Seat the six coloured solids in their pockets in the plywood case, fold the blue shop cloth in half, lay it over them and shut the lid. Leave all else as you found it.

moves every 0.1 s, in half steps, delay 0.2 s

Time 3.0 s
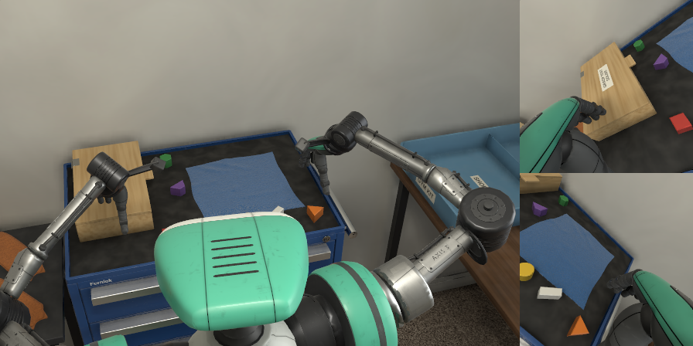C538 R531726532499600500461500592096t515488623i521606624m504606625r487607622l472604602e600688448 L419729500500600500539500408096t515512623i521394624m504394625r487393622l472396602e381716415

hold
B502497499
B507490497
B514480493
B520470490
B526461487
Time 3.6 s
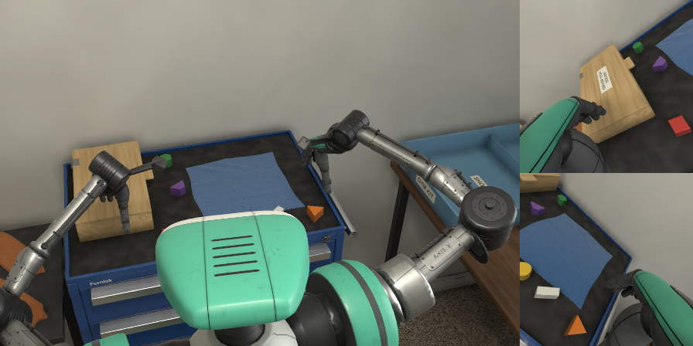C538 R534725534500600501462499593096t515488623i521606624m504606625r487607622l472604602e603688452 L422729504501600500538500407096t515512623i521394624m504394625r487393622l472396602e384716420

B530454484
B534449482
B535447482
B536446482
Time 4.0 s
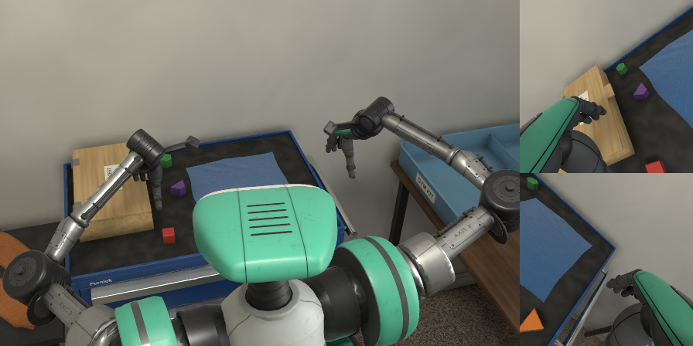C538 R555726552499600500466500594096t515488623i521606624m504606625r487607622l472604602e619688466 L441729527501600500533500406096t515512623i521394624m504394625r487393622l472396602e399716444

R500500500 L500500500 B535447482
B533450483
B530455484
B526461486
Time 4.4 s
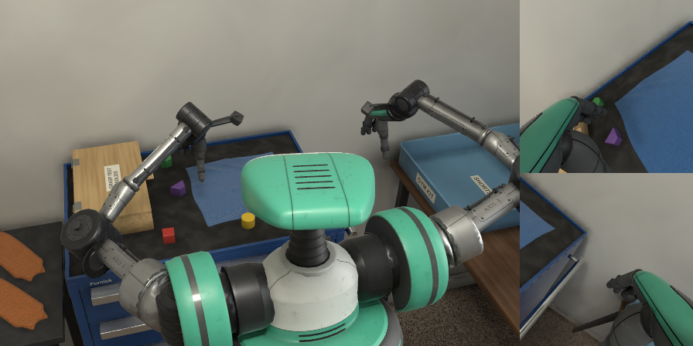C538 R577726570499600500471500596096t515488623i521606624m504606625r487607622l472604602e634688478 L462729550500600500529499404096t515512623i521394624m504394625r487393622l472396602e413716466

B520470489
B514480493
B507490497
hold
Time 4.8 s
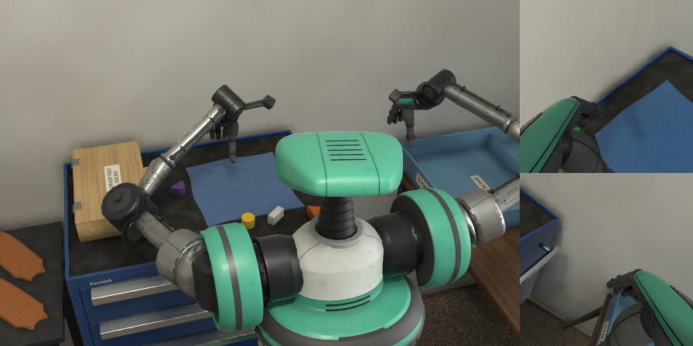C538 R595727583499600500475500597096t515488623i521606624m504606625r487607622l472604602e649688489 L479730567500600499525499403096t515512623i521394624m504394625r487393622l472396602e428716486

hold
hold
hold
hold
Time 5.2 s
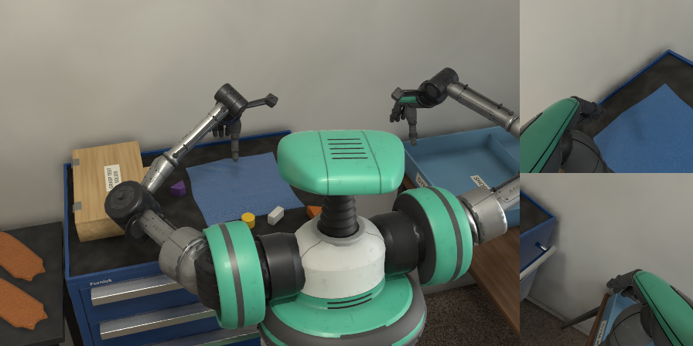C538 R595726582499600500475499597096t515488623i521606624m504606625r487607622l472604602e651688491 L479729567501600500525500403096t515512623i521394624m504394625r487393622l472396602e430716489

hold
hold
hold
hold
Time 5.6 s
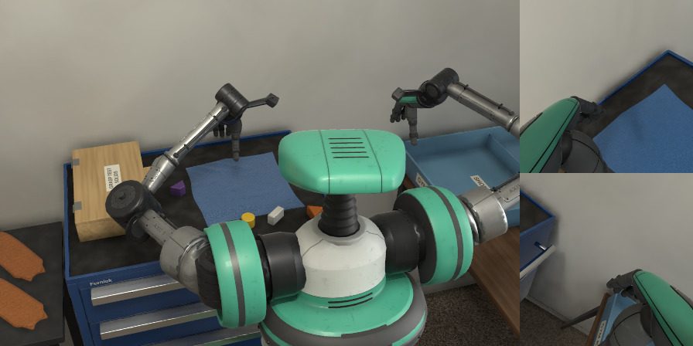C538 R596726583499600500475500597096t515488623i521606624m504606625r487607622l472604602e652688491 L480729568500600500525500403096t515512623i521394624m504394625r487393622l472396602e430716489

Lr500502501
Li501500500m501500500r500525500l501510505
Li502500500m502500500r501555484l504540505
Li502500500r502559458l507562483
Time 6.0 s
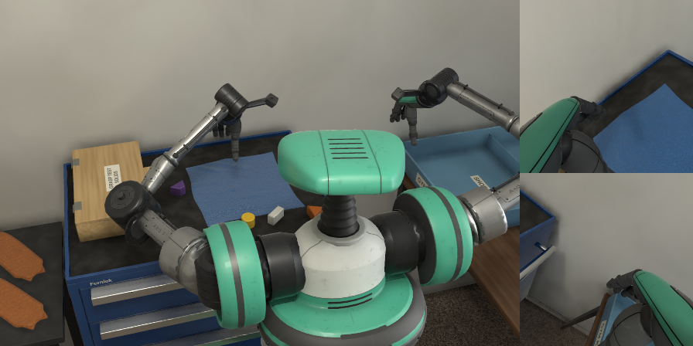C538 R595726583499600500475500597096t515488623i521606624m504606625r487607622l472604602e652688491 L480729568500600500525500403096t515512623i521394624m504394625r488395622l472396602e430716489

Lr502537446l506551456
Lr501512463l503523457
Lr501501485l500502474
Lr500499497l500500494
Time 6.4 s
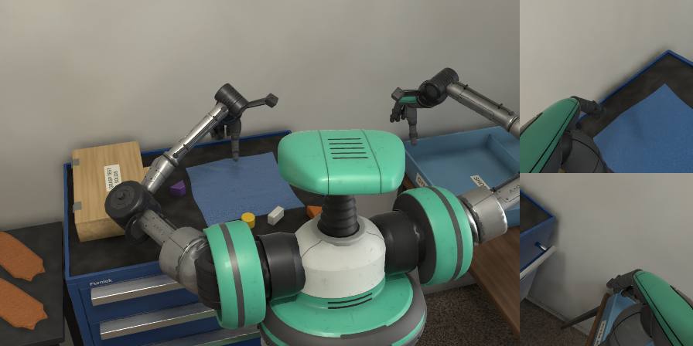C538 R595726583499600500475500597096t515488623i521606624m504606625r487607622l472604602e652688491 L480729568500600500525500403096t515512623i523394624m506394625r490460570l479462569e430716489

L498500500500502500500t500497501i501506501m500503500r500500498l500499496
L490502498496508504500t500491501i501512501m500509500r500500499
L482504496492516508500t500489501i500514501m500512500
L470506496488526512500t500489500i500512500m500512500
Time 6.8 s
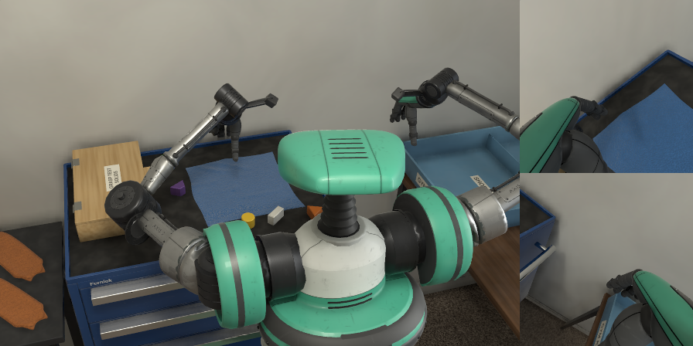C538 R595726583499600500475500597096t515488623i521606624m504606625r487607622l472604602e652688491 L479729568500600499524499403096t515511624i524399625m506396625r490460566l478461561e430716489

L462508494484534516500t500488500i500511500m500512500
L452510493480542520500t500487500i500511500m500512500
L446512493476548524500t500486500i500511500m500512500
L442514493476550524500t500488500i500506500m500512500
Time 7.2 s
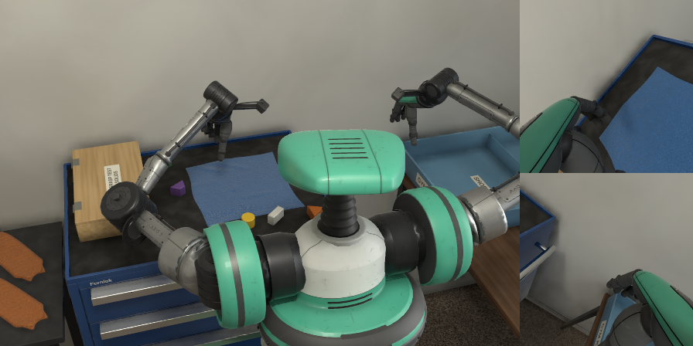C538 R595726583499600500475500597096t515488623i521606624m504606625r487607622l472604602e652688491 L472731566488599491503491400066t515495624i524415626m506412625r490460566l478461559e428715487

L442514491476552524500t500491500i500505500m500505500
L440514489474552526500t500498500i500504500m500505500
L440514489474552526500t500498500
L442514489476554526500t500497499i500503499m500503499
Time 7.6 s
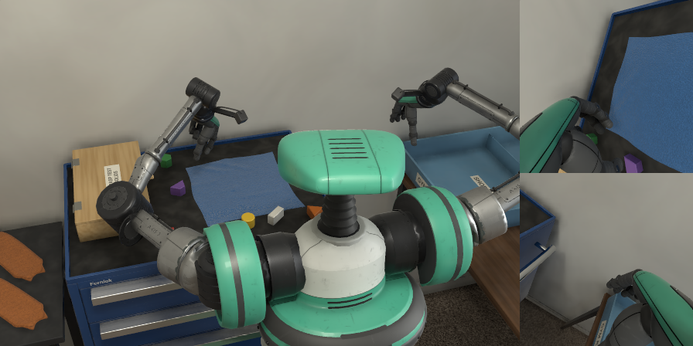C538 R595726583499600500475500597096t515488623i521606624m504606625r487607622l472604602e652688491 L457734564462591482467468411041t515481624i524425626m506424625r490460566l478461559e426713485

L442514489476554526500t501488498i499506499m500506498r500500497l501500498
L442514487476552524500t500498500i500501500m500501500r500500499l501500500
L444514487476548524500t499503501i500498501r500500501
L452512489478542522500e494490492
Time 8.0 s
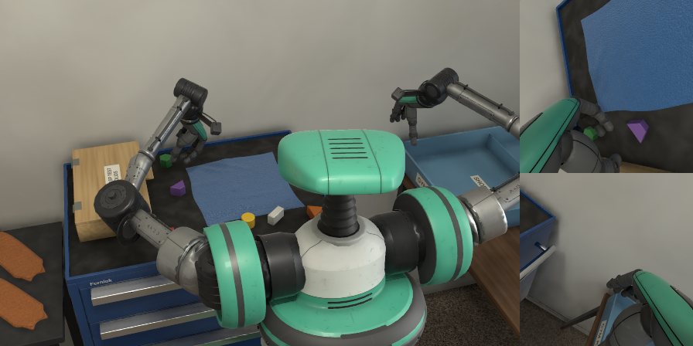C538 R595726583499600500475500597096t515488623i521606624m504606625r487607622l472604602e652688491 L445737562442580485446448433030t516475623i523430625m506429624r490460565l479461558e426712484

L460510490482536518500i500498500e494488494
L470506492488526512500t500501500
L480504494492516508500
L492502498496508504500
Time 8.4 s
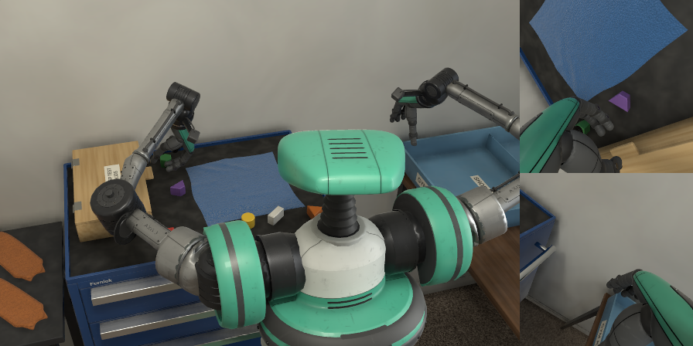C538 R595726583499600500475500597096t515488623i521606624m504606625r487607622l472604602e652688491 L434739560427568494439432460037t515480625i524427626m506427625r490460566l479461559e424710483

L498500500
hold
hold
L494512500
L484526500500502500500
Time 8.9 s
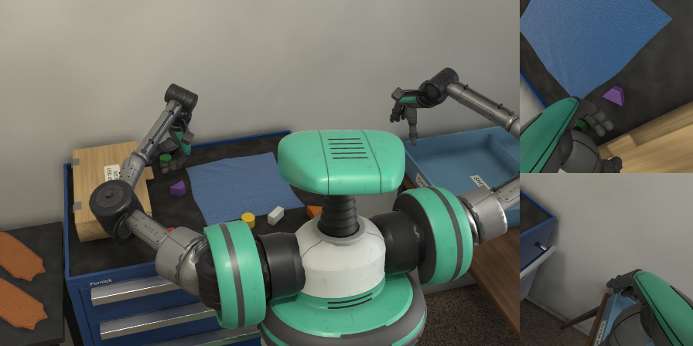C538 R595726583499600500475500597096t515488623i521606624m504606625r487607622l472604602e652688491 L432739560425567496439429464038t515480624i524427625m506427625r490460566l479461559e423710482

L472534498
L466530496
L462516492
L466500490502500498500
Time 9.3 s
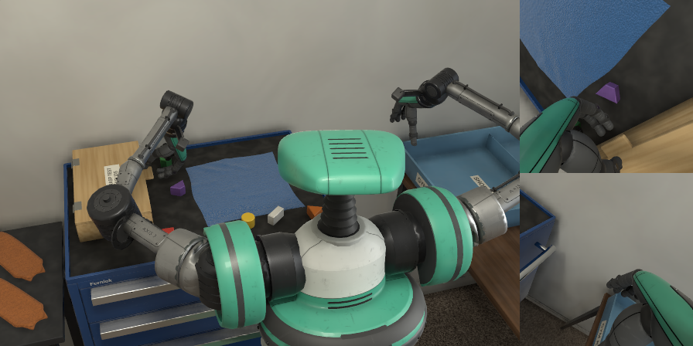C538 R595726583499600500475500597096t515488623i521606624m504606625r487607622l472604602e652688491 L427746560425567497439429465038t515480624i524427625m506427625r490460566l479461559e422713480

L476482492504500496500
L488468494506500496500
L492454496510500492500
L490440494514500488500
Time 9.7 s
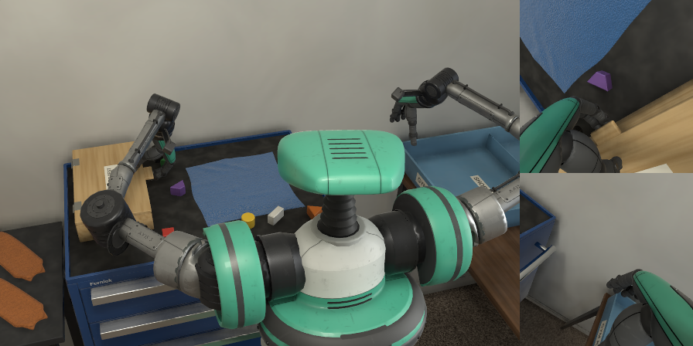C538 R595726583499600500475500597096t515488623i521606624m504606625r487607622l472604602e652688491 L422744559427568498437431464039t515480624i524427625m506425626r490460566l479461559e420713477

L482424490518498484500m500503499
L472412486522498482500
L460406480526498482500m500504499
L450408479528496480500m500505499e479478456
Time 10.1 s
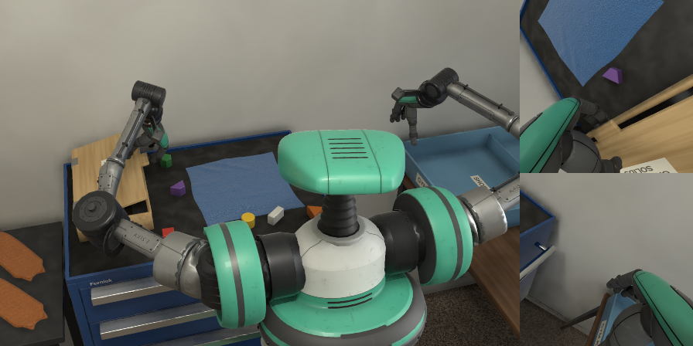C538 R595726583499600500475500597096t515488623i521606624m504606625r487607622l472604602e652688491 L419730558434575506431442456039t515480624i524426625m506424626r490460566l479461559e417710473

L438414477528496480500m500506499
L430420473528494482500
L422430471528494484500
L414442469530494484500m500505498
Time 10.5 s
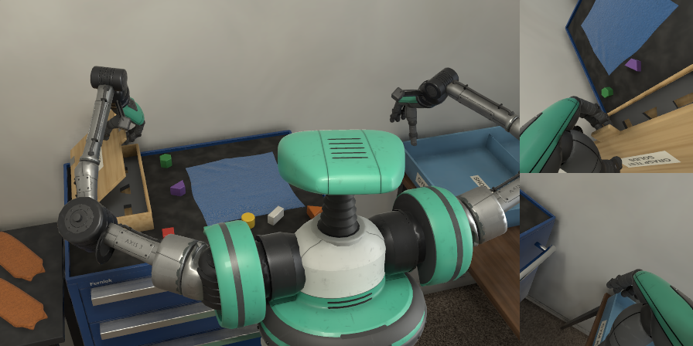C538 R595726583499600500475500597096t515488623i521606624m504606625r487607622l472604602e652688491 L408712554445581520425463445039t515480624i524426625m506425626r490460566l479461559e413706465

L408456467530494484500
L404468467530492486500
L404482467528492488500
L410492469526492488500
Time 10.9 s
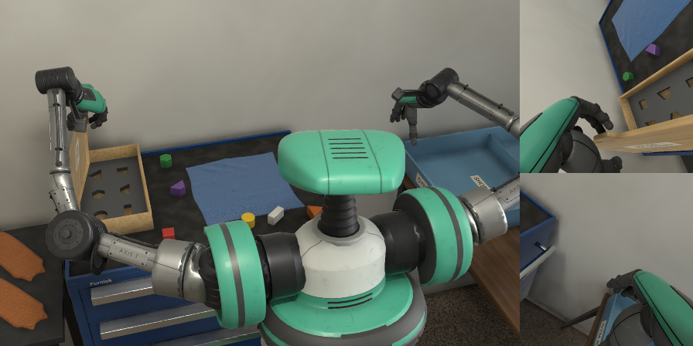C538 R595726583499600500475500597096t515488623i521606624m504606625r487607622l472604602e652688491 L387700547455581537425488435038t515480624i524426625m507427625r490460566l479461559e409705454

L426502475522494490500e494504462
L442508481518494492500e496504466
L458508487512496496500m499502500e498506482
L474504492508498498500
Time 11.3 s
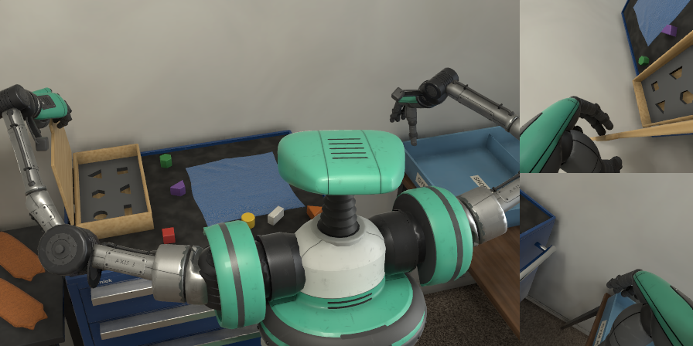C538 R595726583499600500475500597096t515488623i521606624m504606625r487607622l472604602e652688491 L372699543459578547428504431037t515480624i524426625m507428624r490460566l479461559e408706448

L490488496m500501500
L498474498m500501500
L504466502
L504470502m500501500
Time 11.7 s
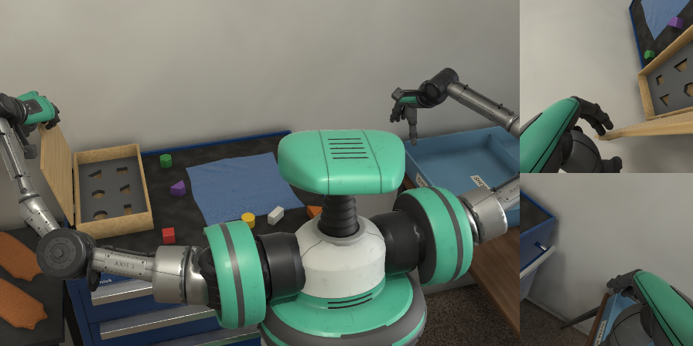C538 R595726583499600500475500597096t515488623i521606624m504606625r487607622l472604602e652688491 L368698542460576551429509431038t515480624i524426625m506427625r490460566l479461559e408707446

L504480500m500499500
L502492500m500498500
hold
hold
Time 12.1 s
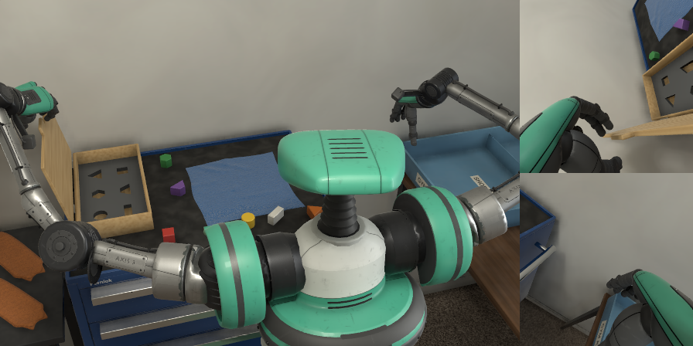C538 R595726583499600500475500597096t515488623i521606624m504606625r487607622l472604602e651688491 L368693542460576551429509430038t515480624i524426625m506428625r490460566l479461559e409704449

L516494504500498500500t500503500i500497500m500497500
L534488510t500508500i500492500m500492500
L556486519500498500500
L572488529498496498500
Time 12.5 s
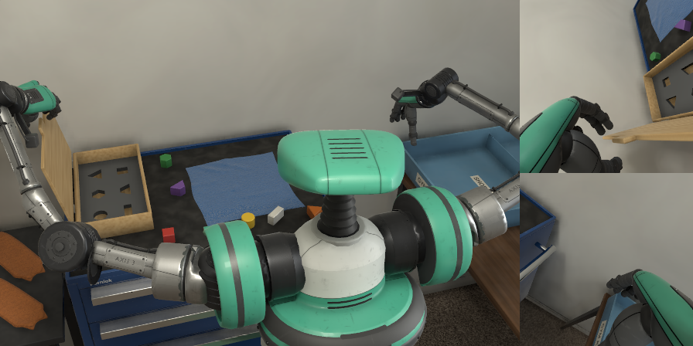C538 R595726583499600500475500597096t515488623i521606624m504606625r487607622l472604602e652688491 L370692542459576550429509430041t515481624i524425625m506425625r490460566l479461559e408705449

L587502543498496498500
L593518553498492498500
L577526551498476490500
L557528541498458482500
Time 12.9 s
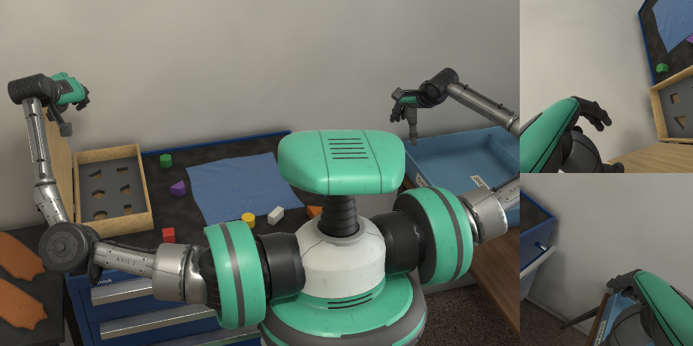C538 R595726583499600500475500597096t515488623i521606624m504606625r487607622l472604602e652688491 L389692551458577547433508427053t515488624i524419625m506419625r490460566l479461559e409707450

L542532537498446478500e504500518
L540536540496442476500e506494526
L551550551496442474500e513500546
L561568563496440476500e521512568
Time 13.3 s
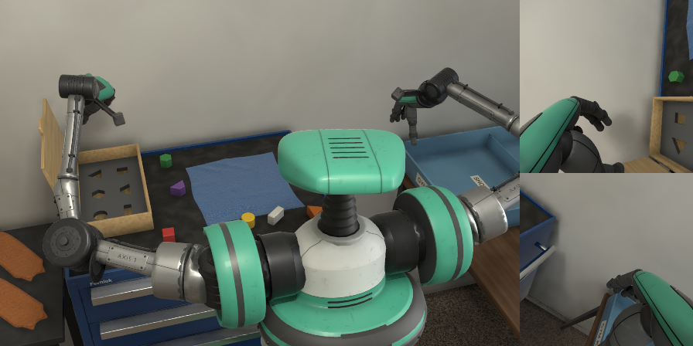C538 R595725583499600501475499597096t515488623i521606624m504606625r487607622l472604602e652687491 L400700559456585529465514407054t515488624i524419625m506419625r490460566l479461559e410707454

L569572571498440476500e529510576
L567576569496440476500e539508586
L559566561496440476500e547506585
L551556553498440476500e551502579
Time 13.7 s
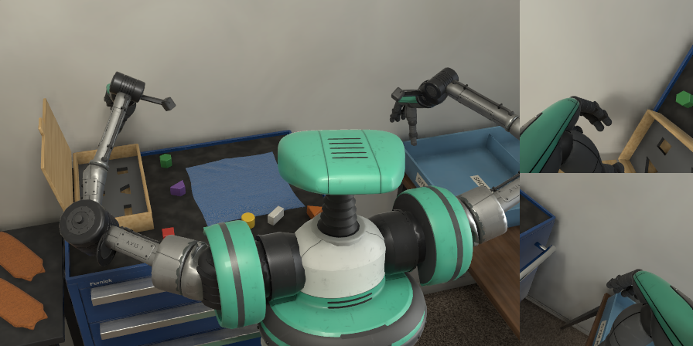C538 R595726583499600500475500597096t515488623i521606624m504606625r487607622l472604602e651688491 L412714571463592510505513401054t515488624i524419625m506419625r490460566l479461559e413708465

L539546542498442476500
L528538532496444478500
L532550536498456482500
L543568541500472488500
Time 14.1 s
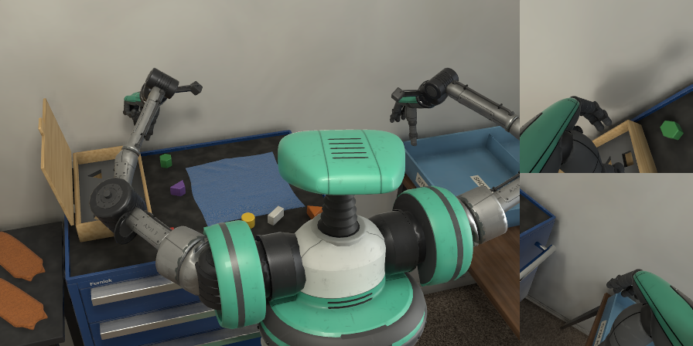C538 R595726583500600500475500597096t515488623i521606624m504606625r487607622l472604602e651688491 L423726582482598492553503415054t515488624i524419625m506419625r490460566l479461559e427709486

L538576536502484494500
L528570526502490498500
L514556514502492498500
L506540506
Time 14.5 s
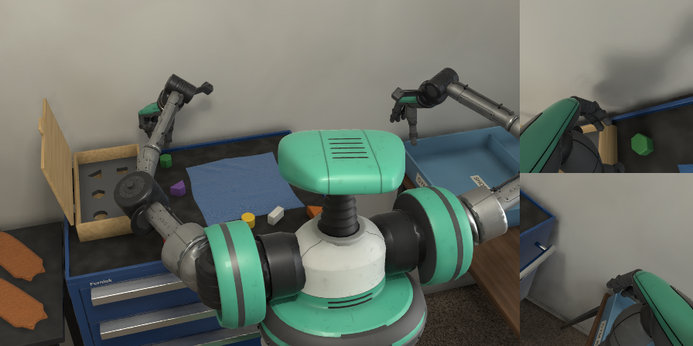C538 R595726583499600500475500597096t515488623i521606624m504606625r487607622l472604602e651688491 L431740588489599490565500424054t515488624i524419625m506419625r490460566l479461559e434712493

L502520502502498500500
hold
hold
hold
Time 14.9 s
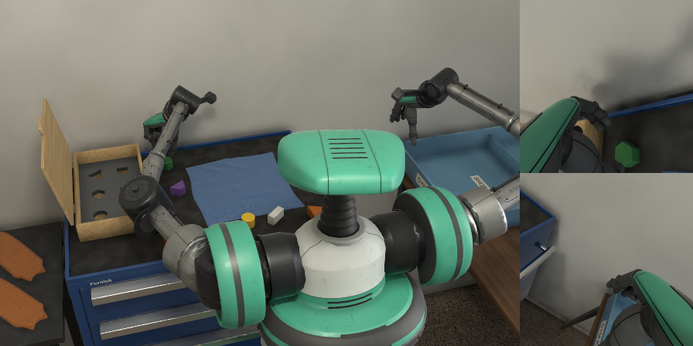C538 R595726583499600500475500597096t515488623i521606624m504606625r487607622l472604602e652688491 L432747590490599491568500426054t515488624i524419625m506419625r490460566l479461559e436716494

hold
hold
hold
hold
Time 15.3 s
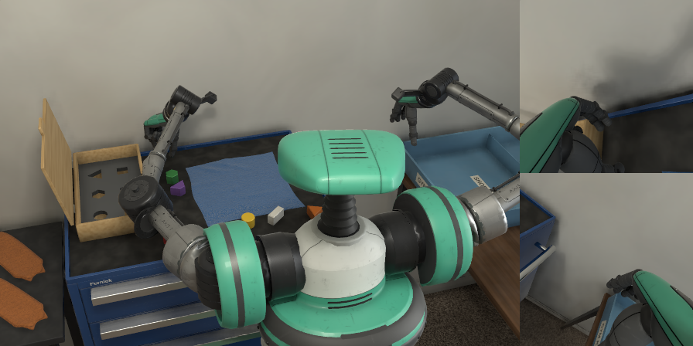C538 R595726583499600500475500597096t515488623i521606624m504606625r487607622l472604602e652688491 L432747590490599491568500426054t515488624i524419625m506419625r490460566l479461559e436716494

L504494486
L510490472
L515488456500502500500e466500470
L521488442
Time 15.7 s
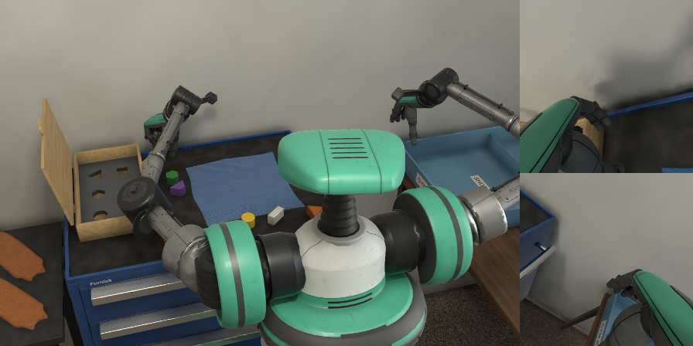C538 R595726583499600500475500597096t515488623i521606624m504606625r487607622l472604602e652688491 L433746588490599491568500426054t515488624i524419625m506419625r490460566l479461559e435717493

L523492436
L523500440498502498500
L517512458
L510518478
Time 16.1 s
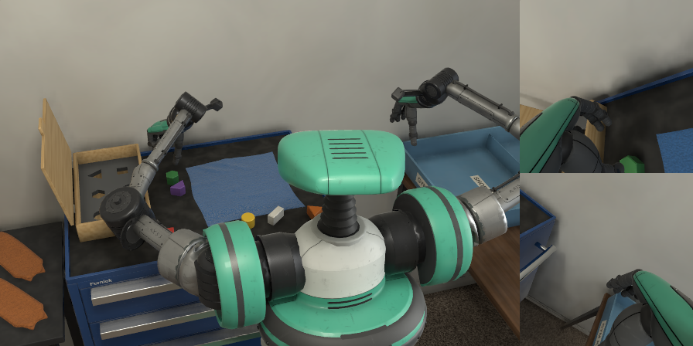C538 R595726583499600500475500597096t515488623i521606624m504606625r487607622l472604602e652688491 L438745574489599491567501425054t515488624i524419625m506419625r490460566l479461559e426718484

L504514492
hold
hold
hold
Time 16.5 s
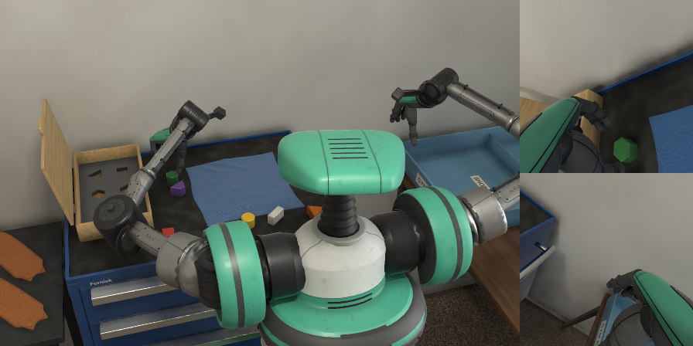C538 R595726583499600500475500597096t515488623i521606624m504606625r487607622l472604602e652688491 L439747571490599491566500425054t515488624i524419625m506419625r490460566l479461559e424720482

L498508496500502500500t500498500
L496518492t501490499i500504500m500504500r500500499l500500499
L496530492t500497500i500502500m500502500r500500499l500501500
L496534494500502502500t500494500i500503500m500503500l500501500
L498530496t500502500r500500501l500500501
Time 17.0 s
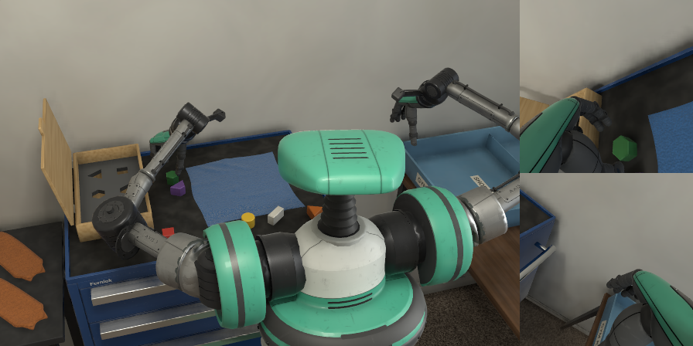C538 R595726583499600500475500597096t515488623i521606624m504606625r487607622l472604602e652688491 L438750570490599491566500425046t515482624i524421625m506421625r490460566l479461559e423722480

L500524498500500500500
L500514500i500501500
hold
hold
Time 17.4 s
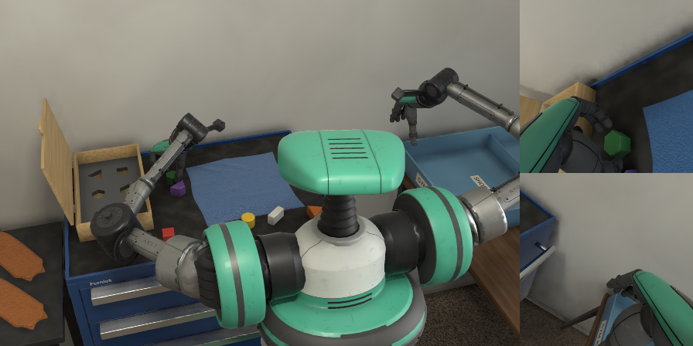C538 R595726583499600500475500597096t515488623i521606624m504606625r487607622l472604602e652688491 L438756570489599491565500424045t515482624i524422625m506423625r490460566l479461560e423724479

hold
Lt500496500i500505500m500504500
hold
Lt500496500i500505500m500504500
Lt500497500i500505500m500504500
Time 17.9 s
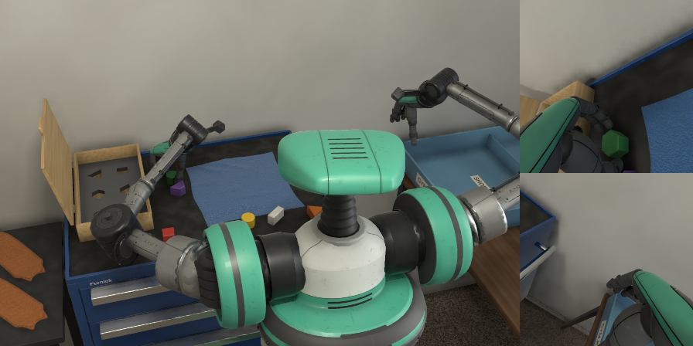C538 R595726583499600500475500597096t515488623i521606624m504606625r487607622l472604602e652688491 L438756570489599491565500424042t515482624i524425625m506425625r490460566l479461560e423724479

Lt500497500i500505500m500504500
Lt500497500i500505500m500504500
Lt500497500i500505500m500504500
Lt500496500i500505500m500504500
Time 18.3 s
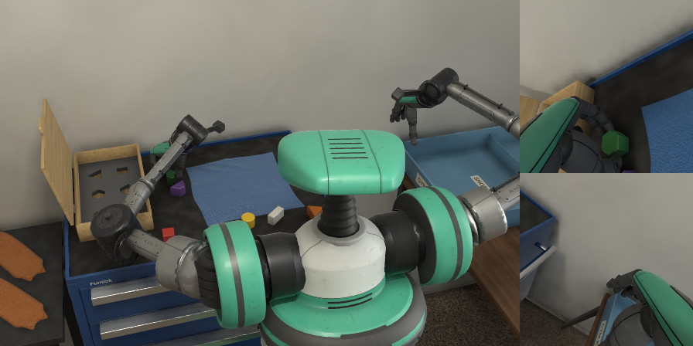C538 R595726583499600500475500597096t515488623i521606624m504606625r487607622l472604602e652688491 L438756570489599491565500424031t515478624i524432626m506430625r490460566l479461560e423724479

Lt500501500i500500499m500504500
Li500499499m500504500
Lm500504501
Lm500504500
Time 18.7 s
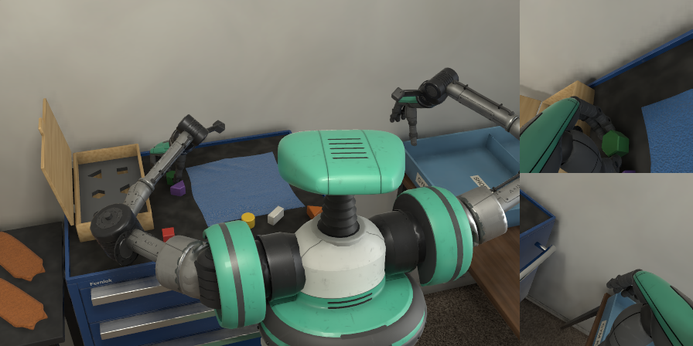C538 R595726583499600500475500597096t515488623i521606624m504606625r487607622l472604602e652688491 L438756570489599491565500424029t515478624i524433625m506435625r490460566l479461560e423724479

Li500499500m500505500
Lm500506499
Lm500505500
Li500499500m500505500
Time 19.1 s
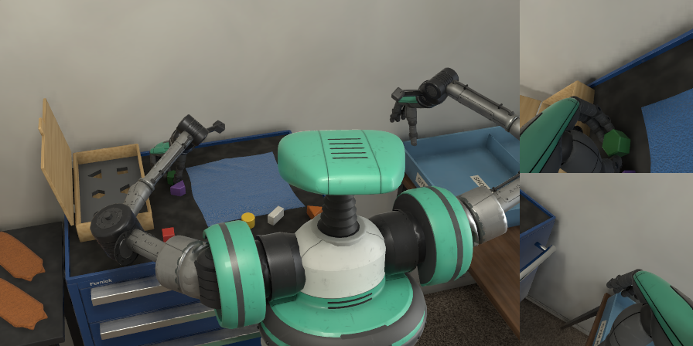C538 R595726583499600500475500597096t515488623i521606624m504606625r487607622l472604602e652688491 L438756570489599491565500424027t515479624i524432625m506440625r490460566l479461560e423724479

Lm500505500
Lt500497500m500501499
Lt500491499i500502500m500501499r500500498l500500498
Lt500490498i499503499m500502498r500500497l501500497
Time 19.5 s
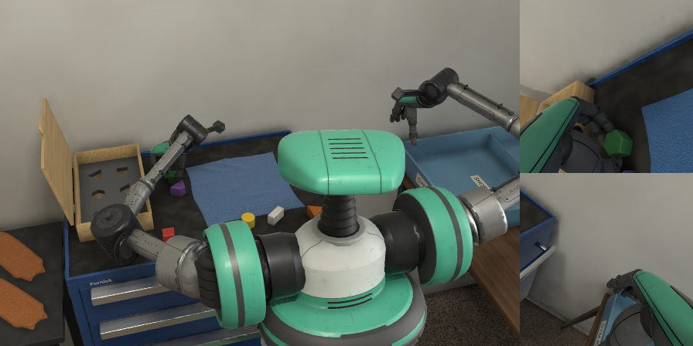C538 R595726583499600500475500597096t515488623i521606624m504606625r487607622l472604602e652688491 L438756570489599491565500424026t515479624i524431625m506445626r490460566l479461560e423724479

L500490500i499504500m500504499r500500497
L500472500t500493499i499505499m500505498r500500497l501499497
L496450498t500491499i500506499m499506498r500500497e498474504
L488430494t501490498r500500497l500500498
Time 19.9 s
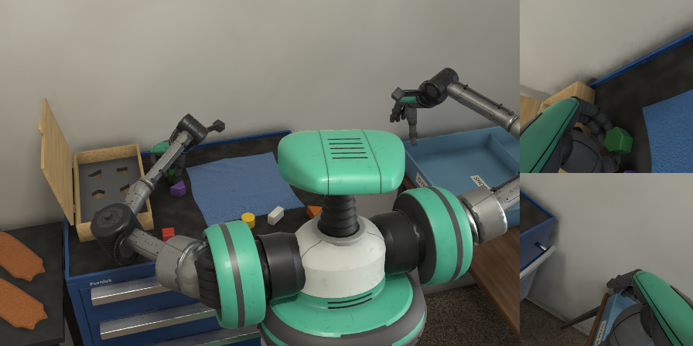C538 R595726583499600500475500597096t515488623i521606624m504606625r487607622l472604602e652688491 L438755570489599491565500424021t515474624i523432625m506445625r490460563l479461557e423724479

L462428484500498500500t501487497i499507498m500506497r500500497l500500498
L426448469500496500500i499508499m500506498l500500498
L395470459500496500500r500499497l500499498
L383488455500496498500t500487497i499508498l500499498
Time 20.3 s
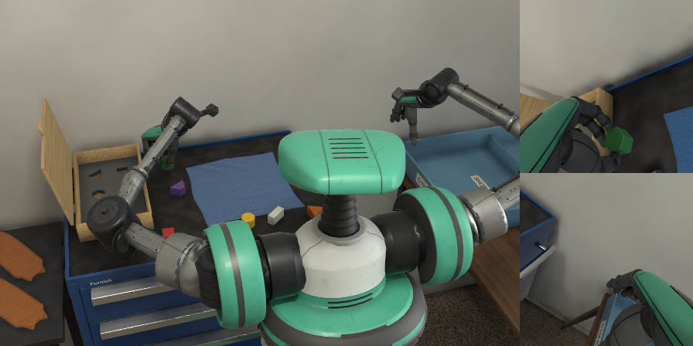C538 R596726583499600500475500597096t515488623i521606624m504606625r487607622l472604602e652688491 L430741567489599491566501425019t516474624i524433625m506447625r490460560l479460554e420717476

L383498453500496498500t500485497i499509498m500506497l500499498e465492432
L385502455500496500500t501484495i499509497r500499499
L397510459500496502500t501483495m499507496l500499499
L418526467500496500500i498509497r499499499
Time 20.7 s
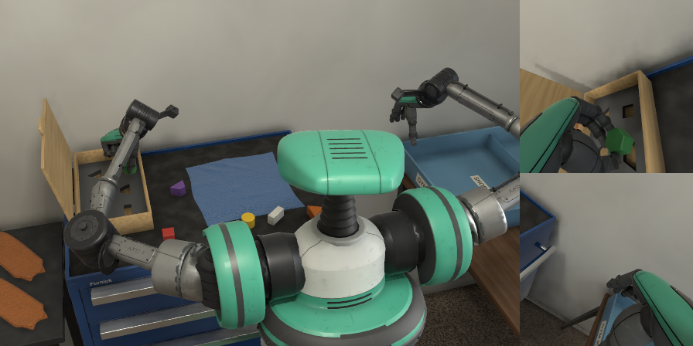C538 R595726583499600500475500597096t515488623i521606624m504606625r487607622l472604602e652688491 L407739558490599491568500427019t515474624i524433626m506447625r490459557l478459552e414716466

L444538479r499499499
L472538490500498500500
L492528496
L500512500
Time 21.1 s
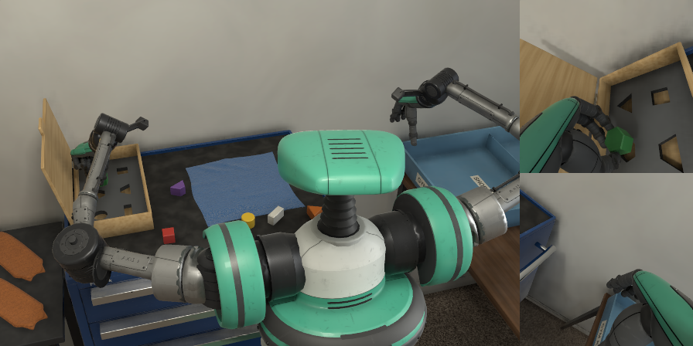C538 R595726583499600500475500597096t515488623i521606624m504606625r487607622l472604602e652688491 L392745552491599490570499428018t516474624i524433625m505448625r490458556l478458551e410717457

L500502500i499511498m500505498r500499499
hold
hold
L498490494502492500500
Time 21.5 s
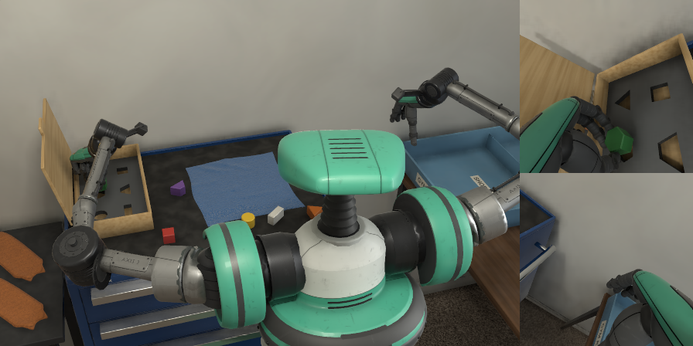C538 R595726583499600500475500597096t515488623i521606624m504606625r487607622l472604602e652688491 L391748552491599490570500429018t516473624i524433626m505448625r490457556l478458551e410718456

L496482490504482500500
L496482486508474500500
L496490486508470498500
L496506490506476498500
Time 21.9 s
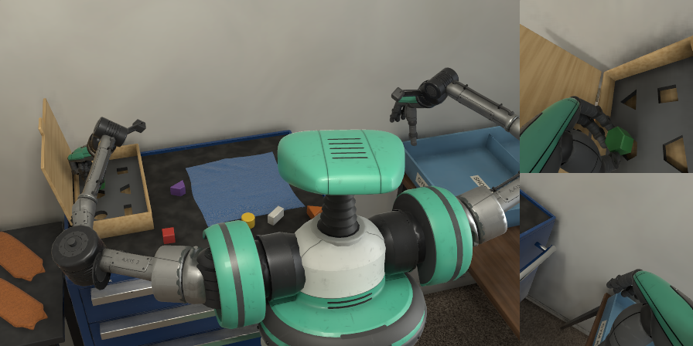C538 R595726583499600500475500597096t515488623i521606624m504606625r487607622l472604602e652688491 L391746551492599492578502437018t515473624i525433626m505448625r490457556l478458551e410718455

L498518494
L500514496500496500500
hold
Lt500484496i498512496
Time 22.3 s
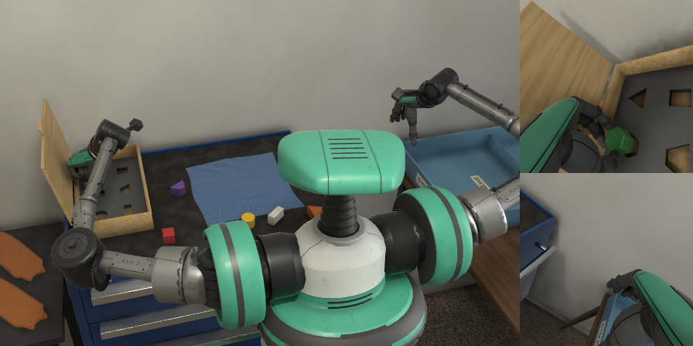C538 R595726583499600500475500597096t515488623i521606624m504606625r487607622l472604602e652688491 L390748549493600494584503446018t515473624i525433626m505448625r490457556l478458551e410718455

hold
L500500500
L500504500502500502500
L500508500502498502500
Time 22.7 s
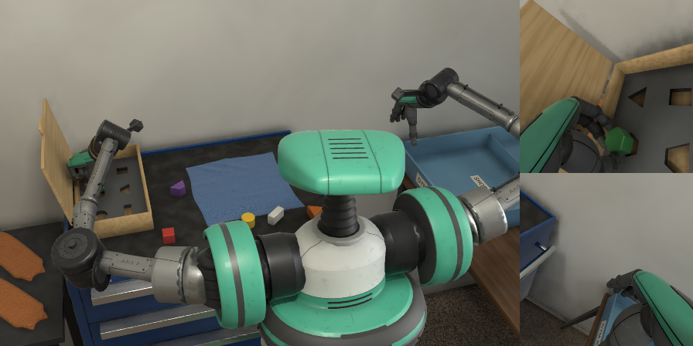C538 R595726583499600500475500597096t515488623i521606624m504606625r487607622l472604602e652688491 L390748549493600494585503447018t515474624i525433625m505448625r490457556l478458551e410719455

L502510498502498502500
L502510498502498502500
L500508498
L500508500
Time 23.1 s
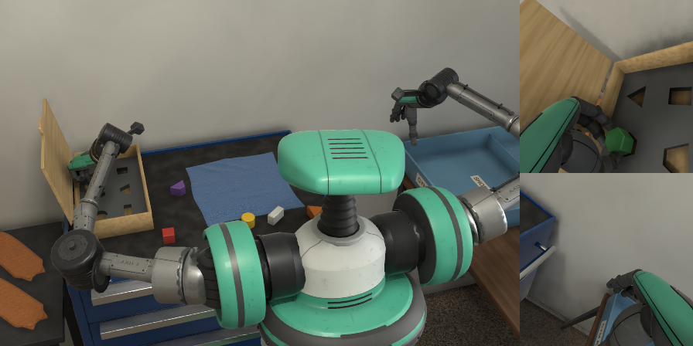C538 R595726583499600500475500597096t515488623i521606624m504606625r487607622l472604602e652688491 L390750549492600496585504448018t515474624i525433625m505448625r490457556l478458551e410719454

L500510500
L500510500
L500510498
L500510498
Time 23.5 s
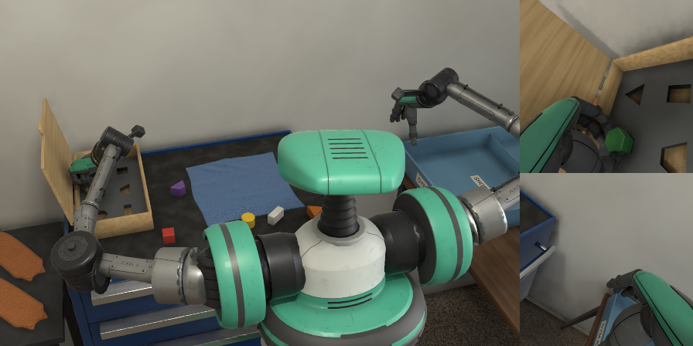C538 R595726583499600500475500597096t515488623i521606624m504606625r487607622l472604602e652688491 L390752549492600496585505448018t515474624i525433625m505448625r490457556l478458551e410720454

L500510500
L500508500
Lt501484496i497512496m501504498
hold
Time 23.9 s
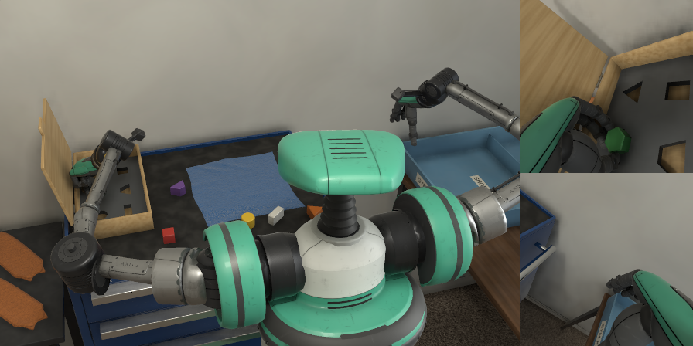C538 R595726583499600500475500597096t515488623i521606624m504606625r487607622l472604602e652688491 L390754549492600496585505448018t514474624i525433625m505448625r490457556l478458551e410720453

L500504500
hold
Lt501488497i499509498m500503499
Lt500496499i500503499m500501499
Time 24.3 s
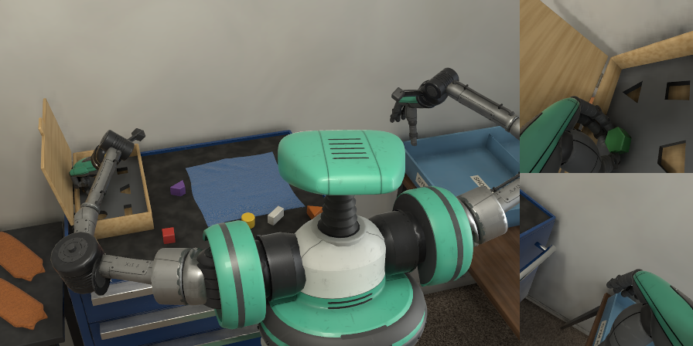C538 R595726583499600500475500597096t515488623i521606624m504606625r487607622l472604602e652688491 L390754549492600496585505448018t515474624i523433625m507447625r490457556l478458551e410720453

L502502500t500501500i500499500m500499500
Li500499500m500499500
L502500500t500502500i500499500m500498500
L502498500t500503500i500498500m500498500
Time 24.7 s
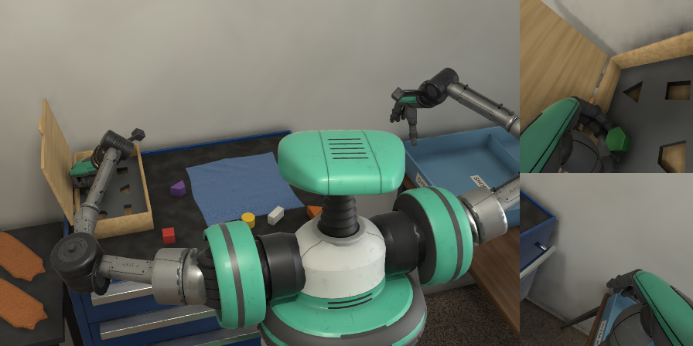C538 R595726583499600500475500597096t515488623i521606624m504606625r487607622l472604602e652688491 L390754549492600496585505448021t515474624i524431625m507446625r490457556l478458551e410720453

L500494500t500507500i500495500m500492500r500501501l500501501
L500484500t500510500i500491500m500483500r500501502l500500503e498486500
L500472500t500505500i500494500m500483500r500502506l500501504e498484498
L500452498t500500501i500499500r500501504l501503504e500488506
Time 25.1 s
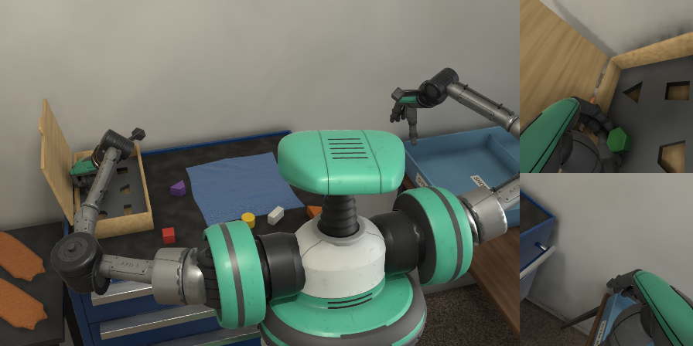C538 R595726583499600500475500597096t515488623i521606624m504606625r487607622l472604602e652688491 L390753549492600496585505448030t515479624i524427625m507440625r490458556l478459551e410720453

L500440498i500503500m499494500l501502505
L500446500t500498500r500502503
L500460500r500502503
L500478500r500501503l501500502
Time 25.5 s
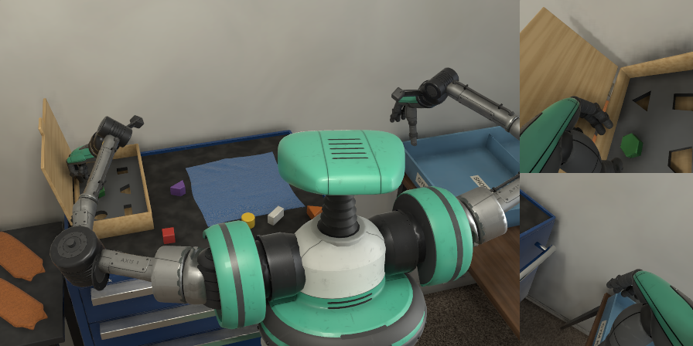C538 R595726583499600500475500597096t515488623i521606624m504606625r487607622l472604602e652688491 L390742549492600496585505448041t515481625i524425625m506425625r490460562l478461558e410717455

Lm500501500
Lr500499501
Lr500499501
L504500500t500503500i500497500m500497500r500499501
L518498496t500508500i500493500m500492500
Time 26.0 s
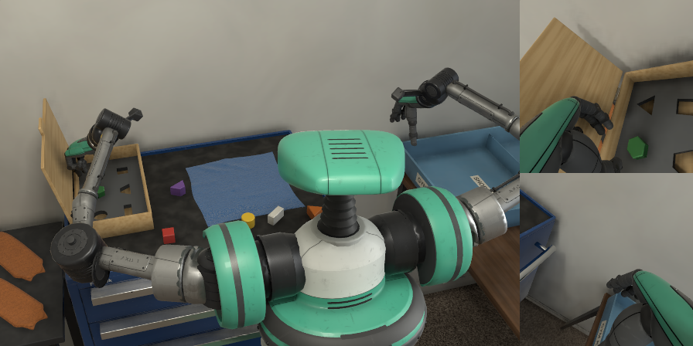C538 R595726583499600500475500597096t515488623i521606624m504606625r487607622l472604602e652688491 L390739549492600496585505448040t515481624i524426625m506426625r490460565l479461560e410716456

L538496492500502500500i500493500
L562496487500504500500
L584496483498504500500
L604494477498506500500
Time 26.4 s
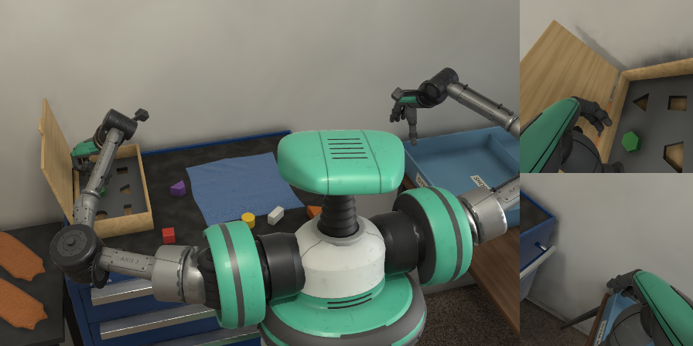C538 R595726583499600500475500597096t515488623i521606624m504606625r487607622l472604602e652688491 L396738548491600496585505447053t515487624i524419625m506419625r490460566l479461560e410716455

L618494475496508498500e502496508
L626494474496508498500
L628492474496506498500
L628494474496508498500e515492544
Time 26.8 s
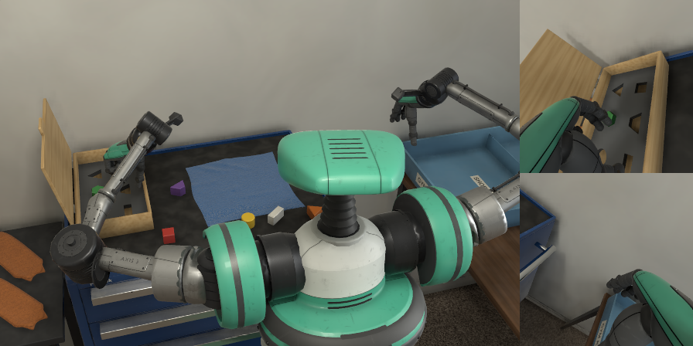C538 R595726583499600500475500597096t515488623i521606624m504606625r487607622l472604602e651688491 L419737542491599495582505443055t515488624i524418625m506418625r490460566l479461560e410716455

L628494474496508498500e515466544
L628494474496508498500e519438546
L628494472496508498500e525422548
L626496472496508498500e537422556
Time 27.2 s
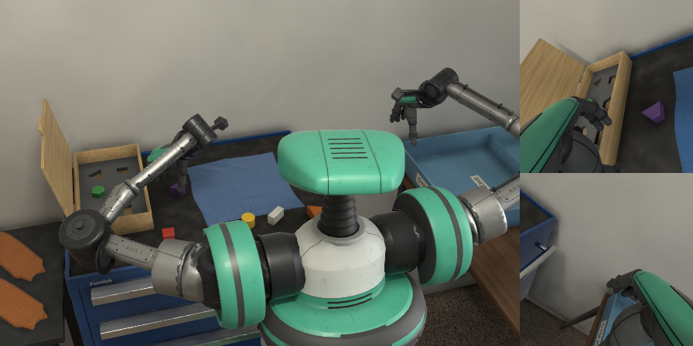C538 R595726583499600500475500597096t515488623i521606624m504606625r487607622l472604602e651688491 L449736536491599494578503438055t515488624i524418625m506418625r490460566l479461560e413710466

L626498472496508500500e545430561
Re500500500 L626502474496508498500e559428563
L622506474496508498500e571418557
L598526479496508498500e565432543
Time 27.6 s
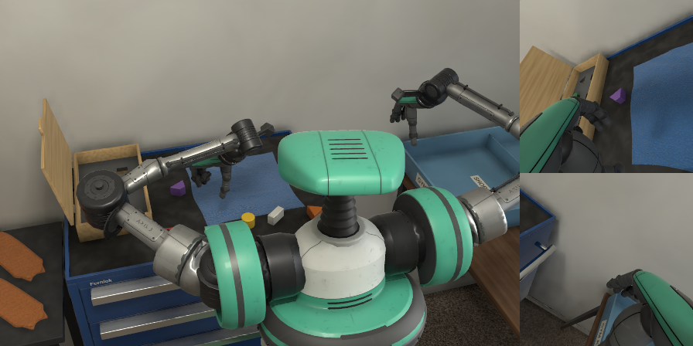C538 R595726583499600500475500597096t515488623i521606624m504606625r487607622l472604602e651688491 L476736530490599492575502433055t515488624i524418625m506418625r490460566l479461560e423694478

L570546485498506498500e550458531
L536550494498504498500e532474518
L512540498e518480506
L502520500e508488500
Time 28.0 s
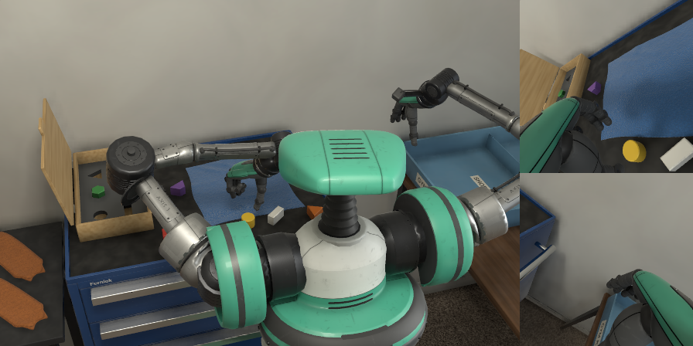C538 R596726583499600500475500597096t515488623i521606624m504606625r487607622l472604602e651688491 L492744526490599490572501430055t515488624i524418625m506418625r490460566l479461560e434683486

L500506500500502500500
L500500500
hold
Lt500496500i500503500m500503500
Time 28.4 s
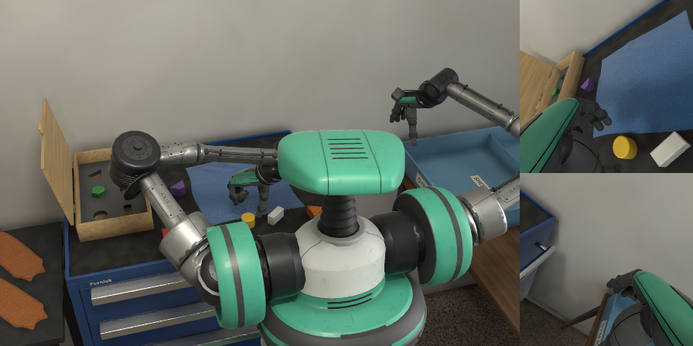C538 R595726583499600500475500597096t515488623i521606624m504606625r487607622l472604602e651688491 L492747526490599490571500430055t515488624i524418625m506418625r490460566l479461560e435682486

L496508498i500501500m500501500e496496496
L494518496t501490500i500504500m500504500r500500499l500500499e498490494
L494526496t500499500i500501500m500501500r500500501l500500499e500490496
L496532496t500494499i500505499m500504499r500500499e502498502
L498530498t499503500i500501500m500501500r500500501l500500501
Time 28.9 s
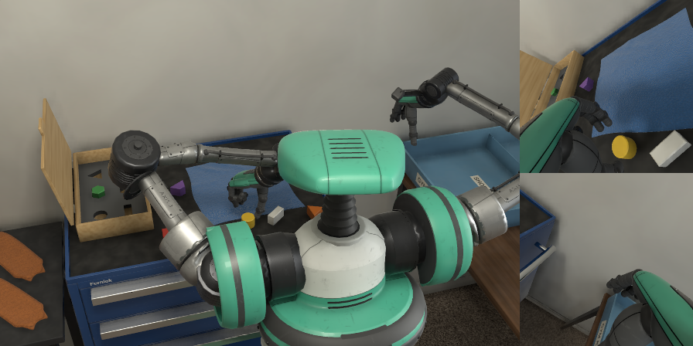C538 R595726583499600500475500597096t515488623i521606624m504606625r487607622l472604602e652688491 L491749526490599490571500430048t515484624i524420625m506420625r490460565l479461560e435681485

L498524498
L500512500
L500504500
hold
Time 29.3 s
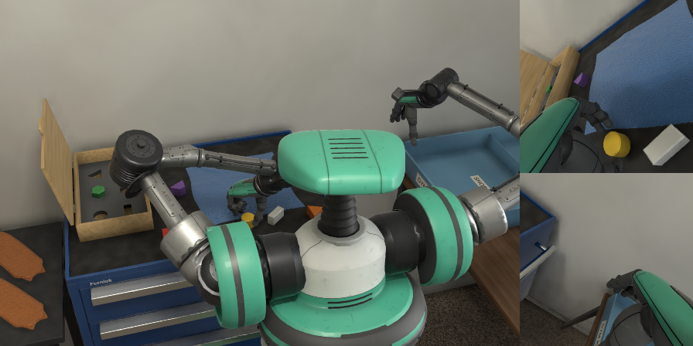C538 R595726583499600500475500597096t515488623i521606624m504606625r487607622l472604602e652688491 L491755525490599490571500429045t515483624i524423625m506422625r490460566l479461560e436682486

hold
Lt500495500i500505500m500505500
hold
Li500505500m500505500
Lt500496500i500505500m500505500
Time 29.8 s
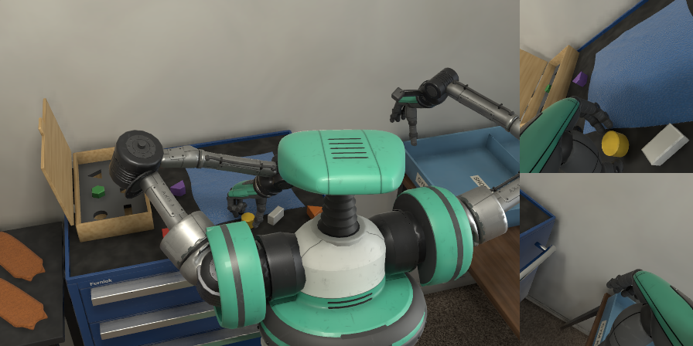C538 R595726583499600500475500597096t515488623i521606624m504606625r487607622l472604602e652688491 L491756525490599490571500429042t515482624i524425626m506425625r490460566l479461560e436682486

Lt500496500i500505500m500505500
Lt500496500i500505500m500505500
Lt500496500i500506500m500505500
Lt500501500i500501500m501505500
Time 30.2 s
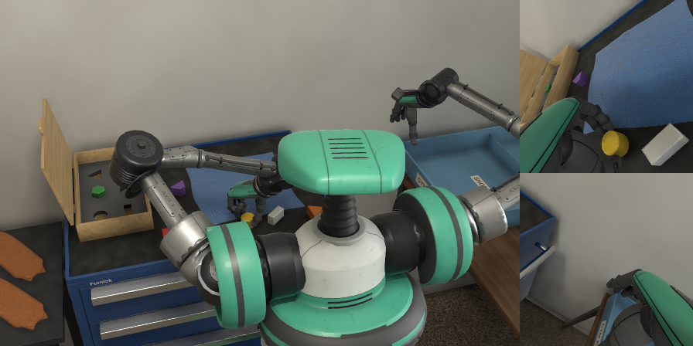C538 R595726583499600500475500597096t515488623i521606624m504606625r487607622l472604602e651688491 L491756525490599490571500429031t515477624i524431626m506431625r490460566l479461560e436682486

Lm501505500
Lt501496499i499504499m500501499
Lt501487498i499507499m499502499r500500498l500500498
Lt501486498r500500497l501500497
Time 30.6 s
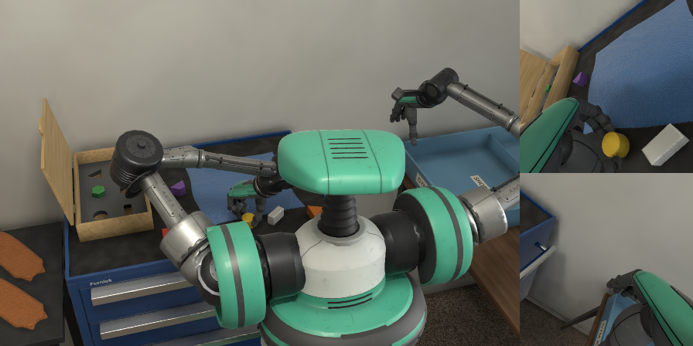C538 R595726583499600500475500597096t515488623i521606624m504606625r487607622l472604602e651688491 L491756525490599490571500429030t515479625i524432626m507436626r490460566l479461560e436682486

L500490500t501486497i499507498m500504498r500500497
L500472498i499509498m500505498r500500497l501499497
L494450498t502487497r500500497
L482428500r500500497l500500498
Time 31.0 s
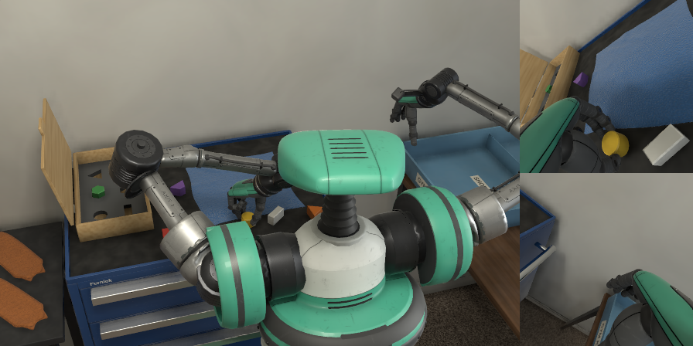C538 R595726583499600500475500597096t515488623i521606624m504606625r487607622l472604602e651688491 L490753525490599490571500430027t514476624i524433626m506435625r490460563l479461557e436681486

L454430501t502486497i499509497m500505498r500500497l500500498e461482446
L414450503l500500498e439498425
L384474503t502485496i498510497m500506498r500499497l500499498e425522411
L372490504t502483496l500499498e427538407
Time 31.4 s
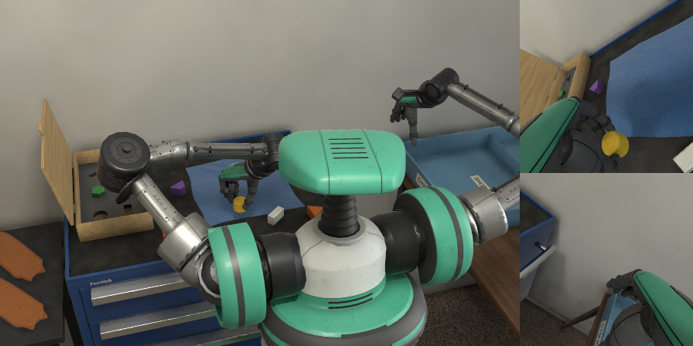C538 R596726583499600500475500597096t515488623i521606624m504606625r487607622l472604602e652688491 L480740526490599490571500429026t514476624i525433626m506435625r490460559l479460554e427678474

L370500504t502482495i498511497l500499498e437546407
L370500504r500499499e449550409
L372500506m500507497l500499499e459550413
L372502506
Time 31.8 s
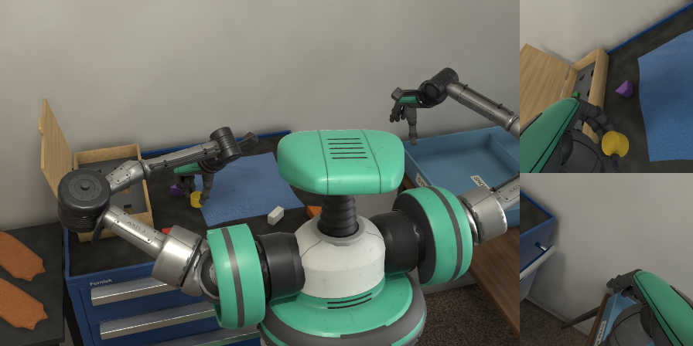C538 R595726583499600500475500597096t515488623i521606624m504606625r487607622l472604602e652688491 L453739527491599490571500429026t514475624i524433626m506435625r490459557l478459551e413688454

L372500504r499499499
L370500504500502500500
L372500506
L374502506500500502500
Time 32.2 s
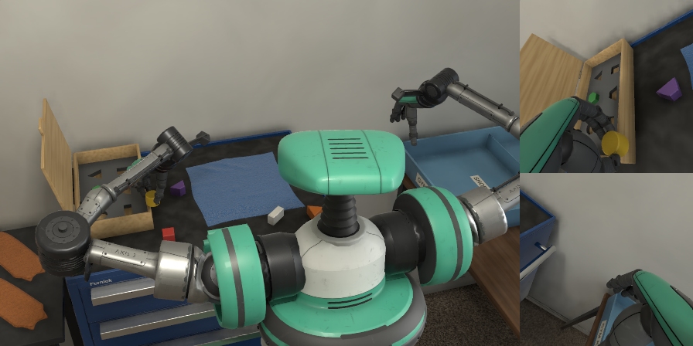C538 R595726583499600500475500597096t515488623i521606624m504606625r487607622l472604602e652688491 L425739528491599490570499429026t514475624i524433626m506436625r490458556l478458551e408699439

L386510503
L406526503
L436538503
L470540502
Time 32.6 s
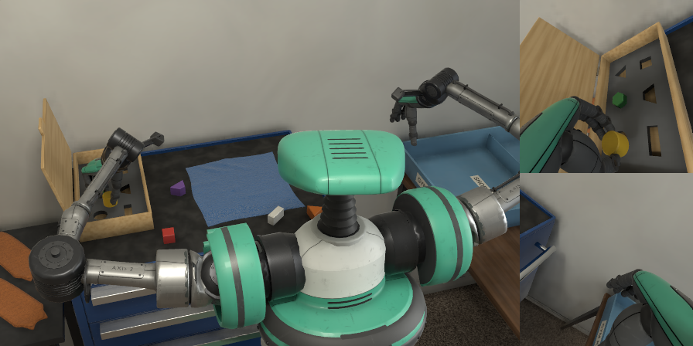C538 R595726583499600500475500597096t515488623i521606624m504606625r487607622l472604602e652688491 L401742529491599490570499429026t514475624i524433626m506436625r490458556l478458551e407704432

L492528502
L500512502
hold
hold
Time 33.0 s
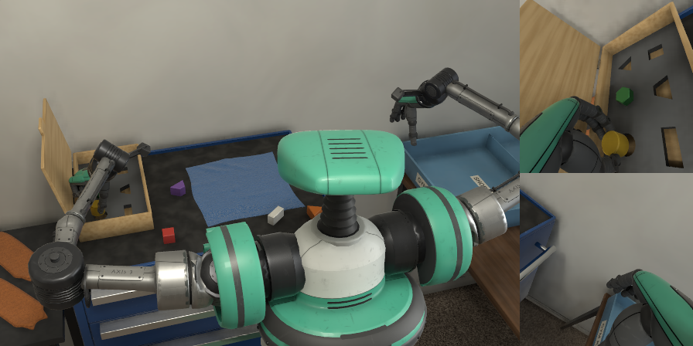C538 R595726583499600500475500597096t515488623i521606624m504606625r487607622l472604602e651688491 L397748529491599490570500429026t514475624i524433626m506436625r490458556l478458551e407706431

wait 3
Lt503482496m500506498r500499500
hold
L500498500
hold
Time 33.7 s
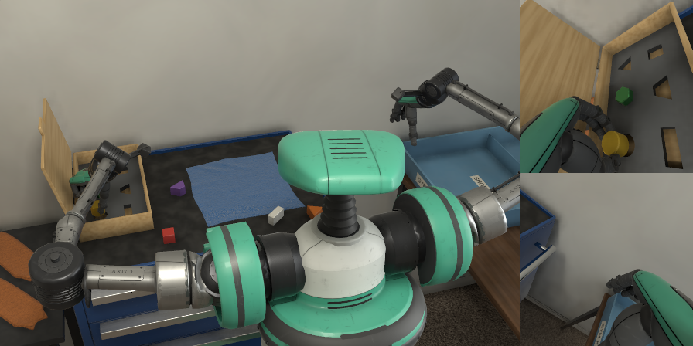C538 R595726583499600500475500597096t515488623i521606624m504606625r487607622l472604602e651688491 L397748530490599490570500429026t515476624i524433626m506436625r490457556l478458551e407706431

hold
L502500500502500500500
L502506502504500498500
L502510500
L500510500502500498500
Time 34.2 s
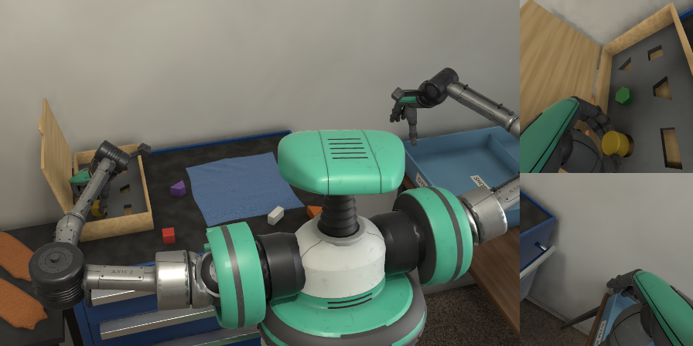C538 R595726583499600500475500597096t515488623i521606624m504606625r487607622l472604602e651688491 L397748530491599492570500429026t515476624i524433626m506436625r490457556l478458551e407706431

L500510500
L500512500
L500512500
L500510498
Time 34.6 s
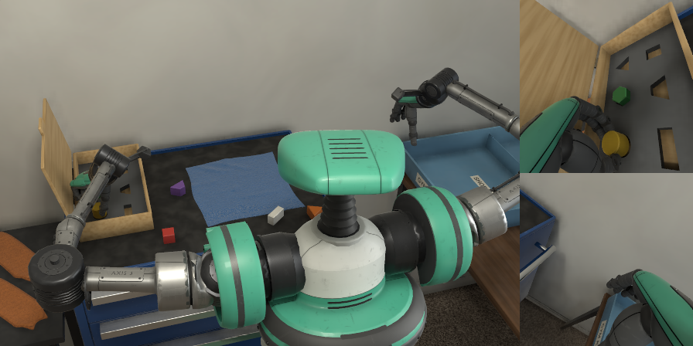C538 R595726583499600500475500597096t515488623i521606624m504606625r487607622l472604602e651688491 L397751530492599492570500429026t515476624i524433626m506436625r490457556l478458551e407707431

L500510498
L500510500
L500508500
hold
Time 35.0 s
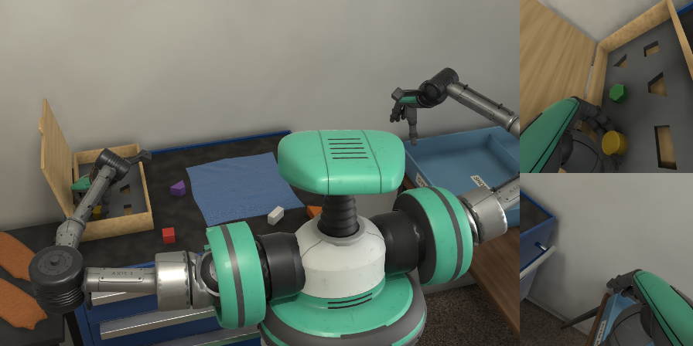C538 R595726583499600500475500597096t515488623i521606624m504606625r487607622l472604602e651688491 L397753530492599492570500429026t515476624i524433626m506436625r490457556l478458551e407707430

hold
L500500500t501491498i499506499m500503499
Lt500501500i500501500m500501500
L500498500i500499500m500499500
Lt500501500i500498500m500498500
L500496500t500501500i500498500m500497500
L500490500t500502500i500497500m500497500
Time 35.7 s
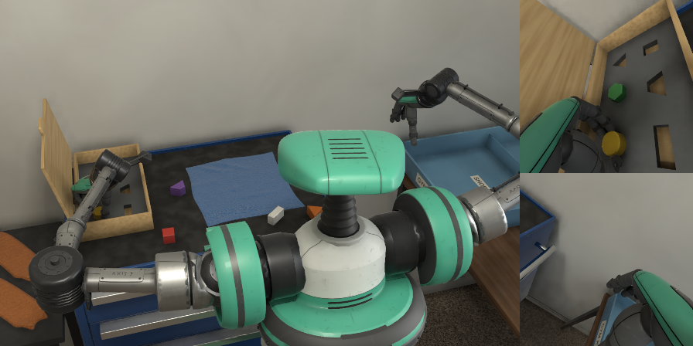C538 R595726583499600500475500597096t515488623i521606624m504606625r487607622l472604602e651688491 L397754530492599492570500429029t515478625i524432626m506435625r490457556l478458551e407707430

L502482500t500507500i500492500m500491500r500501502l501502502
L506472500t500512500i499487500m500486500r500502506l500501503
L526456502498498502500t500509499m500487500r500501505l501502506e502482510
L552446501498496502500r500501503l500501504e504474520
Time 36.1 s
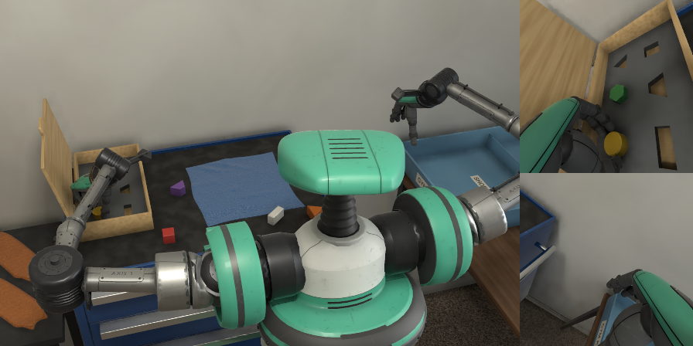C538 R595726583499600500475500597096t515488623i521606624m504606625r487607622l472604602e651688491 L397752530492599492570500429036t515480625i524428626m507430625r490457557l478459551e407707431

L586460503498496502500t501501500r500500502e502470530
L610484505496496502500r500500502l500500502e505466544
L622494506496496502500r500500502e507462554
L624498506496498502500r500500502e513458566
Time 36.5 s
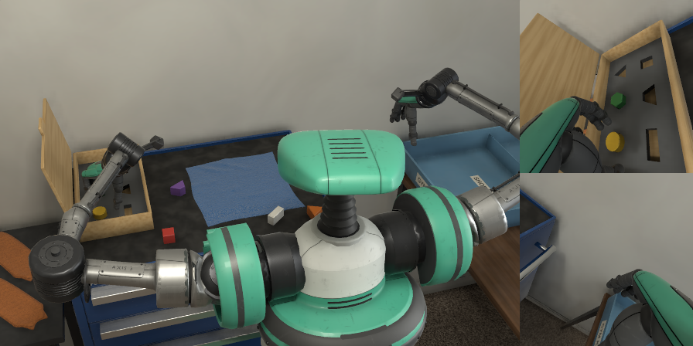C538 R595726583500600500475500597096t515488623i521606624m504606625r487607622l472604602e651688491 L408743530491599491572501431057t515489624i523417626m507417625r490459562l478461557e408703434

L624500506496498502500r500500502l501500501e519454574
L626498506l501500501e527452580
L626498504498498500500r500501501e537452586
L626498504498498500500r500501501
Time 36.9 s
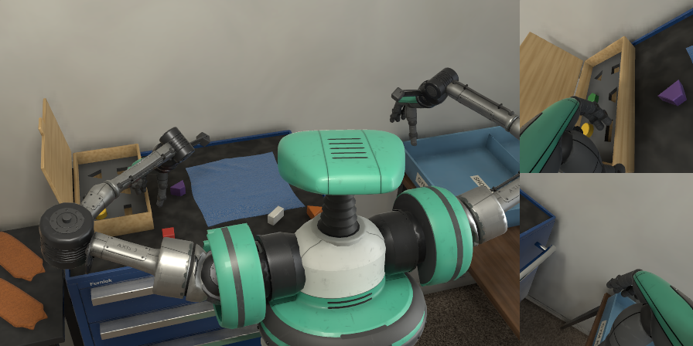C538 R595726583500600500475500597096t515488623i521606624m504606625r487607622l472604602e651688491 L438742531488599488574501432057t515489624i523417626m507417625r490459565l479461559e412691452

L624498506498496500500
L624502504496496500500e567464595
L626500504496498500500e583458589
L626498506496498502500e595450579
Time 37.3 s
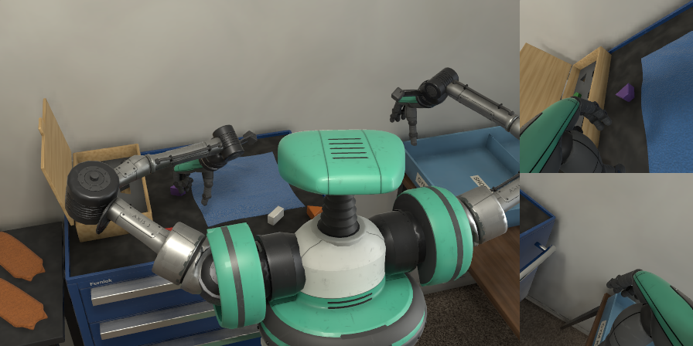C538 R595726583500600500475500597096t515488623i521606624m504606625r487607622l472604602e651688491 L461742532487598487575501434057t515489624i523417626m507417625r490460566l479461559e420684467

L624498506e611446567
L624498504498496502500e615456559
L624500502e623462546
L626498504496498500500e624474538
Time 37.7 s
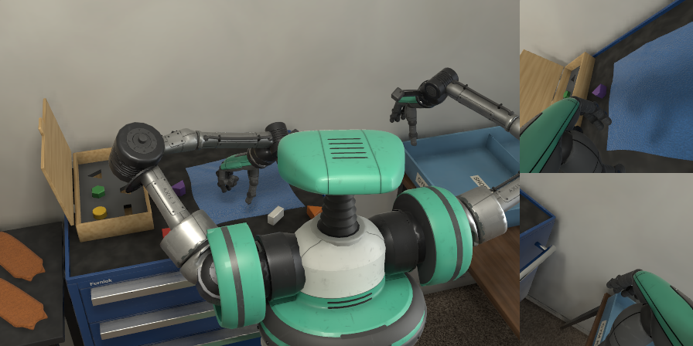C538 R595726583500600500475500597096t515488623i521606624m504606625r487607622l472604602e651688491 L488742533486598484576501435057t515489624i523417626m507417625r490460566l479461559e441674485

L624498506496496500500
L618500505498496502500e599532545
L602508503498498502500e579558547
L582516503498498500500e561566541
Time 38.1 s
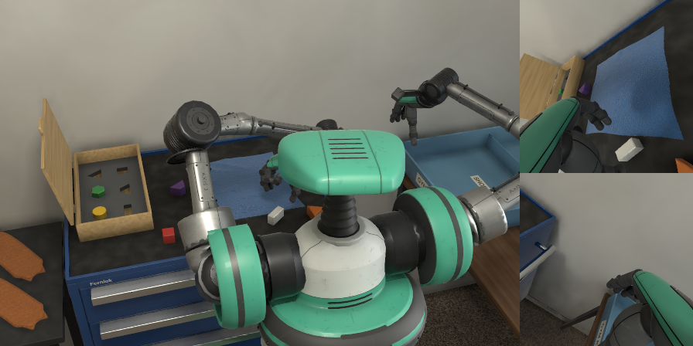C538 R595726583500600500475500597096t515488623i521606624m504606625r487607622l472604602e651688491 L515742533485597481578500438057t515489624i523417626m507417625r490460566l479461559e467669494

L554524501e540556530
L528526500e520534516
L508518500
hold
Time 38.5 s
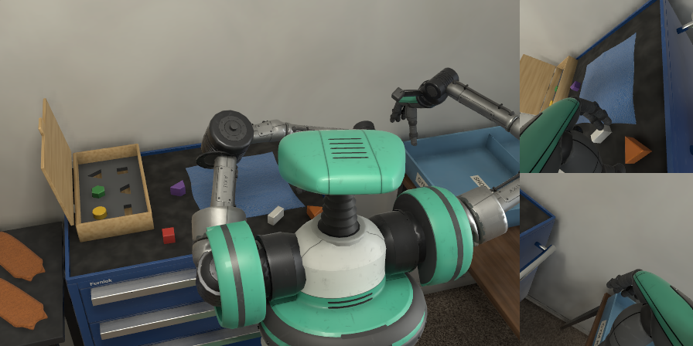C538 R596726583499600500475500597096t515488623i521606624m504606625r487607622l472604602e651688491 L534746534484597480579500439057t515489624i523417626m507417625r490460566l479461559e482683503

hold
hold
L496508496t500497500i500502500m500503500
L494518494498502500500i500501500m500501500e490520508
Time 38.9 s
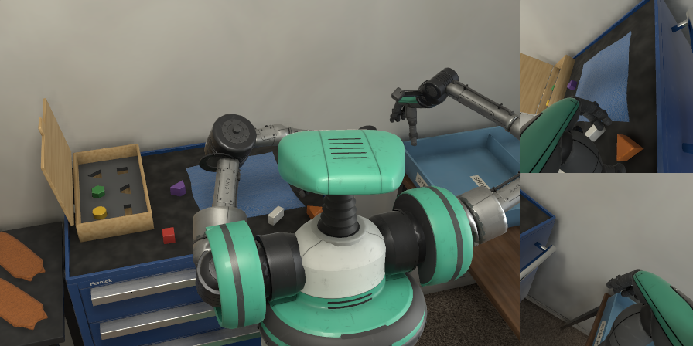C538 R595726583499600500475500597096t515488623i521606624m504606625r487607622l472604602e652688491 L534747534484597480579500439057t515489624i523417626m507417625r490460566l479461559e482683504

L492530494t500492499i500503499m500504499r500500498l500500499e486538514
L494534494t499500500i500500499m499500500r500499500l500500501e492534512
L496532496t500494500i500504500m500504500r500500499l500501500e496524508
L498524498t500502500i500501500m500501500r500500501l500500501e498520508
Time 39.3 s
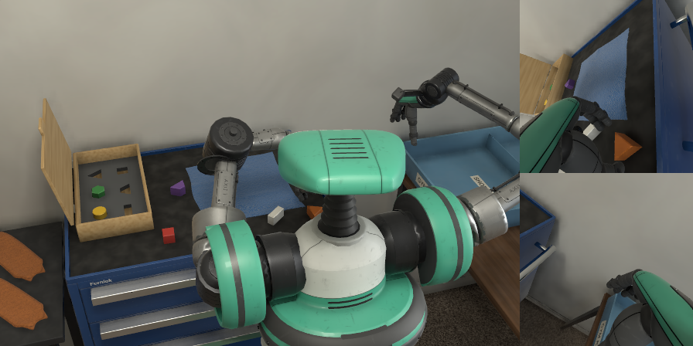C538 R595726583499600500475499597096t515488623i521606624m504606625r487607622l472604602e652688491 L533751533484597479579499438051t515485624i523419626m507419625r490460566l479461559e480687505

Lm500501500e500516504
L500504500
hold
hold
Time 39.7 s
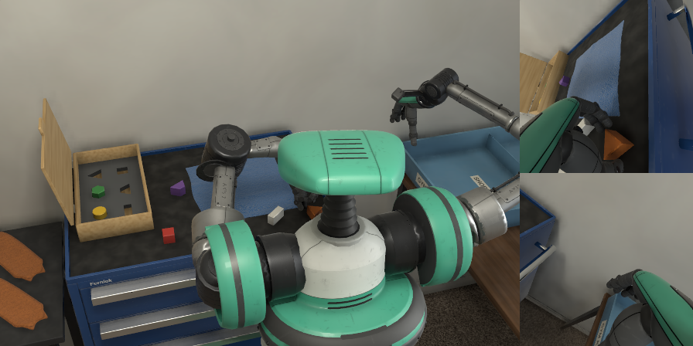C538 R595726583499600500475500597096t515488623i521606624m504606625r487607622l472604602e651688491 L533756532484597479579499438048t515484624i523421625m506421625r490460566l479461560e480692507

Lt500497500i500502500m500502500
Lt500495500i500505500m500504500
Lm500504500
Lt500496500i500504500m500504500
Lt500496500i500504500m500504500
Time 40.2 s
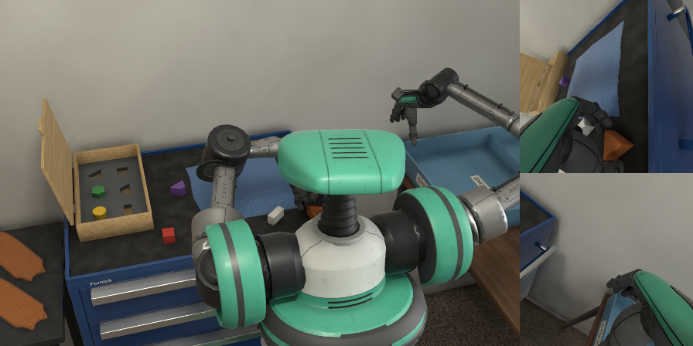C538 R595726583499600500475500597096t515488623i521606624m504606625r487607622l472604602e652687491 L533756533484597479579499438043t515482624i523424625m506424625r490460566l479461560e480692507

Li500504500m500504500
Lt500497500i500504500m500504500
Lt500497500i500504500m500504500
Lt500496500i500504500m500504500
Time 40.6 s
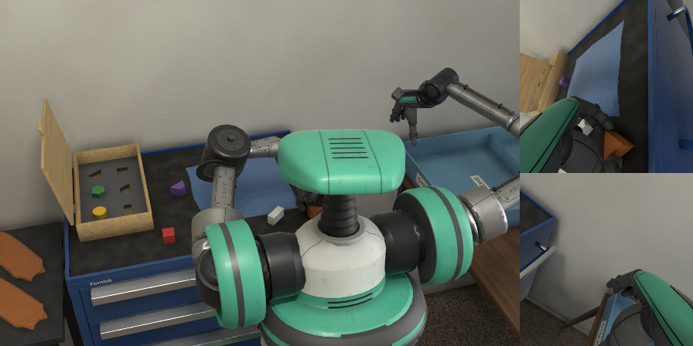C538 R595726583499600500475500597096t515488623i521606624m504606625r487607622l472604602e652687491 L533756533484597479579499438035t515479624i523428625m506428625r490460566l479461560e480692507

Li500504500m500504500
Lt500496500i500504500m500504500
Lt500501500i500499500m500504500
Li500499500m500505500
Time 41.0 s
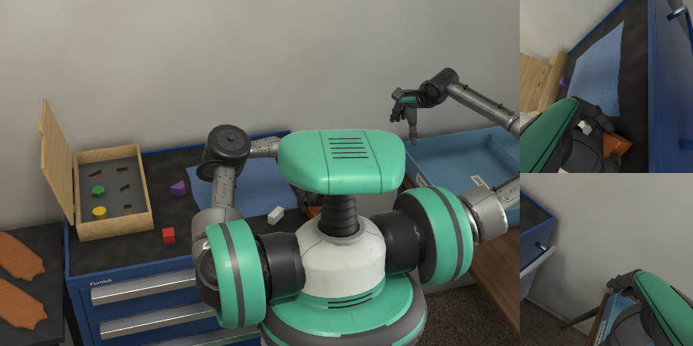C538 R595726583499600500475500597096t515488623i521606624m504606625r487607622l472604602e652687491 L533756533484597479579499438026t515475624i524433625m506434625r490460566l479461560e480692507

Lm500505500
Lm500505500
Lm500505500
Lm500506500
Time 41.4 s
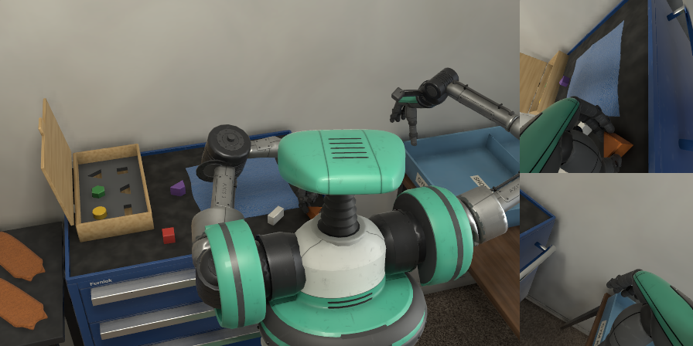C538 R595726583499600500475500597096t515488623i521606624m504606625r487607622l472604602e652687491 L533756533484597479579499438026t515477624i524433625m506438626r490460566l479461560e480692507

Lm500506499
Lm500507499
Lm500507499
Lt500497500i500501500m500501499
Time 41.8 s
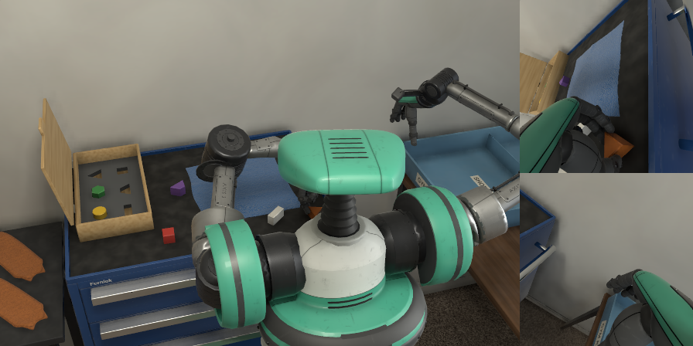C538 R595726583499600500475500597096t515488623i521606624m504606625r487607622l472604602e652687491 L533756533484597479579499438025t515478624i524433625m506443626r490460566l479461560e480692507

Lt500490498i500504499m500502497r500500499l500500499
Lt501483496i499507498m500505496r500500497l501500497
Lt501483496m500507496
L500496500t500488498m500507498r500500497l501499497
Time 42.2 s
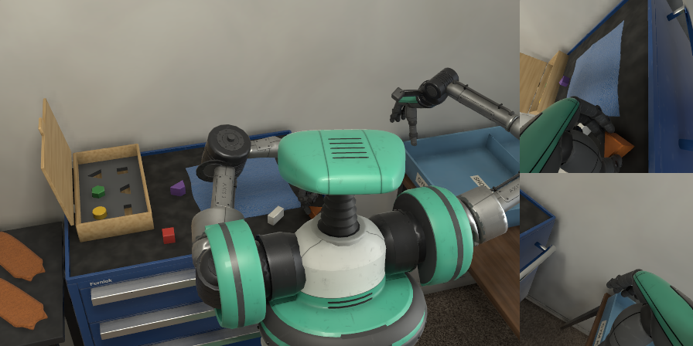C538 R595726583499600500475500597096t515488623i521606624m504606625r487607622l472604602e652687491 L533756533484597479579499438023t516477624i524433625m506444625r490460565l478461559e480692507

L500482500500506502500r500500497l501500498
L500464500500510502500l500500498
L494442500500514500500t500488497m499506497r500500497l500500498
L480428502500518500500
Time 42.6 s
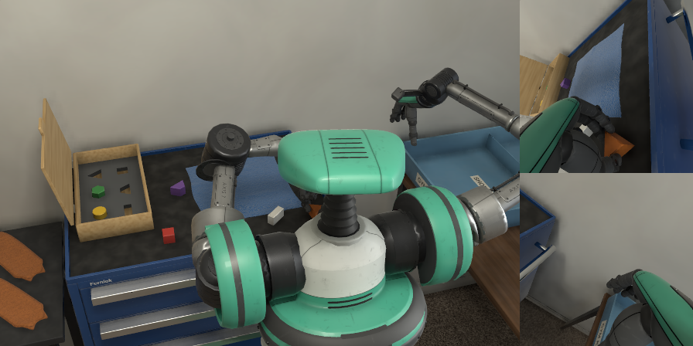C538 R595726583499600500475500597096t515488623i521606624m504606625r487607622l472604602e652687491 L533752533483596480576500435022t516476625i524433625m507445626r490460561l479460555e479690506

L446436513500526500500r500499497l500499498e436446473
L412456523500532500500e411430455
L390476527500528500500t500487497r500499498l500499498e399442447
L382490527500522500500t500486497i499507499m500507497l500499498e393476451
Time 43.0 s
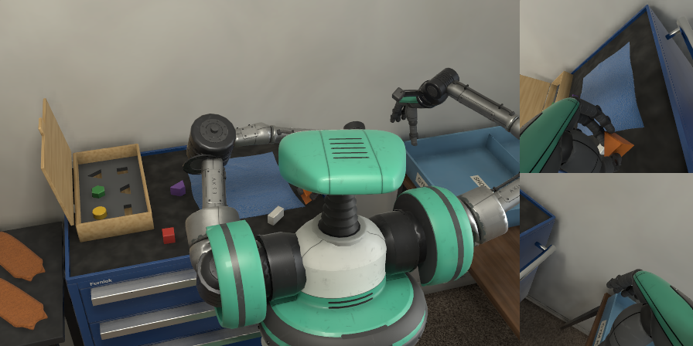C538 R596726583499600500475500597096t515488623i521606624m504606625r487607622l472604602e652688491 L525741535480597483565500424021t516476624i524434625m506445626r490459558l479460553e472683503

L380498529500520500500t500484496i499508498m500508496r500499499e395500453
L382500529500518500500t500483496e399510449
L382500529500518500500r499499499e405516443
L382500529500518500500r499499499e409520437
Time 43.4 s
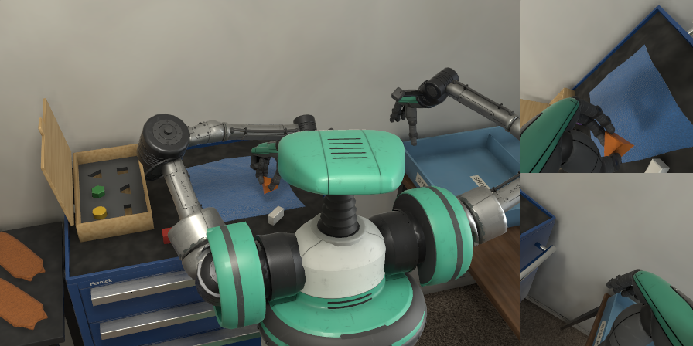C538 R595726583499600500475500597096t515488623i521606624m504606625r487607622l472604602e652688491 L497739542478597487550500413021t516475624i524434625m506445625r490458557l478458551e444677489

L382500529500518502500e415534439
L380500529500518502500e425538439
L380500529500520502500e435534435
L382498529502520500500e447530437
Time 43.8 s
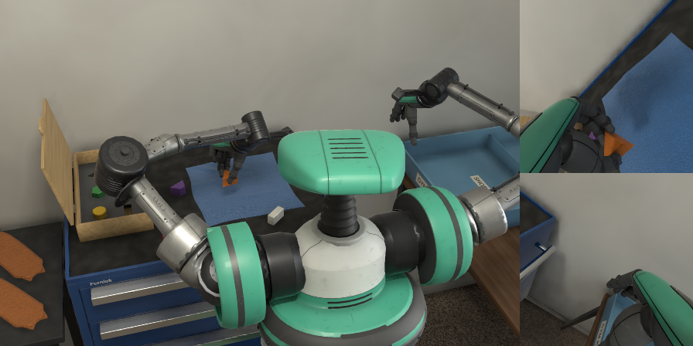C538 R595726583499600500475499597096t515488623i521606624m504606625r487607622l472604602e652688491 L474739548476597489539499408021t516475624i524434625m506445625r490458556l478458551e430681480

L382500529502518500500
L382500529500518500500
L382502527500520502500
L382498529502520502500
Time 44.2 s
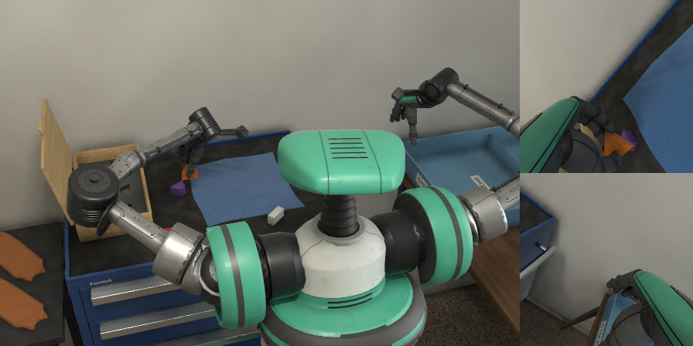C538 R595726583499600500475499597096t515488623i521606624m504606625r487607622l472604602e652688491 L449739555475597493526500403021t516475624i524434625m506445625r490458556l478458551e418688466

L382498529502518500500e486516472
L382498529500518500500
L382498529500520502500
L382500527502520502500
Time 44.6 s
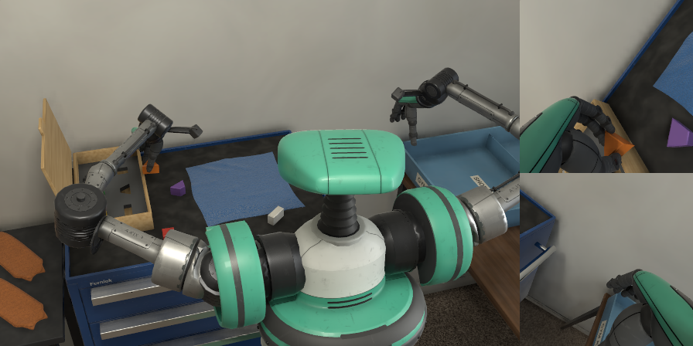C538 R595726583499600500475499597096t515488623i521606624m504606625r487607622l472604602e652688491 L423739562475597497512500401021t516475624i524434625m506445625r490458556l478458551e413694458

L386502527502524500500
L394504525500528500500
L412518521500532502500
L434532517502530502500
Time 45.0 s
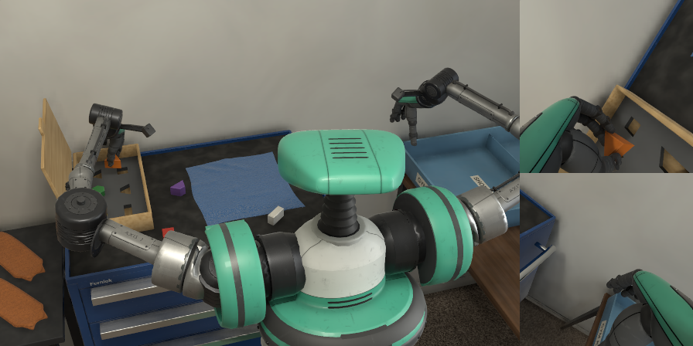C538 R595726583499600500475500597096t515488623i521606624m504606625r487607622l472604602e652687491 L396740569475597501493499400021t516475624i524434625m506445625r490458556l478458551e413698461

L462538510502524502500
L484534504500516502500e504512510
L498520500500508502500e500502506
Lt499489497i499505498m500505497
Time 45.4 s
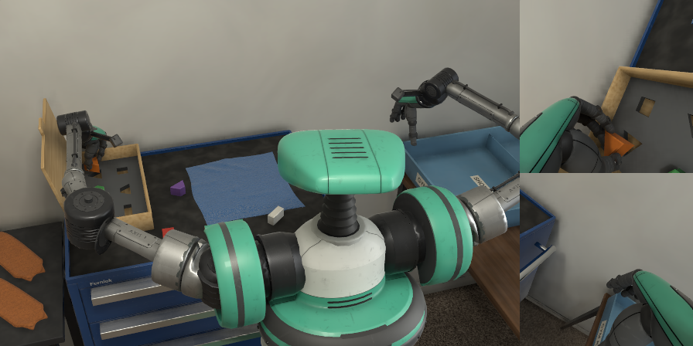C538 R595726583499600500475500597096t515488623i521606624m504606625r487607622l472604602e651688491 L386747572475597506475500403021t516475624i524434625m506445625r490458556l478458551e414702467

hold
Li499505499
Lm499505498
hold
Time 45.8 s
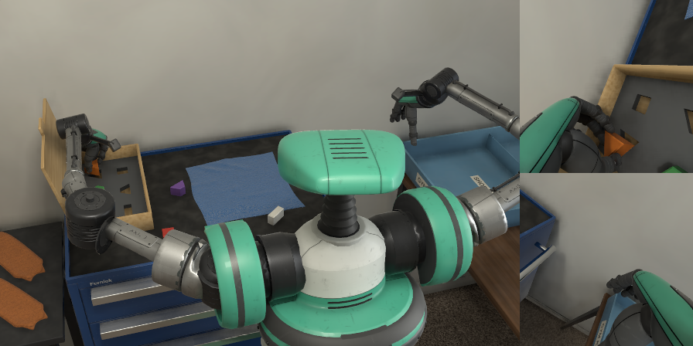C538 R595726583499600500475500597096t515488623i521606624m504606625r487607622l472604602e651688491 L386748572475597507474500403021t516476624i524434625m507445625r490458556l478458551e414702466

L500500502500502498500
L500502504498506494500
L500506506496508492500
L500510508496508492500
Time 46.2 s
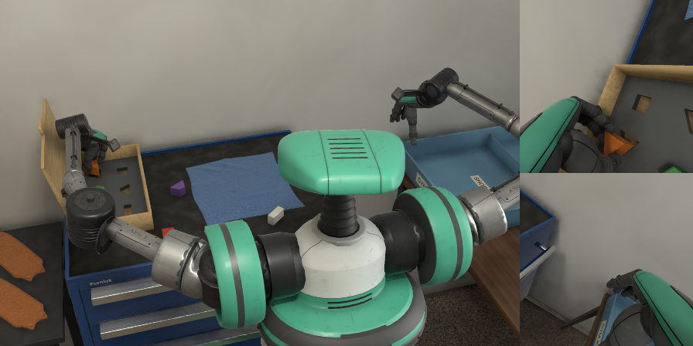C538 R595726583499600500475500597096t515488623i521606624m504606625r487607622l472604602e651688491 L386748573477597507472500404021t515475624i524433625m506444626r490458556l478458551e415703468

L500510506498506494500
L502510504498502496500
L502508500
L500508500
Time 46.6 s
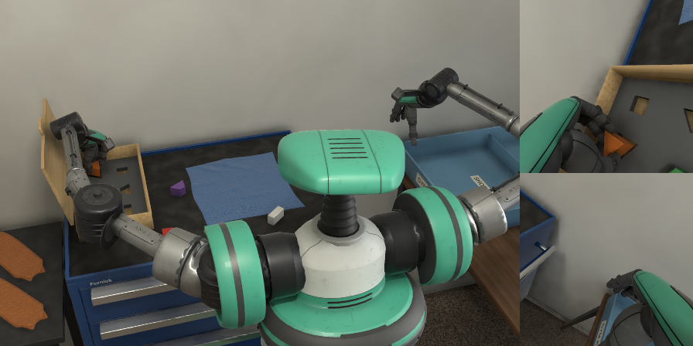C538 R595726583499600500475500597096t515488623i521606624m504606625r487607622l472604602e651688491 L386751574482598505468499405021t515475624i524433625m506444626r490458556l478458551e417705472

L500510498500502500500
L500512500
L500512500
L500510500
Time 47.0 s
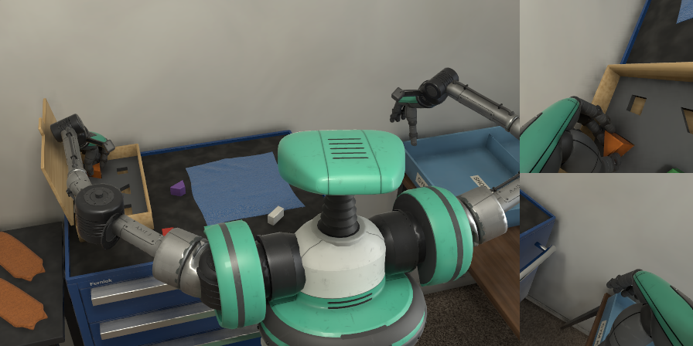C538 R595726583499600500475500597096t515488623i521606624m504606625r487607622l472604602e651688491 L387753574482598505468499405021t515475624i524433625m506444626r490458556l478458551e417705473

L500506500
Lt500488497i498507498m500506497
Lt501486497m500507497
Lt501485496i499508498m500508496
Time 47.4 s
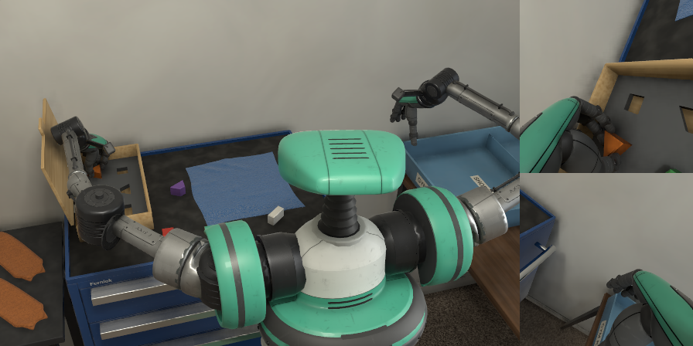C538 R596726583499600500475499597096t515488623i521606624m504606625r487607622l472604602e651688491 L387754574482598505468499405021t515475624i524434625m506444626r490458556l478458551e417706473

Lt501484496i499508498
L500500500500500500500
hold
hold
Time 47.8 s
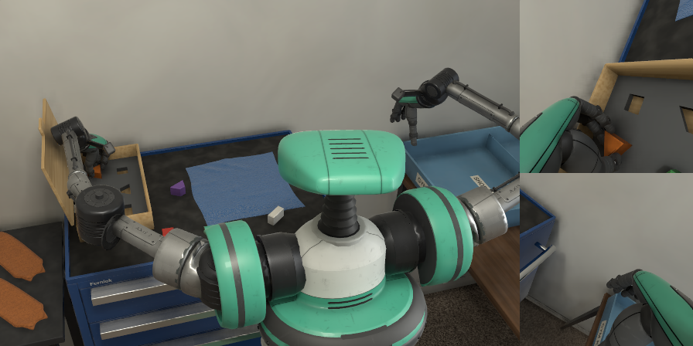C538 R595726583499600500475500597096t515488623i521606624m504606625r487607622l472604602e651688491 L387754574482598505468499405020t516475624i524434625m506445625r490458556l478458551e417706473

hold
Lt500490498i499505499m500504498
L498502500t500498500i500501500m500501500
Lt500501500i500499500m500499500
Lt500501500i500498500m500498500
L500504500t500501500i500497500m500498500
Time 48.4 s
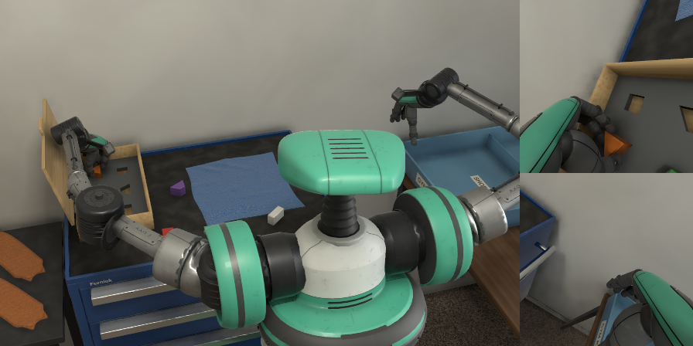C538 R595726583499600500475500597096t515488623i521606624m504606625r487607622l472604602e651688491 L387754574483598506468500405022t516476624i524434625m506444626r490458556l478458551e417706473

Lt500502500i500497500m500497500
Lt499507500i500490501m500488500r500501502l500501502
Lt499512500i500482501m500477499r500501504l500501503
Lt499515500i500474500m500475499r501503505l501503504
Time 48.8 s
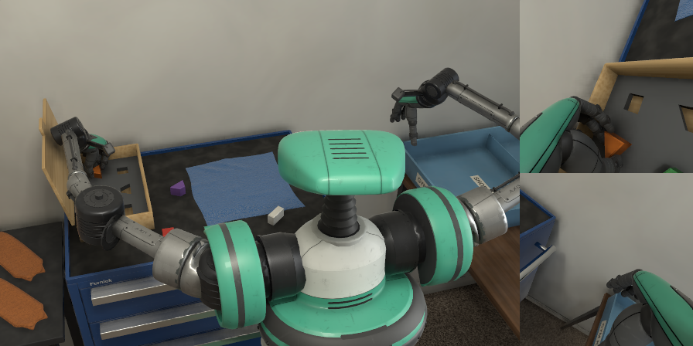C538 R595726583499600500475500597096t515488623i521606624m504606625r487607622l472604602e651688491 L387754574483598506468500405029t516480624i524432624m506439625r490458557l478459551e417706473

Li499475499m500482500r500501506l501501505
Lt500504500i499481498m500492501
Lt500499500r500499503l500500503
L500500500i500496499r500500502
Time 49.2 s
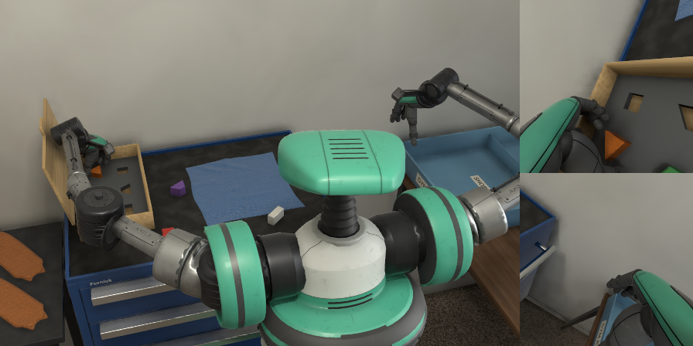C538 R595726583499600500475500597096t515488623i521606624m504606625r487607622l472604602e651688491 L387754574483598506468500405068t515494624i523406625m506415625r490460563l479461556e417706473

Li501504501r500500502l500500502
L500498500i501511502
L500496500i501511502
hold
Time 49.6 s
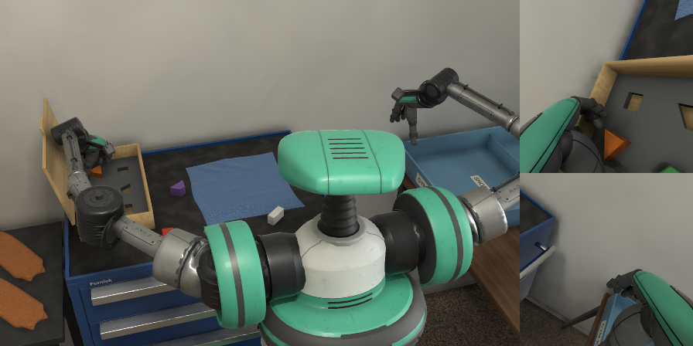C538 R595726583499600500475500597096t515488623i521606624m504606625r487607622l472604602e652688491 L387754574482598505467499405068t515492624i524404624m506414626r490460566l478461559e417706473

L500496500i500506500
L500492500t500496500i500502500m500503499
L502480498t501489500i499504500m500506499r500500498l501500498
L510464496t500501500i500501500m500499500r500501500l501500500
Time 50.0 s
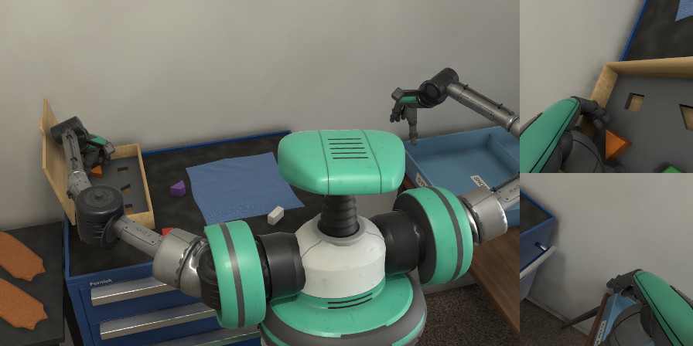C538 R595726583499600500475500597096t515488623i521606624m504606625r487607622l472604602e651688491 L387753574482598505468499405062t515491625i524413625m506414626r490460566l478461560e417706473

L530446490i500501500m500497500r500500501
L558446479r500500501
L590466469498506496500m500499500
L612488463496512492500e479488442
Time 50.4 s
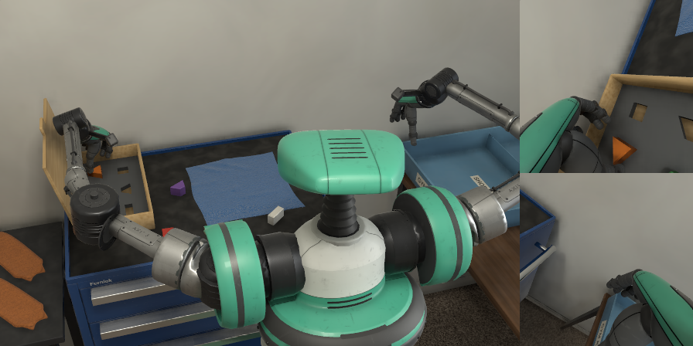C538 R595726583499600500475500597096t515488623i521606624m504606625r487607622l472604602e651688491 L393744572482598506468499405062t515491625i524414625m506414625r490460566l479461559e415702467

L619498459496512492500
L621500458498510494500
L622502460498510494500
L624500460498510492500
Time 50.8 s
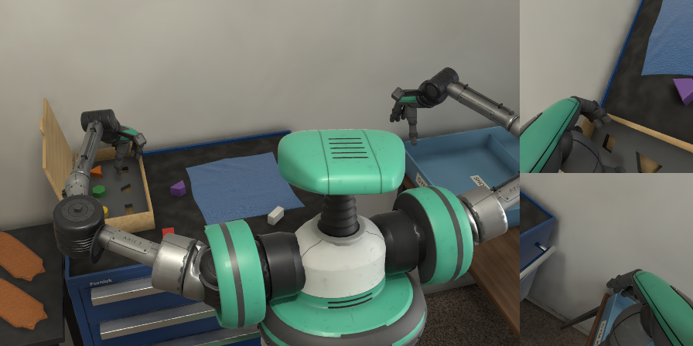C538 R595726583499600500475500597096t515488623i521606624m504606625r487607622l472604602e651687491 L415742564486599505461499408063t515492625i524414625m506414625r490460566l479461559e411700458

L624500460496510492500e496494484
L622500460496510494500e500492490
L622498460498510494500e502492498
L621502458496508494500e502496506
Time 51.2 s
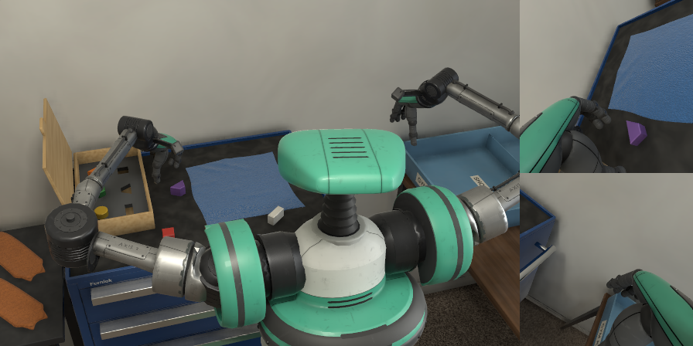C538 R595726583499600500475499597096t515488623i521606624m504606625r487607622l472604602e652687491 L444742554490599504454500411063t515492625i524414625m506414625r490460566l479461559e410700452

L622500460496508494500e504492514
L622500460498510494500e508486522
L622498460498510494500e512480530
L619498459496510494500e516478538
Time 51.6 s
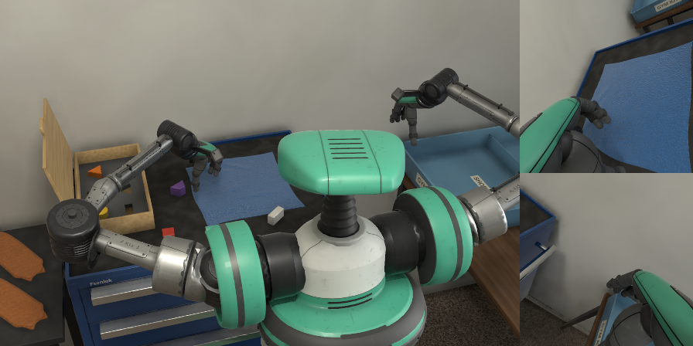C538 R595726583499600500475500597096t515488623i521606624m504606625r487607622l472604602e651688491 L467742546494600503449499414063t515492625i524414625m506414625r490460566l479461559e410699453

L620500461496510494500e521478546
L614500465498508494500
L600506467498508494500
L576514473498508494500
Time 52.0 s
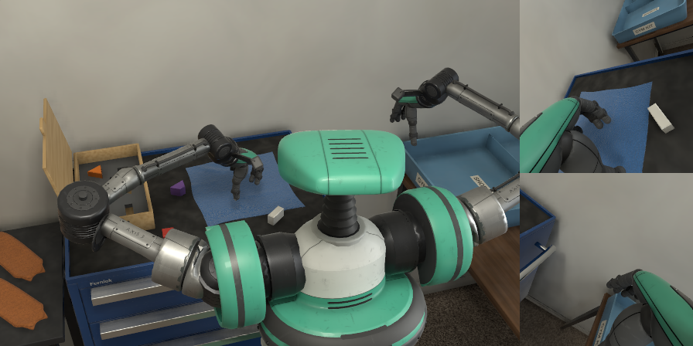C538 R595726583499600500475500597096t515488623i521606624m504606625r487607622l472604602e651687491 L496742536498600501442500418063t515492625i524414625m506414625r490460566l479461560e415693464

L548522483
L524524492
hold
hold
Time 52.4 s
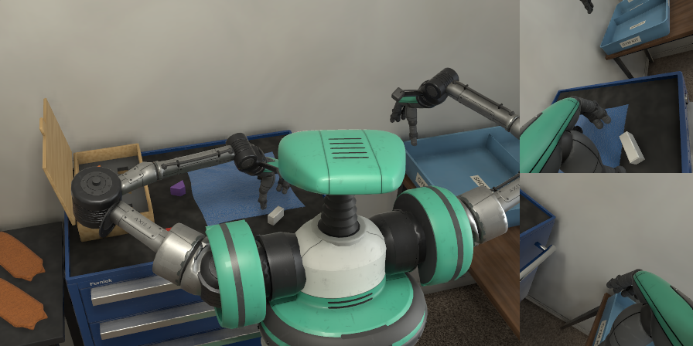C538 R595726583499600500475500597096t515488623i521606624m504606625r487607622l472604602e651687491 L508746532500600500440500420063t515492625i524414625m506414625r490460566l479461559e418693471

hold
L500500500
L500504500t500499500m500501500
L502512498500500502500t500493500i500503500m500503500r500500499l500500499
L502522496t500499500i500501500m500501500r499500500l500501500e504496504
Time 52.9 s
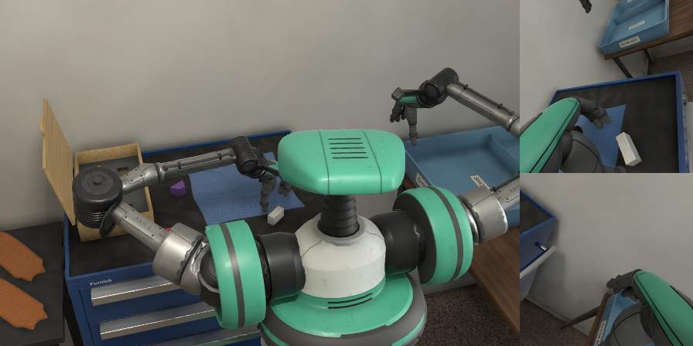C538 R595726583499600500475500597096t515488623i521606624m504606625r487607622l472604602e652687491 L508747532501600500440501420063t515492625i524414625m506414625r490460566l479461560e418693471

L504532494t500493500i500504500m500504500r500500499l500500499e502500504
L502534496t500502500i500501500m500501500r500500501l500500501e500514506
L500530498e500516506
L500520500i500499500m500499500e500508504
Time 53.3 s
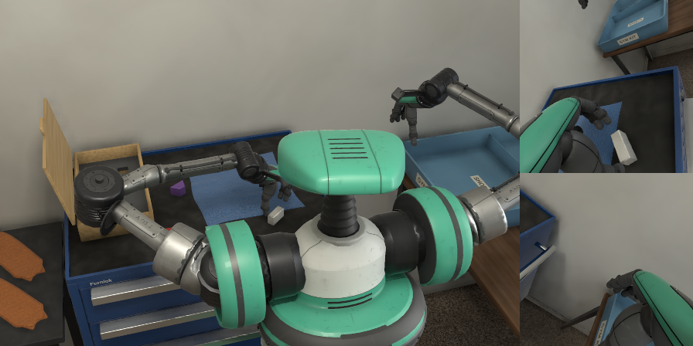C538 R595726583499600500475500597096t515488623i521606624m504606625r487607622l472604602e651688491 L508751531500600500440500420057t515488625i524416625m506416625r490460566l479461559e419693471

L500510500
hold
hold
hold
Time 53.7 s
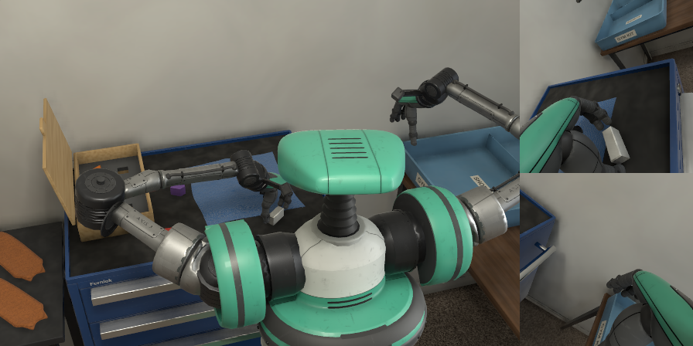C538 R595726583499600500475500597096t515488623i521606624m504606625r487607622l472604602e652687491 L508756531500600500440500420058t515490625i524417625m506417625r490460567l479461560e419695472

Lt500496500i500504500m500505500
Lt500495500i500505500
Li500505500m500505500
Lt500496500i500505500m500505500
Lt500496500i500505500m500505500
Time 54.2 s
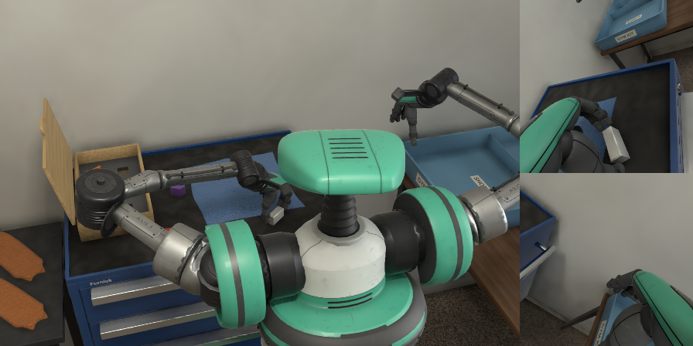C538 R595726583499600500475500597096t515488623i521606624m504606625r487607622l472604602e652687491 L508756531500600500440500420051t515486625i524421625m506421625r490460567l479461560e419695472

Lt500496500i500505500m500505500
Lt500496500i500505500m500505500
Lt500501500i500500499m500505500
Lt500496499i500502499m500501499r500500499
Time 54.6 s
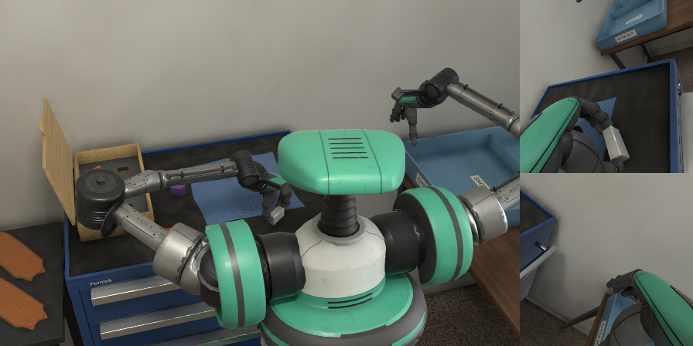C538 R595726583499600500475500597096t515488623i521606624m504606625r487607622l472604602e652687491 L508756531500600500440500420043t515484625i524425626m506426625r490460567l479461560e419695472

Lt501489498i499505499m500502498r500500498l500500498
Lt501483497i499508499m500505498r500500497l501500497
Lt502483497i499510499m500506498r500500497
L500494500500498500500i499512498m500506499r500500497l501499497
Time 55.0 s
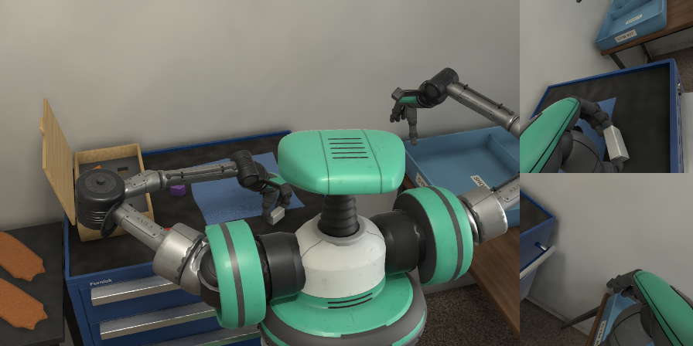C538 R595726583499600500475500597096t515488623i521606624m504606625r487607622l472604602e652687491 L508756531500600500440500420039t515481624i524425625m506429624r490460565l478461559e419695472

L500478500500496500500t503485497i498515497r500500497
L500456498500492500500t502488498i498514498r500500497l500500498
L498432498500488500500t502493499i498512498m500498501r500500497l500500498
L482422500500484500500t502491499m500499501l500500498
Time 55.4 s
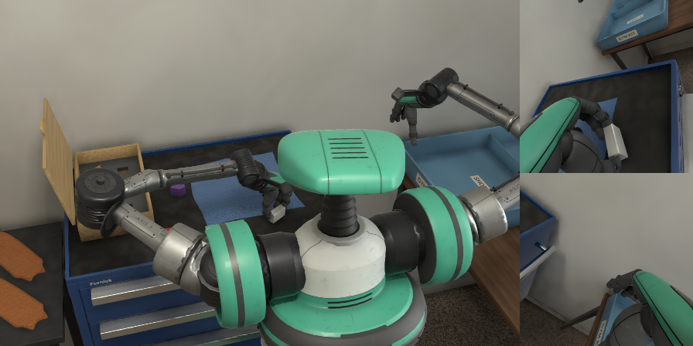C538 R595726583499600500475500597096t515488623i521606624m504606625r487607622l472604602e652687491 L508753531500600500441500419034t514479624i524424626m506436623r490460561l479460555e419694472

L448426503500476500500t503490498i499512498r500499497l500499498e483476454
L414444503500472500500t503488498m500501499l500499498
L390470501498474500500t503487498i499512498l500499498
L378492504498476498500t503486498i498513498r500499499
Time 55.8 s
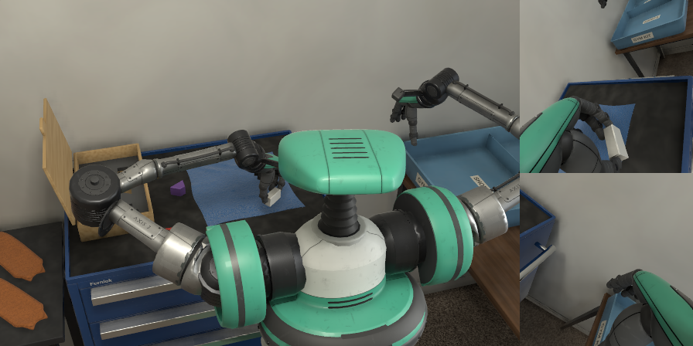C538 R596726583499600500475500597096t515488623i521606624m504606625r487607622l472604602e651688491 L501738532500600501454500411035t514480624i524425626m506435624r490460558l478459553e416690463

L374500506500476500500t503484497i498514497m500501500l500499499
L376502504500476502500r500499499
L378500504500476502500r499499499
L378500504500476500500r499499499
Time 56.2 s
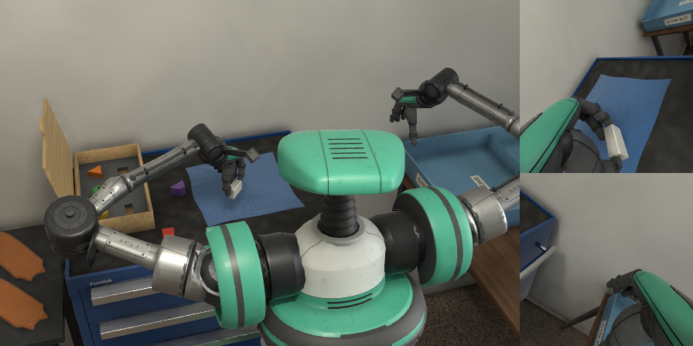C538 R595726583499600500475500597096t515488623i521606624m504606625r487607622l472604602e652688491 L475735533500600500471500404034t515480624i525425626m506436623r490459557l478458551e409698446

L378500506500476500500t503487497r500499499
L376502506500476502500t503486497
L376500506500476502500
L380502503500476500500t503488498i498512498m500499500
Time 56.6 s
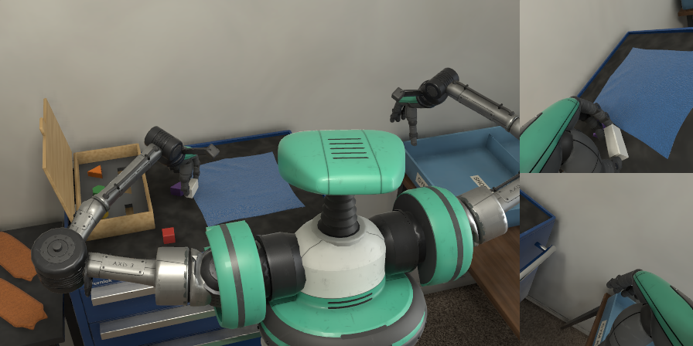C538 R595726583499600500475500597096t515488623i521606624m504606625r487607622l472604602e652688491 L449736534501600500489500401034t515480624i525425626m506437623r490457556l478458551e407704434

L382506503500470500500t503487498i498513498
L394518503500468502500t503485497m501500500
L424538503500470502500t503484497i498514497m500501500
L454552503500478502500t503483497i498516497m500503500
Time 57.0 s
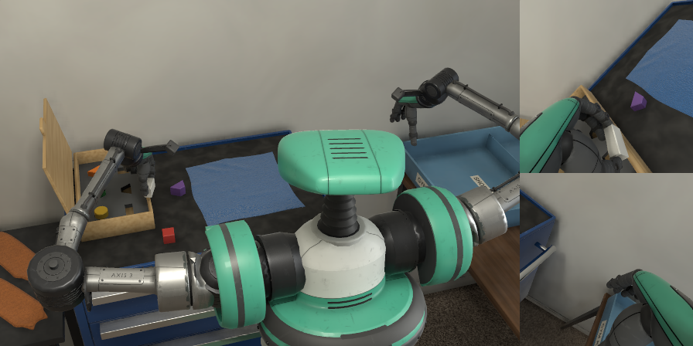C538 R595726583499600500475500597096t515488623i521606624m504606625r487607622l472604602e652688491 L426736535501600500506500400034t515480624i524425626m506436623r490457556l478458551e407707430

L480548500500484500500
L494534500500490500500
hold
L502504500
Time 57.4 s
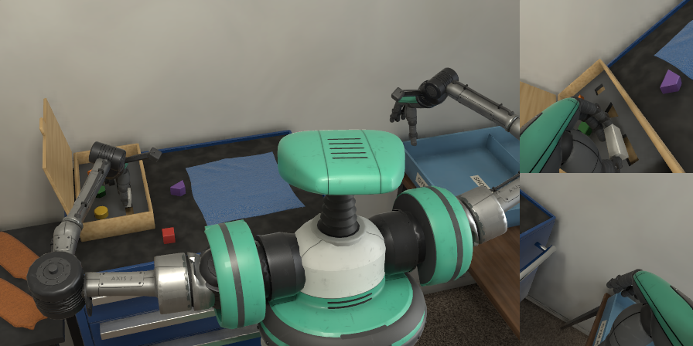C538 R595726583499600500475500597096t515488623i521606624m504606625r487607622l472604602e651688491 L414747535501600500524500403033t515479624i524424626m506438623r490457556l478458551e407709428

hold
hold
L500500498500498500500
L502504496502494502500
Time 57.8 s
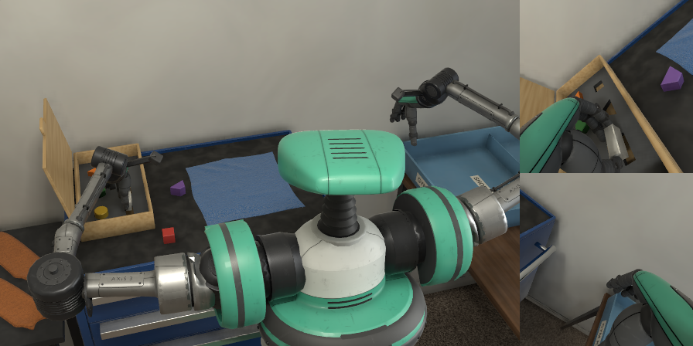C538 R595726583499600500475500597096t515488623i521606624m504606625r487607622l472604602e651688491 L414748536500600500525500403033t515479624i524424626m506439623r490457556l478458551e407709428

L502506494504490502500
L502508494504490500500
L502508496504492500500
L502510498502494500500
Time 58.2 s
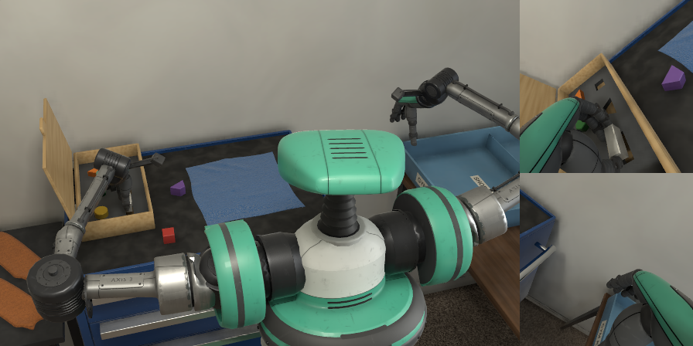C538 R595726583499600500475500597096t515488623i521606624m504606625r487607622l472604602e651688491 L414749535500600502530502405033t515479624i524424626m506439623r490457556l478458551e408710426

L500510498
L500510500
L500510500
L500510500
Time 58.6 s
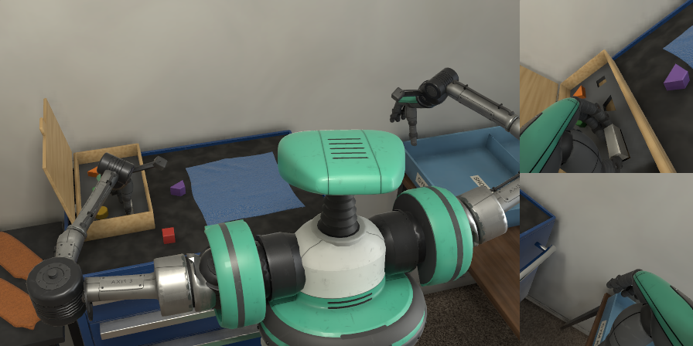C538 R595726583499600500475500597096t515488623i521606624m504606625r487607622l472604602e651688491 L414751534500600503534503406033t515479624i524424626m506439623r490457556l478458551e408710426

L500510500
L500510500
L500508498
hold
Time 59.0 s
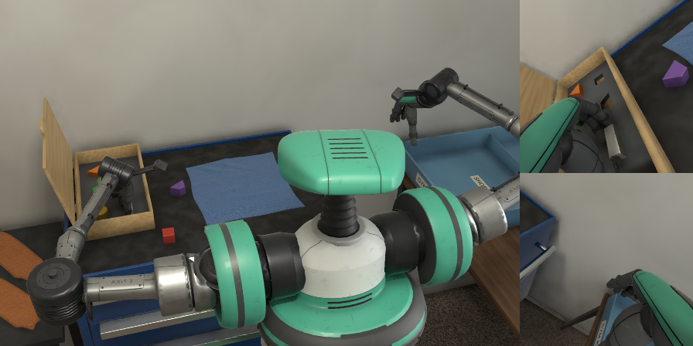C538 R595726583499600500475500597096t515488623i521606624m504606625r487607622l472604602e651688491 L414753534500600503533503406033t515479624i524424626m506439623r490457556l478458551e408710426

hold
Lt502486497i498515497m500500499
L500502500t501494499i499506499m500499500
Lt500501500i500499500
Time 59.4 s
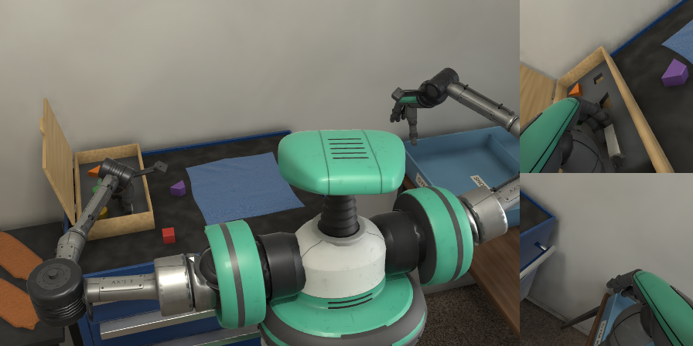C538 R595726583499600500475500597096t515488623i521606624m504606625r487607622l472604602e651688491 L414754534500600503533503406032t515479624i524424626m506439623r490457556l478458551e408710425

Li500499500
Lt500502500i500499500m500498500
Lt500503500i500498500m500497500
Lt500505500i500496500m500494501r500500501
Lt501510500i499493499m500484502r500503503l500500503
Lt501511500i499496499m500485502r500502506l501502505
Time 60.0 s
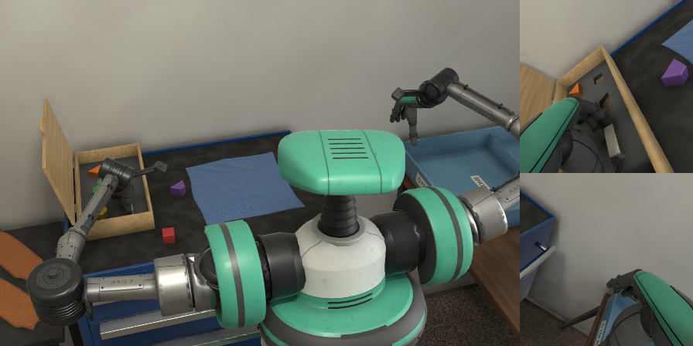C538 R595726583499600500475500597096t515488623i521606624m504606625r487607622l472604602e651688491 L414754534500600503533503406037t515481624i525421626m506437623r490457556l478458551e408710425

Lt501510500i499500500m500489501r500501504l501502506
Lr500500506l500501503
Lt500505500i500502500l500500502
Lt500503500r500500504l500500502
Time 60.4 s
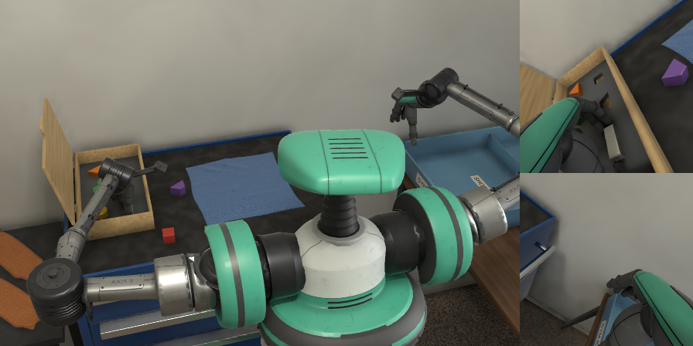C538 R595726583499600500475500597096t515488623i521606624m504606625r487607622l472604602e651688491 L414754534500600503533503406056t515490624i524416625m506421625r490460561l479460556e408710426

L500500500t500501500
L500498500
L500496500t500499500l500501501
L500494500t499498500
L500484500t500496500
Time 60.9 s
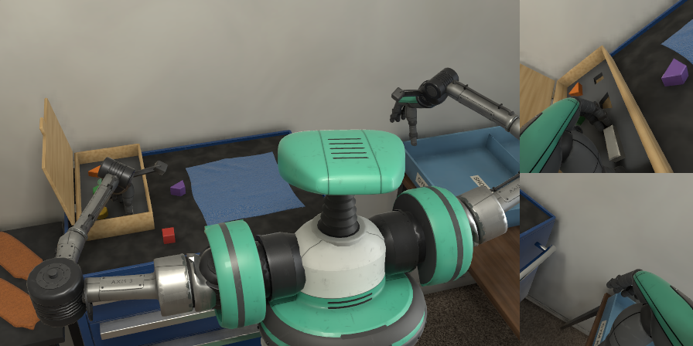C538 R595726583499600500475500597096t515488623i521606624m504606625r487607622l472604602e651688491 L414754534500600503533503406058t515492624i523418625m506419625r490460566l478460559e408710426

L500472498500502498500l501500500
L506452494t500497500
L516434486500502496500
L544440467502506494500
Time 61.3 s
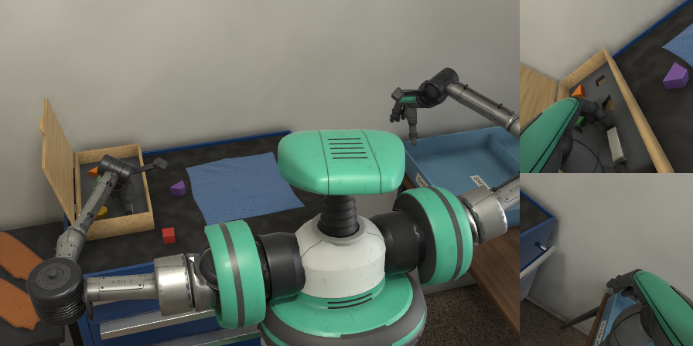C538 R595726583499600500475500597096t515488623i521606624m504606625r487607622l472604602e652688491 L414749534501600503533503406055t515489624i523418625m506419625r490460566l479461559e408710425

L573462445502510490500
L591484431500510490500
L595496429500510490500
L581514439500510490500
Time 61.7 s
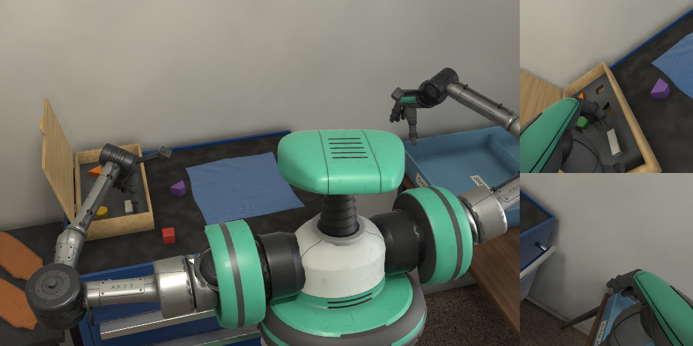C538 R595726583499600500475500597096t515488623i521606624m504606625r487607622l472604602e651688491 L423739527505600504529503404054t515488624i524418625m506419625r490460566l479461559e409710421

L563530453500508490500e513520458
Re502506500 L540540472498506492500e512520472
L518538488498504494500
L504522498m500499500
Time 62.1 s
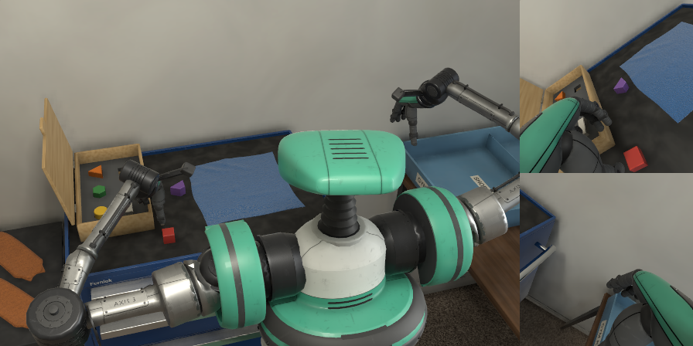C538 R595726583499600500475500597096t515488623i521606624m504606625r487607622l472604602e652689491 L442743513512599504522501403054t515488624i524418625m506419625r490460566l479461559e412715409

hold
hold
hold
L498510500500502500500t500495500i500504500m500504500
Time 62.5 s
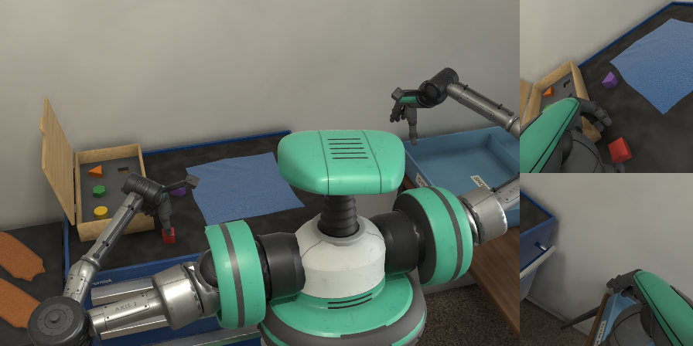C538 R595726583499600500475500597096t515488623i521606624m504606625r487607622l472604602e652688491 L443747513514599503521500402054t515488624i524418625m506419625r490460566l479461559e413715408

L496520500i500505500
L494530500t500495500i500505500m500505500
L496534500500502500500t500498500i500501500m500501500
L498530500t500493500i500503500m500503500r500500499l500500499
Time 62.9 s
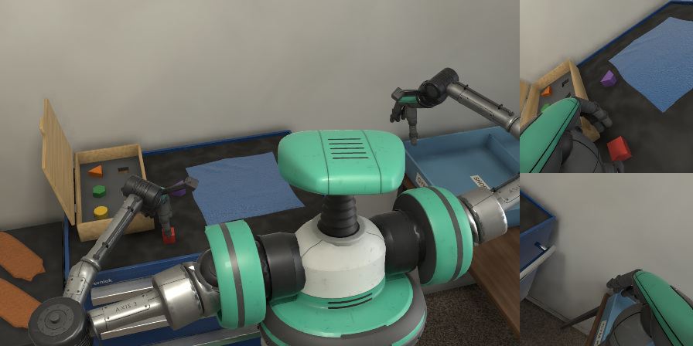C538 R595726583499600500475500597096t515488623i521606624m504606625r487607622l472604602e652688491 L443749513514599503520500402048t515484624i524422625m506421625r490460566l479461559e413715407

L498522500t500499500i500501500m500501500r499500500l500500501
L500512500t500494499i500505499m500504499r500500499l500500499
Lt500502500i501500500m500500501r500500501l500500501
Li500499500
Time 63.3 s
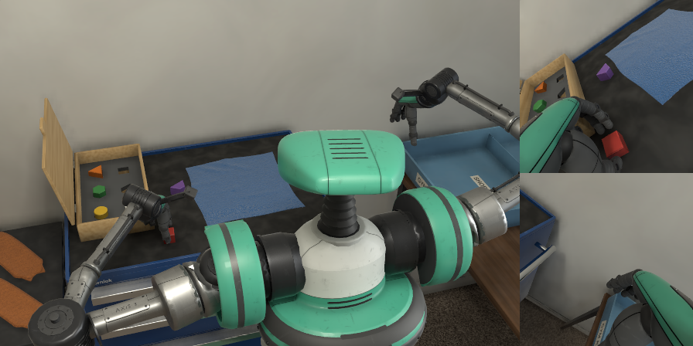C538 R595726583499600500475500597096t515488623i521606624m504606625r487607622l472604602e652688491 L442756513514599503519500402040t515480624i523425625m506425625r490460566l479461559e413715406

Lm500499501
Lt500498500i500502500m500503499
Lt500496500i500504500m500506499
Lt500495500i500504500m500505500
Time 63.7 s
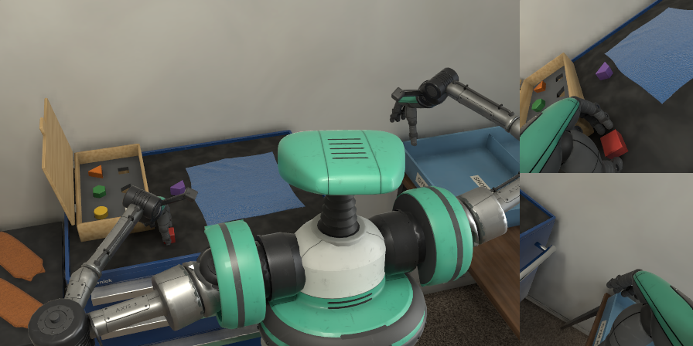C538 R595726583499600500475500597096t515488623i521606624m504606625r487607622l472604602e652688491 L442756513514599503520500402040t515481624i524425625m506425625r490460566l479461560e413715406

L500500498i500504500m500504500
Lt500497500i500504500m500504500
L500500500t500497500i500504500m500505500
Lt500497500i500504500m500504500
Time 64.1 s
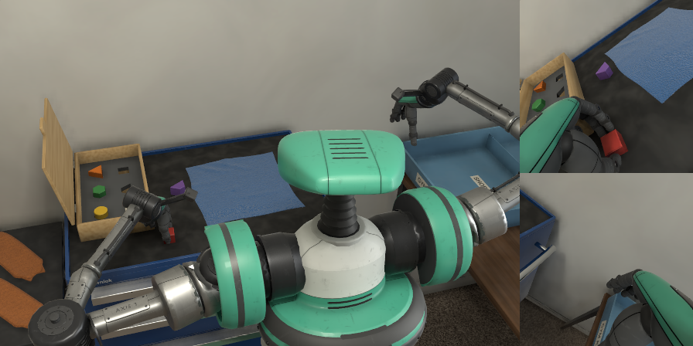C538 R595726583499600500475500597096t515488623i521606624m504606625r487607622l472604602e652688491 L442756513514599503520500402029t515476624i524431625m506432625r490460566l479461560e413715406

Lt500496500i500504500m500505500
Lt500501500i500504500m500499500
Lt500496499i500501500m500502499r500500499
Lt500489497i499503499m500504498r500500497l500500498
Lt501482495i499506498m500508497
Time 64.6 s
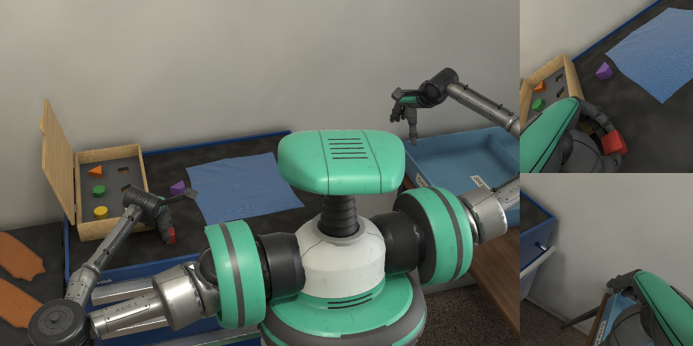C538 R595726583499600500475500597096t515488623i521606624m504606625r487607622l472604602e652688491 L442756513514599503520500402025t515475625i524434625m506435626r490460566l479461560e413715406

L500498500i499507498r500500497l501500497
L500484500i499508498m500509497r500500497
L500466500r500500497l501499497
L500444500r500500497
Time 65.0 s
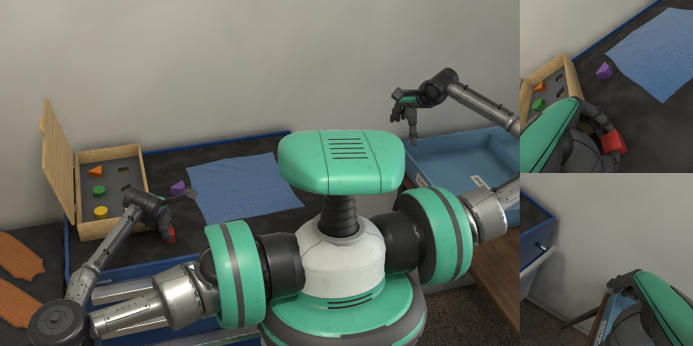C538 R595726583499600500475500597096t515488623i521606624m504606625r487607622l472604602e652688491 L442756513514599503520500402023t515473624i524434625m506435625r490460563l479461558e413715406

L496428506t502484496r500500497l500500498
L482424530l500500498
L465432556500498500500r500499497l500500498
L451458581
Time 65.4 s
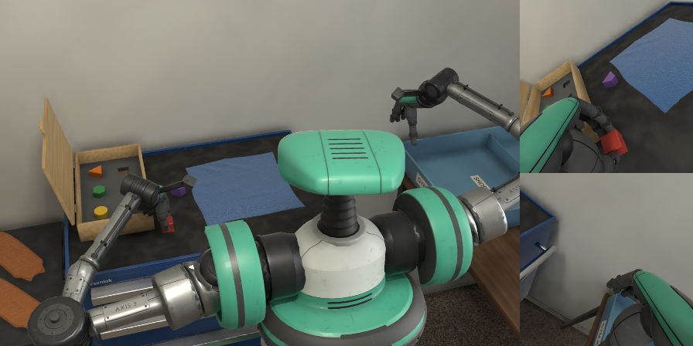C538 R595726583499600500475500597096t515488623i521606624m504606625r487607622l472604602e652688491 L442745513514599503520500402023t515473624i524435625m507435625r490460560l479460555e412714408

L441484595500496500500l500499498
L437500601500496500500
L437502601r499499499e491476582
L437500599502496502500e499474584
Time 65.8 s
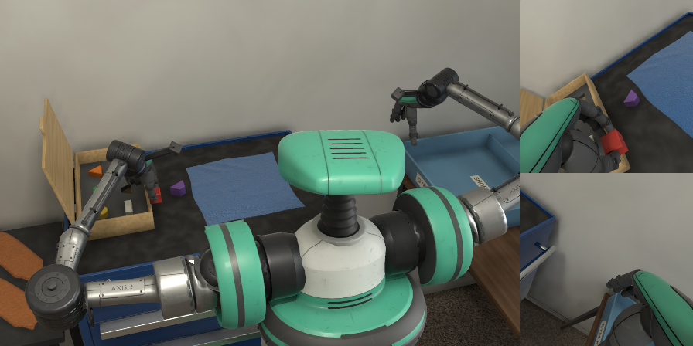C538 R595726583499600500475500597096t515488623i521606624m504606625r487607622l472604602e652688491 L432735529514599503521500402023t516473624i524435625m507435625r490459557l479460552e408709424

Re498496500 L437500599502496502500e505474584
L437504599
L437502599502498502500
L439506597502496502500
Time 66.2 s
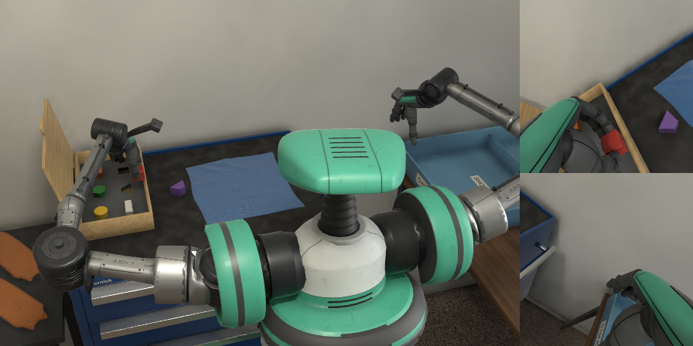C538 R595726583499600500475499597096t515488623i521606624m504606625r487607622l472604602e652687491 L419735551515599503523499403023t516473624i524435625m507435625r490458556l478459551e408703442

L443518589
L457538567502496502500
L472554540
L484552518e506510516
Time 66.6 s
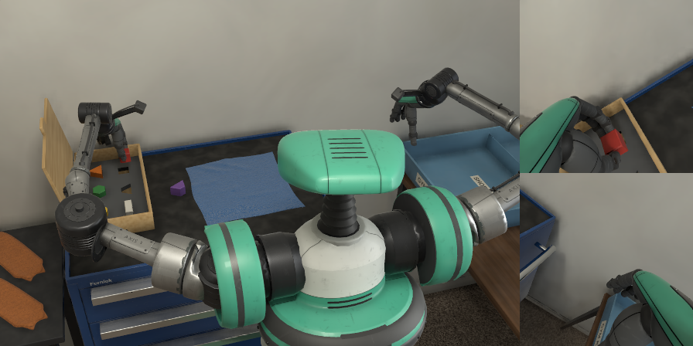C538 R595726583499600500475500597096t515488623i521606624m504606625r487607622l472604602e652688491 L406738573515599503524499403023t516473624i524435625m507435625r490458556l478459551e414702466

L492540504
L498520500
hold
hold
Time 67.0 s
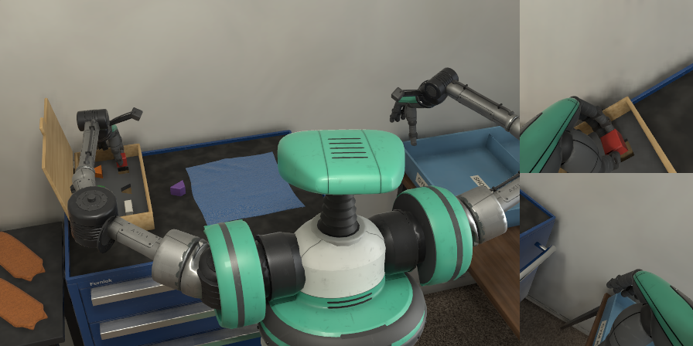C538 R595726583499600500475500597096t515488623i521606624m504606625r487607622l472604602e652688491 L403747577514599504525500403023t516473624i524435625m507435625r490458556l478459551e415704469

hold
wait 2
L498498498
hold
hold
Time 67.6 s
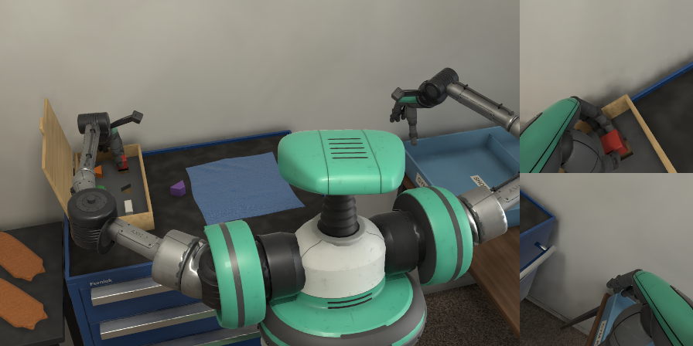C538 R595726583499600500475500597096t515488623i521606624m504606625r487607622l472604602e652688491 L403748577514599504526500403023t516473624i524435625m507435625r490458556l478459551e415704468

hold
L502502498
L504506498502502502500
L504508498502504502500
L502510498502504500500
L502510498
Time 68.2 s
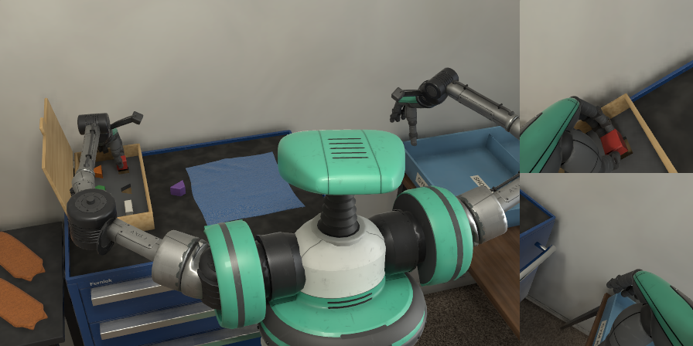C538 R595726583499600500475500597096t515488623i521606624m504606625r487607622l472604602e652688491 L403749577513599504525501403023t516473624i524435625m507435625r490458556l478459551e415705468

L502510498500502500500
L500508498
L500508500
L500510500
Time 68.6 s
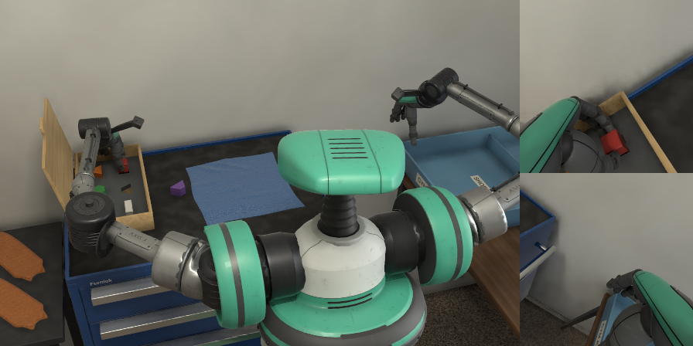C538 R595726583499600500475500597096t515488623i521606624m504606625r487607622l472604602e652688491 L404751577513599505523502403023t516473624i524435625m507435625r490458556l478459551e414706467

L500510500
L500510500
L500510500
L500508498
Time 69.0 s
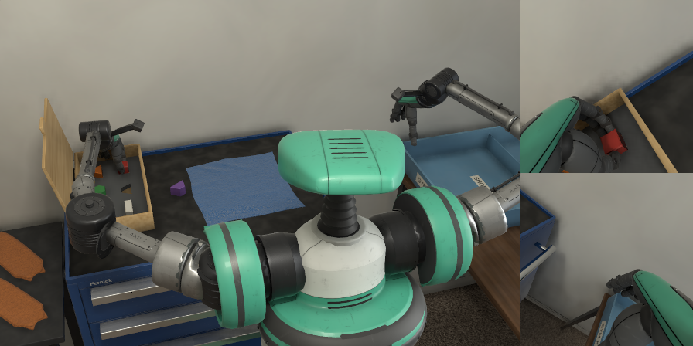C538 R595726583499600500475500597096t515488623i521606624m504606625r487607622l472604602e652688491 L403753577513599505523502403023t516473624i524435625m507435625r490458556l478459551e414707467

L500504498
hold
hold
Lt500492498i500504499m499504499
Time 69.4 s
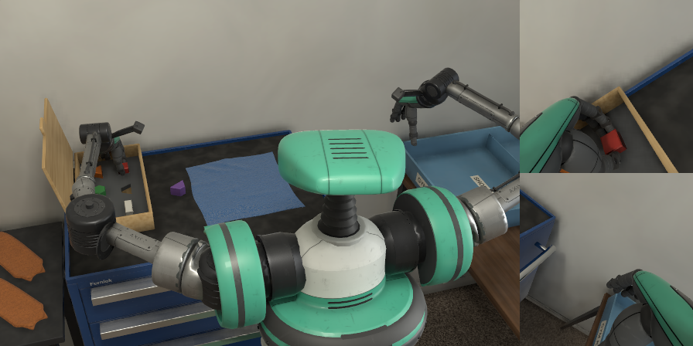C538 R595726583499600500475500597096t515488623i521606624m504606625r487607622l472604602e652688491 L404754577513599505523502403023t516473624i524435625m507435625r490458556l478459551e414707467

L500502500t500499500i500499500m500500501
L500500500t500501500m500499500
Lt500501500i500498500m500498500
L500498500t500501500i500498500m500497500
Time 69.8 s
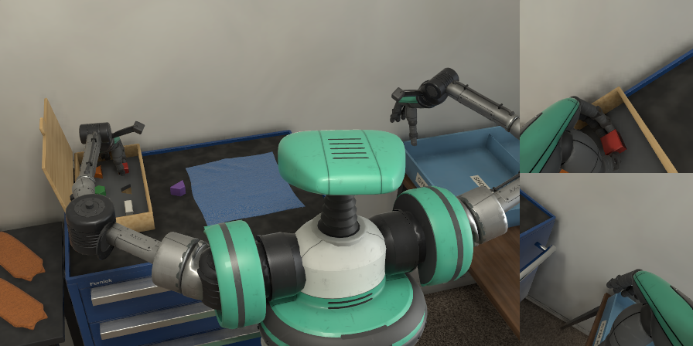C538 R595726583499600500475500597096t515488623i521606624m504606625r487607622l472604602e652688491 L404754577513599505523502403024t516474624i524434625m506435625r490458556l478459551e414707467

L500494500t500502500i500497500m500496500
L502482498t500508500i500491500m500489500r500501504l500501502
L506470496t500513500i500486500m500486500l500502505
L518454490500496500500t499511500r500503504
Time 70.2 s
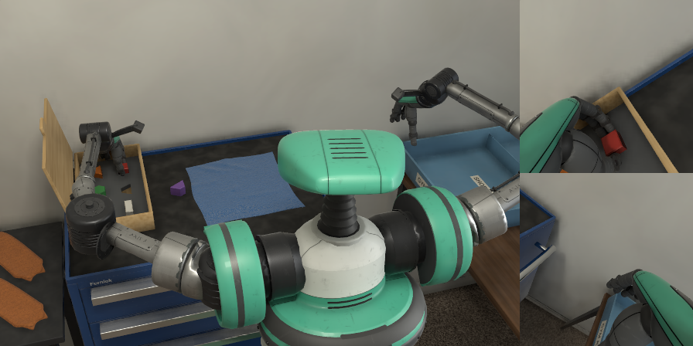C538 R595726583499600500475500597096t515488623i521606624m504606625r487607622l472604602e652688491 L403753577513599505523502403030t516477624i524431625m506431625r490458556l478459551e414707467

L532446486500488500500m500494500r500501505
L538460484498468502500l501500502
L538480482496448504500r500499503e498472488
L542492481496438504500r500500502l501500502e504470502
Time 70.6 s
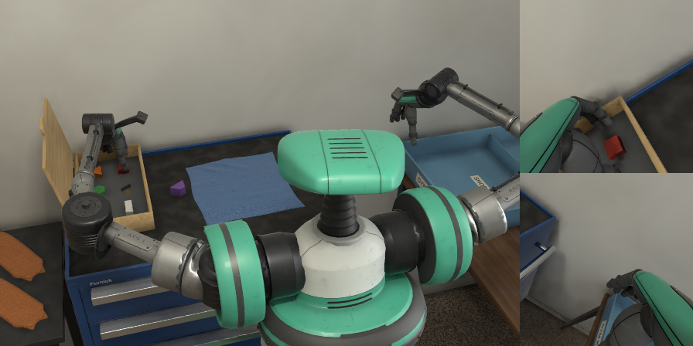C538 R595726583499600500475500597096t515488623i521606624m504606625r487607622l472604602e651688491 L407745575513599505527502404055t515488624i524418625m507418625r490461562l478461556e413704464

L548496479496434502500r500500502
L554498477496434502500l500500502
L560500475494434504500
L562498475494434502500
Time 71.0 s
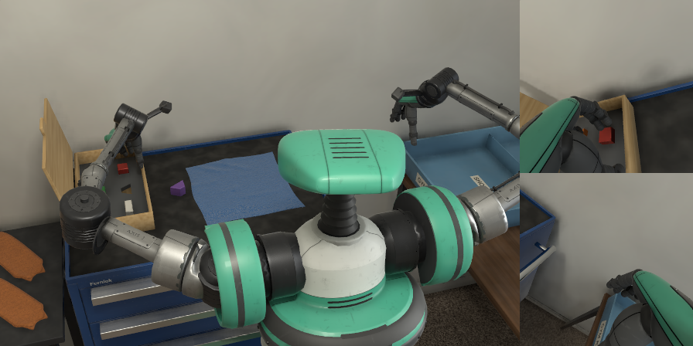C538 R595726583499600500475500597096t515488623i521606624m504606625r487607622l472604602e651687491 L417742570507599507569501427056t515489624i524418625m506418625r490460566l479461558e414698465

L562500475494434500500e537478556
L560500475492434500500
L556500475492434498500
L548502479492434498500e549488557
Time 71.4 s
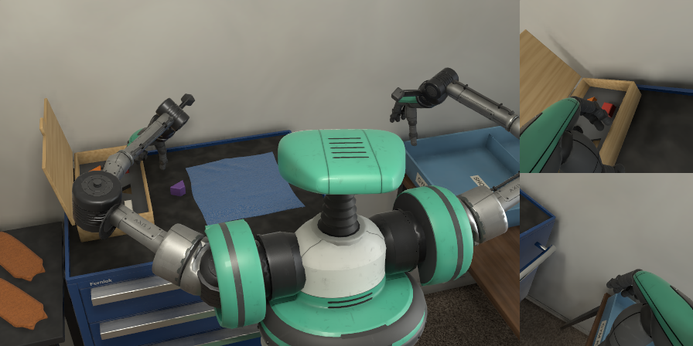C538 R595726583499600500475500597096t515488623i521606624m504606625r487607622l472604602e651687491 L428742565502600507593501463056t515489624i524418625m506418625r490460566l478461560e419695472

L540504484492436498500e551482551
L538506486494448498500e547478541
L538510486496464498500e536478528
L530518486496482498500e522486516
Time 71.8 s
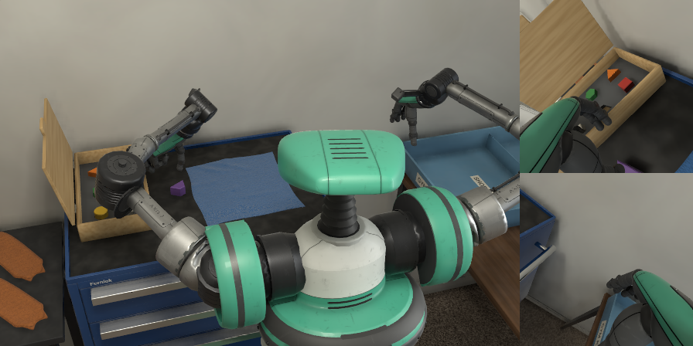C538 R595726583500600500475500597096t515488623i521606624m504606625r487607622l472604602e651688491 L438742560500600502599500510056t515489624i524418625m506418625r490460566l478461560e428691484

L522522488e512490508
L512516494e508490504
L504506498500500500500
hold
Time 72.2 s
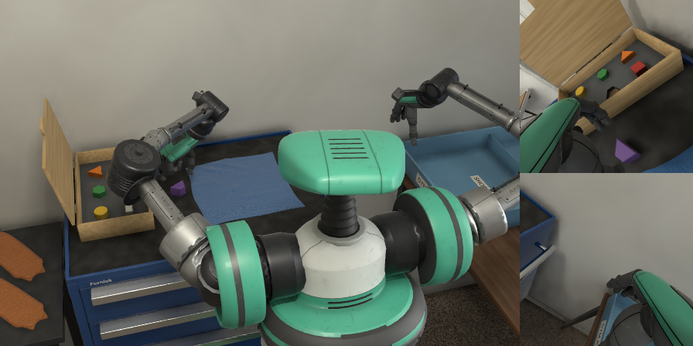C538 R595726583499600500475500597096t515488623i521606624m504606625r487607622l472604602e651688491 L444746557500600500596500527056t515489624i524418625m506418625r490460566l478461560e434688487

hold
L500510498t500498500i500502500m500502500
L498520494500502500500t500495500
L498530494500504500500t500498500
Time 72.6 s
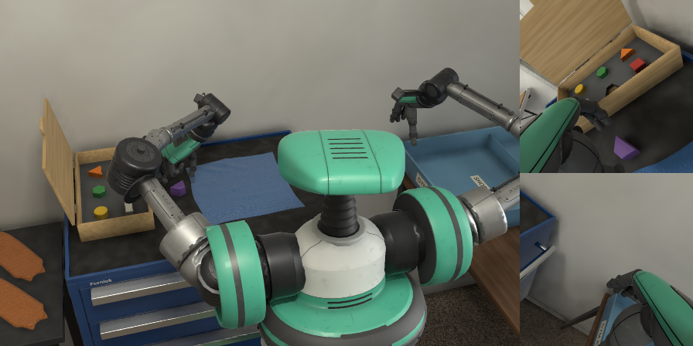C538 R595726583499600500475500597096t515488623i521606624m504606625r487607622l472604602e651688491 L445747557500600500596500527056t515489624i524418625m506418625r490460566l478461560e434687487

L500536496t500495500i500503500m500502500
L500534498t500501500i500501500m500501500
L500524498t500501500i500499500m500499500
L500512500i500499500m500499500
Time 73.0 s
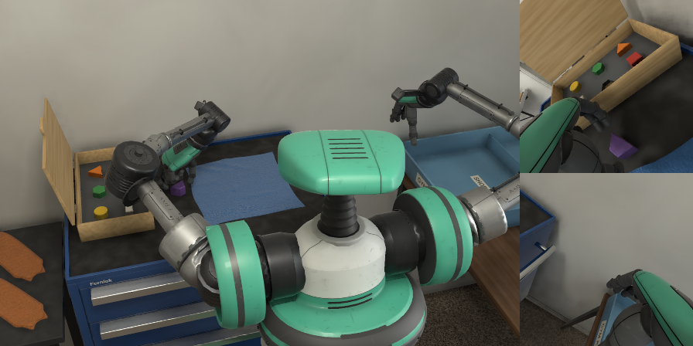C538 R595726583499600500475500597096t515488623i521606624m504606625r487607622l472604602e652688491 L445754556500600500597500525049t515485624i524421625m506420625r490460566l478461560e433690487

Li500499500
hold
hold
Lt500495500i500505500m500505500
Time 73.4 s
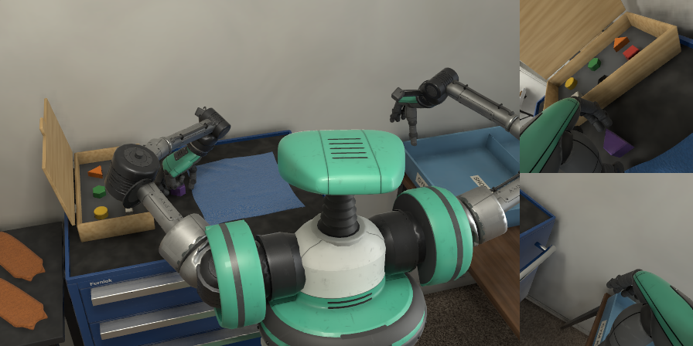C538 R595726583499600500475500597096t515488623i521606624m504606625r487607622l472604602e651688491 L445756556500600500597500525052t515486624i524420625m506419625r490460566l478461560e433691488

hold
Lt500495500i500505500m500505500
Lt500496500i500505500m500505500
Lt500496500i500505500m500505500
Lt500496500i500505500m500505500
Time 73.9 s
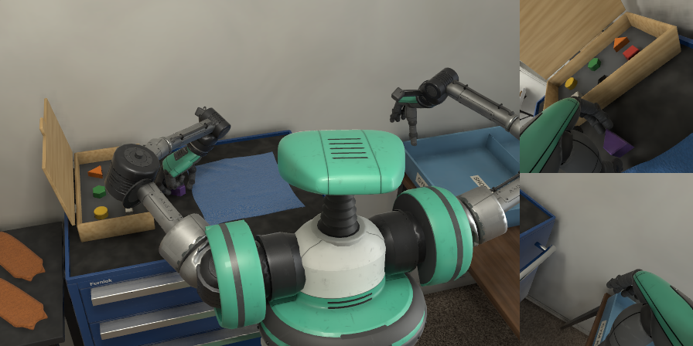C538 R595726583499600500475500597096t515488623i521606624m504606625r487607622l472604602e651688491 L445756556500600500597500525040t515481624i524426625m506426625r490460566l478461560e433691488

Lt500496500i500505500m500505500
Lt500496500i500505500m500505500
Lt500496500i500505500m500505500
Lt500501500i500501500m500505500
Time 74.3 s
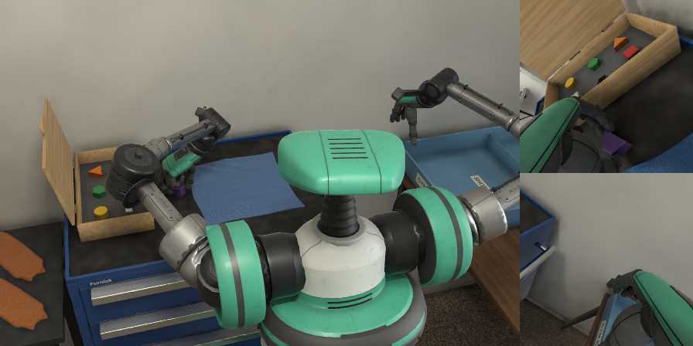C538 R595726583499600500475500597096t515488623i521606624m504606625r487607622l472604602e651688491 L445756556500600500597500525030t515477625i524432626m506432625r490460566l478461560e433691488

Lt500501500m500505500
Lm500505500
Lm500506500
Lm500506500
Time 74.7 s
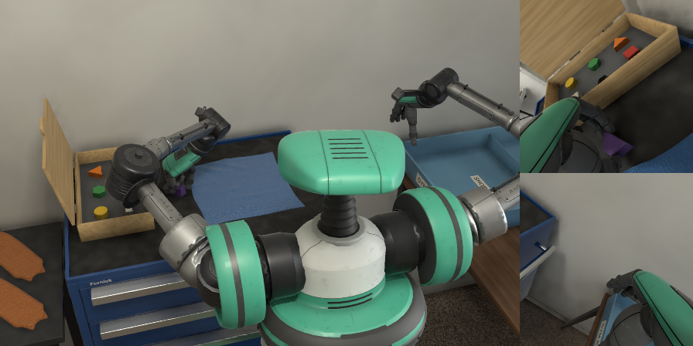C538 R595726583499600500475500597096t515488623i521606624m504606625r487607622l472604602e651688491 L445756556500600500597500525029t515479625i524433626m506437626r490460566l478461560e433691488

Lm500507500
Lm500507499
Lm500508499
Lt500494499i499502499m500504498
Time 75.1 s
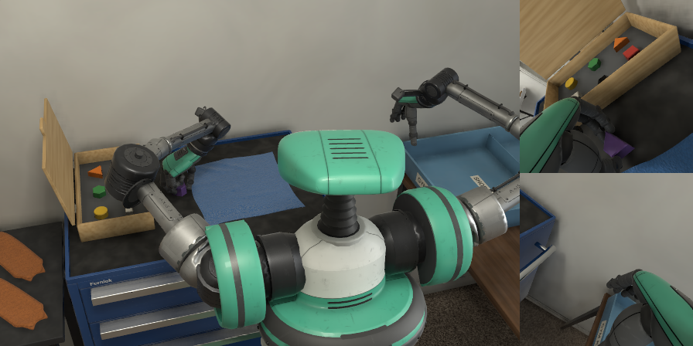C538 R595726583499600500475500597096t515488623i521606624m504606625r487607622l472604602e651688491 L445756556500600500597500525027t515480625i524433626m506442627r490460566l478461560e433691488

Lt501486498i499506499m499505497r500499498l501500499
Lt501480495i499508498m499507495r500500497l501500497
L500490500500506500500t501481496m499508496r500500497
L500476500500514500500t500486497i499507498m500507497r500500497l501500497
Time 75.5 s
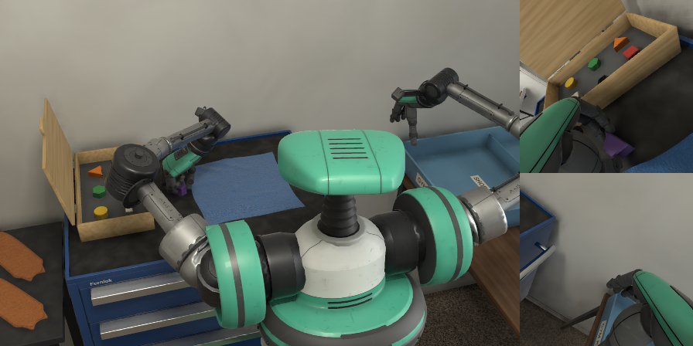C538 R595726583499600500475500597096t515488623i521606624m504606625r487607622l472604602e651688491 L445756556500600500597500525025t515478625i524433626m506443626r490460565l479461559e433691488

L496456498500524500500r500500497
L494436498500534500500r500500497l501500498
L484434498500544500500r500500497l500500498e475468456
L474448498500554500500t500486497i498508498l500500498e467474446
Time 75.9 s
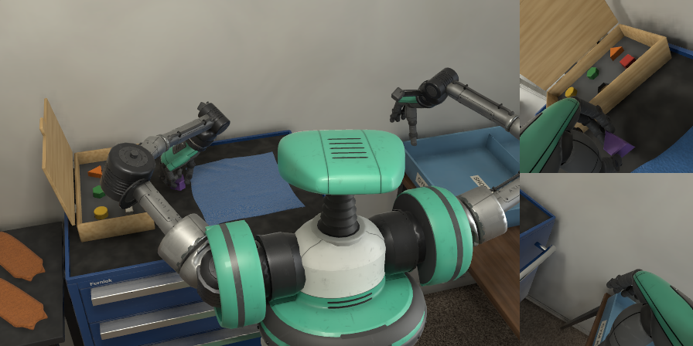C538 R595726583499600500475500597096t515488623i521606624m504606625r487607622l472604602e651688491 L444748556500600500600500508023t516477625i524433625m506443626r490460561l479461555e430687483

L464468498500560500500r500499497l500500498
L458482499500564500500t500484496m500508496l500499498
L454494499500564500500t500482496i498510498
L450498501500564502500t499481495i498510497m500509496r500499499l500499499
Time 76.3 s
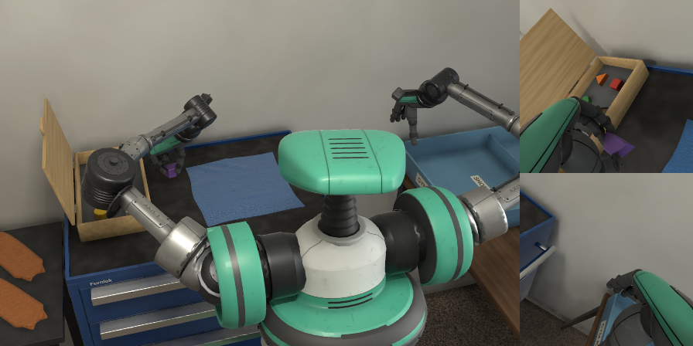C538 R596726583499600500475500597096t515488623i521606624m504606625r487607622l472604602e652687491 L438740556501600500596499471023t516477625i524433625m506443626r490460558l479461553e424684474

L448500499500562502500l500499499
L448500499500562500500r499499499e467526432
L446500499500564500500e473528438
L446500499502564500500e479528450
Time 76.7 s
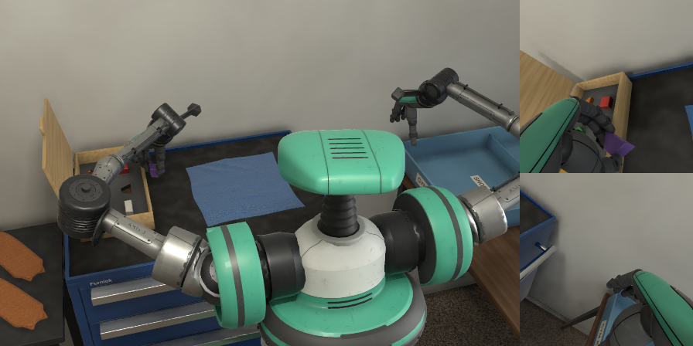C538 R595726583499600500475500597096t515488623i521606624m504606625r487607622l472604602e652688491 L428739556500600500572500431023t516477624i524434625m507443626r490459557l478459551e415690460

L450500499502564500500r500498499l500499500
L458500499500564500500
L466508498500562500500
L468514500502562502500
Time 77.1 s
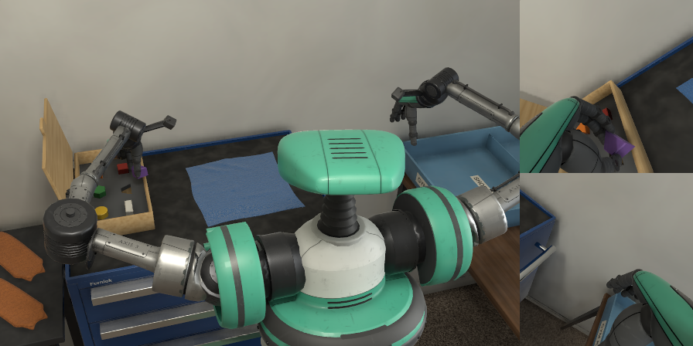C538 R595726583499600500475500597096t515488623i521606624m504606625r487607622l472604602e652688491 L416740556501600500526500403023t516477624i524434625m507443626r490457556l478458551e410697448

L470522500500558502500
L476530498500550500500
L486530500500538500500
L492526500502528502500
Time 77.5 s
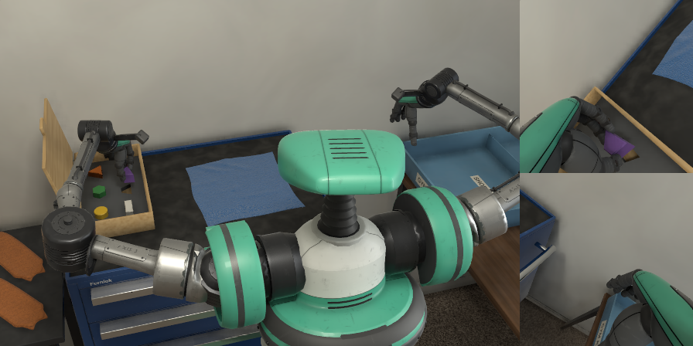C538 R595726583499600500475500597096t515488623i521606624m504606625r487607622l472604602e652688491 L410743556500600500489500401023t516477624i524434625m507443626r490457556l478458551e409700448

L498516500502518502500
L500508498t498487497i499507498m499506497
hold
hold
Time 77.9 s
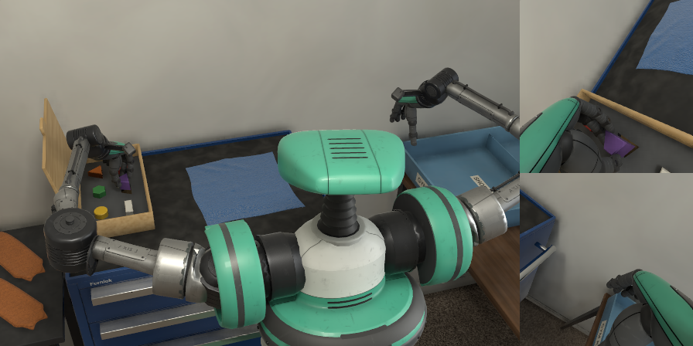C538 R595726583499600500475500597096t515488623i521606624m504606625r487607622l472604602e651688491 L409748556500600501471501404023t516477624i524434625m506443626r490457556l478458551e409702450

hold
L500502500
L502504502500504502500
L504508502500504504500e500496504
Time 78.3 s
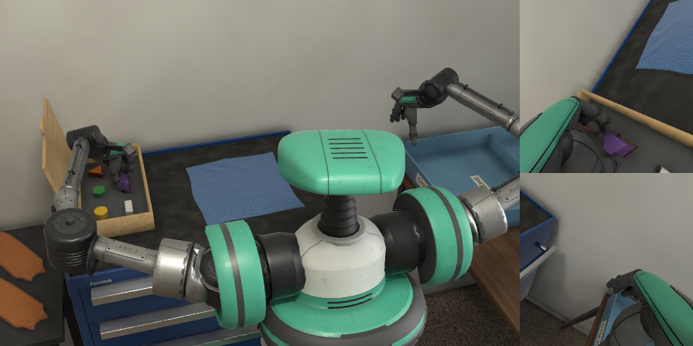C538 R595726583499600500475500597096t515488623i521606624m504606625r487607622l472604602e651688491 L409748556500600501471501404023t514477624i525434625m506443626r490457556l478458551e409702450

L504508502500504504500e500494502
L502508502
L500508500
L500508500
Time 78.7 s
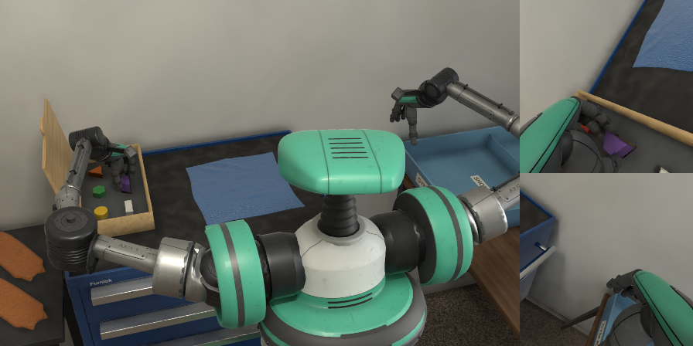C538 R595726583499600500475500597096t515488623i521606624m504606625r487607622l472604602e651687491 L409750557498600501468500405023t514477624i525434625m506443626r490457556l478458551e409702451

L500510498
L500510498
L500510500
L500510500
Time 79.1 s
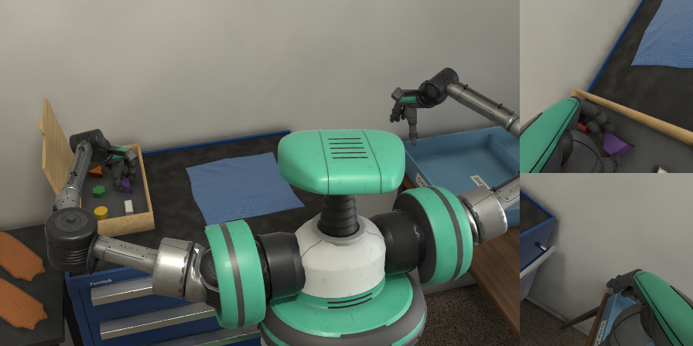C538 R595726583499600500475500597096t515488623i521606624m504606625r487607622l472604602e651687491 L409752557498600501468500405023t515477624i525434625m506443626r490457556l478458551e409702451

L500508498
L500506498
hold
Lt500486497i498508498
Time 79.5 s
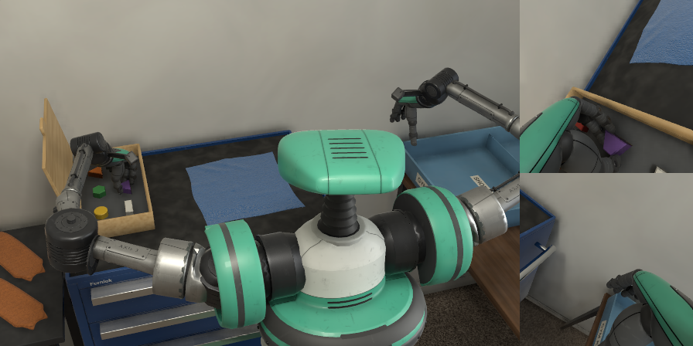C538 R595726583499600500475500597096t515488623i521606624m504606625r487607622l472604602e652687491 L409754557498600501468500405023t514477624i525434625m506443626r490457556l478458551e409703451

Lt500487497m500506498
Lt501486497
R500500500 Lt501483496i498510498m500507497
R504502500500500502500 Lt501481495i498510497m500508496
R512508498498502504500
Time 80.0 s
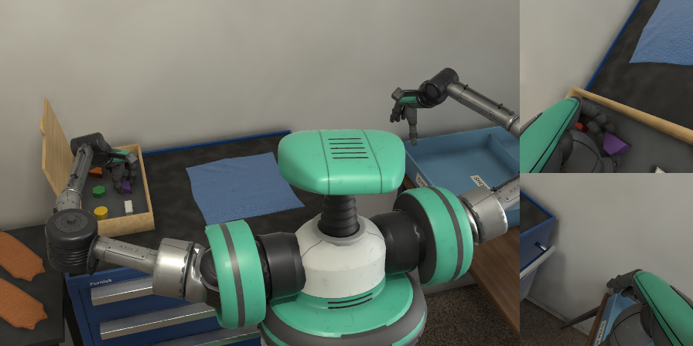C538 R595726583499600500475500597096t515488623i521606624m504606625r487607622l472604602e652687491 L409754557498600501468500405023t515477624i524434625m506443626r490457556l478458551e409703451

R520514498498502506500
R522522498496500510500e514540492 Li498510497
R518532496494498514500e514550494
R510540496494496516500e514566496
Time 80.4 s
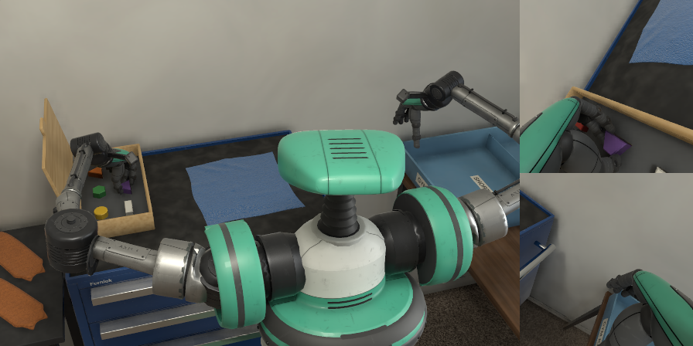C538 R599729582494600499476500597096t515488623i521606624m504606625r487607622l472604602e654694489 L409754557498600501468500405023t515477624i524434625m506443626r490457556l478458551e409703451

R496546496492494518500e510578504
R474554494492488520500e500586514 Lt500484496m500507497
R448556495492480520500e488592524 Lt500485497i498509498m500506498e500496498
R418554493492474520500e476596538 Lt500487497i498508498m500505498
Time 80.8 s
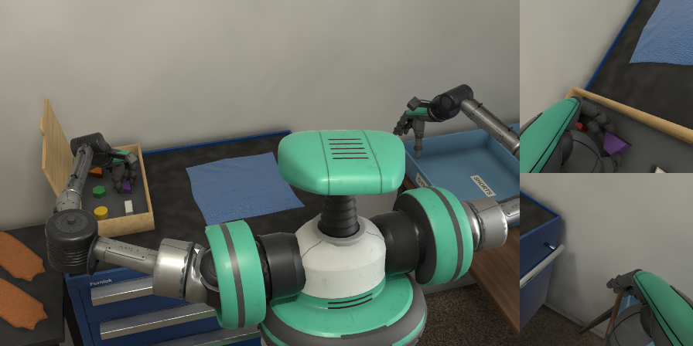C538 R597739581481598493470501595096t515488623i521606624m504606625r487607622l472604602e656710490 L409754557498600501468500405023t515477624i524434625m506443626r490457556l478458551e409703451

R386536493496466520500e461586552 Lt500485497i498509498m500506498
R362534486498458518500e445584565 Lt500487498i498508498
R340516480502452514500e431566575 Lt500486497i498509498
R326502470506448510500e419548581
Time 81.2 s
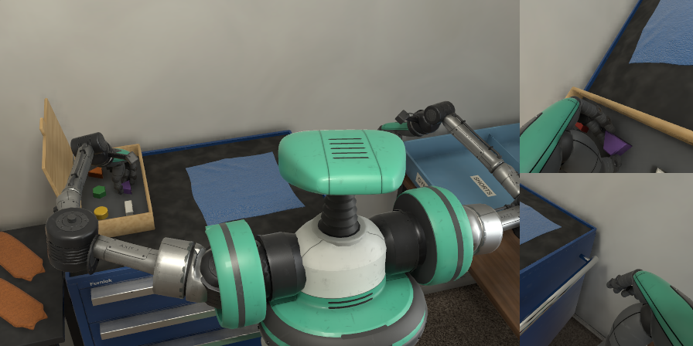C538 R574748579470594483447499585096t515488623i521606624m504606625r487607622l472604602e648730501 L410754557498600501468500405023t515477625i524434625m506443626r490457556l478458551e409702451

R319486456510444506500e411530583 Lt500484496
R323476442514442502500e405514581 Lt500485497
R333468432518442498500e403496573 Lt500484496i498509497m500506497
R349466424522444494500e403482565 Lt500482496i498510497m500507497
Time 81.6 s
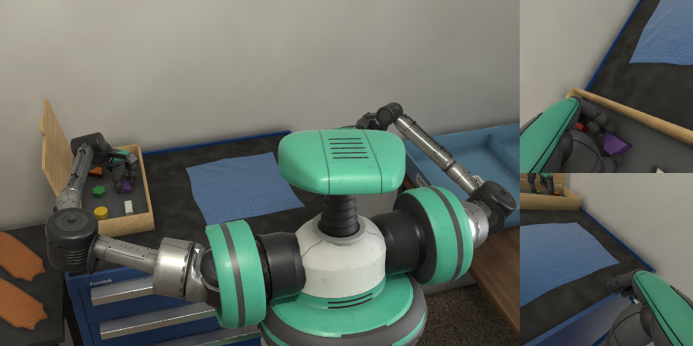C538 R541748572474594477421493560096t515488623i521606624m504606625r487607622l472604602e634737515 L409754557498600501468500405023t515477625i524434626m506443626r490457556l478458551e409702451

R369470420524448492500e409474553 Lt500481495i498511497
R389476421524454490500e417466543
R409480429522460490500e426462533 L500502500
R429486439520466490500e438466525
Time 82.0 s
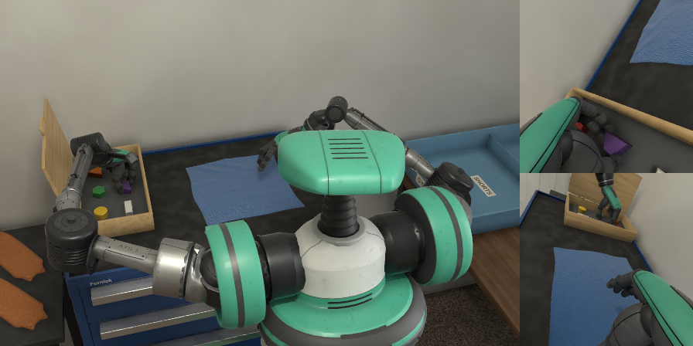C538 R508741554491599487402493518096t515488623i521606624m504606625r487607622l472604602e608731532 L409754557498600501468500405023t515477625i524434625m506443626r490457556l478458551e409702451

R449490451516474492500e452470517
R466494464512482494500e466478510
R480496478508488496500e480488504
R492498490e492496502
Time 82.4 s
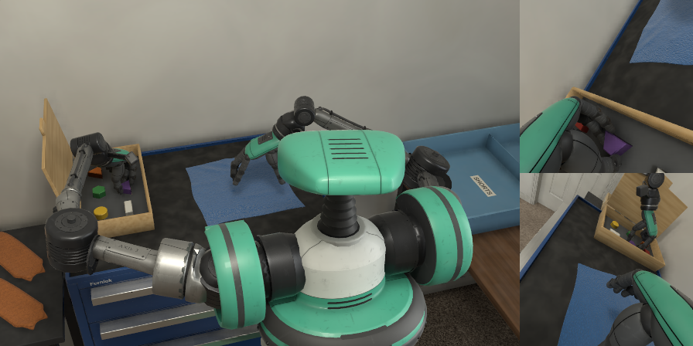C538 R497739544499600498400499498096t515488623i521606624m504606625r487607622l472604602e598726535 L409754557498600501468500405023t515477625i524434626m506443626r490457556l478458551e409702451

hold
hold
hold
Rt500501500i500499500m500499500r500499500l500499500 Lt500483496i498510497
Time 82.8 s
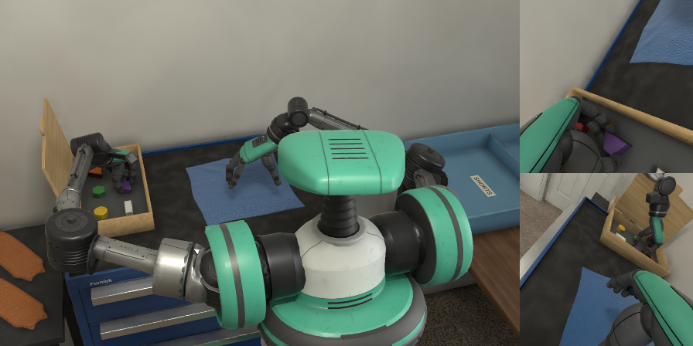C538 R495739542500600500400500495096t515488623i521606624m504606625r487607622l472604602e595724536 L409754557498600501468500405023t515477625i524434626m506443626r490457556l478458551e409702451

Rt500506501i500494501m500493500r500493500l500495503 Lt500492499i499504499m500503499
Rt500512501i500489501m500488500r500488500l500492504 Lt500501500i500499500m500499500
Rt500515501i500486501m500488500r500488500 L500500500t500501500
Rt500513500i500488500m500488500r500488500l501493503 Lt500502500i500498500m500498500
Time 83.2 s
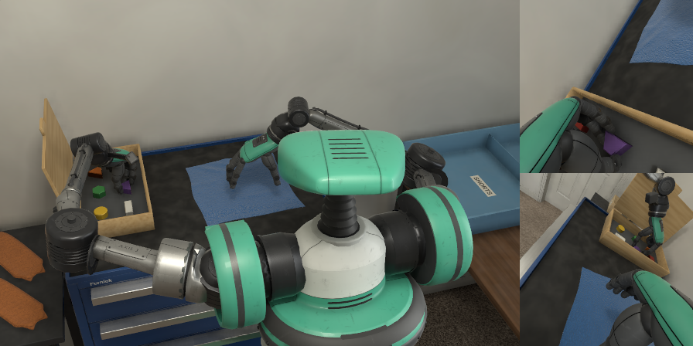C538 R495739542500600500400500495094t515492624i521601625m504602625r488602622l472601604e595724536 L409754557498600501468500405024t515477625i524433626m506443626r490457556l478458551e409702451

Rt500512500i500489500m500488500r500488500l501493503 Lt500502500i500498500m500497500
Rt500513500i500489500m500488500r500488500l500489503 Lt499504500i500496500m500495500
R500500500t500513500i500488500m500488500r500488500l500486501 Lt499509499i499490499m500484499r500502504l501502503
Rt500506500i500492500l500491500 Lt499510499i499489499m500479498l500501503
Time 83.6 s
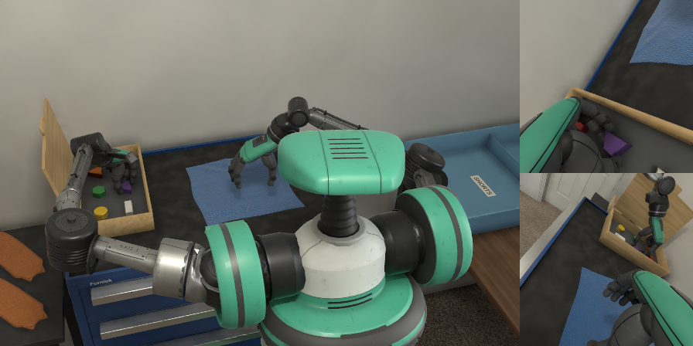C538 R495739542500600500400500495061t515509624i521585626m504586625r488586622l473592608e595724536 L409754557498600501468500405028t515479625i524431626m506441626r490457556l478458551e409702451

Rt501511498i500494499m500497499r500495500l500493499 Li499493500m500487499r500502507l500501504
Rt500499500i500497500m500498500l500499500 Lt501500500i500501500m500496500r500500504
Rt500502500i500497500m500496500r500497500l500496500 Lt501495501m500502501r500500504l501502504
Rt500511498i500493499m500495499 Lt501494500i500503500r500500502
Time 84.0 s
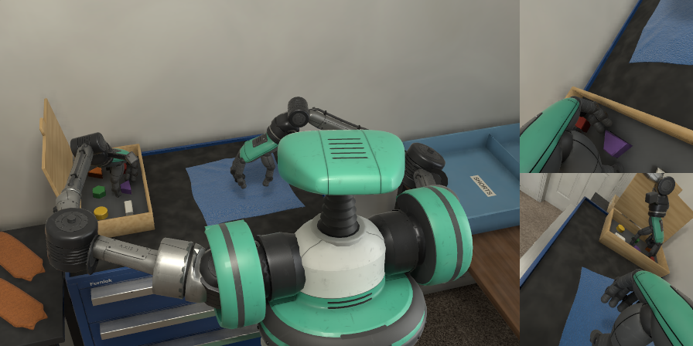C538 R495739542500600500400500495038t516522624i521574625m504576625r488575622l473578609e595724536 L409754557498600501468500405052t514489624i523421625m506422625r490459562l478459555e409702451

Rt500499500i500499500m500499500r500499500l500499500 Lt500496500r500500502l501501503
Rt500498500m500500501l500499500 Lt500497500r500500502
Rm500500501r500499500
Rt500499501 Lm500501499r500501501
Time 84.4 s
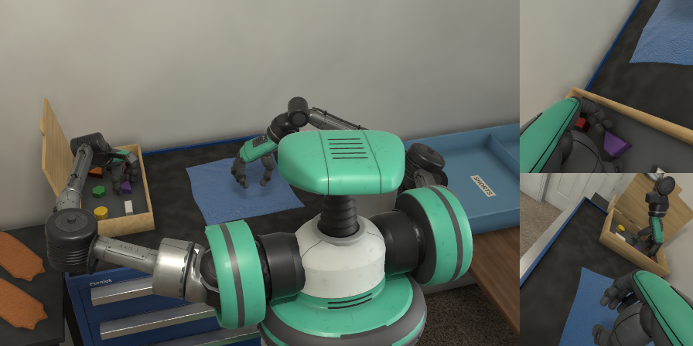C538 R495739542500600500400500495032t515524623i521570625m504573625r488573622l472576609e595724536 L409754557498600501468500405044t515483624i523424625m506424626r490459565l479461559e409702451

L500498500m500500499
hold
L500496500m500499500
L500494500
L502486500500502500500
L504474500
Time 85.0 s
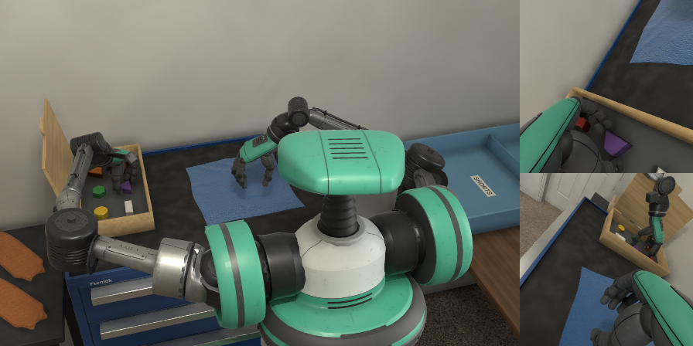C538 R495739542500600500400500495036t515522625i521572625m504573626r488573622l472575609e595724536 L409754557498600501468500405043t515482624i523424625m506424625r490460566l479461559e409702451

L516456504500506500500
L534438508500508500500
L564440517500512500500
L592452527500516500500
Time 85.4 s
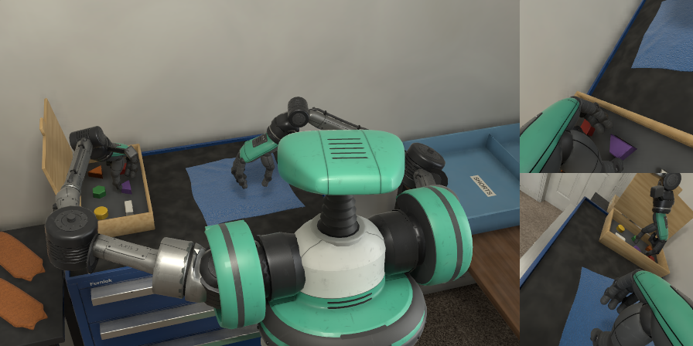C538 R495739542500600500400500495036t515522625i521572625m504573626r488573622l472575609e595724536 L412747558498600501465500406043t515482624i523424625m506424625r490460566l479461559e410700452

L610472537500516498500e517478544
L615488545500514498500e523476554
L613498553500514498500e531476566
L609506559500516500500
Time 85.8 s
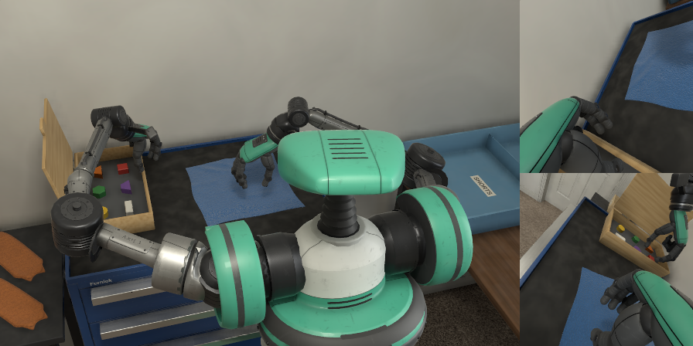C538 R495739542500600500400500495036t515522625i521572625m504573626r488573622l472575609e595723536 L432738564499600501455501411043t515482624i523424625m506424625r490460566l479461559e413695461

L607506565500516500500
L605512569500516498500
R500510500 L601518567500518498500e561504583
R500526500 L599526565500520500500e569510579
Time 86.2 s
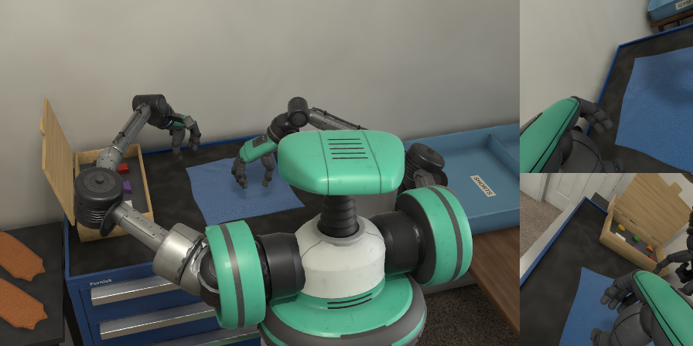C538 R495739542500600500400500495036t515522625i521572625m504573626r488573622l472575609e595724536 L452739575499600500446500416043t515482624i523424625m506424625r490460566l479461559e420694473

R500546500 L583536557502516500500e563518567
R500558500 L563548543502510500500
R500554498 L536550526502506500500
R500542498500500502500 L516542512
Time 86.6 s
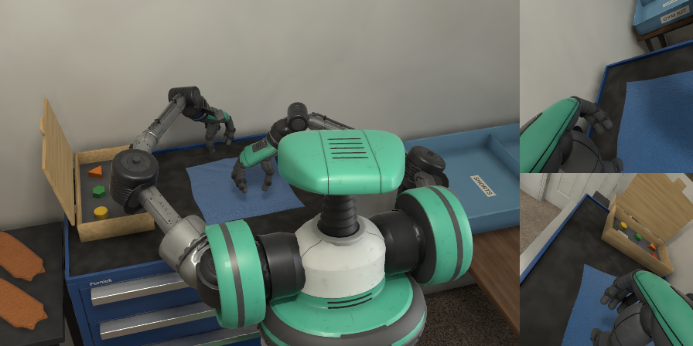C538 R495744542500600500400500495036t515522625i521572625m504573626r488573622l472575609e596726535 L473744588500600500436500423043t515482624i523424625m506424625r490460566l479461559e434696491

R498524498 L504524502500502498500
hold
L500500500
hold
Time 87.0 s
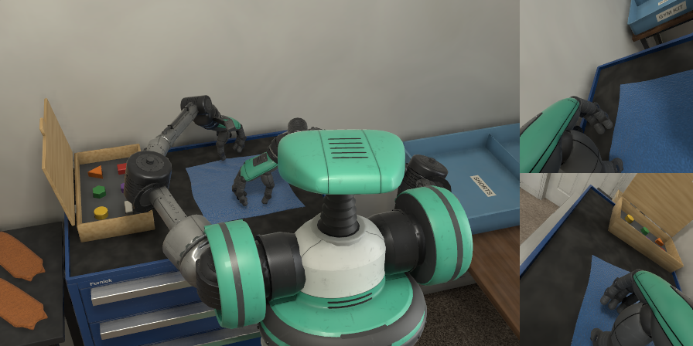C538 R495754542499600500400499495036t515522625i521572625m504573626r488573622l472575609e598731534 L479753592500600500433500426043t515482624i523424625m506424625r490460566l479461559e438701495

R502500500 Lt500499500
R500508500 L500506500
R500518500 L498512500t500494499i500502500m500502500r500500499
R500522500 L498516500t500497500i500503500r500499500
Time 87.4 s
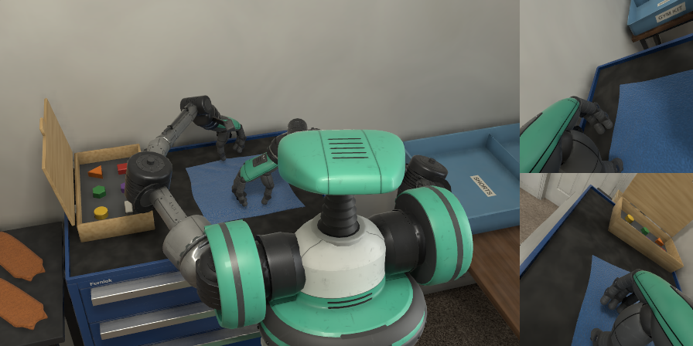C538 R495754542499600500400499495036t515522625i521572625m504573626r488573622l472575609e598731534 L479754592501600500433500426043t515482624i523424625m506424625r490460566l479461559e438701495

R500520500 L500512500t500497500i500501500m500501500r500499500
R500516500 L500508500t500502500r500500501
R500512500 L500508498t500499500i500501500r500501500
L500508500t500492499i500504500m500504500r500500498l500500499
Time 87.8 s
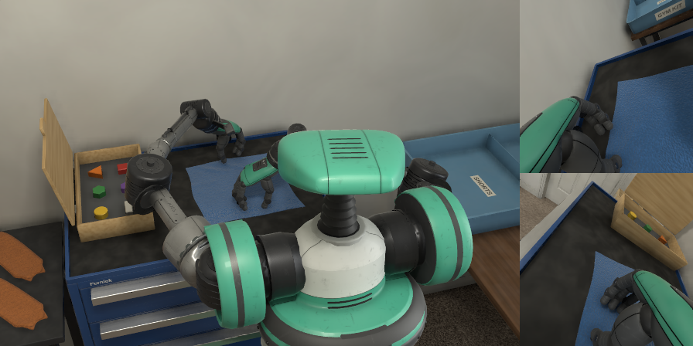C538 R495758542499600500400499495036t515521625i521572625m504573625r488573622l472575609e599733533 L478756592501600500433500426037t515478624i523426625m506425625r490459566l479461559e438703495

R500510500 L498508502t501485497i500507499m500507499r500500497l500500497
R500508500 L498508502t500502500i501500500m500501500r500500501l500500501
R500506500 L500508500r500500502
L500504500i500497501l500500502
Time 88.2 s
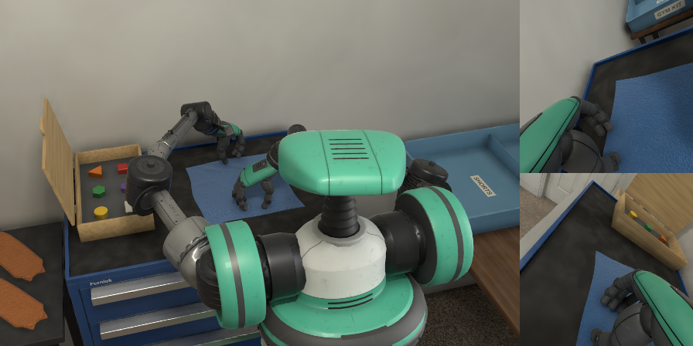C538 R495758542500600500400500495036t515521624i521572625m504572625r488573622l472575609e598733533 L478758592501600500433500426023t516469623i523431625m506430624r490460564l479461557e438704495

hold
hold
hold
L500502500
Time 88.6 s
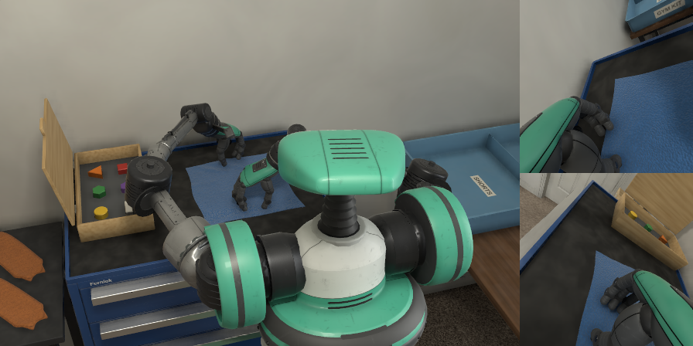C538 R495758542500600500400500495036t515521624i521572625m504572625r488573622l472575609e598733533 L478759592501600500433500426036t515478624i524428626m506427625r490460566l478461560e438704495

L500504500
L500506500
L500508500
L498508500500500502500
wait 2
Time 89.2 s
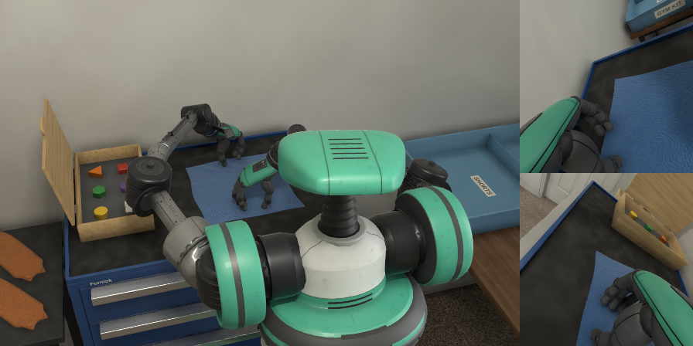C538 R495758542500600500400500495036t515521624i521572625m504572625r488573622l472575609e598733533 L479759592501600500433501426035t515478624i523428625m506427625r490460566l478461560e438704495

Rt500504500i500496500m500496500r500496500l500496500 Lt500497500i500504500m500503500
Rt500505500i500495500m500495500r500495500l500495500 Lt500496500i500505500m500504500
Ri500495500m500495500r500495500l500495500 Lt500496500
Rt500505500i500495500m500495500r500495500l500495500 L498510500t500496500i500505500m500504500
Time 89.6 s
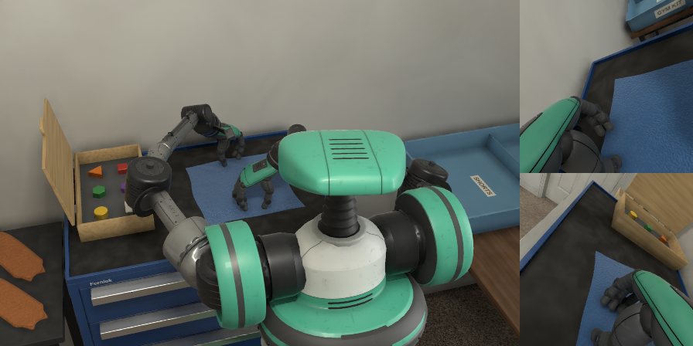C538 R495758542500600500400500495031t515523625i521569625m504569625r488569622l472572609e599733533 L479759592500600501433501426031t515476624i523430625m506430625r490460566l478461560e438704495

Rt501505500i500495500m500495500r500495500l500495500 Li500505500m500504500
Rt501505500i500495500m500495500r500495500l500495500 Lt499497500
Rt501506500i500495500m500495500r500495500l500495500 Lt499497500i500505500m500504500
Rt500506500i500495500m500495500r500495500l500495500 L498508500t499497500i500504500m500504500
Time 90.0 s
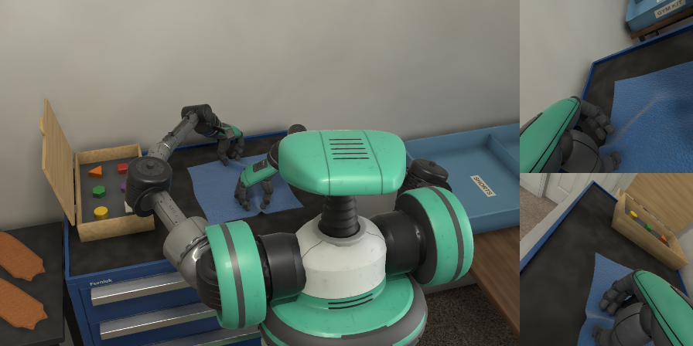C538 R495758542500600500400500495021t515527625i521563625m504563625r488563622l472566609e599733533 L479759592500600501433501426023t516473624i523436625m506434625r490460566l478461560e438704495

Rt500506500i500494500m500495500r500495500l500495500 Lt500496500i500504500
Rt500506500i500494500m500494500r500495500l500495500 Lt500496500i500504500m500504500
Rt500507500i500494500m500494500r500495500l500495500 Lt500496500i500504500m500504500
R498506500t501507500i500494500m500494500r500494500l501495500 Lt500496500i500504500m500504500
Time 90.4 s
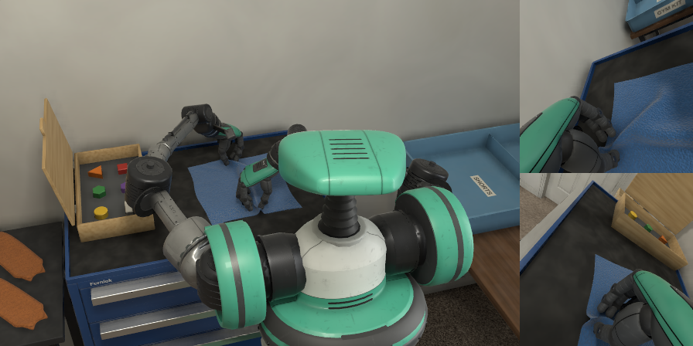C538 R495758542500600500400500495010t514532625i521556626m504557626r488557622l472559609e599733533 L479759592500600501433501426015t515470624i523440625m506439625r490460566l478461560e438704495

Rt501507499i500494499m500494499r500494500l501495500 Lt500495500i500504500m500504500
Rt501508499i500493498m500494499r500494500l500495500 L498510502t500495500i500504500m500504500
R500506502t501508499m500494499r500495500l500495500 Lt499494499i500504500m500504500
R500506502t501510497i499495498m500498499l500496500 L498508502t499493499i500504500m500504500
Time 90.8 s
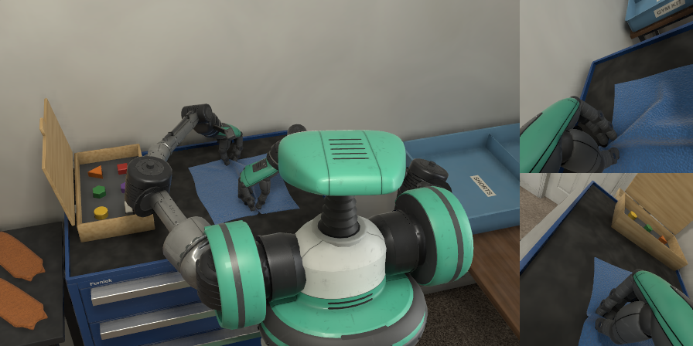C538 R495758542499600500400499495000t514537625i521551626m504551626r488550622l472553609e598733533 L479759592500600500433500426007t516467625i523446625m506444625r490460566l478461560e438704495

Rt503522492i499488496m501495497 Li500505500m500504500
Rt504531486i498483492m501492495 Lt499495500i500504500m500504501
Rt504532485i498482492m501491495 Li500504499m500504500
R500508500 L498510500t499499500m500505500
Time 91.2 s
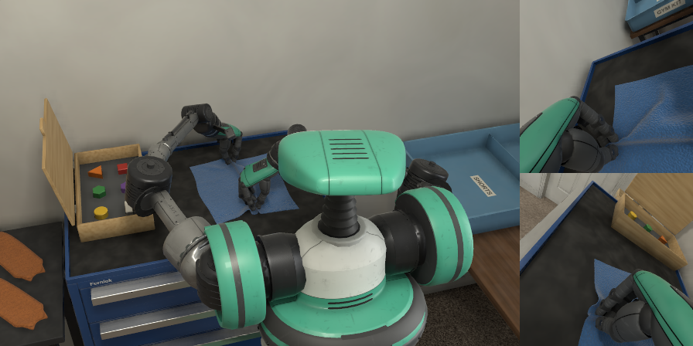C538 R495758542499600500400499495000t515539625i522551626m504550626r487547622l472549609e599733533 L479759592500600500433500426000t516464625i524450626m506448625r490460566l478461560e438704495

Ri498482492 Lt500489496i498506498m500505497r500500499
L498510500t501478492i496511496m499510494r500500497l501499498
L498508500t503468486i495515493m499514491
L498508502i495516493r500500497l501500497
Lr500500497l500500498
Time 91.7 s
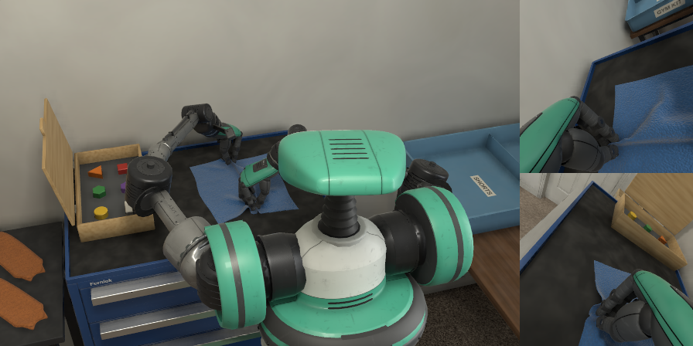C538 R495758542499600500400499495000t514540625i521551626m504550626r488547622l472549609e599733533 L479759592500600500433500426000t516463625i524450626m505450625r490460564l479461558e438704495

Lr500500497l500500498
Lr500500497l500500498
Lt503469486r500500497l501499498
Ll501499498
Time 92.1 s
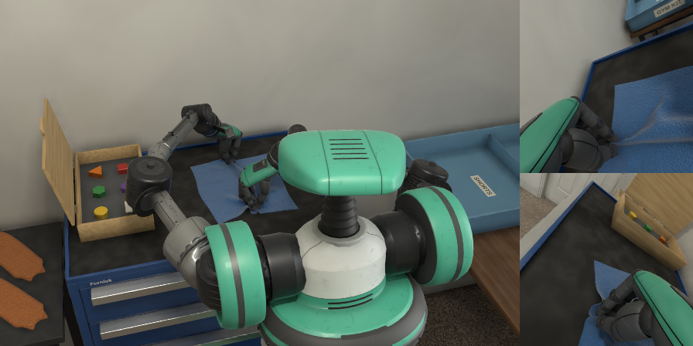C538 R495758542499600500400499495000t514540625i521551626m504550626r488547622l472549609e599733533 L479759592500600500433500426000t516463625i523450626m505453624r490460561l479460556e438704495

R500502500 L498504502r500499497l500499498
R500490500 L498490502l500500498
R498470500 L498470502l500500498
R498446500 L498444500r499499499l500499499
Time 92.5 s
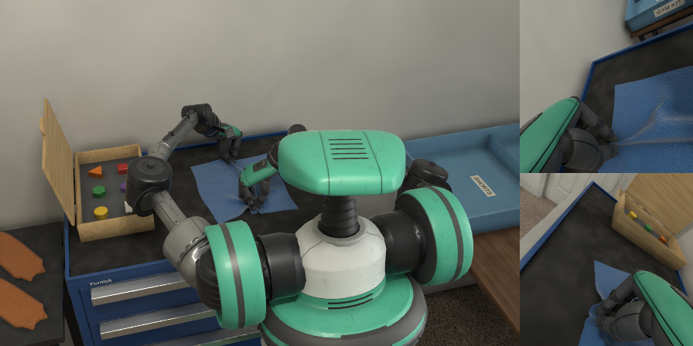C538 R495758542499600500400499495000t514540625i521551626m504550626r488547622l472549609e599733533 L479759592500600500433500426000t516463625i523450626m505453624r490459558l479459553e438704495

R496428498 L496426498l500499499
R488414496 L490414498r500499499
R480414494500500498500 L484414498r500498499e506466494
R474426496500502498500 L478420498500502498500e508466498
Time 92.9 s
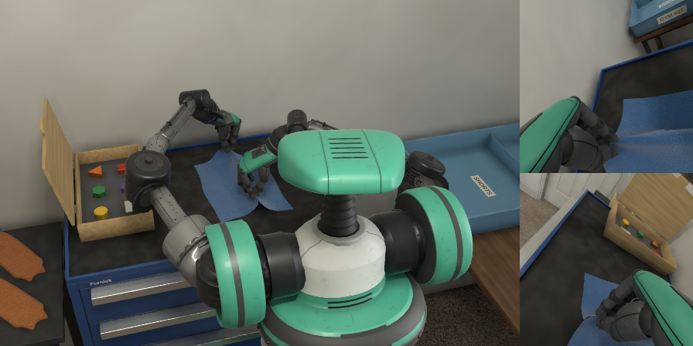C538 R494745542499600500400499495000t514540625i521551626m504550625r488547622l472549609e596729535 L478747592500600500433500426000t516463625i523450626m505453624r490458557l478459551e438700495

R472440496 L476436498
R478458496 L480454498
R486474496 L488470498
R496488498 L494484500
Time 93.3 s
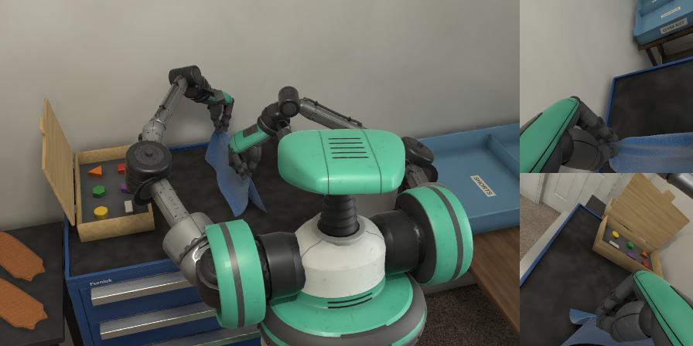C538 R488730541500600500400500496000t514540625i521551626m504550625r488547622l472549609e587719537 L472730592501600500433501426000t516463625i523450626m505453624r490457556l478458551e440693494

hold
hold
R500500498
hold
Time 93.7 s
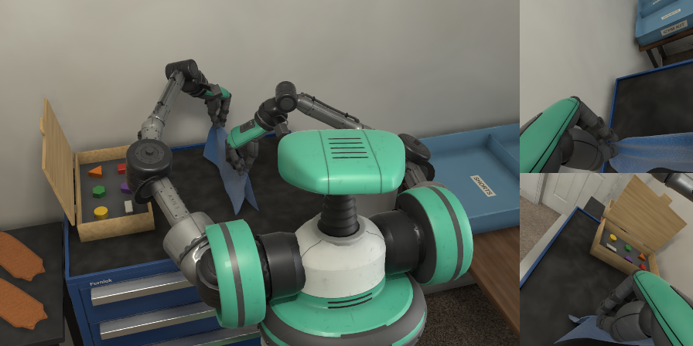C538 R488728541500600500400500495000t514540625i521551626m504550625r488547622l472549609e586718537 L472728592501600500432501426000t516463625i523450626m505453624r490457556l478458551e440692494

hold
hold
hold
hold
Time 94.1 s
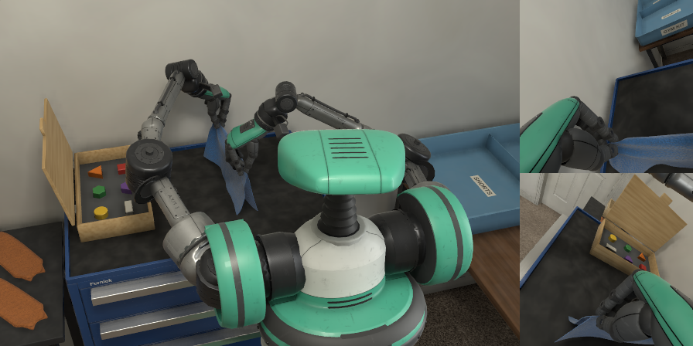C538 R488728541500600500400500495000t514540625i521551626m504550625r488547622l472549609e586718537 L472728592501600500432501426000t516463625i523450626m505453624r490457556l478458551e440692494

hold
hold
B500506500
B501519500
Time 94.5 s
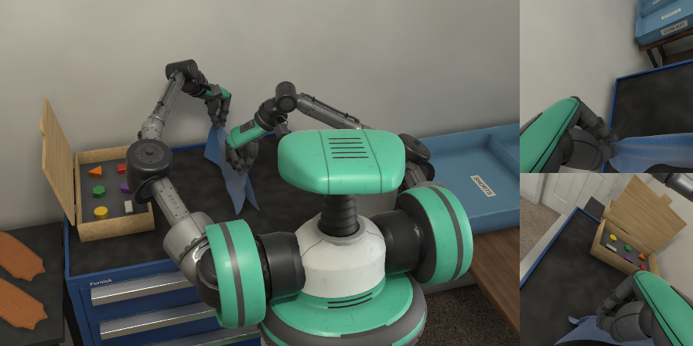C538 R488728541500600500400500495000t514540625i521551626m504550625r488547622l472549609e586718537 L472728592501600500432501426000t516463625i523450626m505453624r490457556l478458551e440692494

B501533499
B501543499
B501545499
R494500496500500498500 B501539499
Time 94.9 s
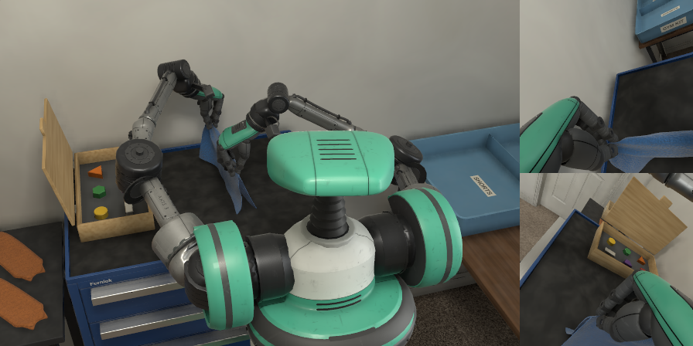C538 R480728539499600500400499496000t514540625i521551626m504550625r488547622l472549609e579718536 L464728590500600500432500426000t516463625i523450626m505453624r490457556l478458551e433692493

B501527499
B501512500
hold
hold
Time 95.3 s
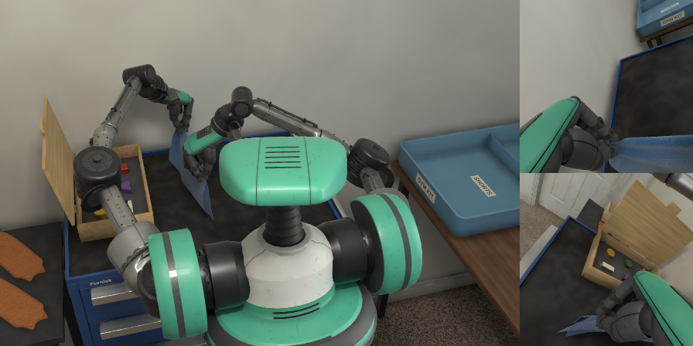C538 R462728535501600500400501496000t514540625i521551626m504550625r488547622l472549609e562718531 L447728586501600500432501426000t516463625i523450626m505453624r490457556l478458551e416693489

hold
hold
R494500498
hold
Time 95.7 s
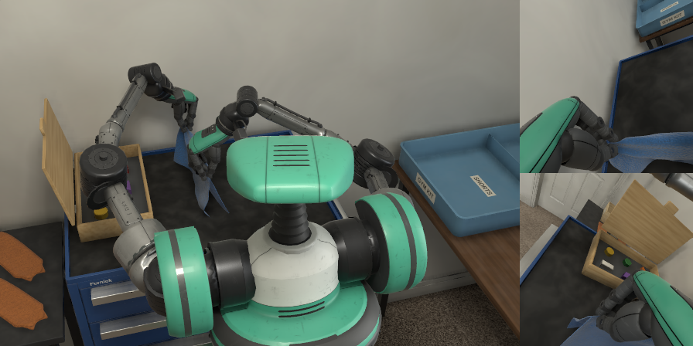C538 R465728536500600500400500496000t514540625i521551626m504550625r488547622l472549609e562718532 L449728587500600500432500427000t516463625i523450626m505453624r490457556l478458551e417692489

hold
hold
hold
hold
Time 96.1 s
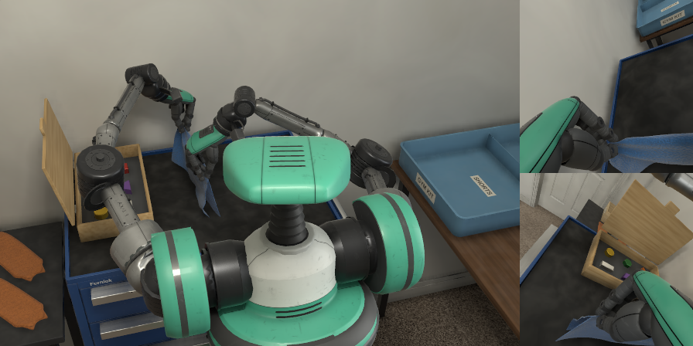C538 R464728536501600500400501496000t514540625i521551626m504550625r488547622l472549609e562718532 L448728587501600500432501426000t516463625i523450626m505453624r490457556l478458551e416692489

hold
hold
hold
hold
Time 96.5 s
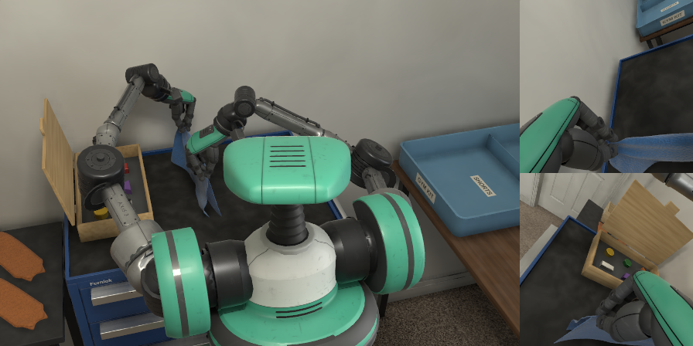C538 R464728536501600500400501496000t514540625i521551626m504550625r488547622l472549609e562718532 L448728586501600500432501426000t516463625i523450626m505453624r490457556l478458551e416692489

hold
hold
hold
hold
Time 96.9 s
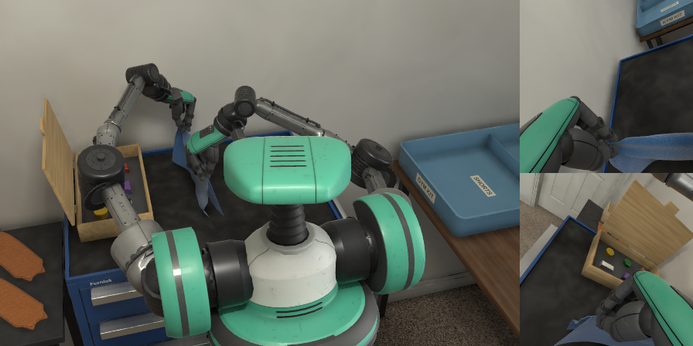C538 R464728536501600500400501496000t514540625i521551626m504550625r488547622l472549609e562718532 L448728586501600500432501426000t516463625i523450626m505453624r490457556l478458551e416692489

hold
hold
hold
hold
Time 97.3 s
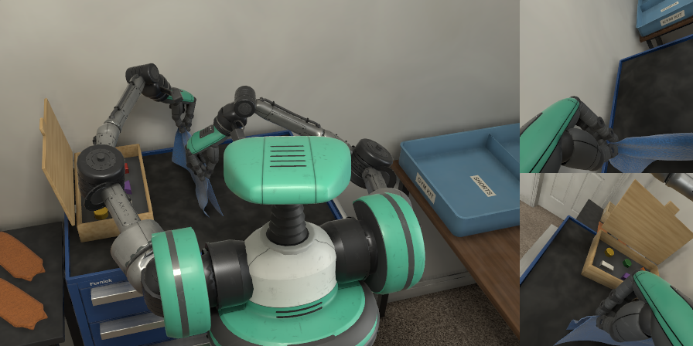C538 R464728536501600500400501496000t514540625i521551626m504550625r488547622l472549609e562718532 L448728587501600500432501426000t516463625i523450626m505453624r490457556l478458551e416692489

R484500500500500502500 L488500500500500502500
R468502500498502506500 L474502502502502506500
R446504501498504510500 L458504503504504510500
R430506505496504512500 L444508505504504514500
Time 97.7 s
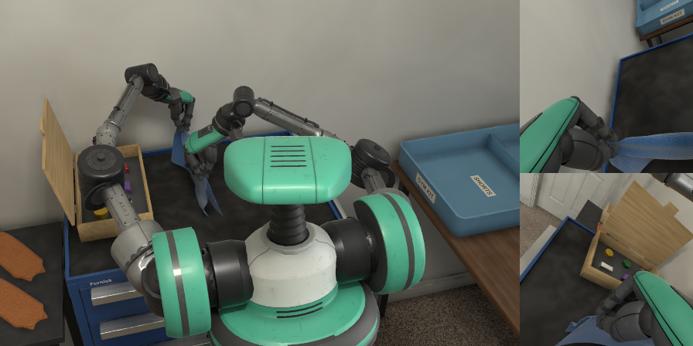C538 R462728536499600500400499496000t514540625i521551626m504550625r488547622l472549609e561718532 L447728587499600500432500427000t516463625i523450626m505453624r490457556l478458551e416693489

R416508503496504516500 L428510503504504518500
R408510501496506518500 L416514501504506520500
R410514495496504518500 L414518497502506520500
R418520491496502518500 L420522493500504520500e492502494
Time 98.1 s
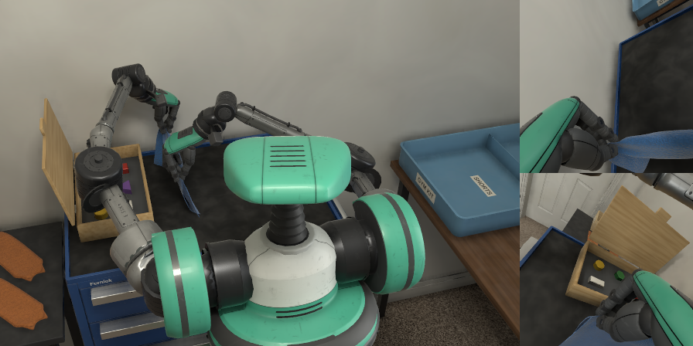C538 R446730537490599497401490499000t514540625i521551626m504550625r488547622l472549609e552719531 L433730588488599504430495429000t516463625i523450626m505453624r490457556l478458551e415693488

R424526485496502516500 L426524489498500518500e490496490
R430528481496502516500e464516484 L430524485498500518500e486502490
R432530481496500518500e472508488 L434526483496500518500e484508490
R436530481496500520500e478498492 L436526483496500518500e486506490
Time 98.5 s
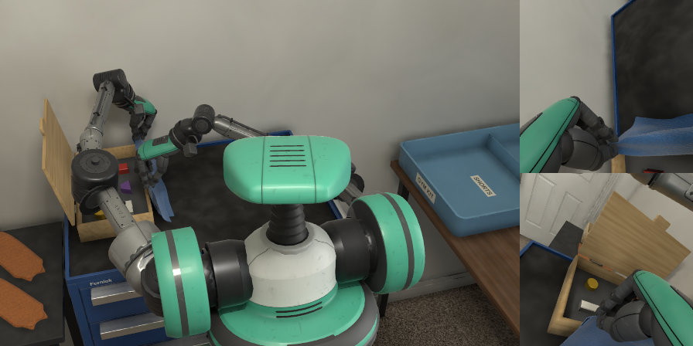C538 R426735534477597493403477501000t514540625i521551626m504550625r488547622l472549609e538723526 L413736586473596504430484430000t516463625i523450626m505453624r490457556l478458551e412694487

R442526483496500520500e482496494 L442526485498502518500
R448524483496500522500e486498494 L448522485500502522500
R456522485494500522500e490506494 L458520487500502524500
R464516488494500522500e492508494 L466514488500504522500
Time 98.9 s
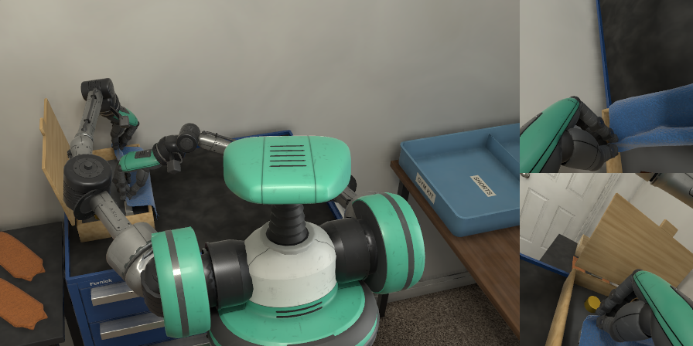C538 R413741531464593490407464502000t514540625i521551626m504550625r488547622l472549609e534723525 L400742582460592503433473431000t516463625i523450626m505453624r490457556l478458551e408696484

R468516488494500518500e490506494 L470514490500502516500
R470514490496502512500e484498494 L470512492500502512500
R468514488e476492490 L468514492
R464514488500500502500e468490484 L466514490
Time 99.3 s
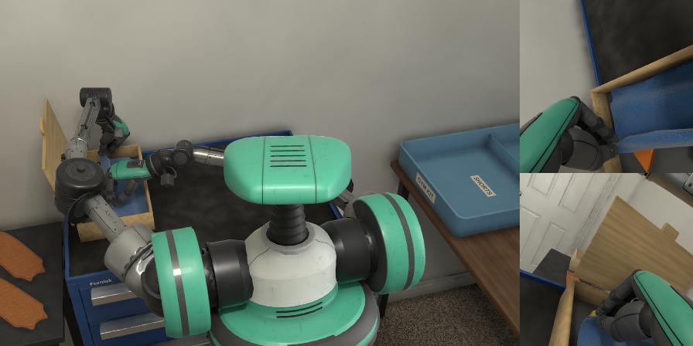C538 R406744529453587487412453504000t514540625i521551626m504550625r488547622l472549609e532724524 L393744580450586504435465432000t516463625i523450626m505453624r490457556l478458551e406695481

R466514488e468486484 L466512490
R472512488e474484486 L472510492
R484506494e484490492 L484506496
hold
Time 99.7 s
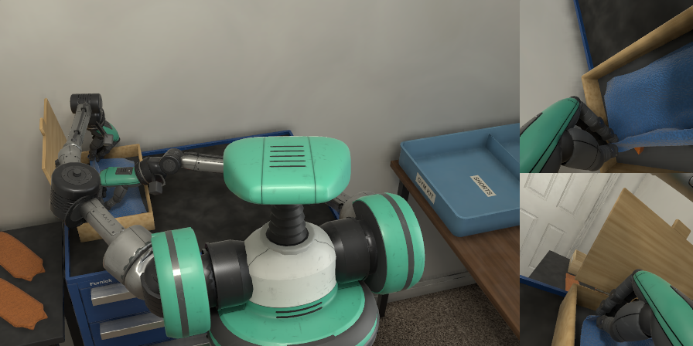C538 R399747527452587487412452504000t514540625i521551626m504550625r488547622l472549609e526722521 L386747578448585504435464433000t516463625i523450626m505454624r490457556l478458551e404697480

R502500498
hold
hold
hold
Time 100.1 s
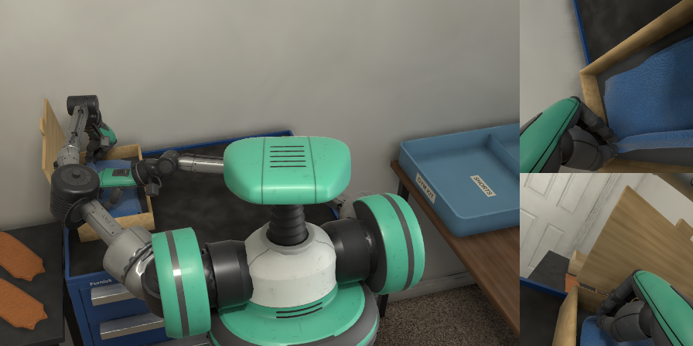C538 R397748527452587488413452504000t514540625i521551626m504550625r487547622l472549609e524720520 L385748578448585504435464433000t516463625i523450626m505454624r490457556l478458551e404698480

R500500498
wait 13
R500498498t504529486m500492496r500501500 Lt503469486i496515493m500509494
Rt503518492i499492496m500499498r499507500l499506501 L502496500t501481492i499506497m501500498r500502502l500501501
R500496498t502498498i500508500m500512500r499515500l498513501 L502494500t499502498i501488501m501484501r500504504l501502505
Rt501485500i500517500m500519501r499519501l500519500 L500494500t498516499i498477500m500479501r500501506l501503506
R502494500t502482500i500518499m500517500r501512500 L500496500t498520500i499478499m500477501r500501505l500501506
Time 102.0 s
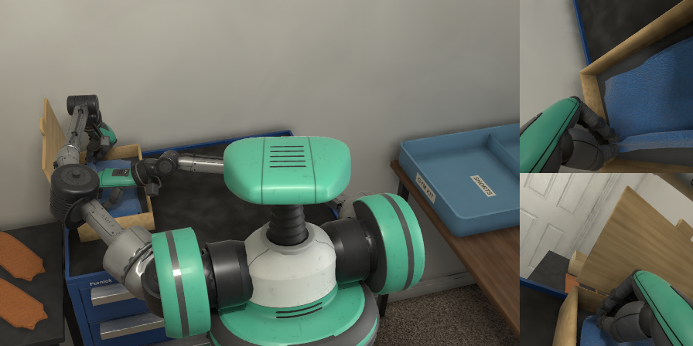C538 R397748527452587488412452504000t514540624i521552626m504551625r487551622l472552610e524720520 L385748578448585504435464433000t517462625i525449626m506452623r490458557l478459552e404698480

R502492502r501509499 L502494500m500485501l500500504
R508480504t500495500i500504500m500503500l501505499 L506480500502500500500t500506500i500495500m500493501r500500502
R520466506 L510462498504500498500t500501500r500500502
R542454511 L514440492504500496500r500500502
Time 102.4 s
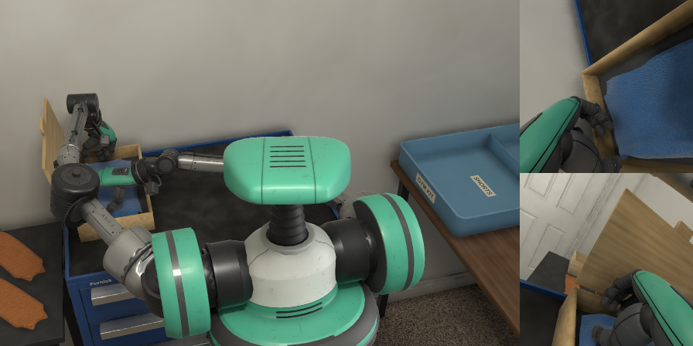C538 R397746527452587487412452504031t515524624i521570625m504570625r487568622l472569609e524720520 L385746578448585504435464433038t515480624i524427625m506427625r490460563l478461559e404697480

R566448515l500501500 L518420484504500494500m500501500r500500502
R592452523e591472541 L518404470508500490500e482462466
R612460529e608480537 L513392456510500486500r500500501e477460450
R622470528e618492529 L507390444512502480500e471470440
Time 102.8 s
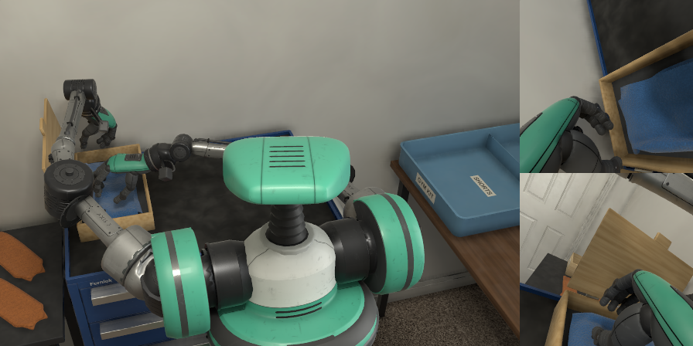C538 R411735530451587488413452504030t515524624i521569625m504570626r487570621l473572609e539714528 L388730575452587509434471431038t515480624i524426625m506427625r490460565l479461559e402691475

R622476522500502498500e618492519 L503392436516502476500e467480432
R618484519498518490500e616460509 L495396430518500474500
R612484515496532484500e612428495 L485400428518500474500
R616484513496536484500e610432483 L461414426516502478500
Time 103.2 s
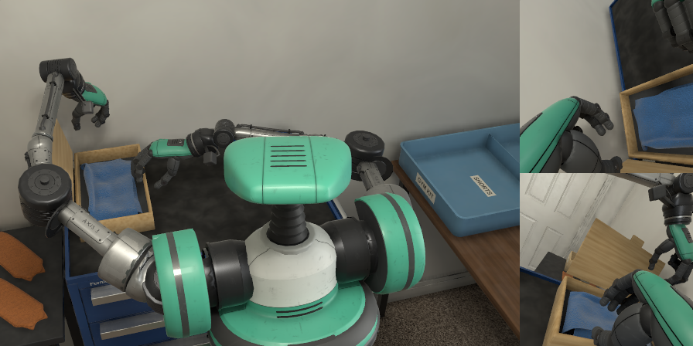C538 R437730536453588491412453509030t515524624i521569625m504570626r487570621l472572609e564709532 L390706562467592519430489429038t515480624i524426625m506427625r490460566l479461559e394686460

R622484512498536484500 L437434429512502484500
R626488514498534484500 L425468445508500488500
R626488516498532484500 L426490463506500492500
R626488516498532484500e593482455 L440504479502500494500
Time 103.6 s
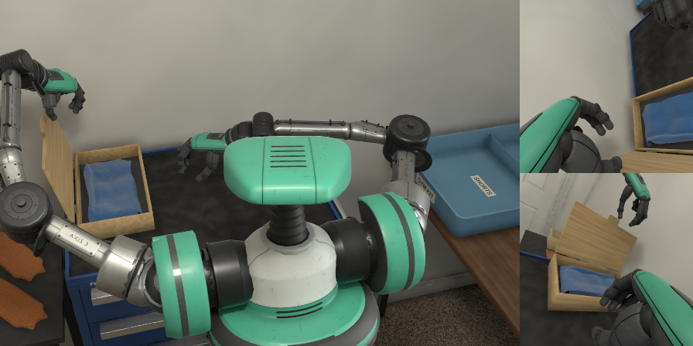C538 R463727538461592500414463534030t515524624i521569625m504570626r487570621l472572609e587698527 L378692548479593529429506430038t515480624i524426625m506427625r490460566l479461559e390687450

R624486516498532484500e589486447 L458506487
R624486516498532484500e583494443 L480504494500500500500
R622484514498532484500e575500441
R610488513498530486500e561504445
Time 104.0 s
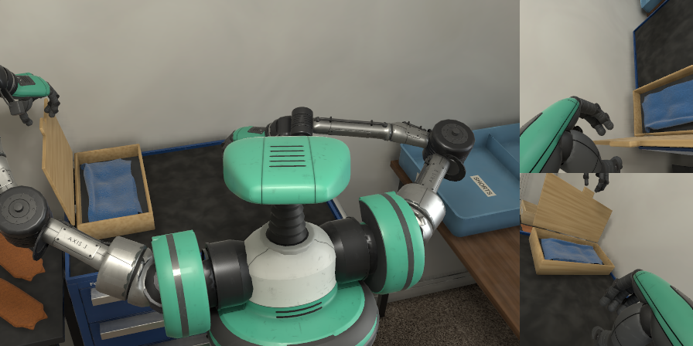C538 R487725542469595507420471552030t515524624i521569625m504570626r487570621l472572609e603696519 L369693545482594530429509430038t515480624i524427625m506427625r490460566l479461559e390688451

R592490513498524488500
R568492511498518490500 L500498500
R546496507498512492500
R522498504
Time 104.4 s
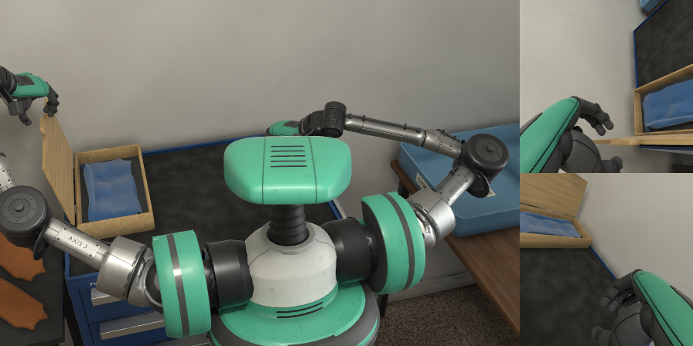C538 R510722544480597511430478568030t515524624i521569625m504570626r487570621l472572609e619698505 L369693545482594530429509430038t515480624i524427625m506427625r490460566l479461559e390688451

hold
R500500500
hold
L502502500
L506514500
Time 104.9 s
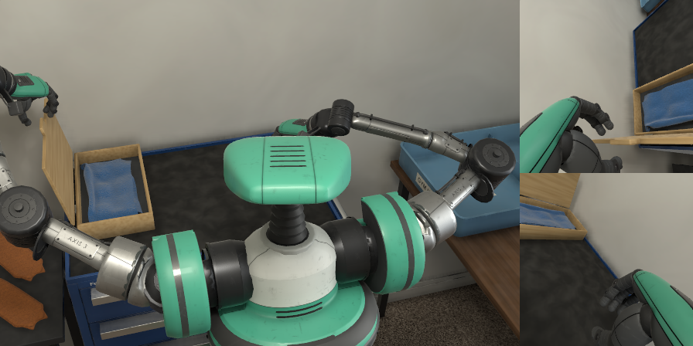C538 R513722545482598510432480570030t515524624i521569625m504570626r487570621l472572609e620698504 L369693545482594530429509430038t515480624i524427625m506427625r490460566l479461559e390688451

L512526502500502500500
L526528506498504504500
L544522511492506508500
L568512519486510512500
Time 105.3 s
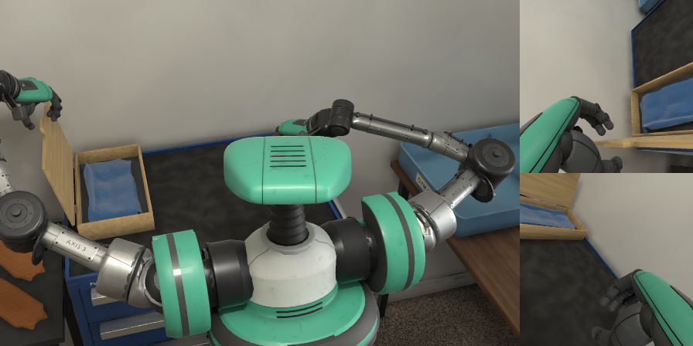C538 R513722545482598510431480570030t515524624i521569625m504570626r487570621l472572609e620698504 L371697546481594530429508431038t515480624i524427625m506427625r490460566l479461559e389689449

L588506525482514518500e516476524
L596508527480516524500t501497500e520472532
L594516527480516526500e522476538
L592528527480516526500e524480540
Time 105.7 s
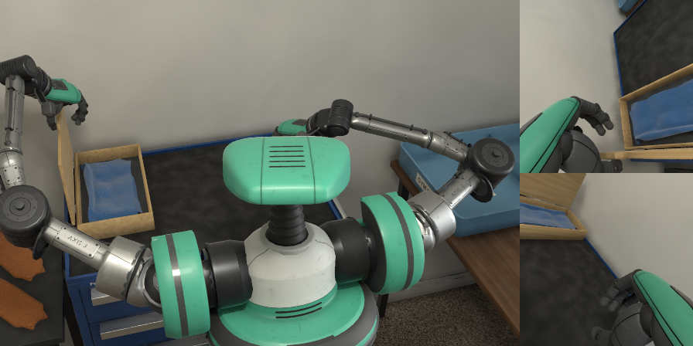C538 R513722545482598510431480570030t515524624i521569625m504570626r487570621l472572609e620698504 L388700550471593521422489438040t514482624i524427625m506427625r490460566l479461559e391686453

L588540525480516528500t501497500e527480542
L584552523480518528500t501497500e526488540
L578562521482518528500t501497500e527492542
L570572519482516530500e526498540
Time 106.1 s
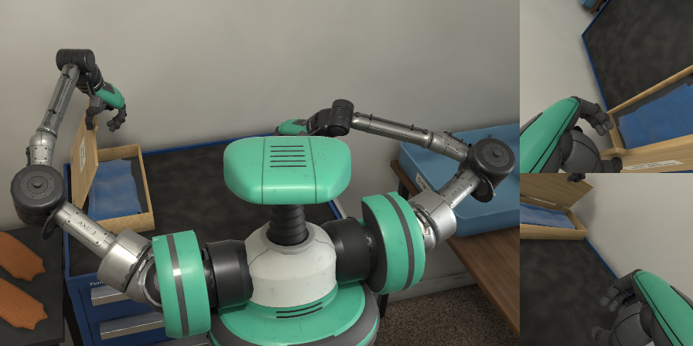C538 R513722545482598511431480570030t515524624i521569625m504570626r487570621l472572609e620698504 L404706554455589513420467449039t515480624i524427625m506427625r490460566l479461559e395683460

L560576515484516530500e529496542
L550582511484518530500
L542582509486518530500
L532574508490516528500
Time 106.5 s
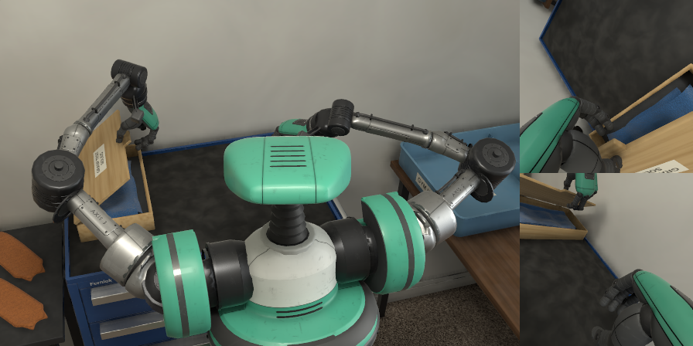C538 R513722545482598510431480570030t515524624i521569625m504570626r487570621l472572609e620698504 L419724558436576509426441467037t515479624i524427625m506427625r490460566l479461559e403682471

L522564506492512524500
L512550502492510518500
L508540500494508516500t499500500
L504534500496508514500t499501500e510500510
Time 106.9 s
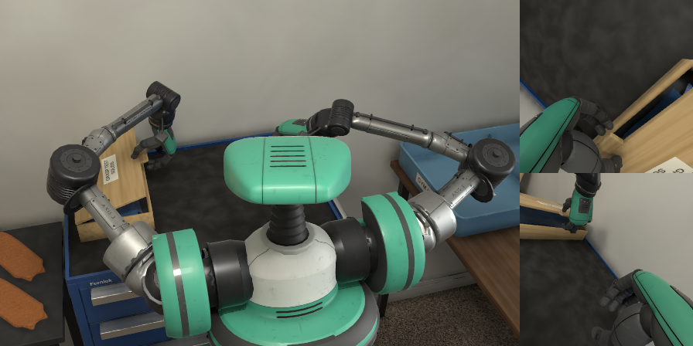C538 R513722545482598511431480570030t515524624i521569625m504570626r487570621l472572609e620698504 L424737559424565511435428478036t516478624i524427625m506427625r490460566l479461559e407684477

L504536500496508514500
L504530500496506512500t500501500
L504524500498506510500
L500514500
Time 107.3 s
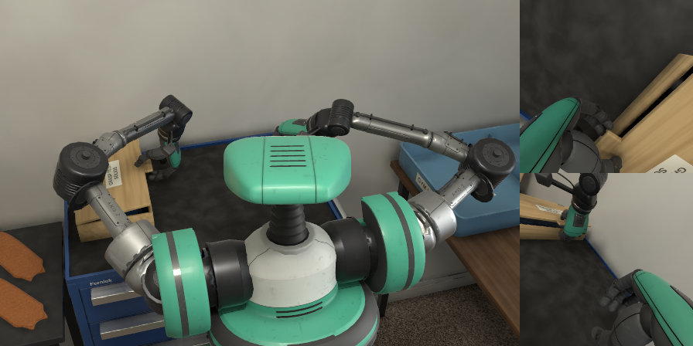C538 R513722545482598511431480570030t515524624i521569625m504570626r487570621l472572609e620698504 L425745559418556513443419485037t515479624i524427625m506427625r490460566l479461559e410685481

L500510500
L500506498
L500504498
L500504500
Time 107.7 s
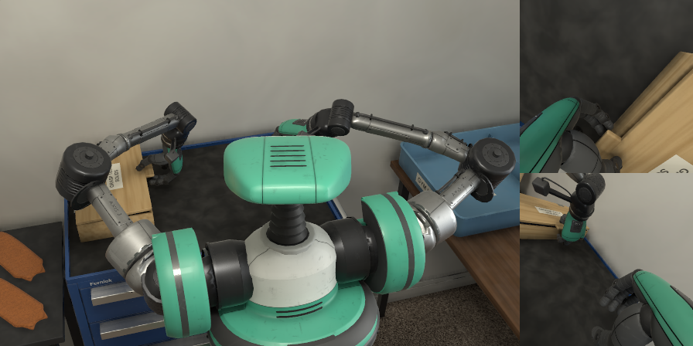C538 R513722545482598510431480570030t515524624i521569625m504570626r487570621l472572609e620698504 L425748559417554515444418486038t515480624i524427625m506427625r490460566l479461559e410686481

L500504500498500500500
L500504500
L500504500500500500500
hold
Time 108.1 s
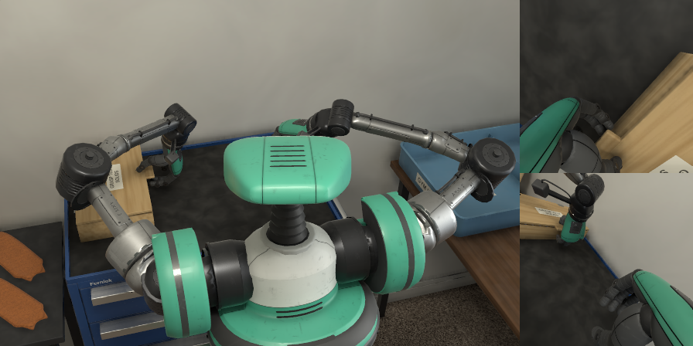C538 R513722545482598510431480570030t515524624i521569625m504570626r487570621l472572609e620698504 L425749559417554514444418486038t515480624i524427625m506427625r490460566l479461559e410686482

L500502500
L500504500
L500504500
L500504500
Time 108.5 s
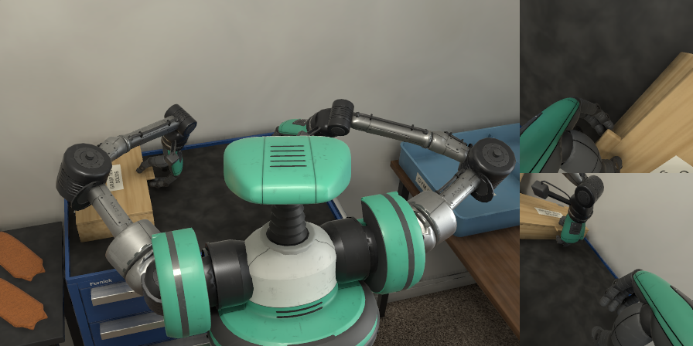C538 R513722545482598510431480570030t515524624i521569625m504570626r487570621l472572609e620698504 L425749559417554514444418486038t515480624i524427625m506427625r490460566l479461559e410687482

L500504500
L504500500
L512494502
L526486506t501497500
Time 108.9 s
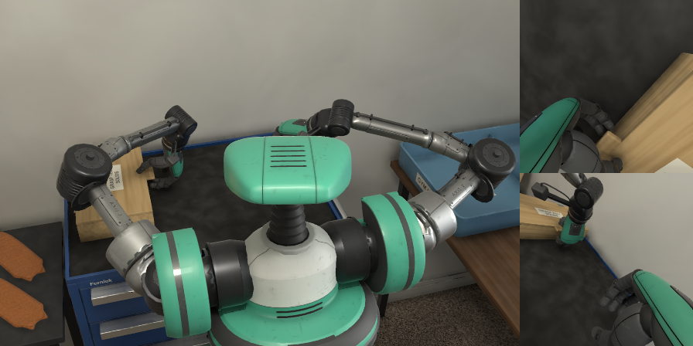C538 R513722545482598511431480570030t515524624i521569625m504570626r487570621l472572609e620698504 L425750559417554514445418486040t515482625i524427625m506427625r490460566l479461559e410687482

L538480510
L548468513t500499500e534486522
L552456513t500501500e540476520
L546440511t500501500
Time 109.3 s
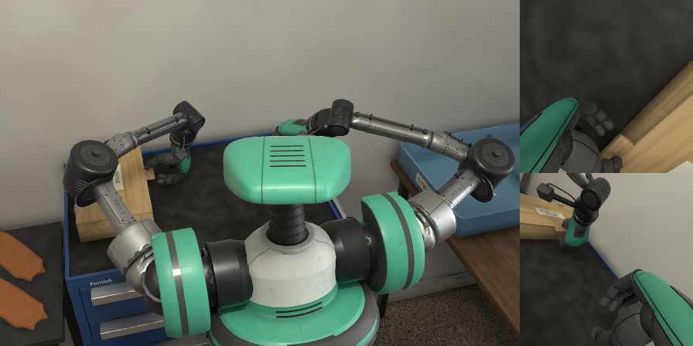C538 R513722545482598510431480570030t515524624i521569625m504570626r487570621l472572609e620698504 L431747561417554514444418486037t515479625i524427625m506427625r490460566l479461559e413686484

L534428508
L524432506
L518442504
L514458502
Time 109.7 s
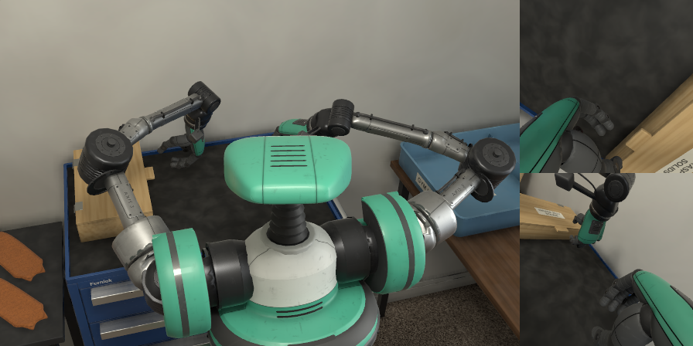C538 R513722545482598510431480570030t515524624i521569625m504570626r487570621l472572609e620698504 L440734563417554515444418486038t515480625i524427625m506427625r490460566l479461559e420681487

L510470502
L506484502
hold
hold
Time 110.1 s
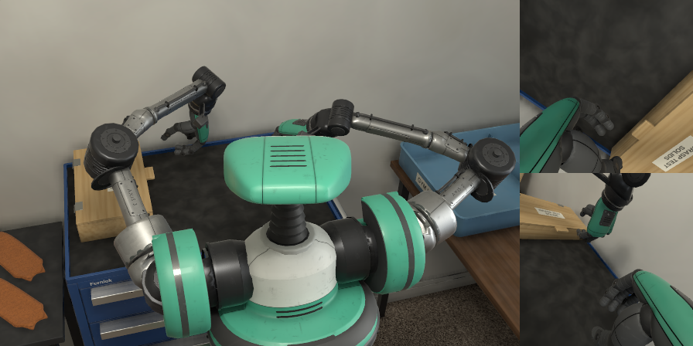C538 R513722545482598510431480570030t515524624i521569625m504570626r487570621l472572609e620698504 L443725564417554514444418486038t515480625i524427625m506427625r490460566l479461559e424678488

hold
hold
hold
hold
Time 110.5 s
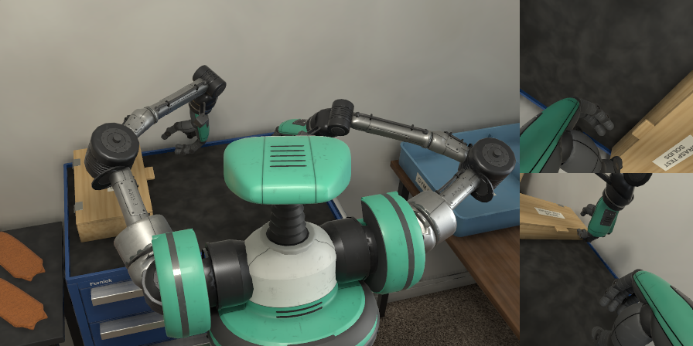C538 R513722545482598510431480570030t515524624i521569625m504570626r487570621l472572609e620698504 L443725564417554514445418486038t515480625i524427625m506427625r490460566l479461559e424678488

hold
hold
hold
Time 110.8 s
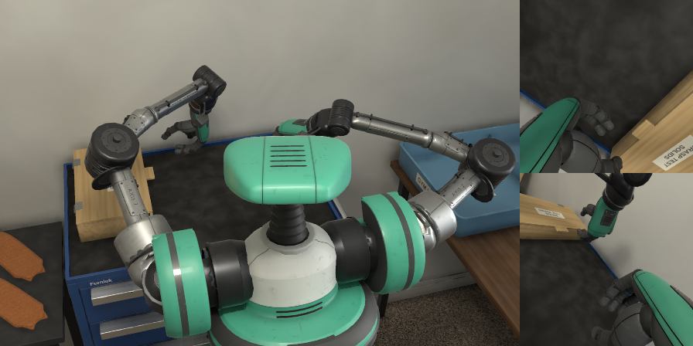C538 R513722545482598510431480570030t515524624i521569625m504570626r487570621l472572609e620698504 L443726564417554514445418486038t515480625i524427625m506427625r490460566l479461559e424678488

hold
hold
hold
hold
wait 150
done
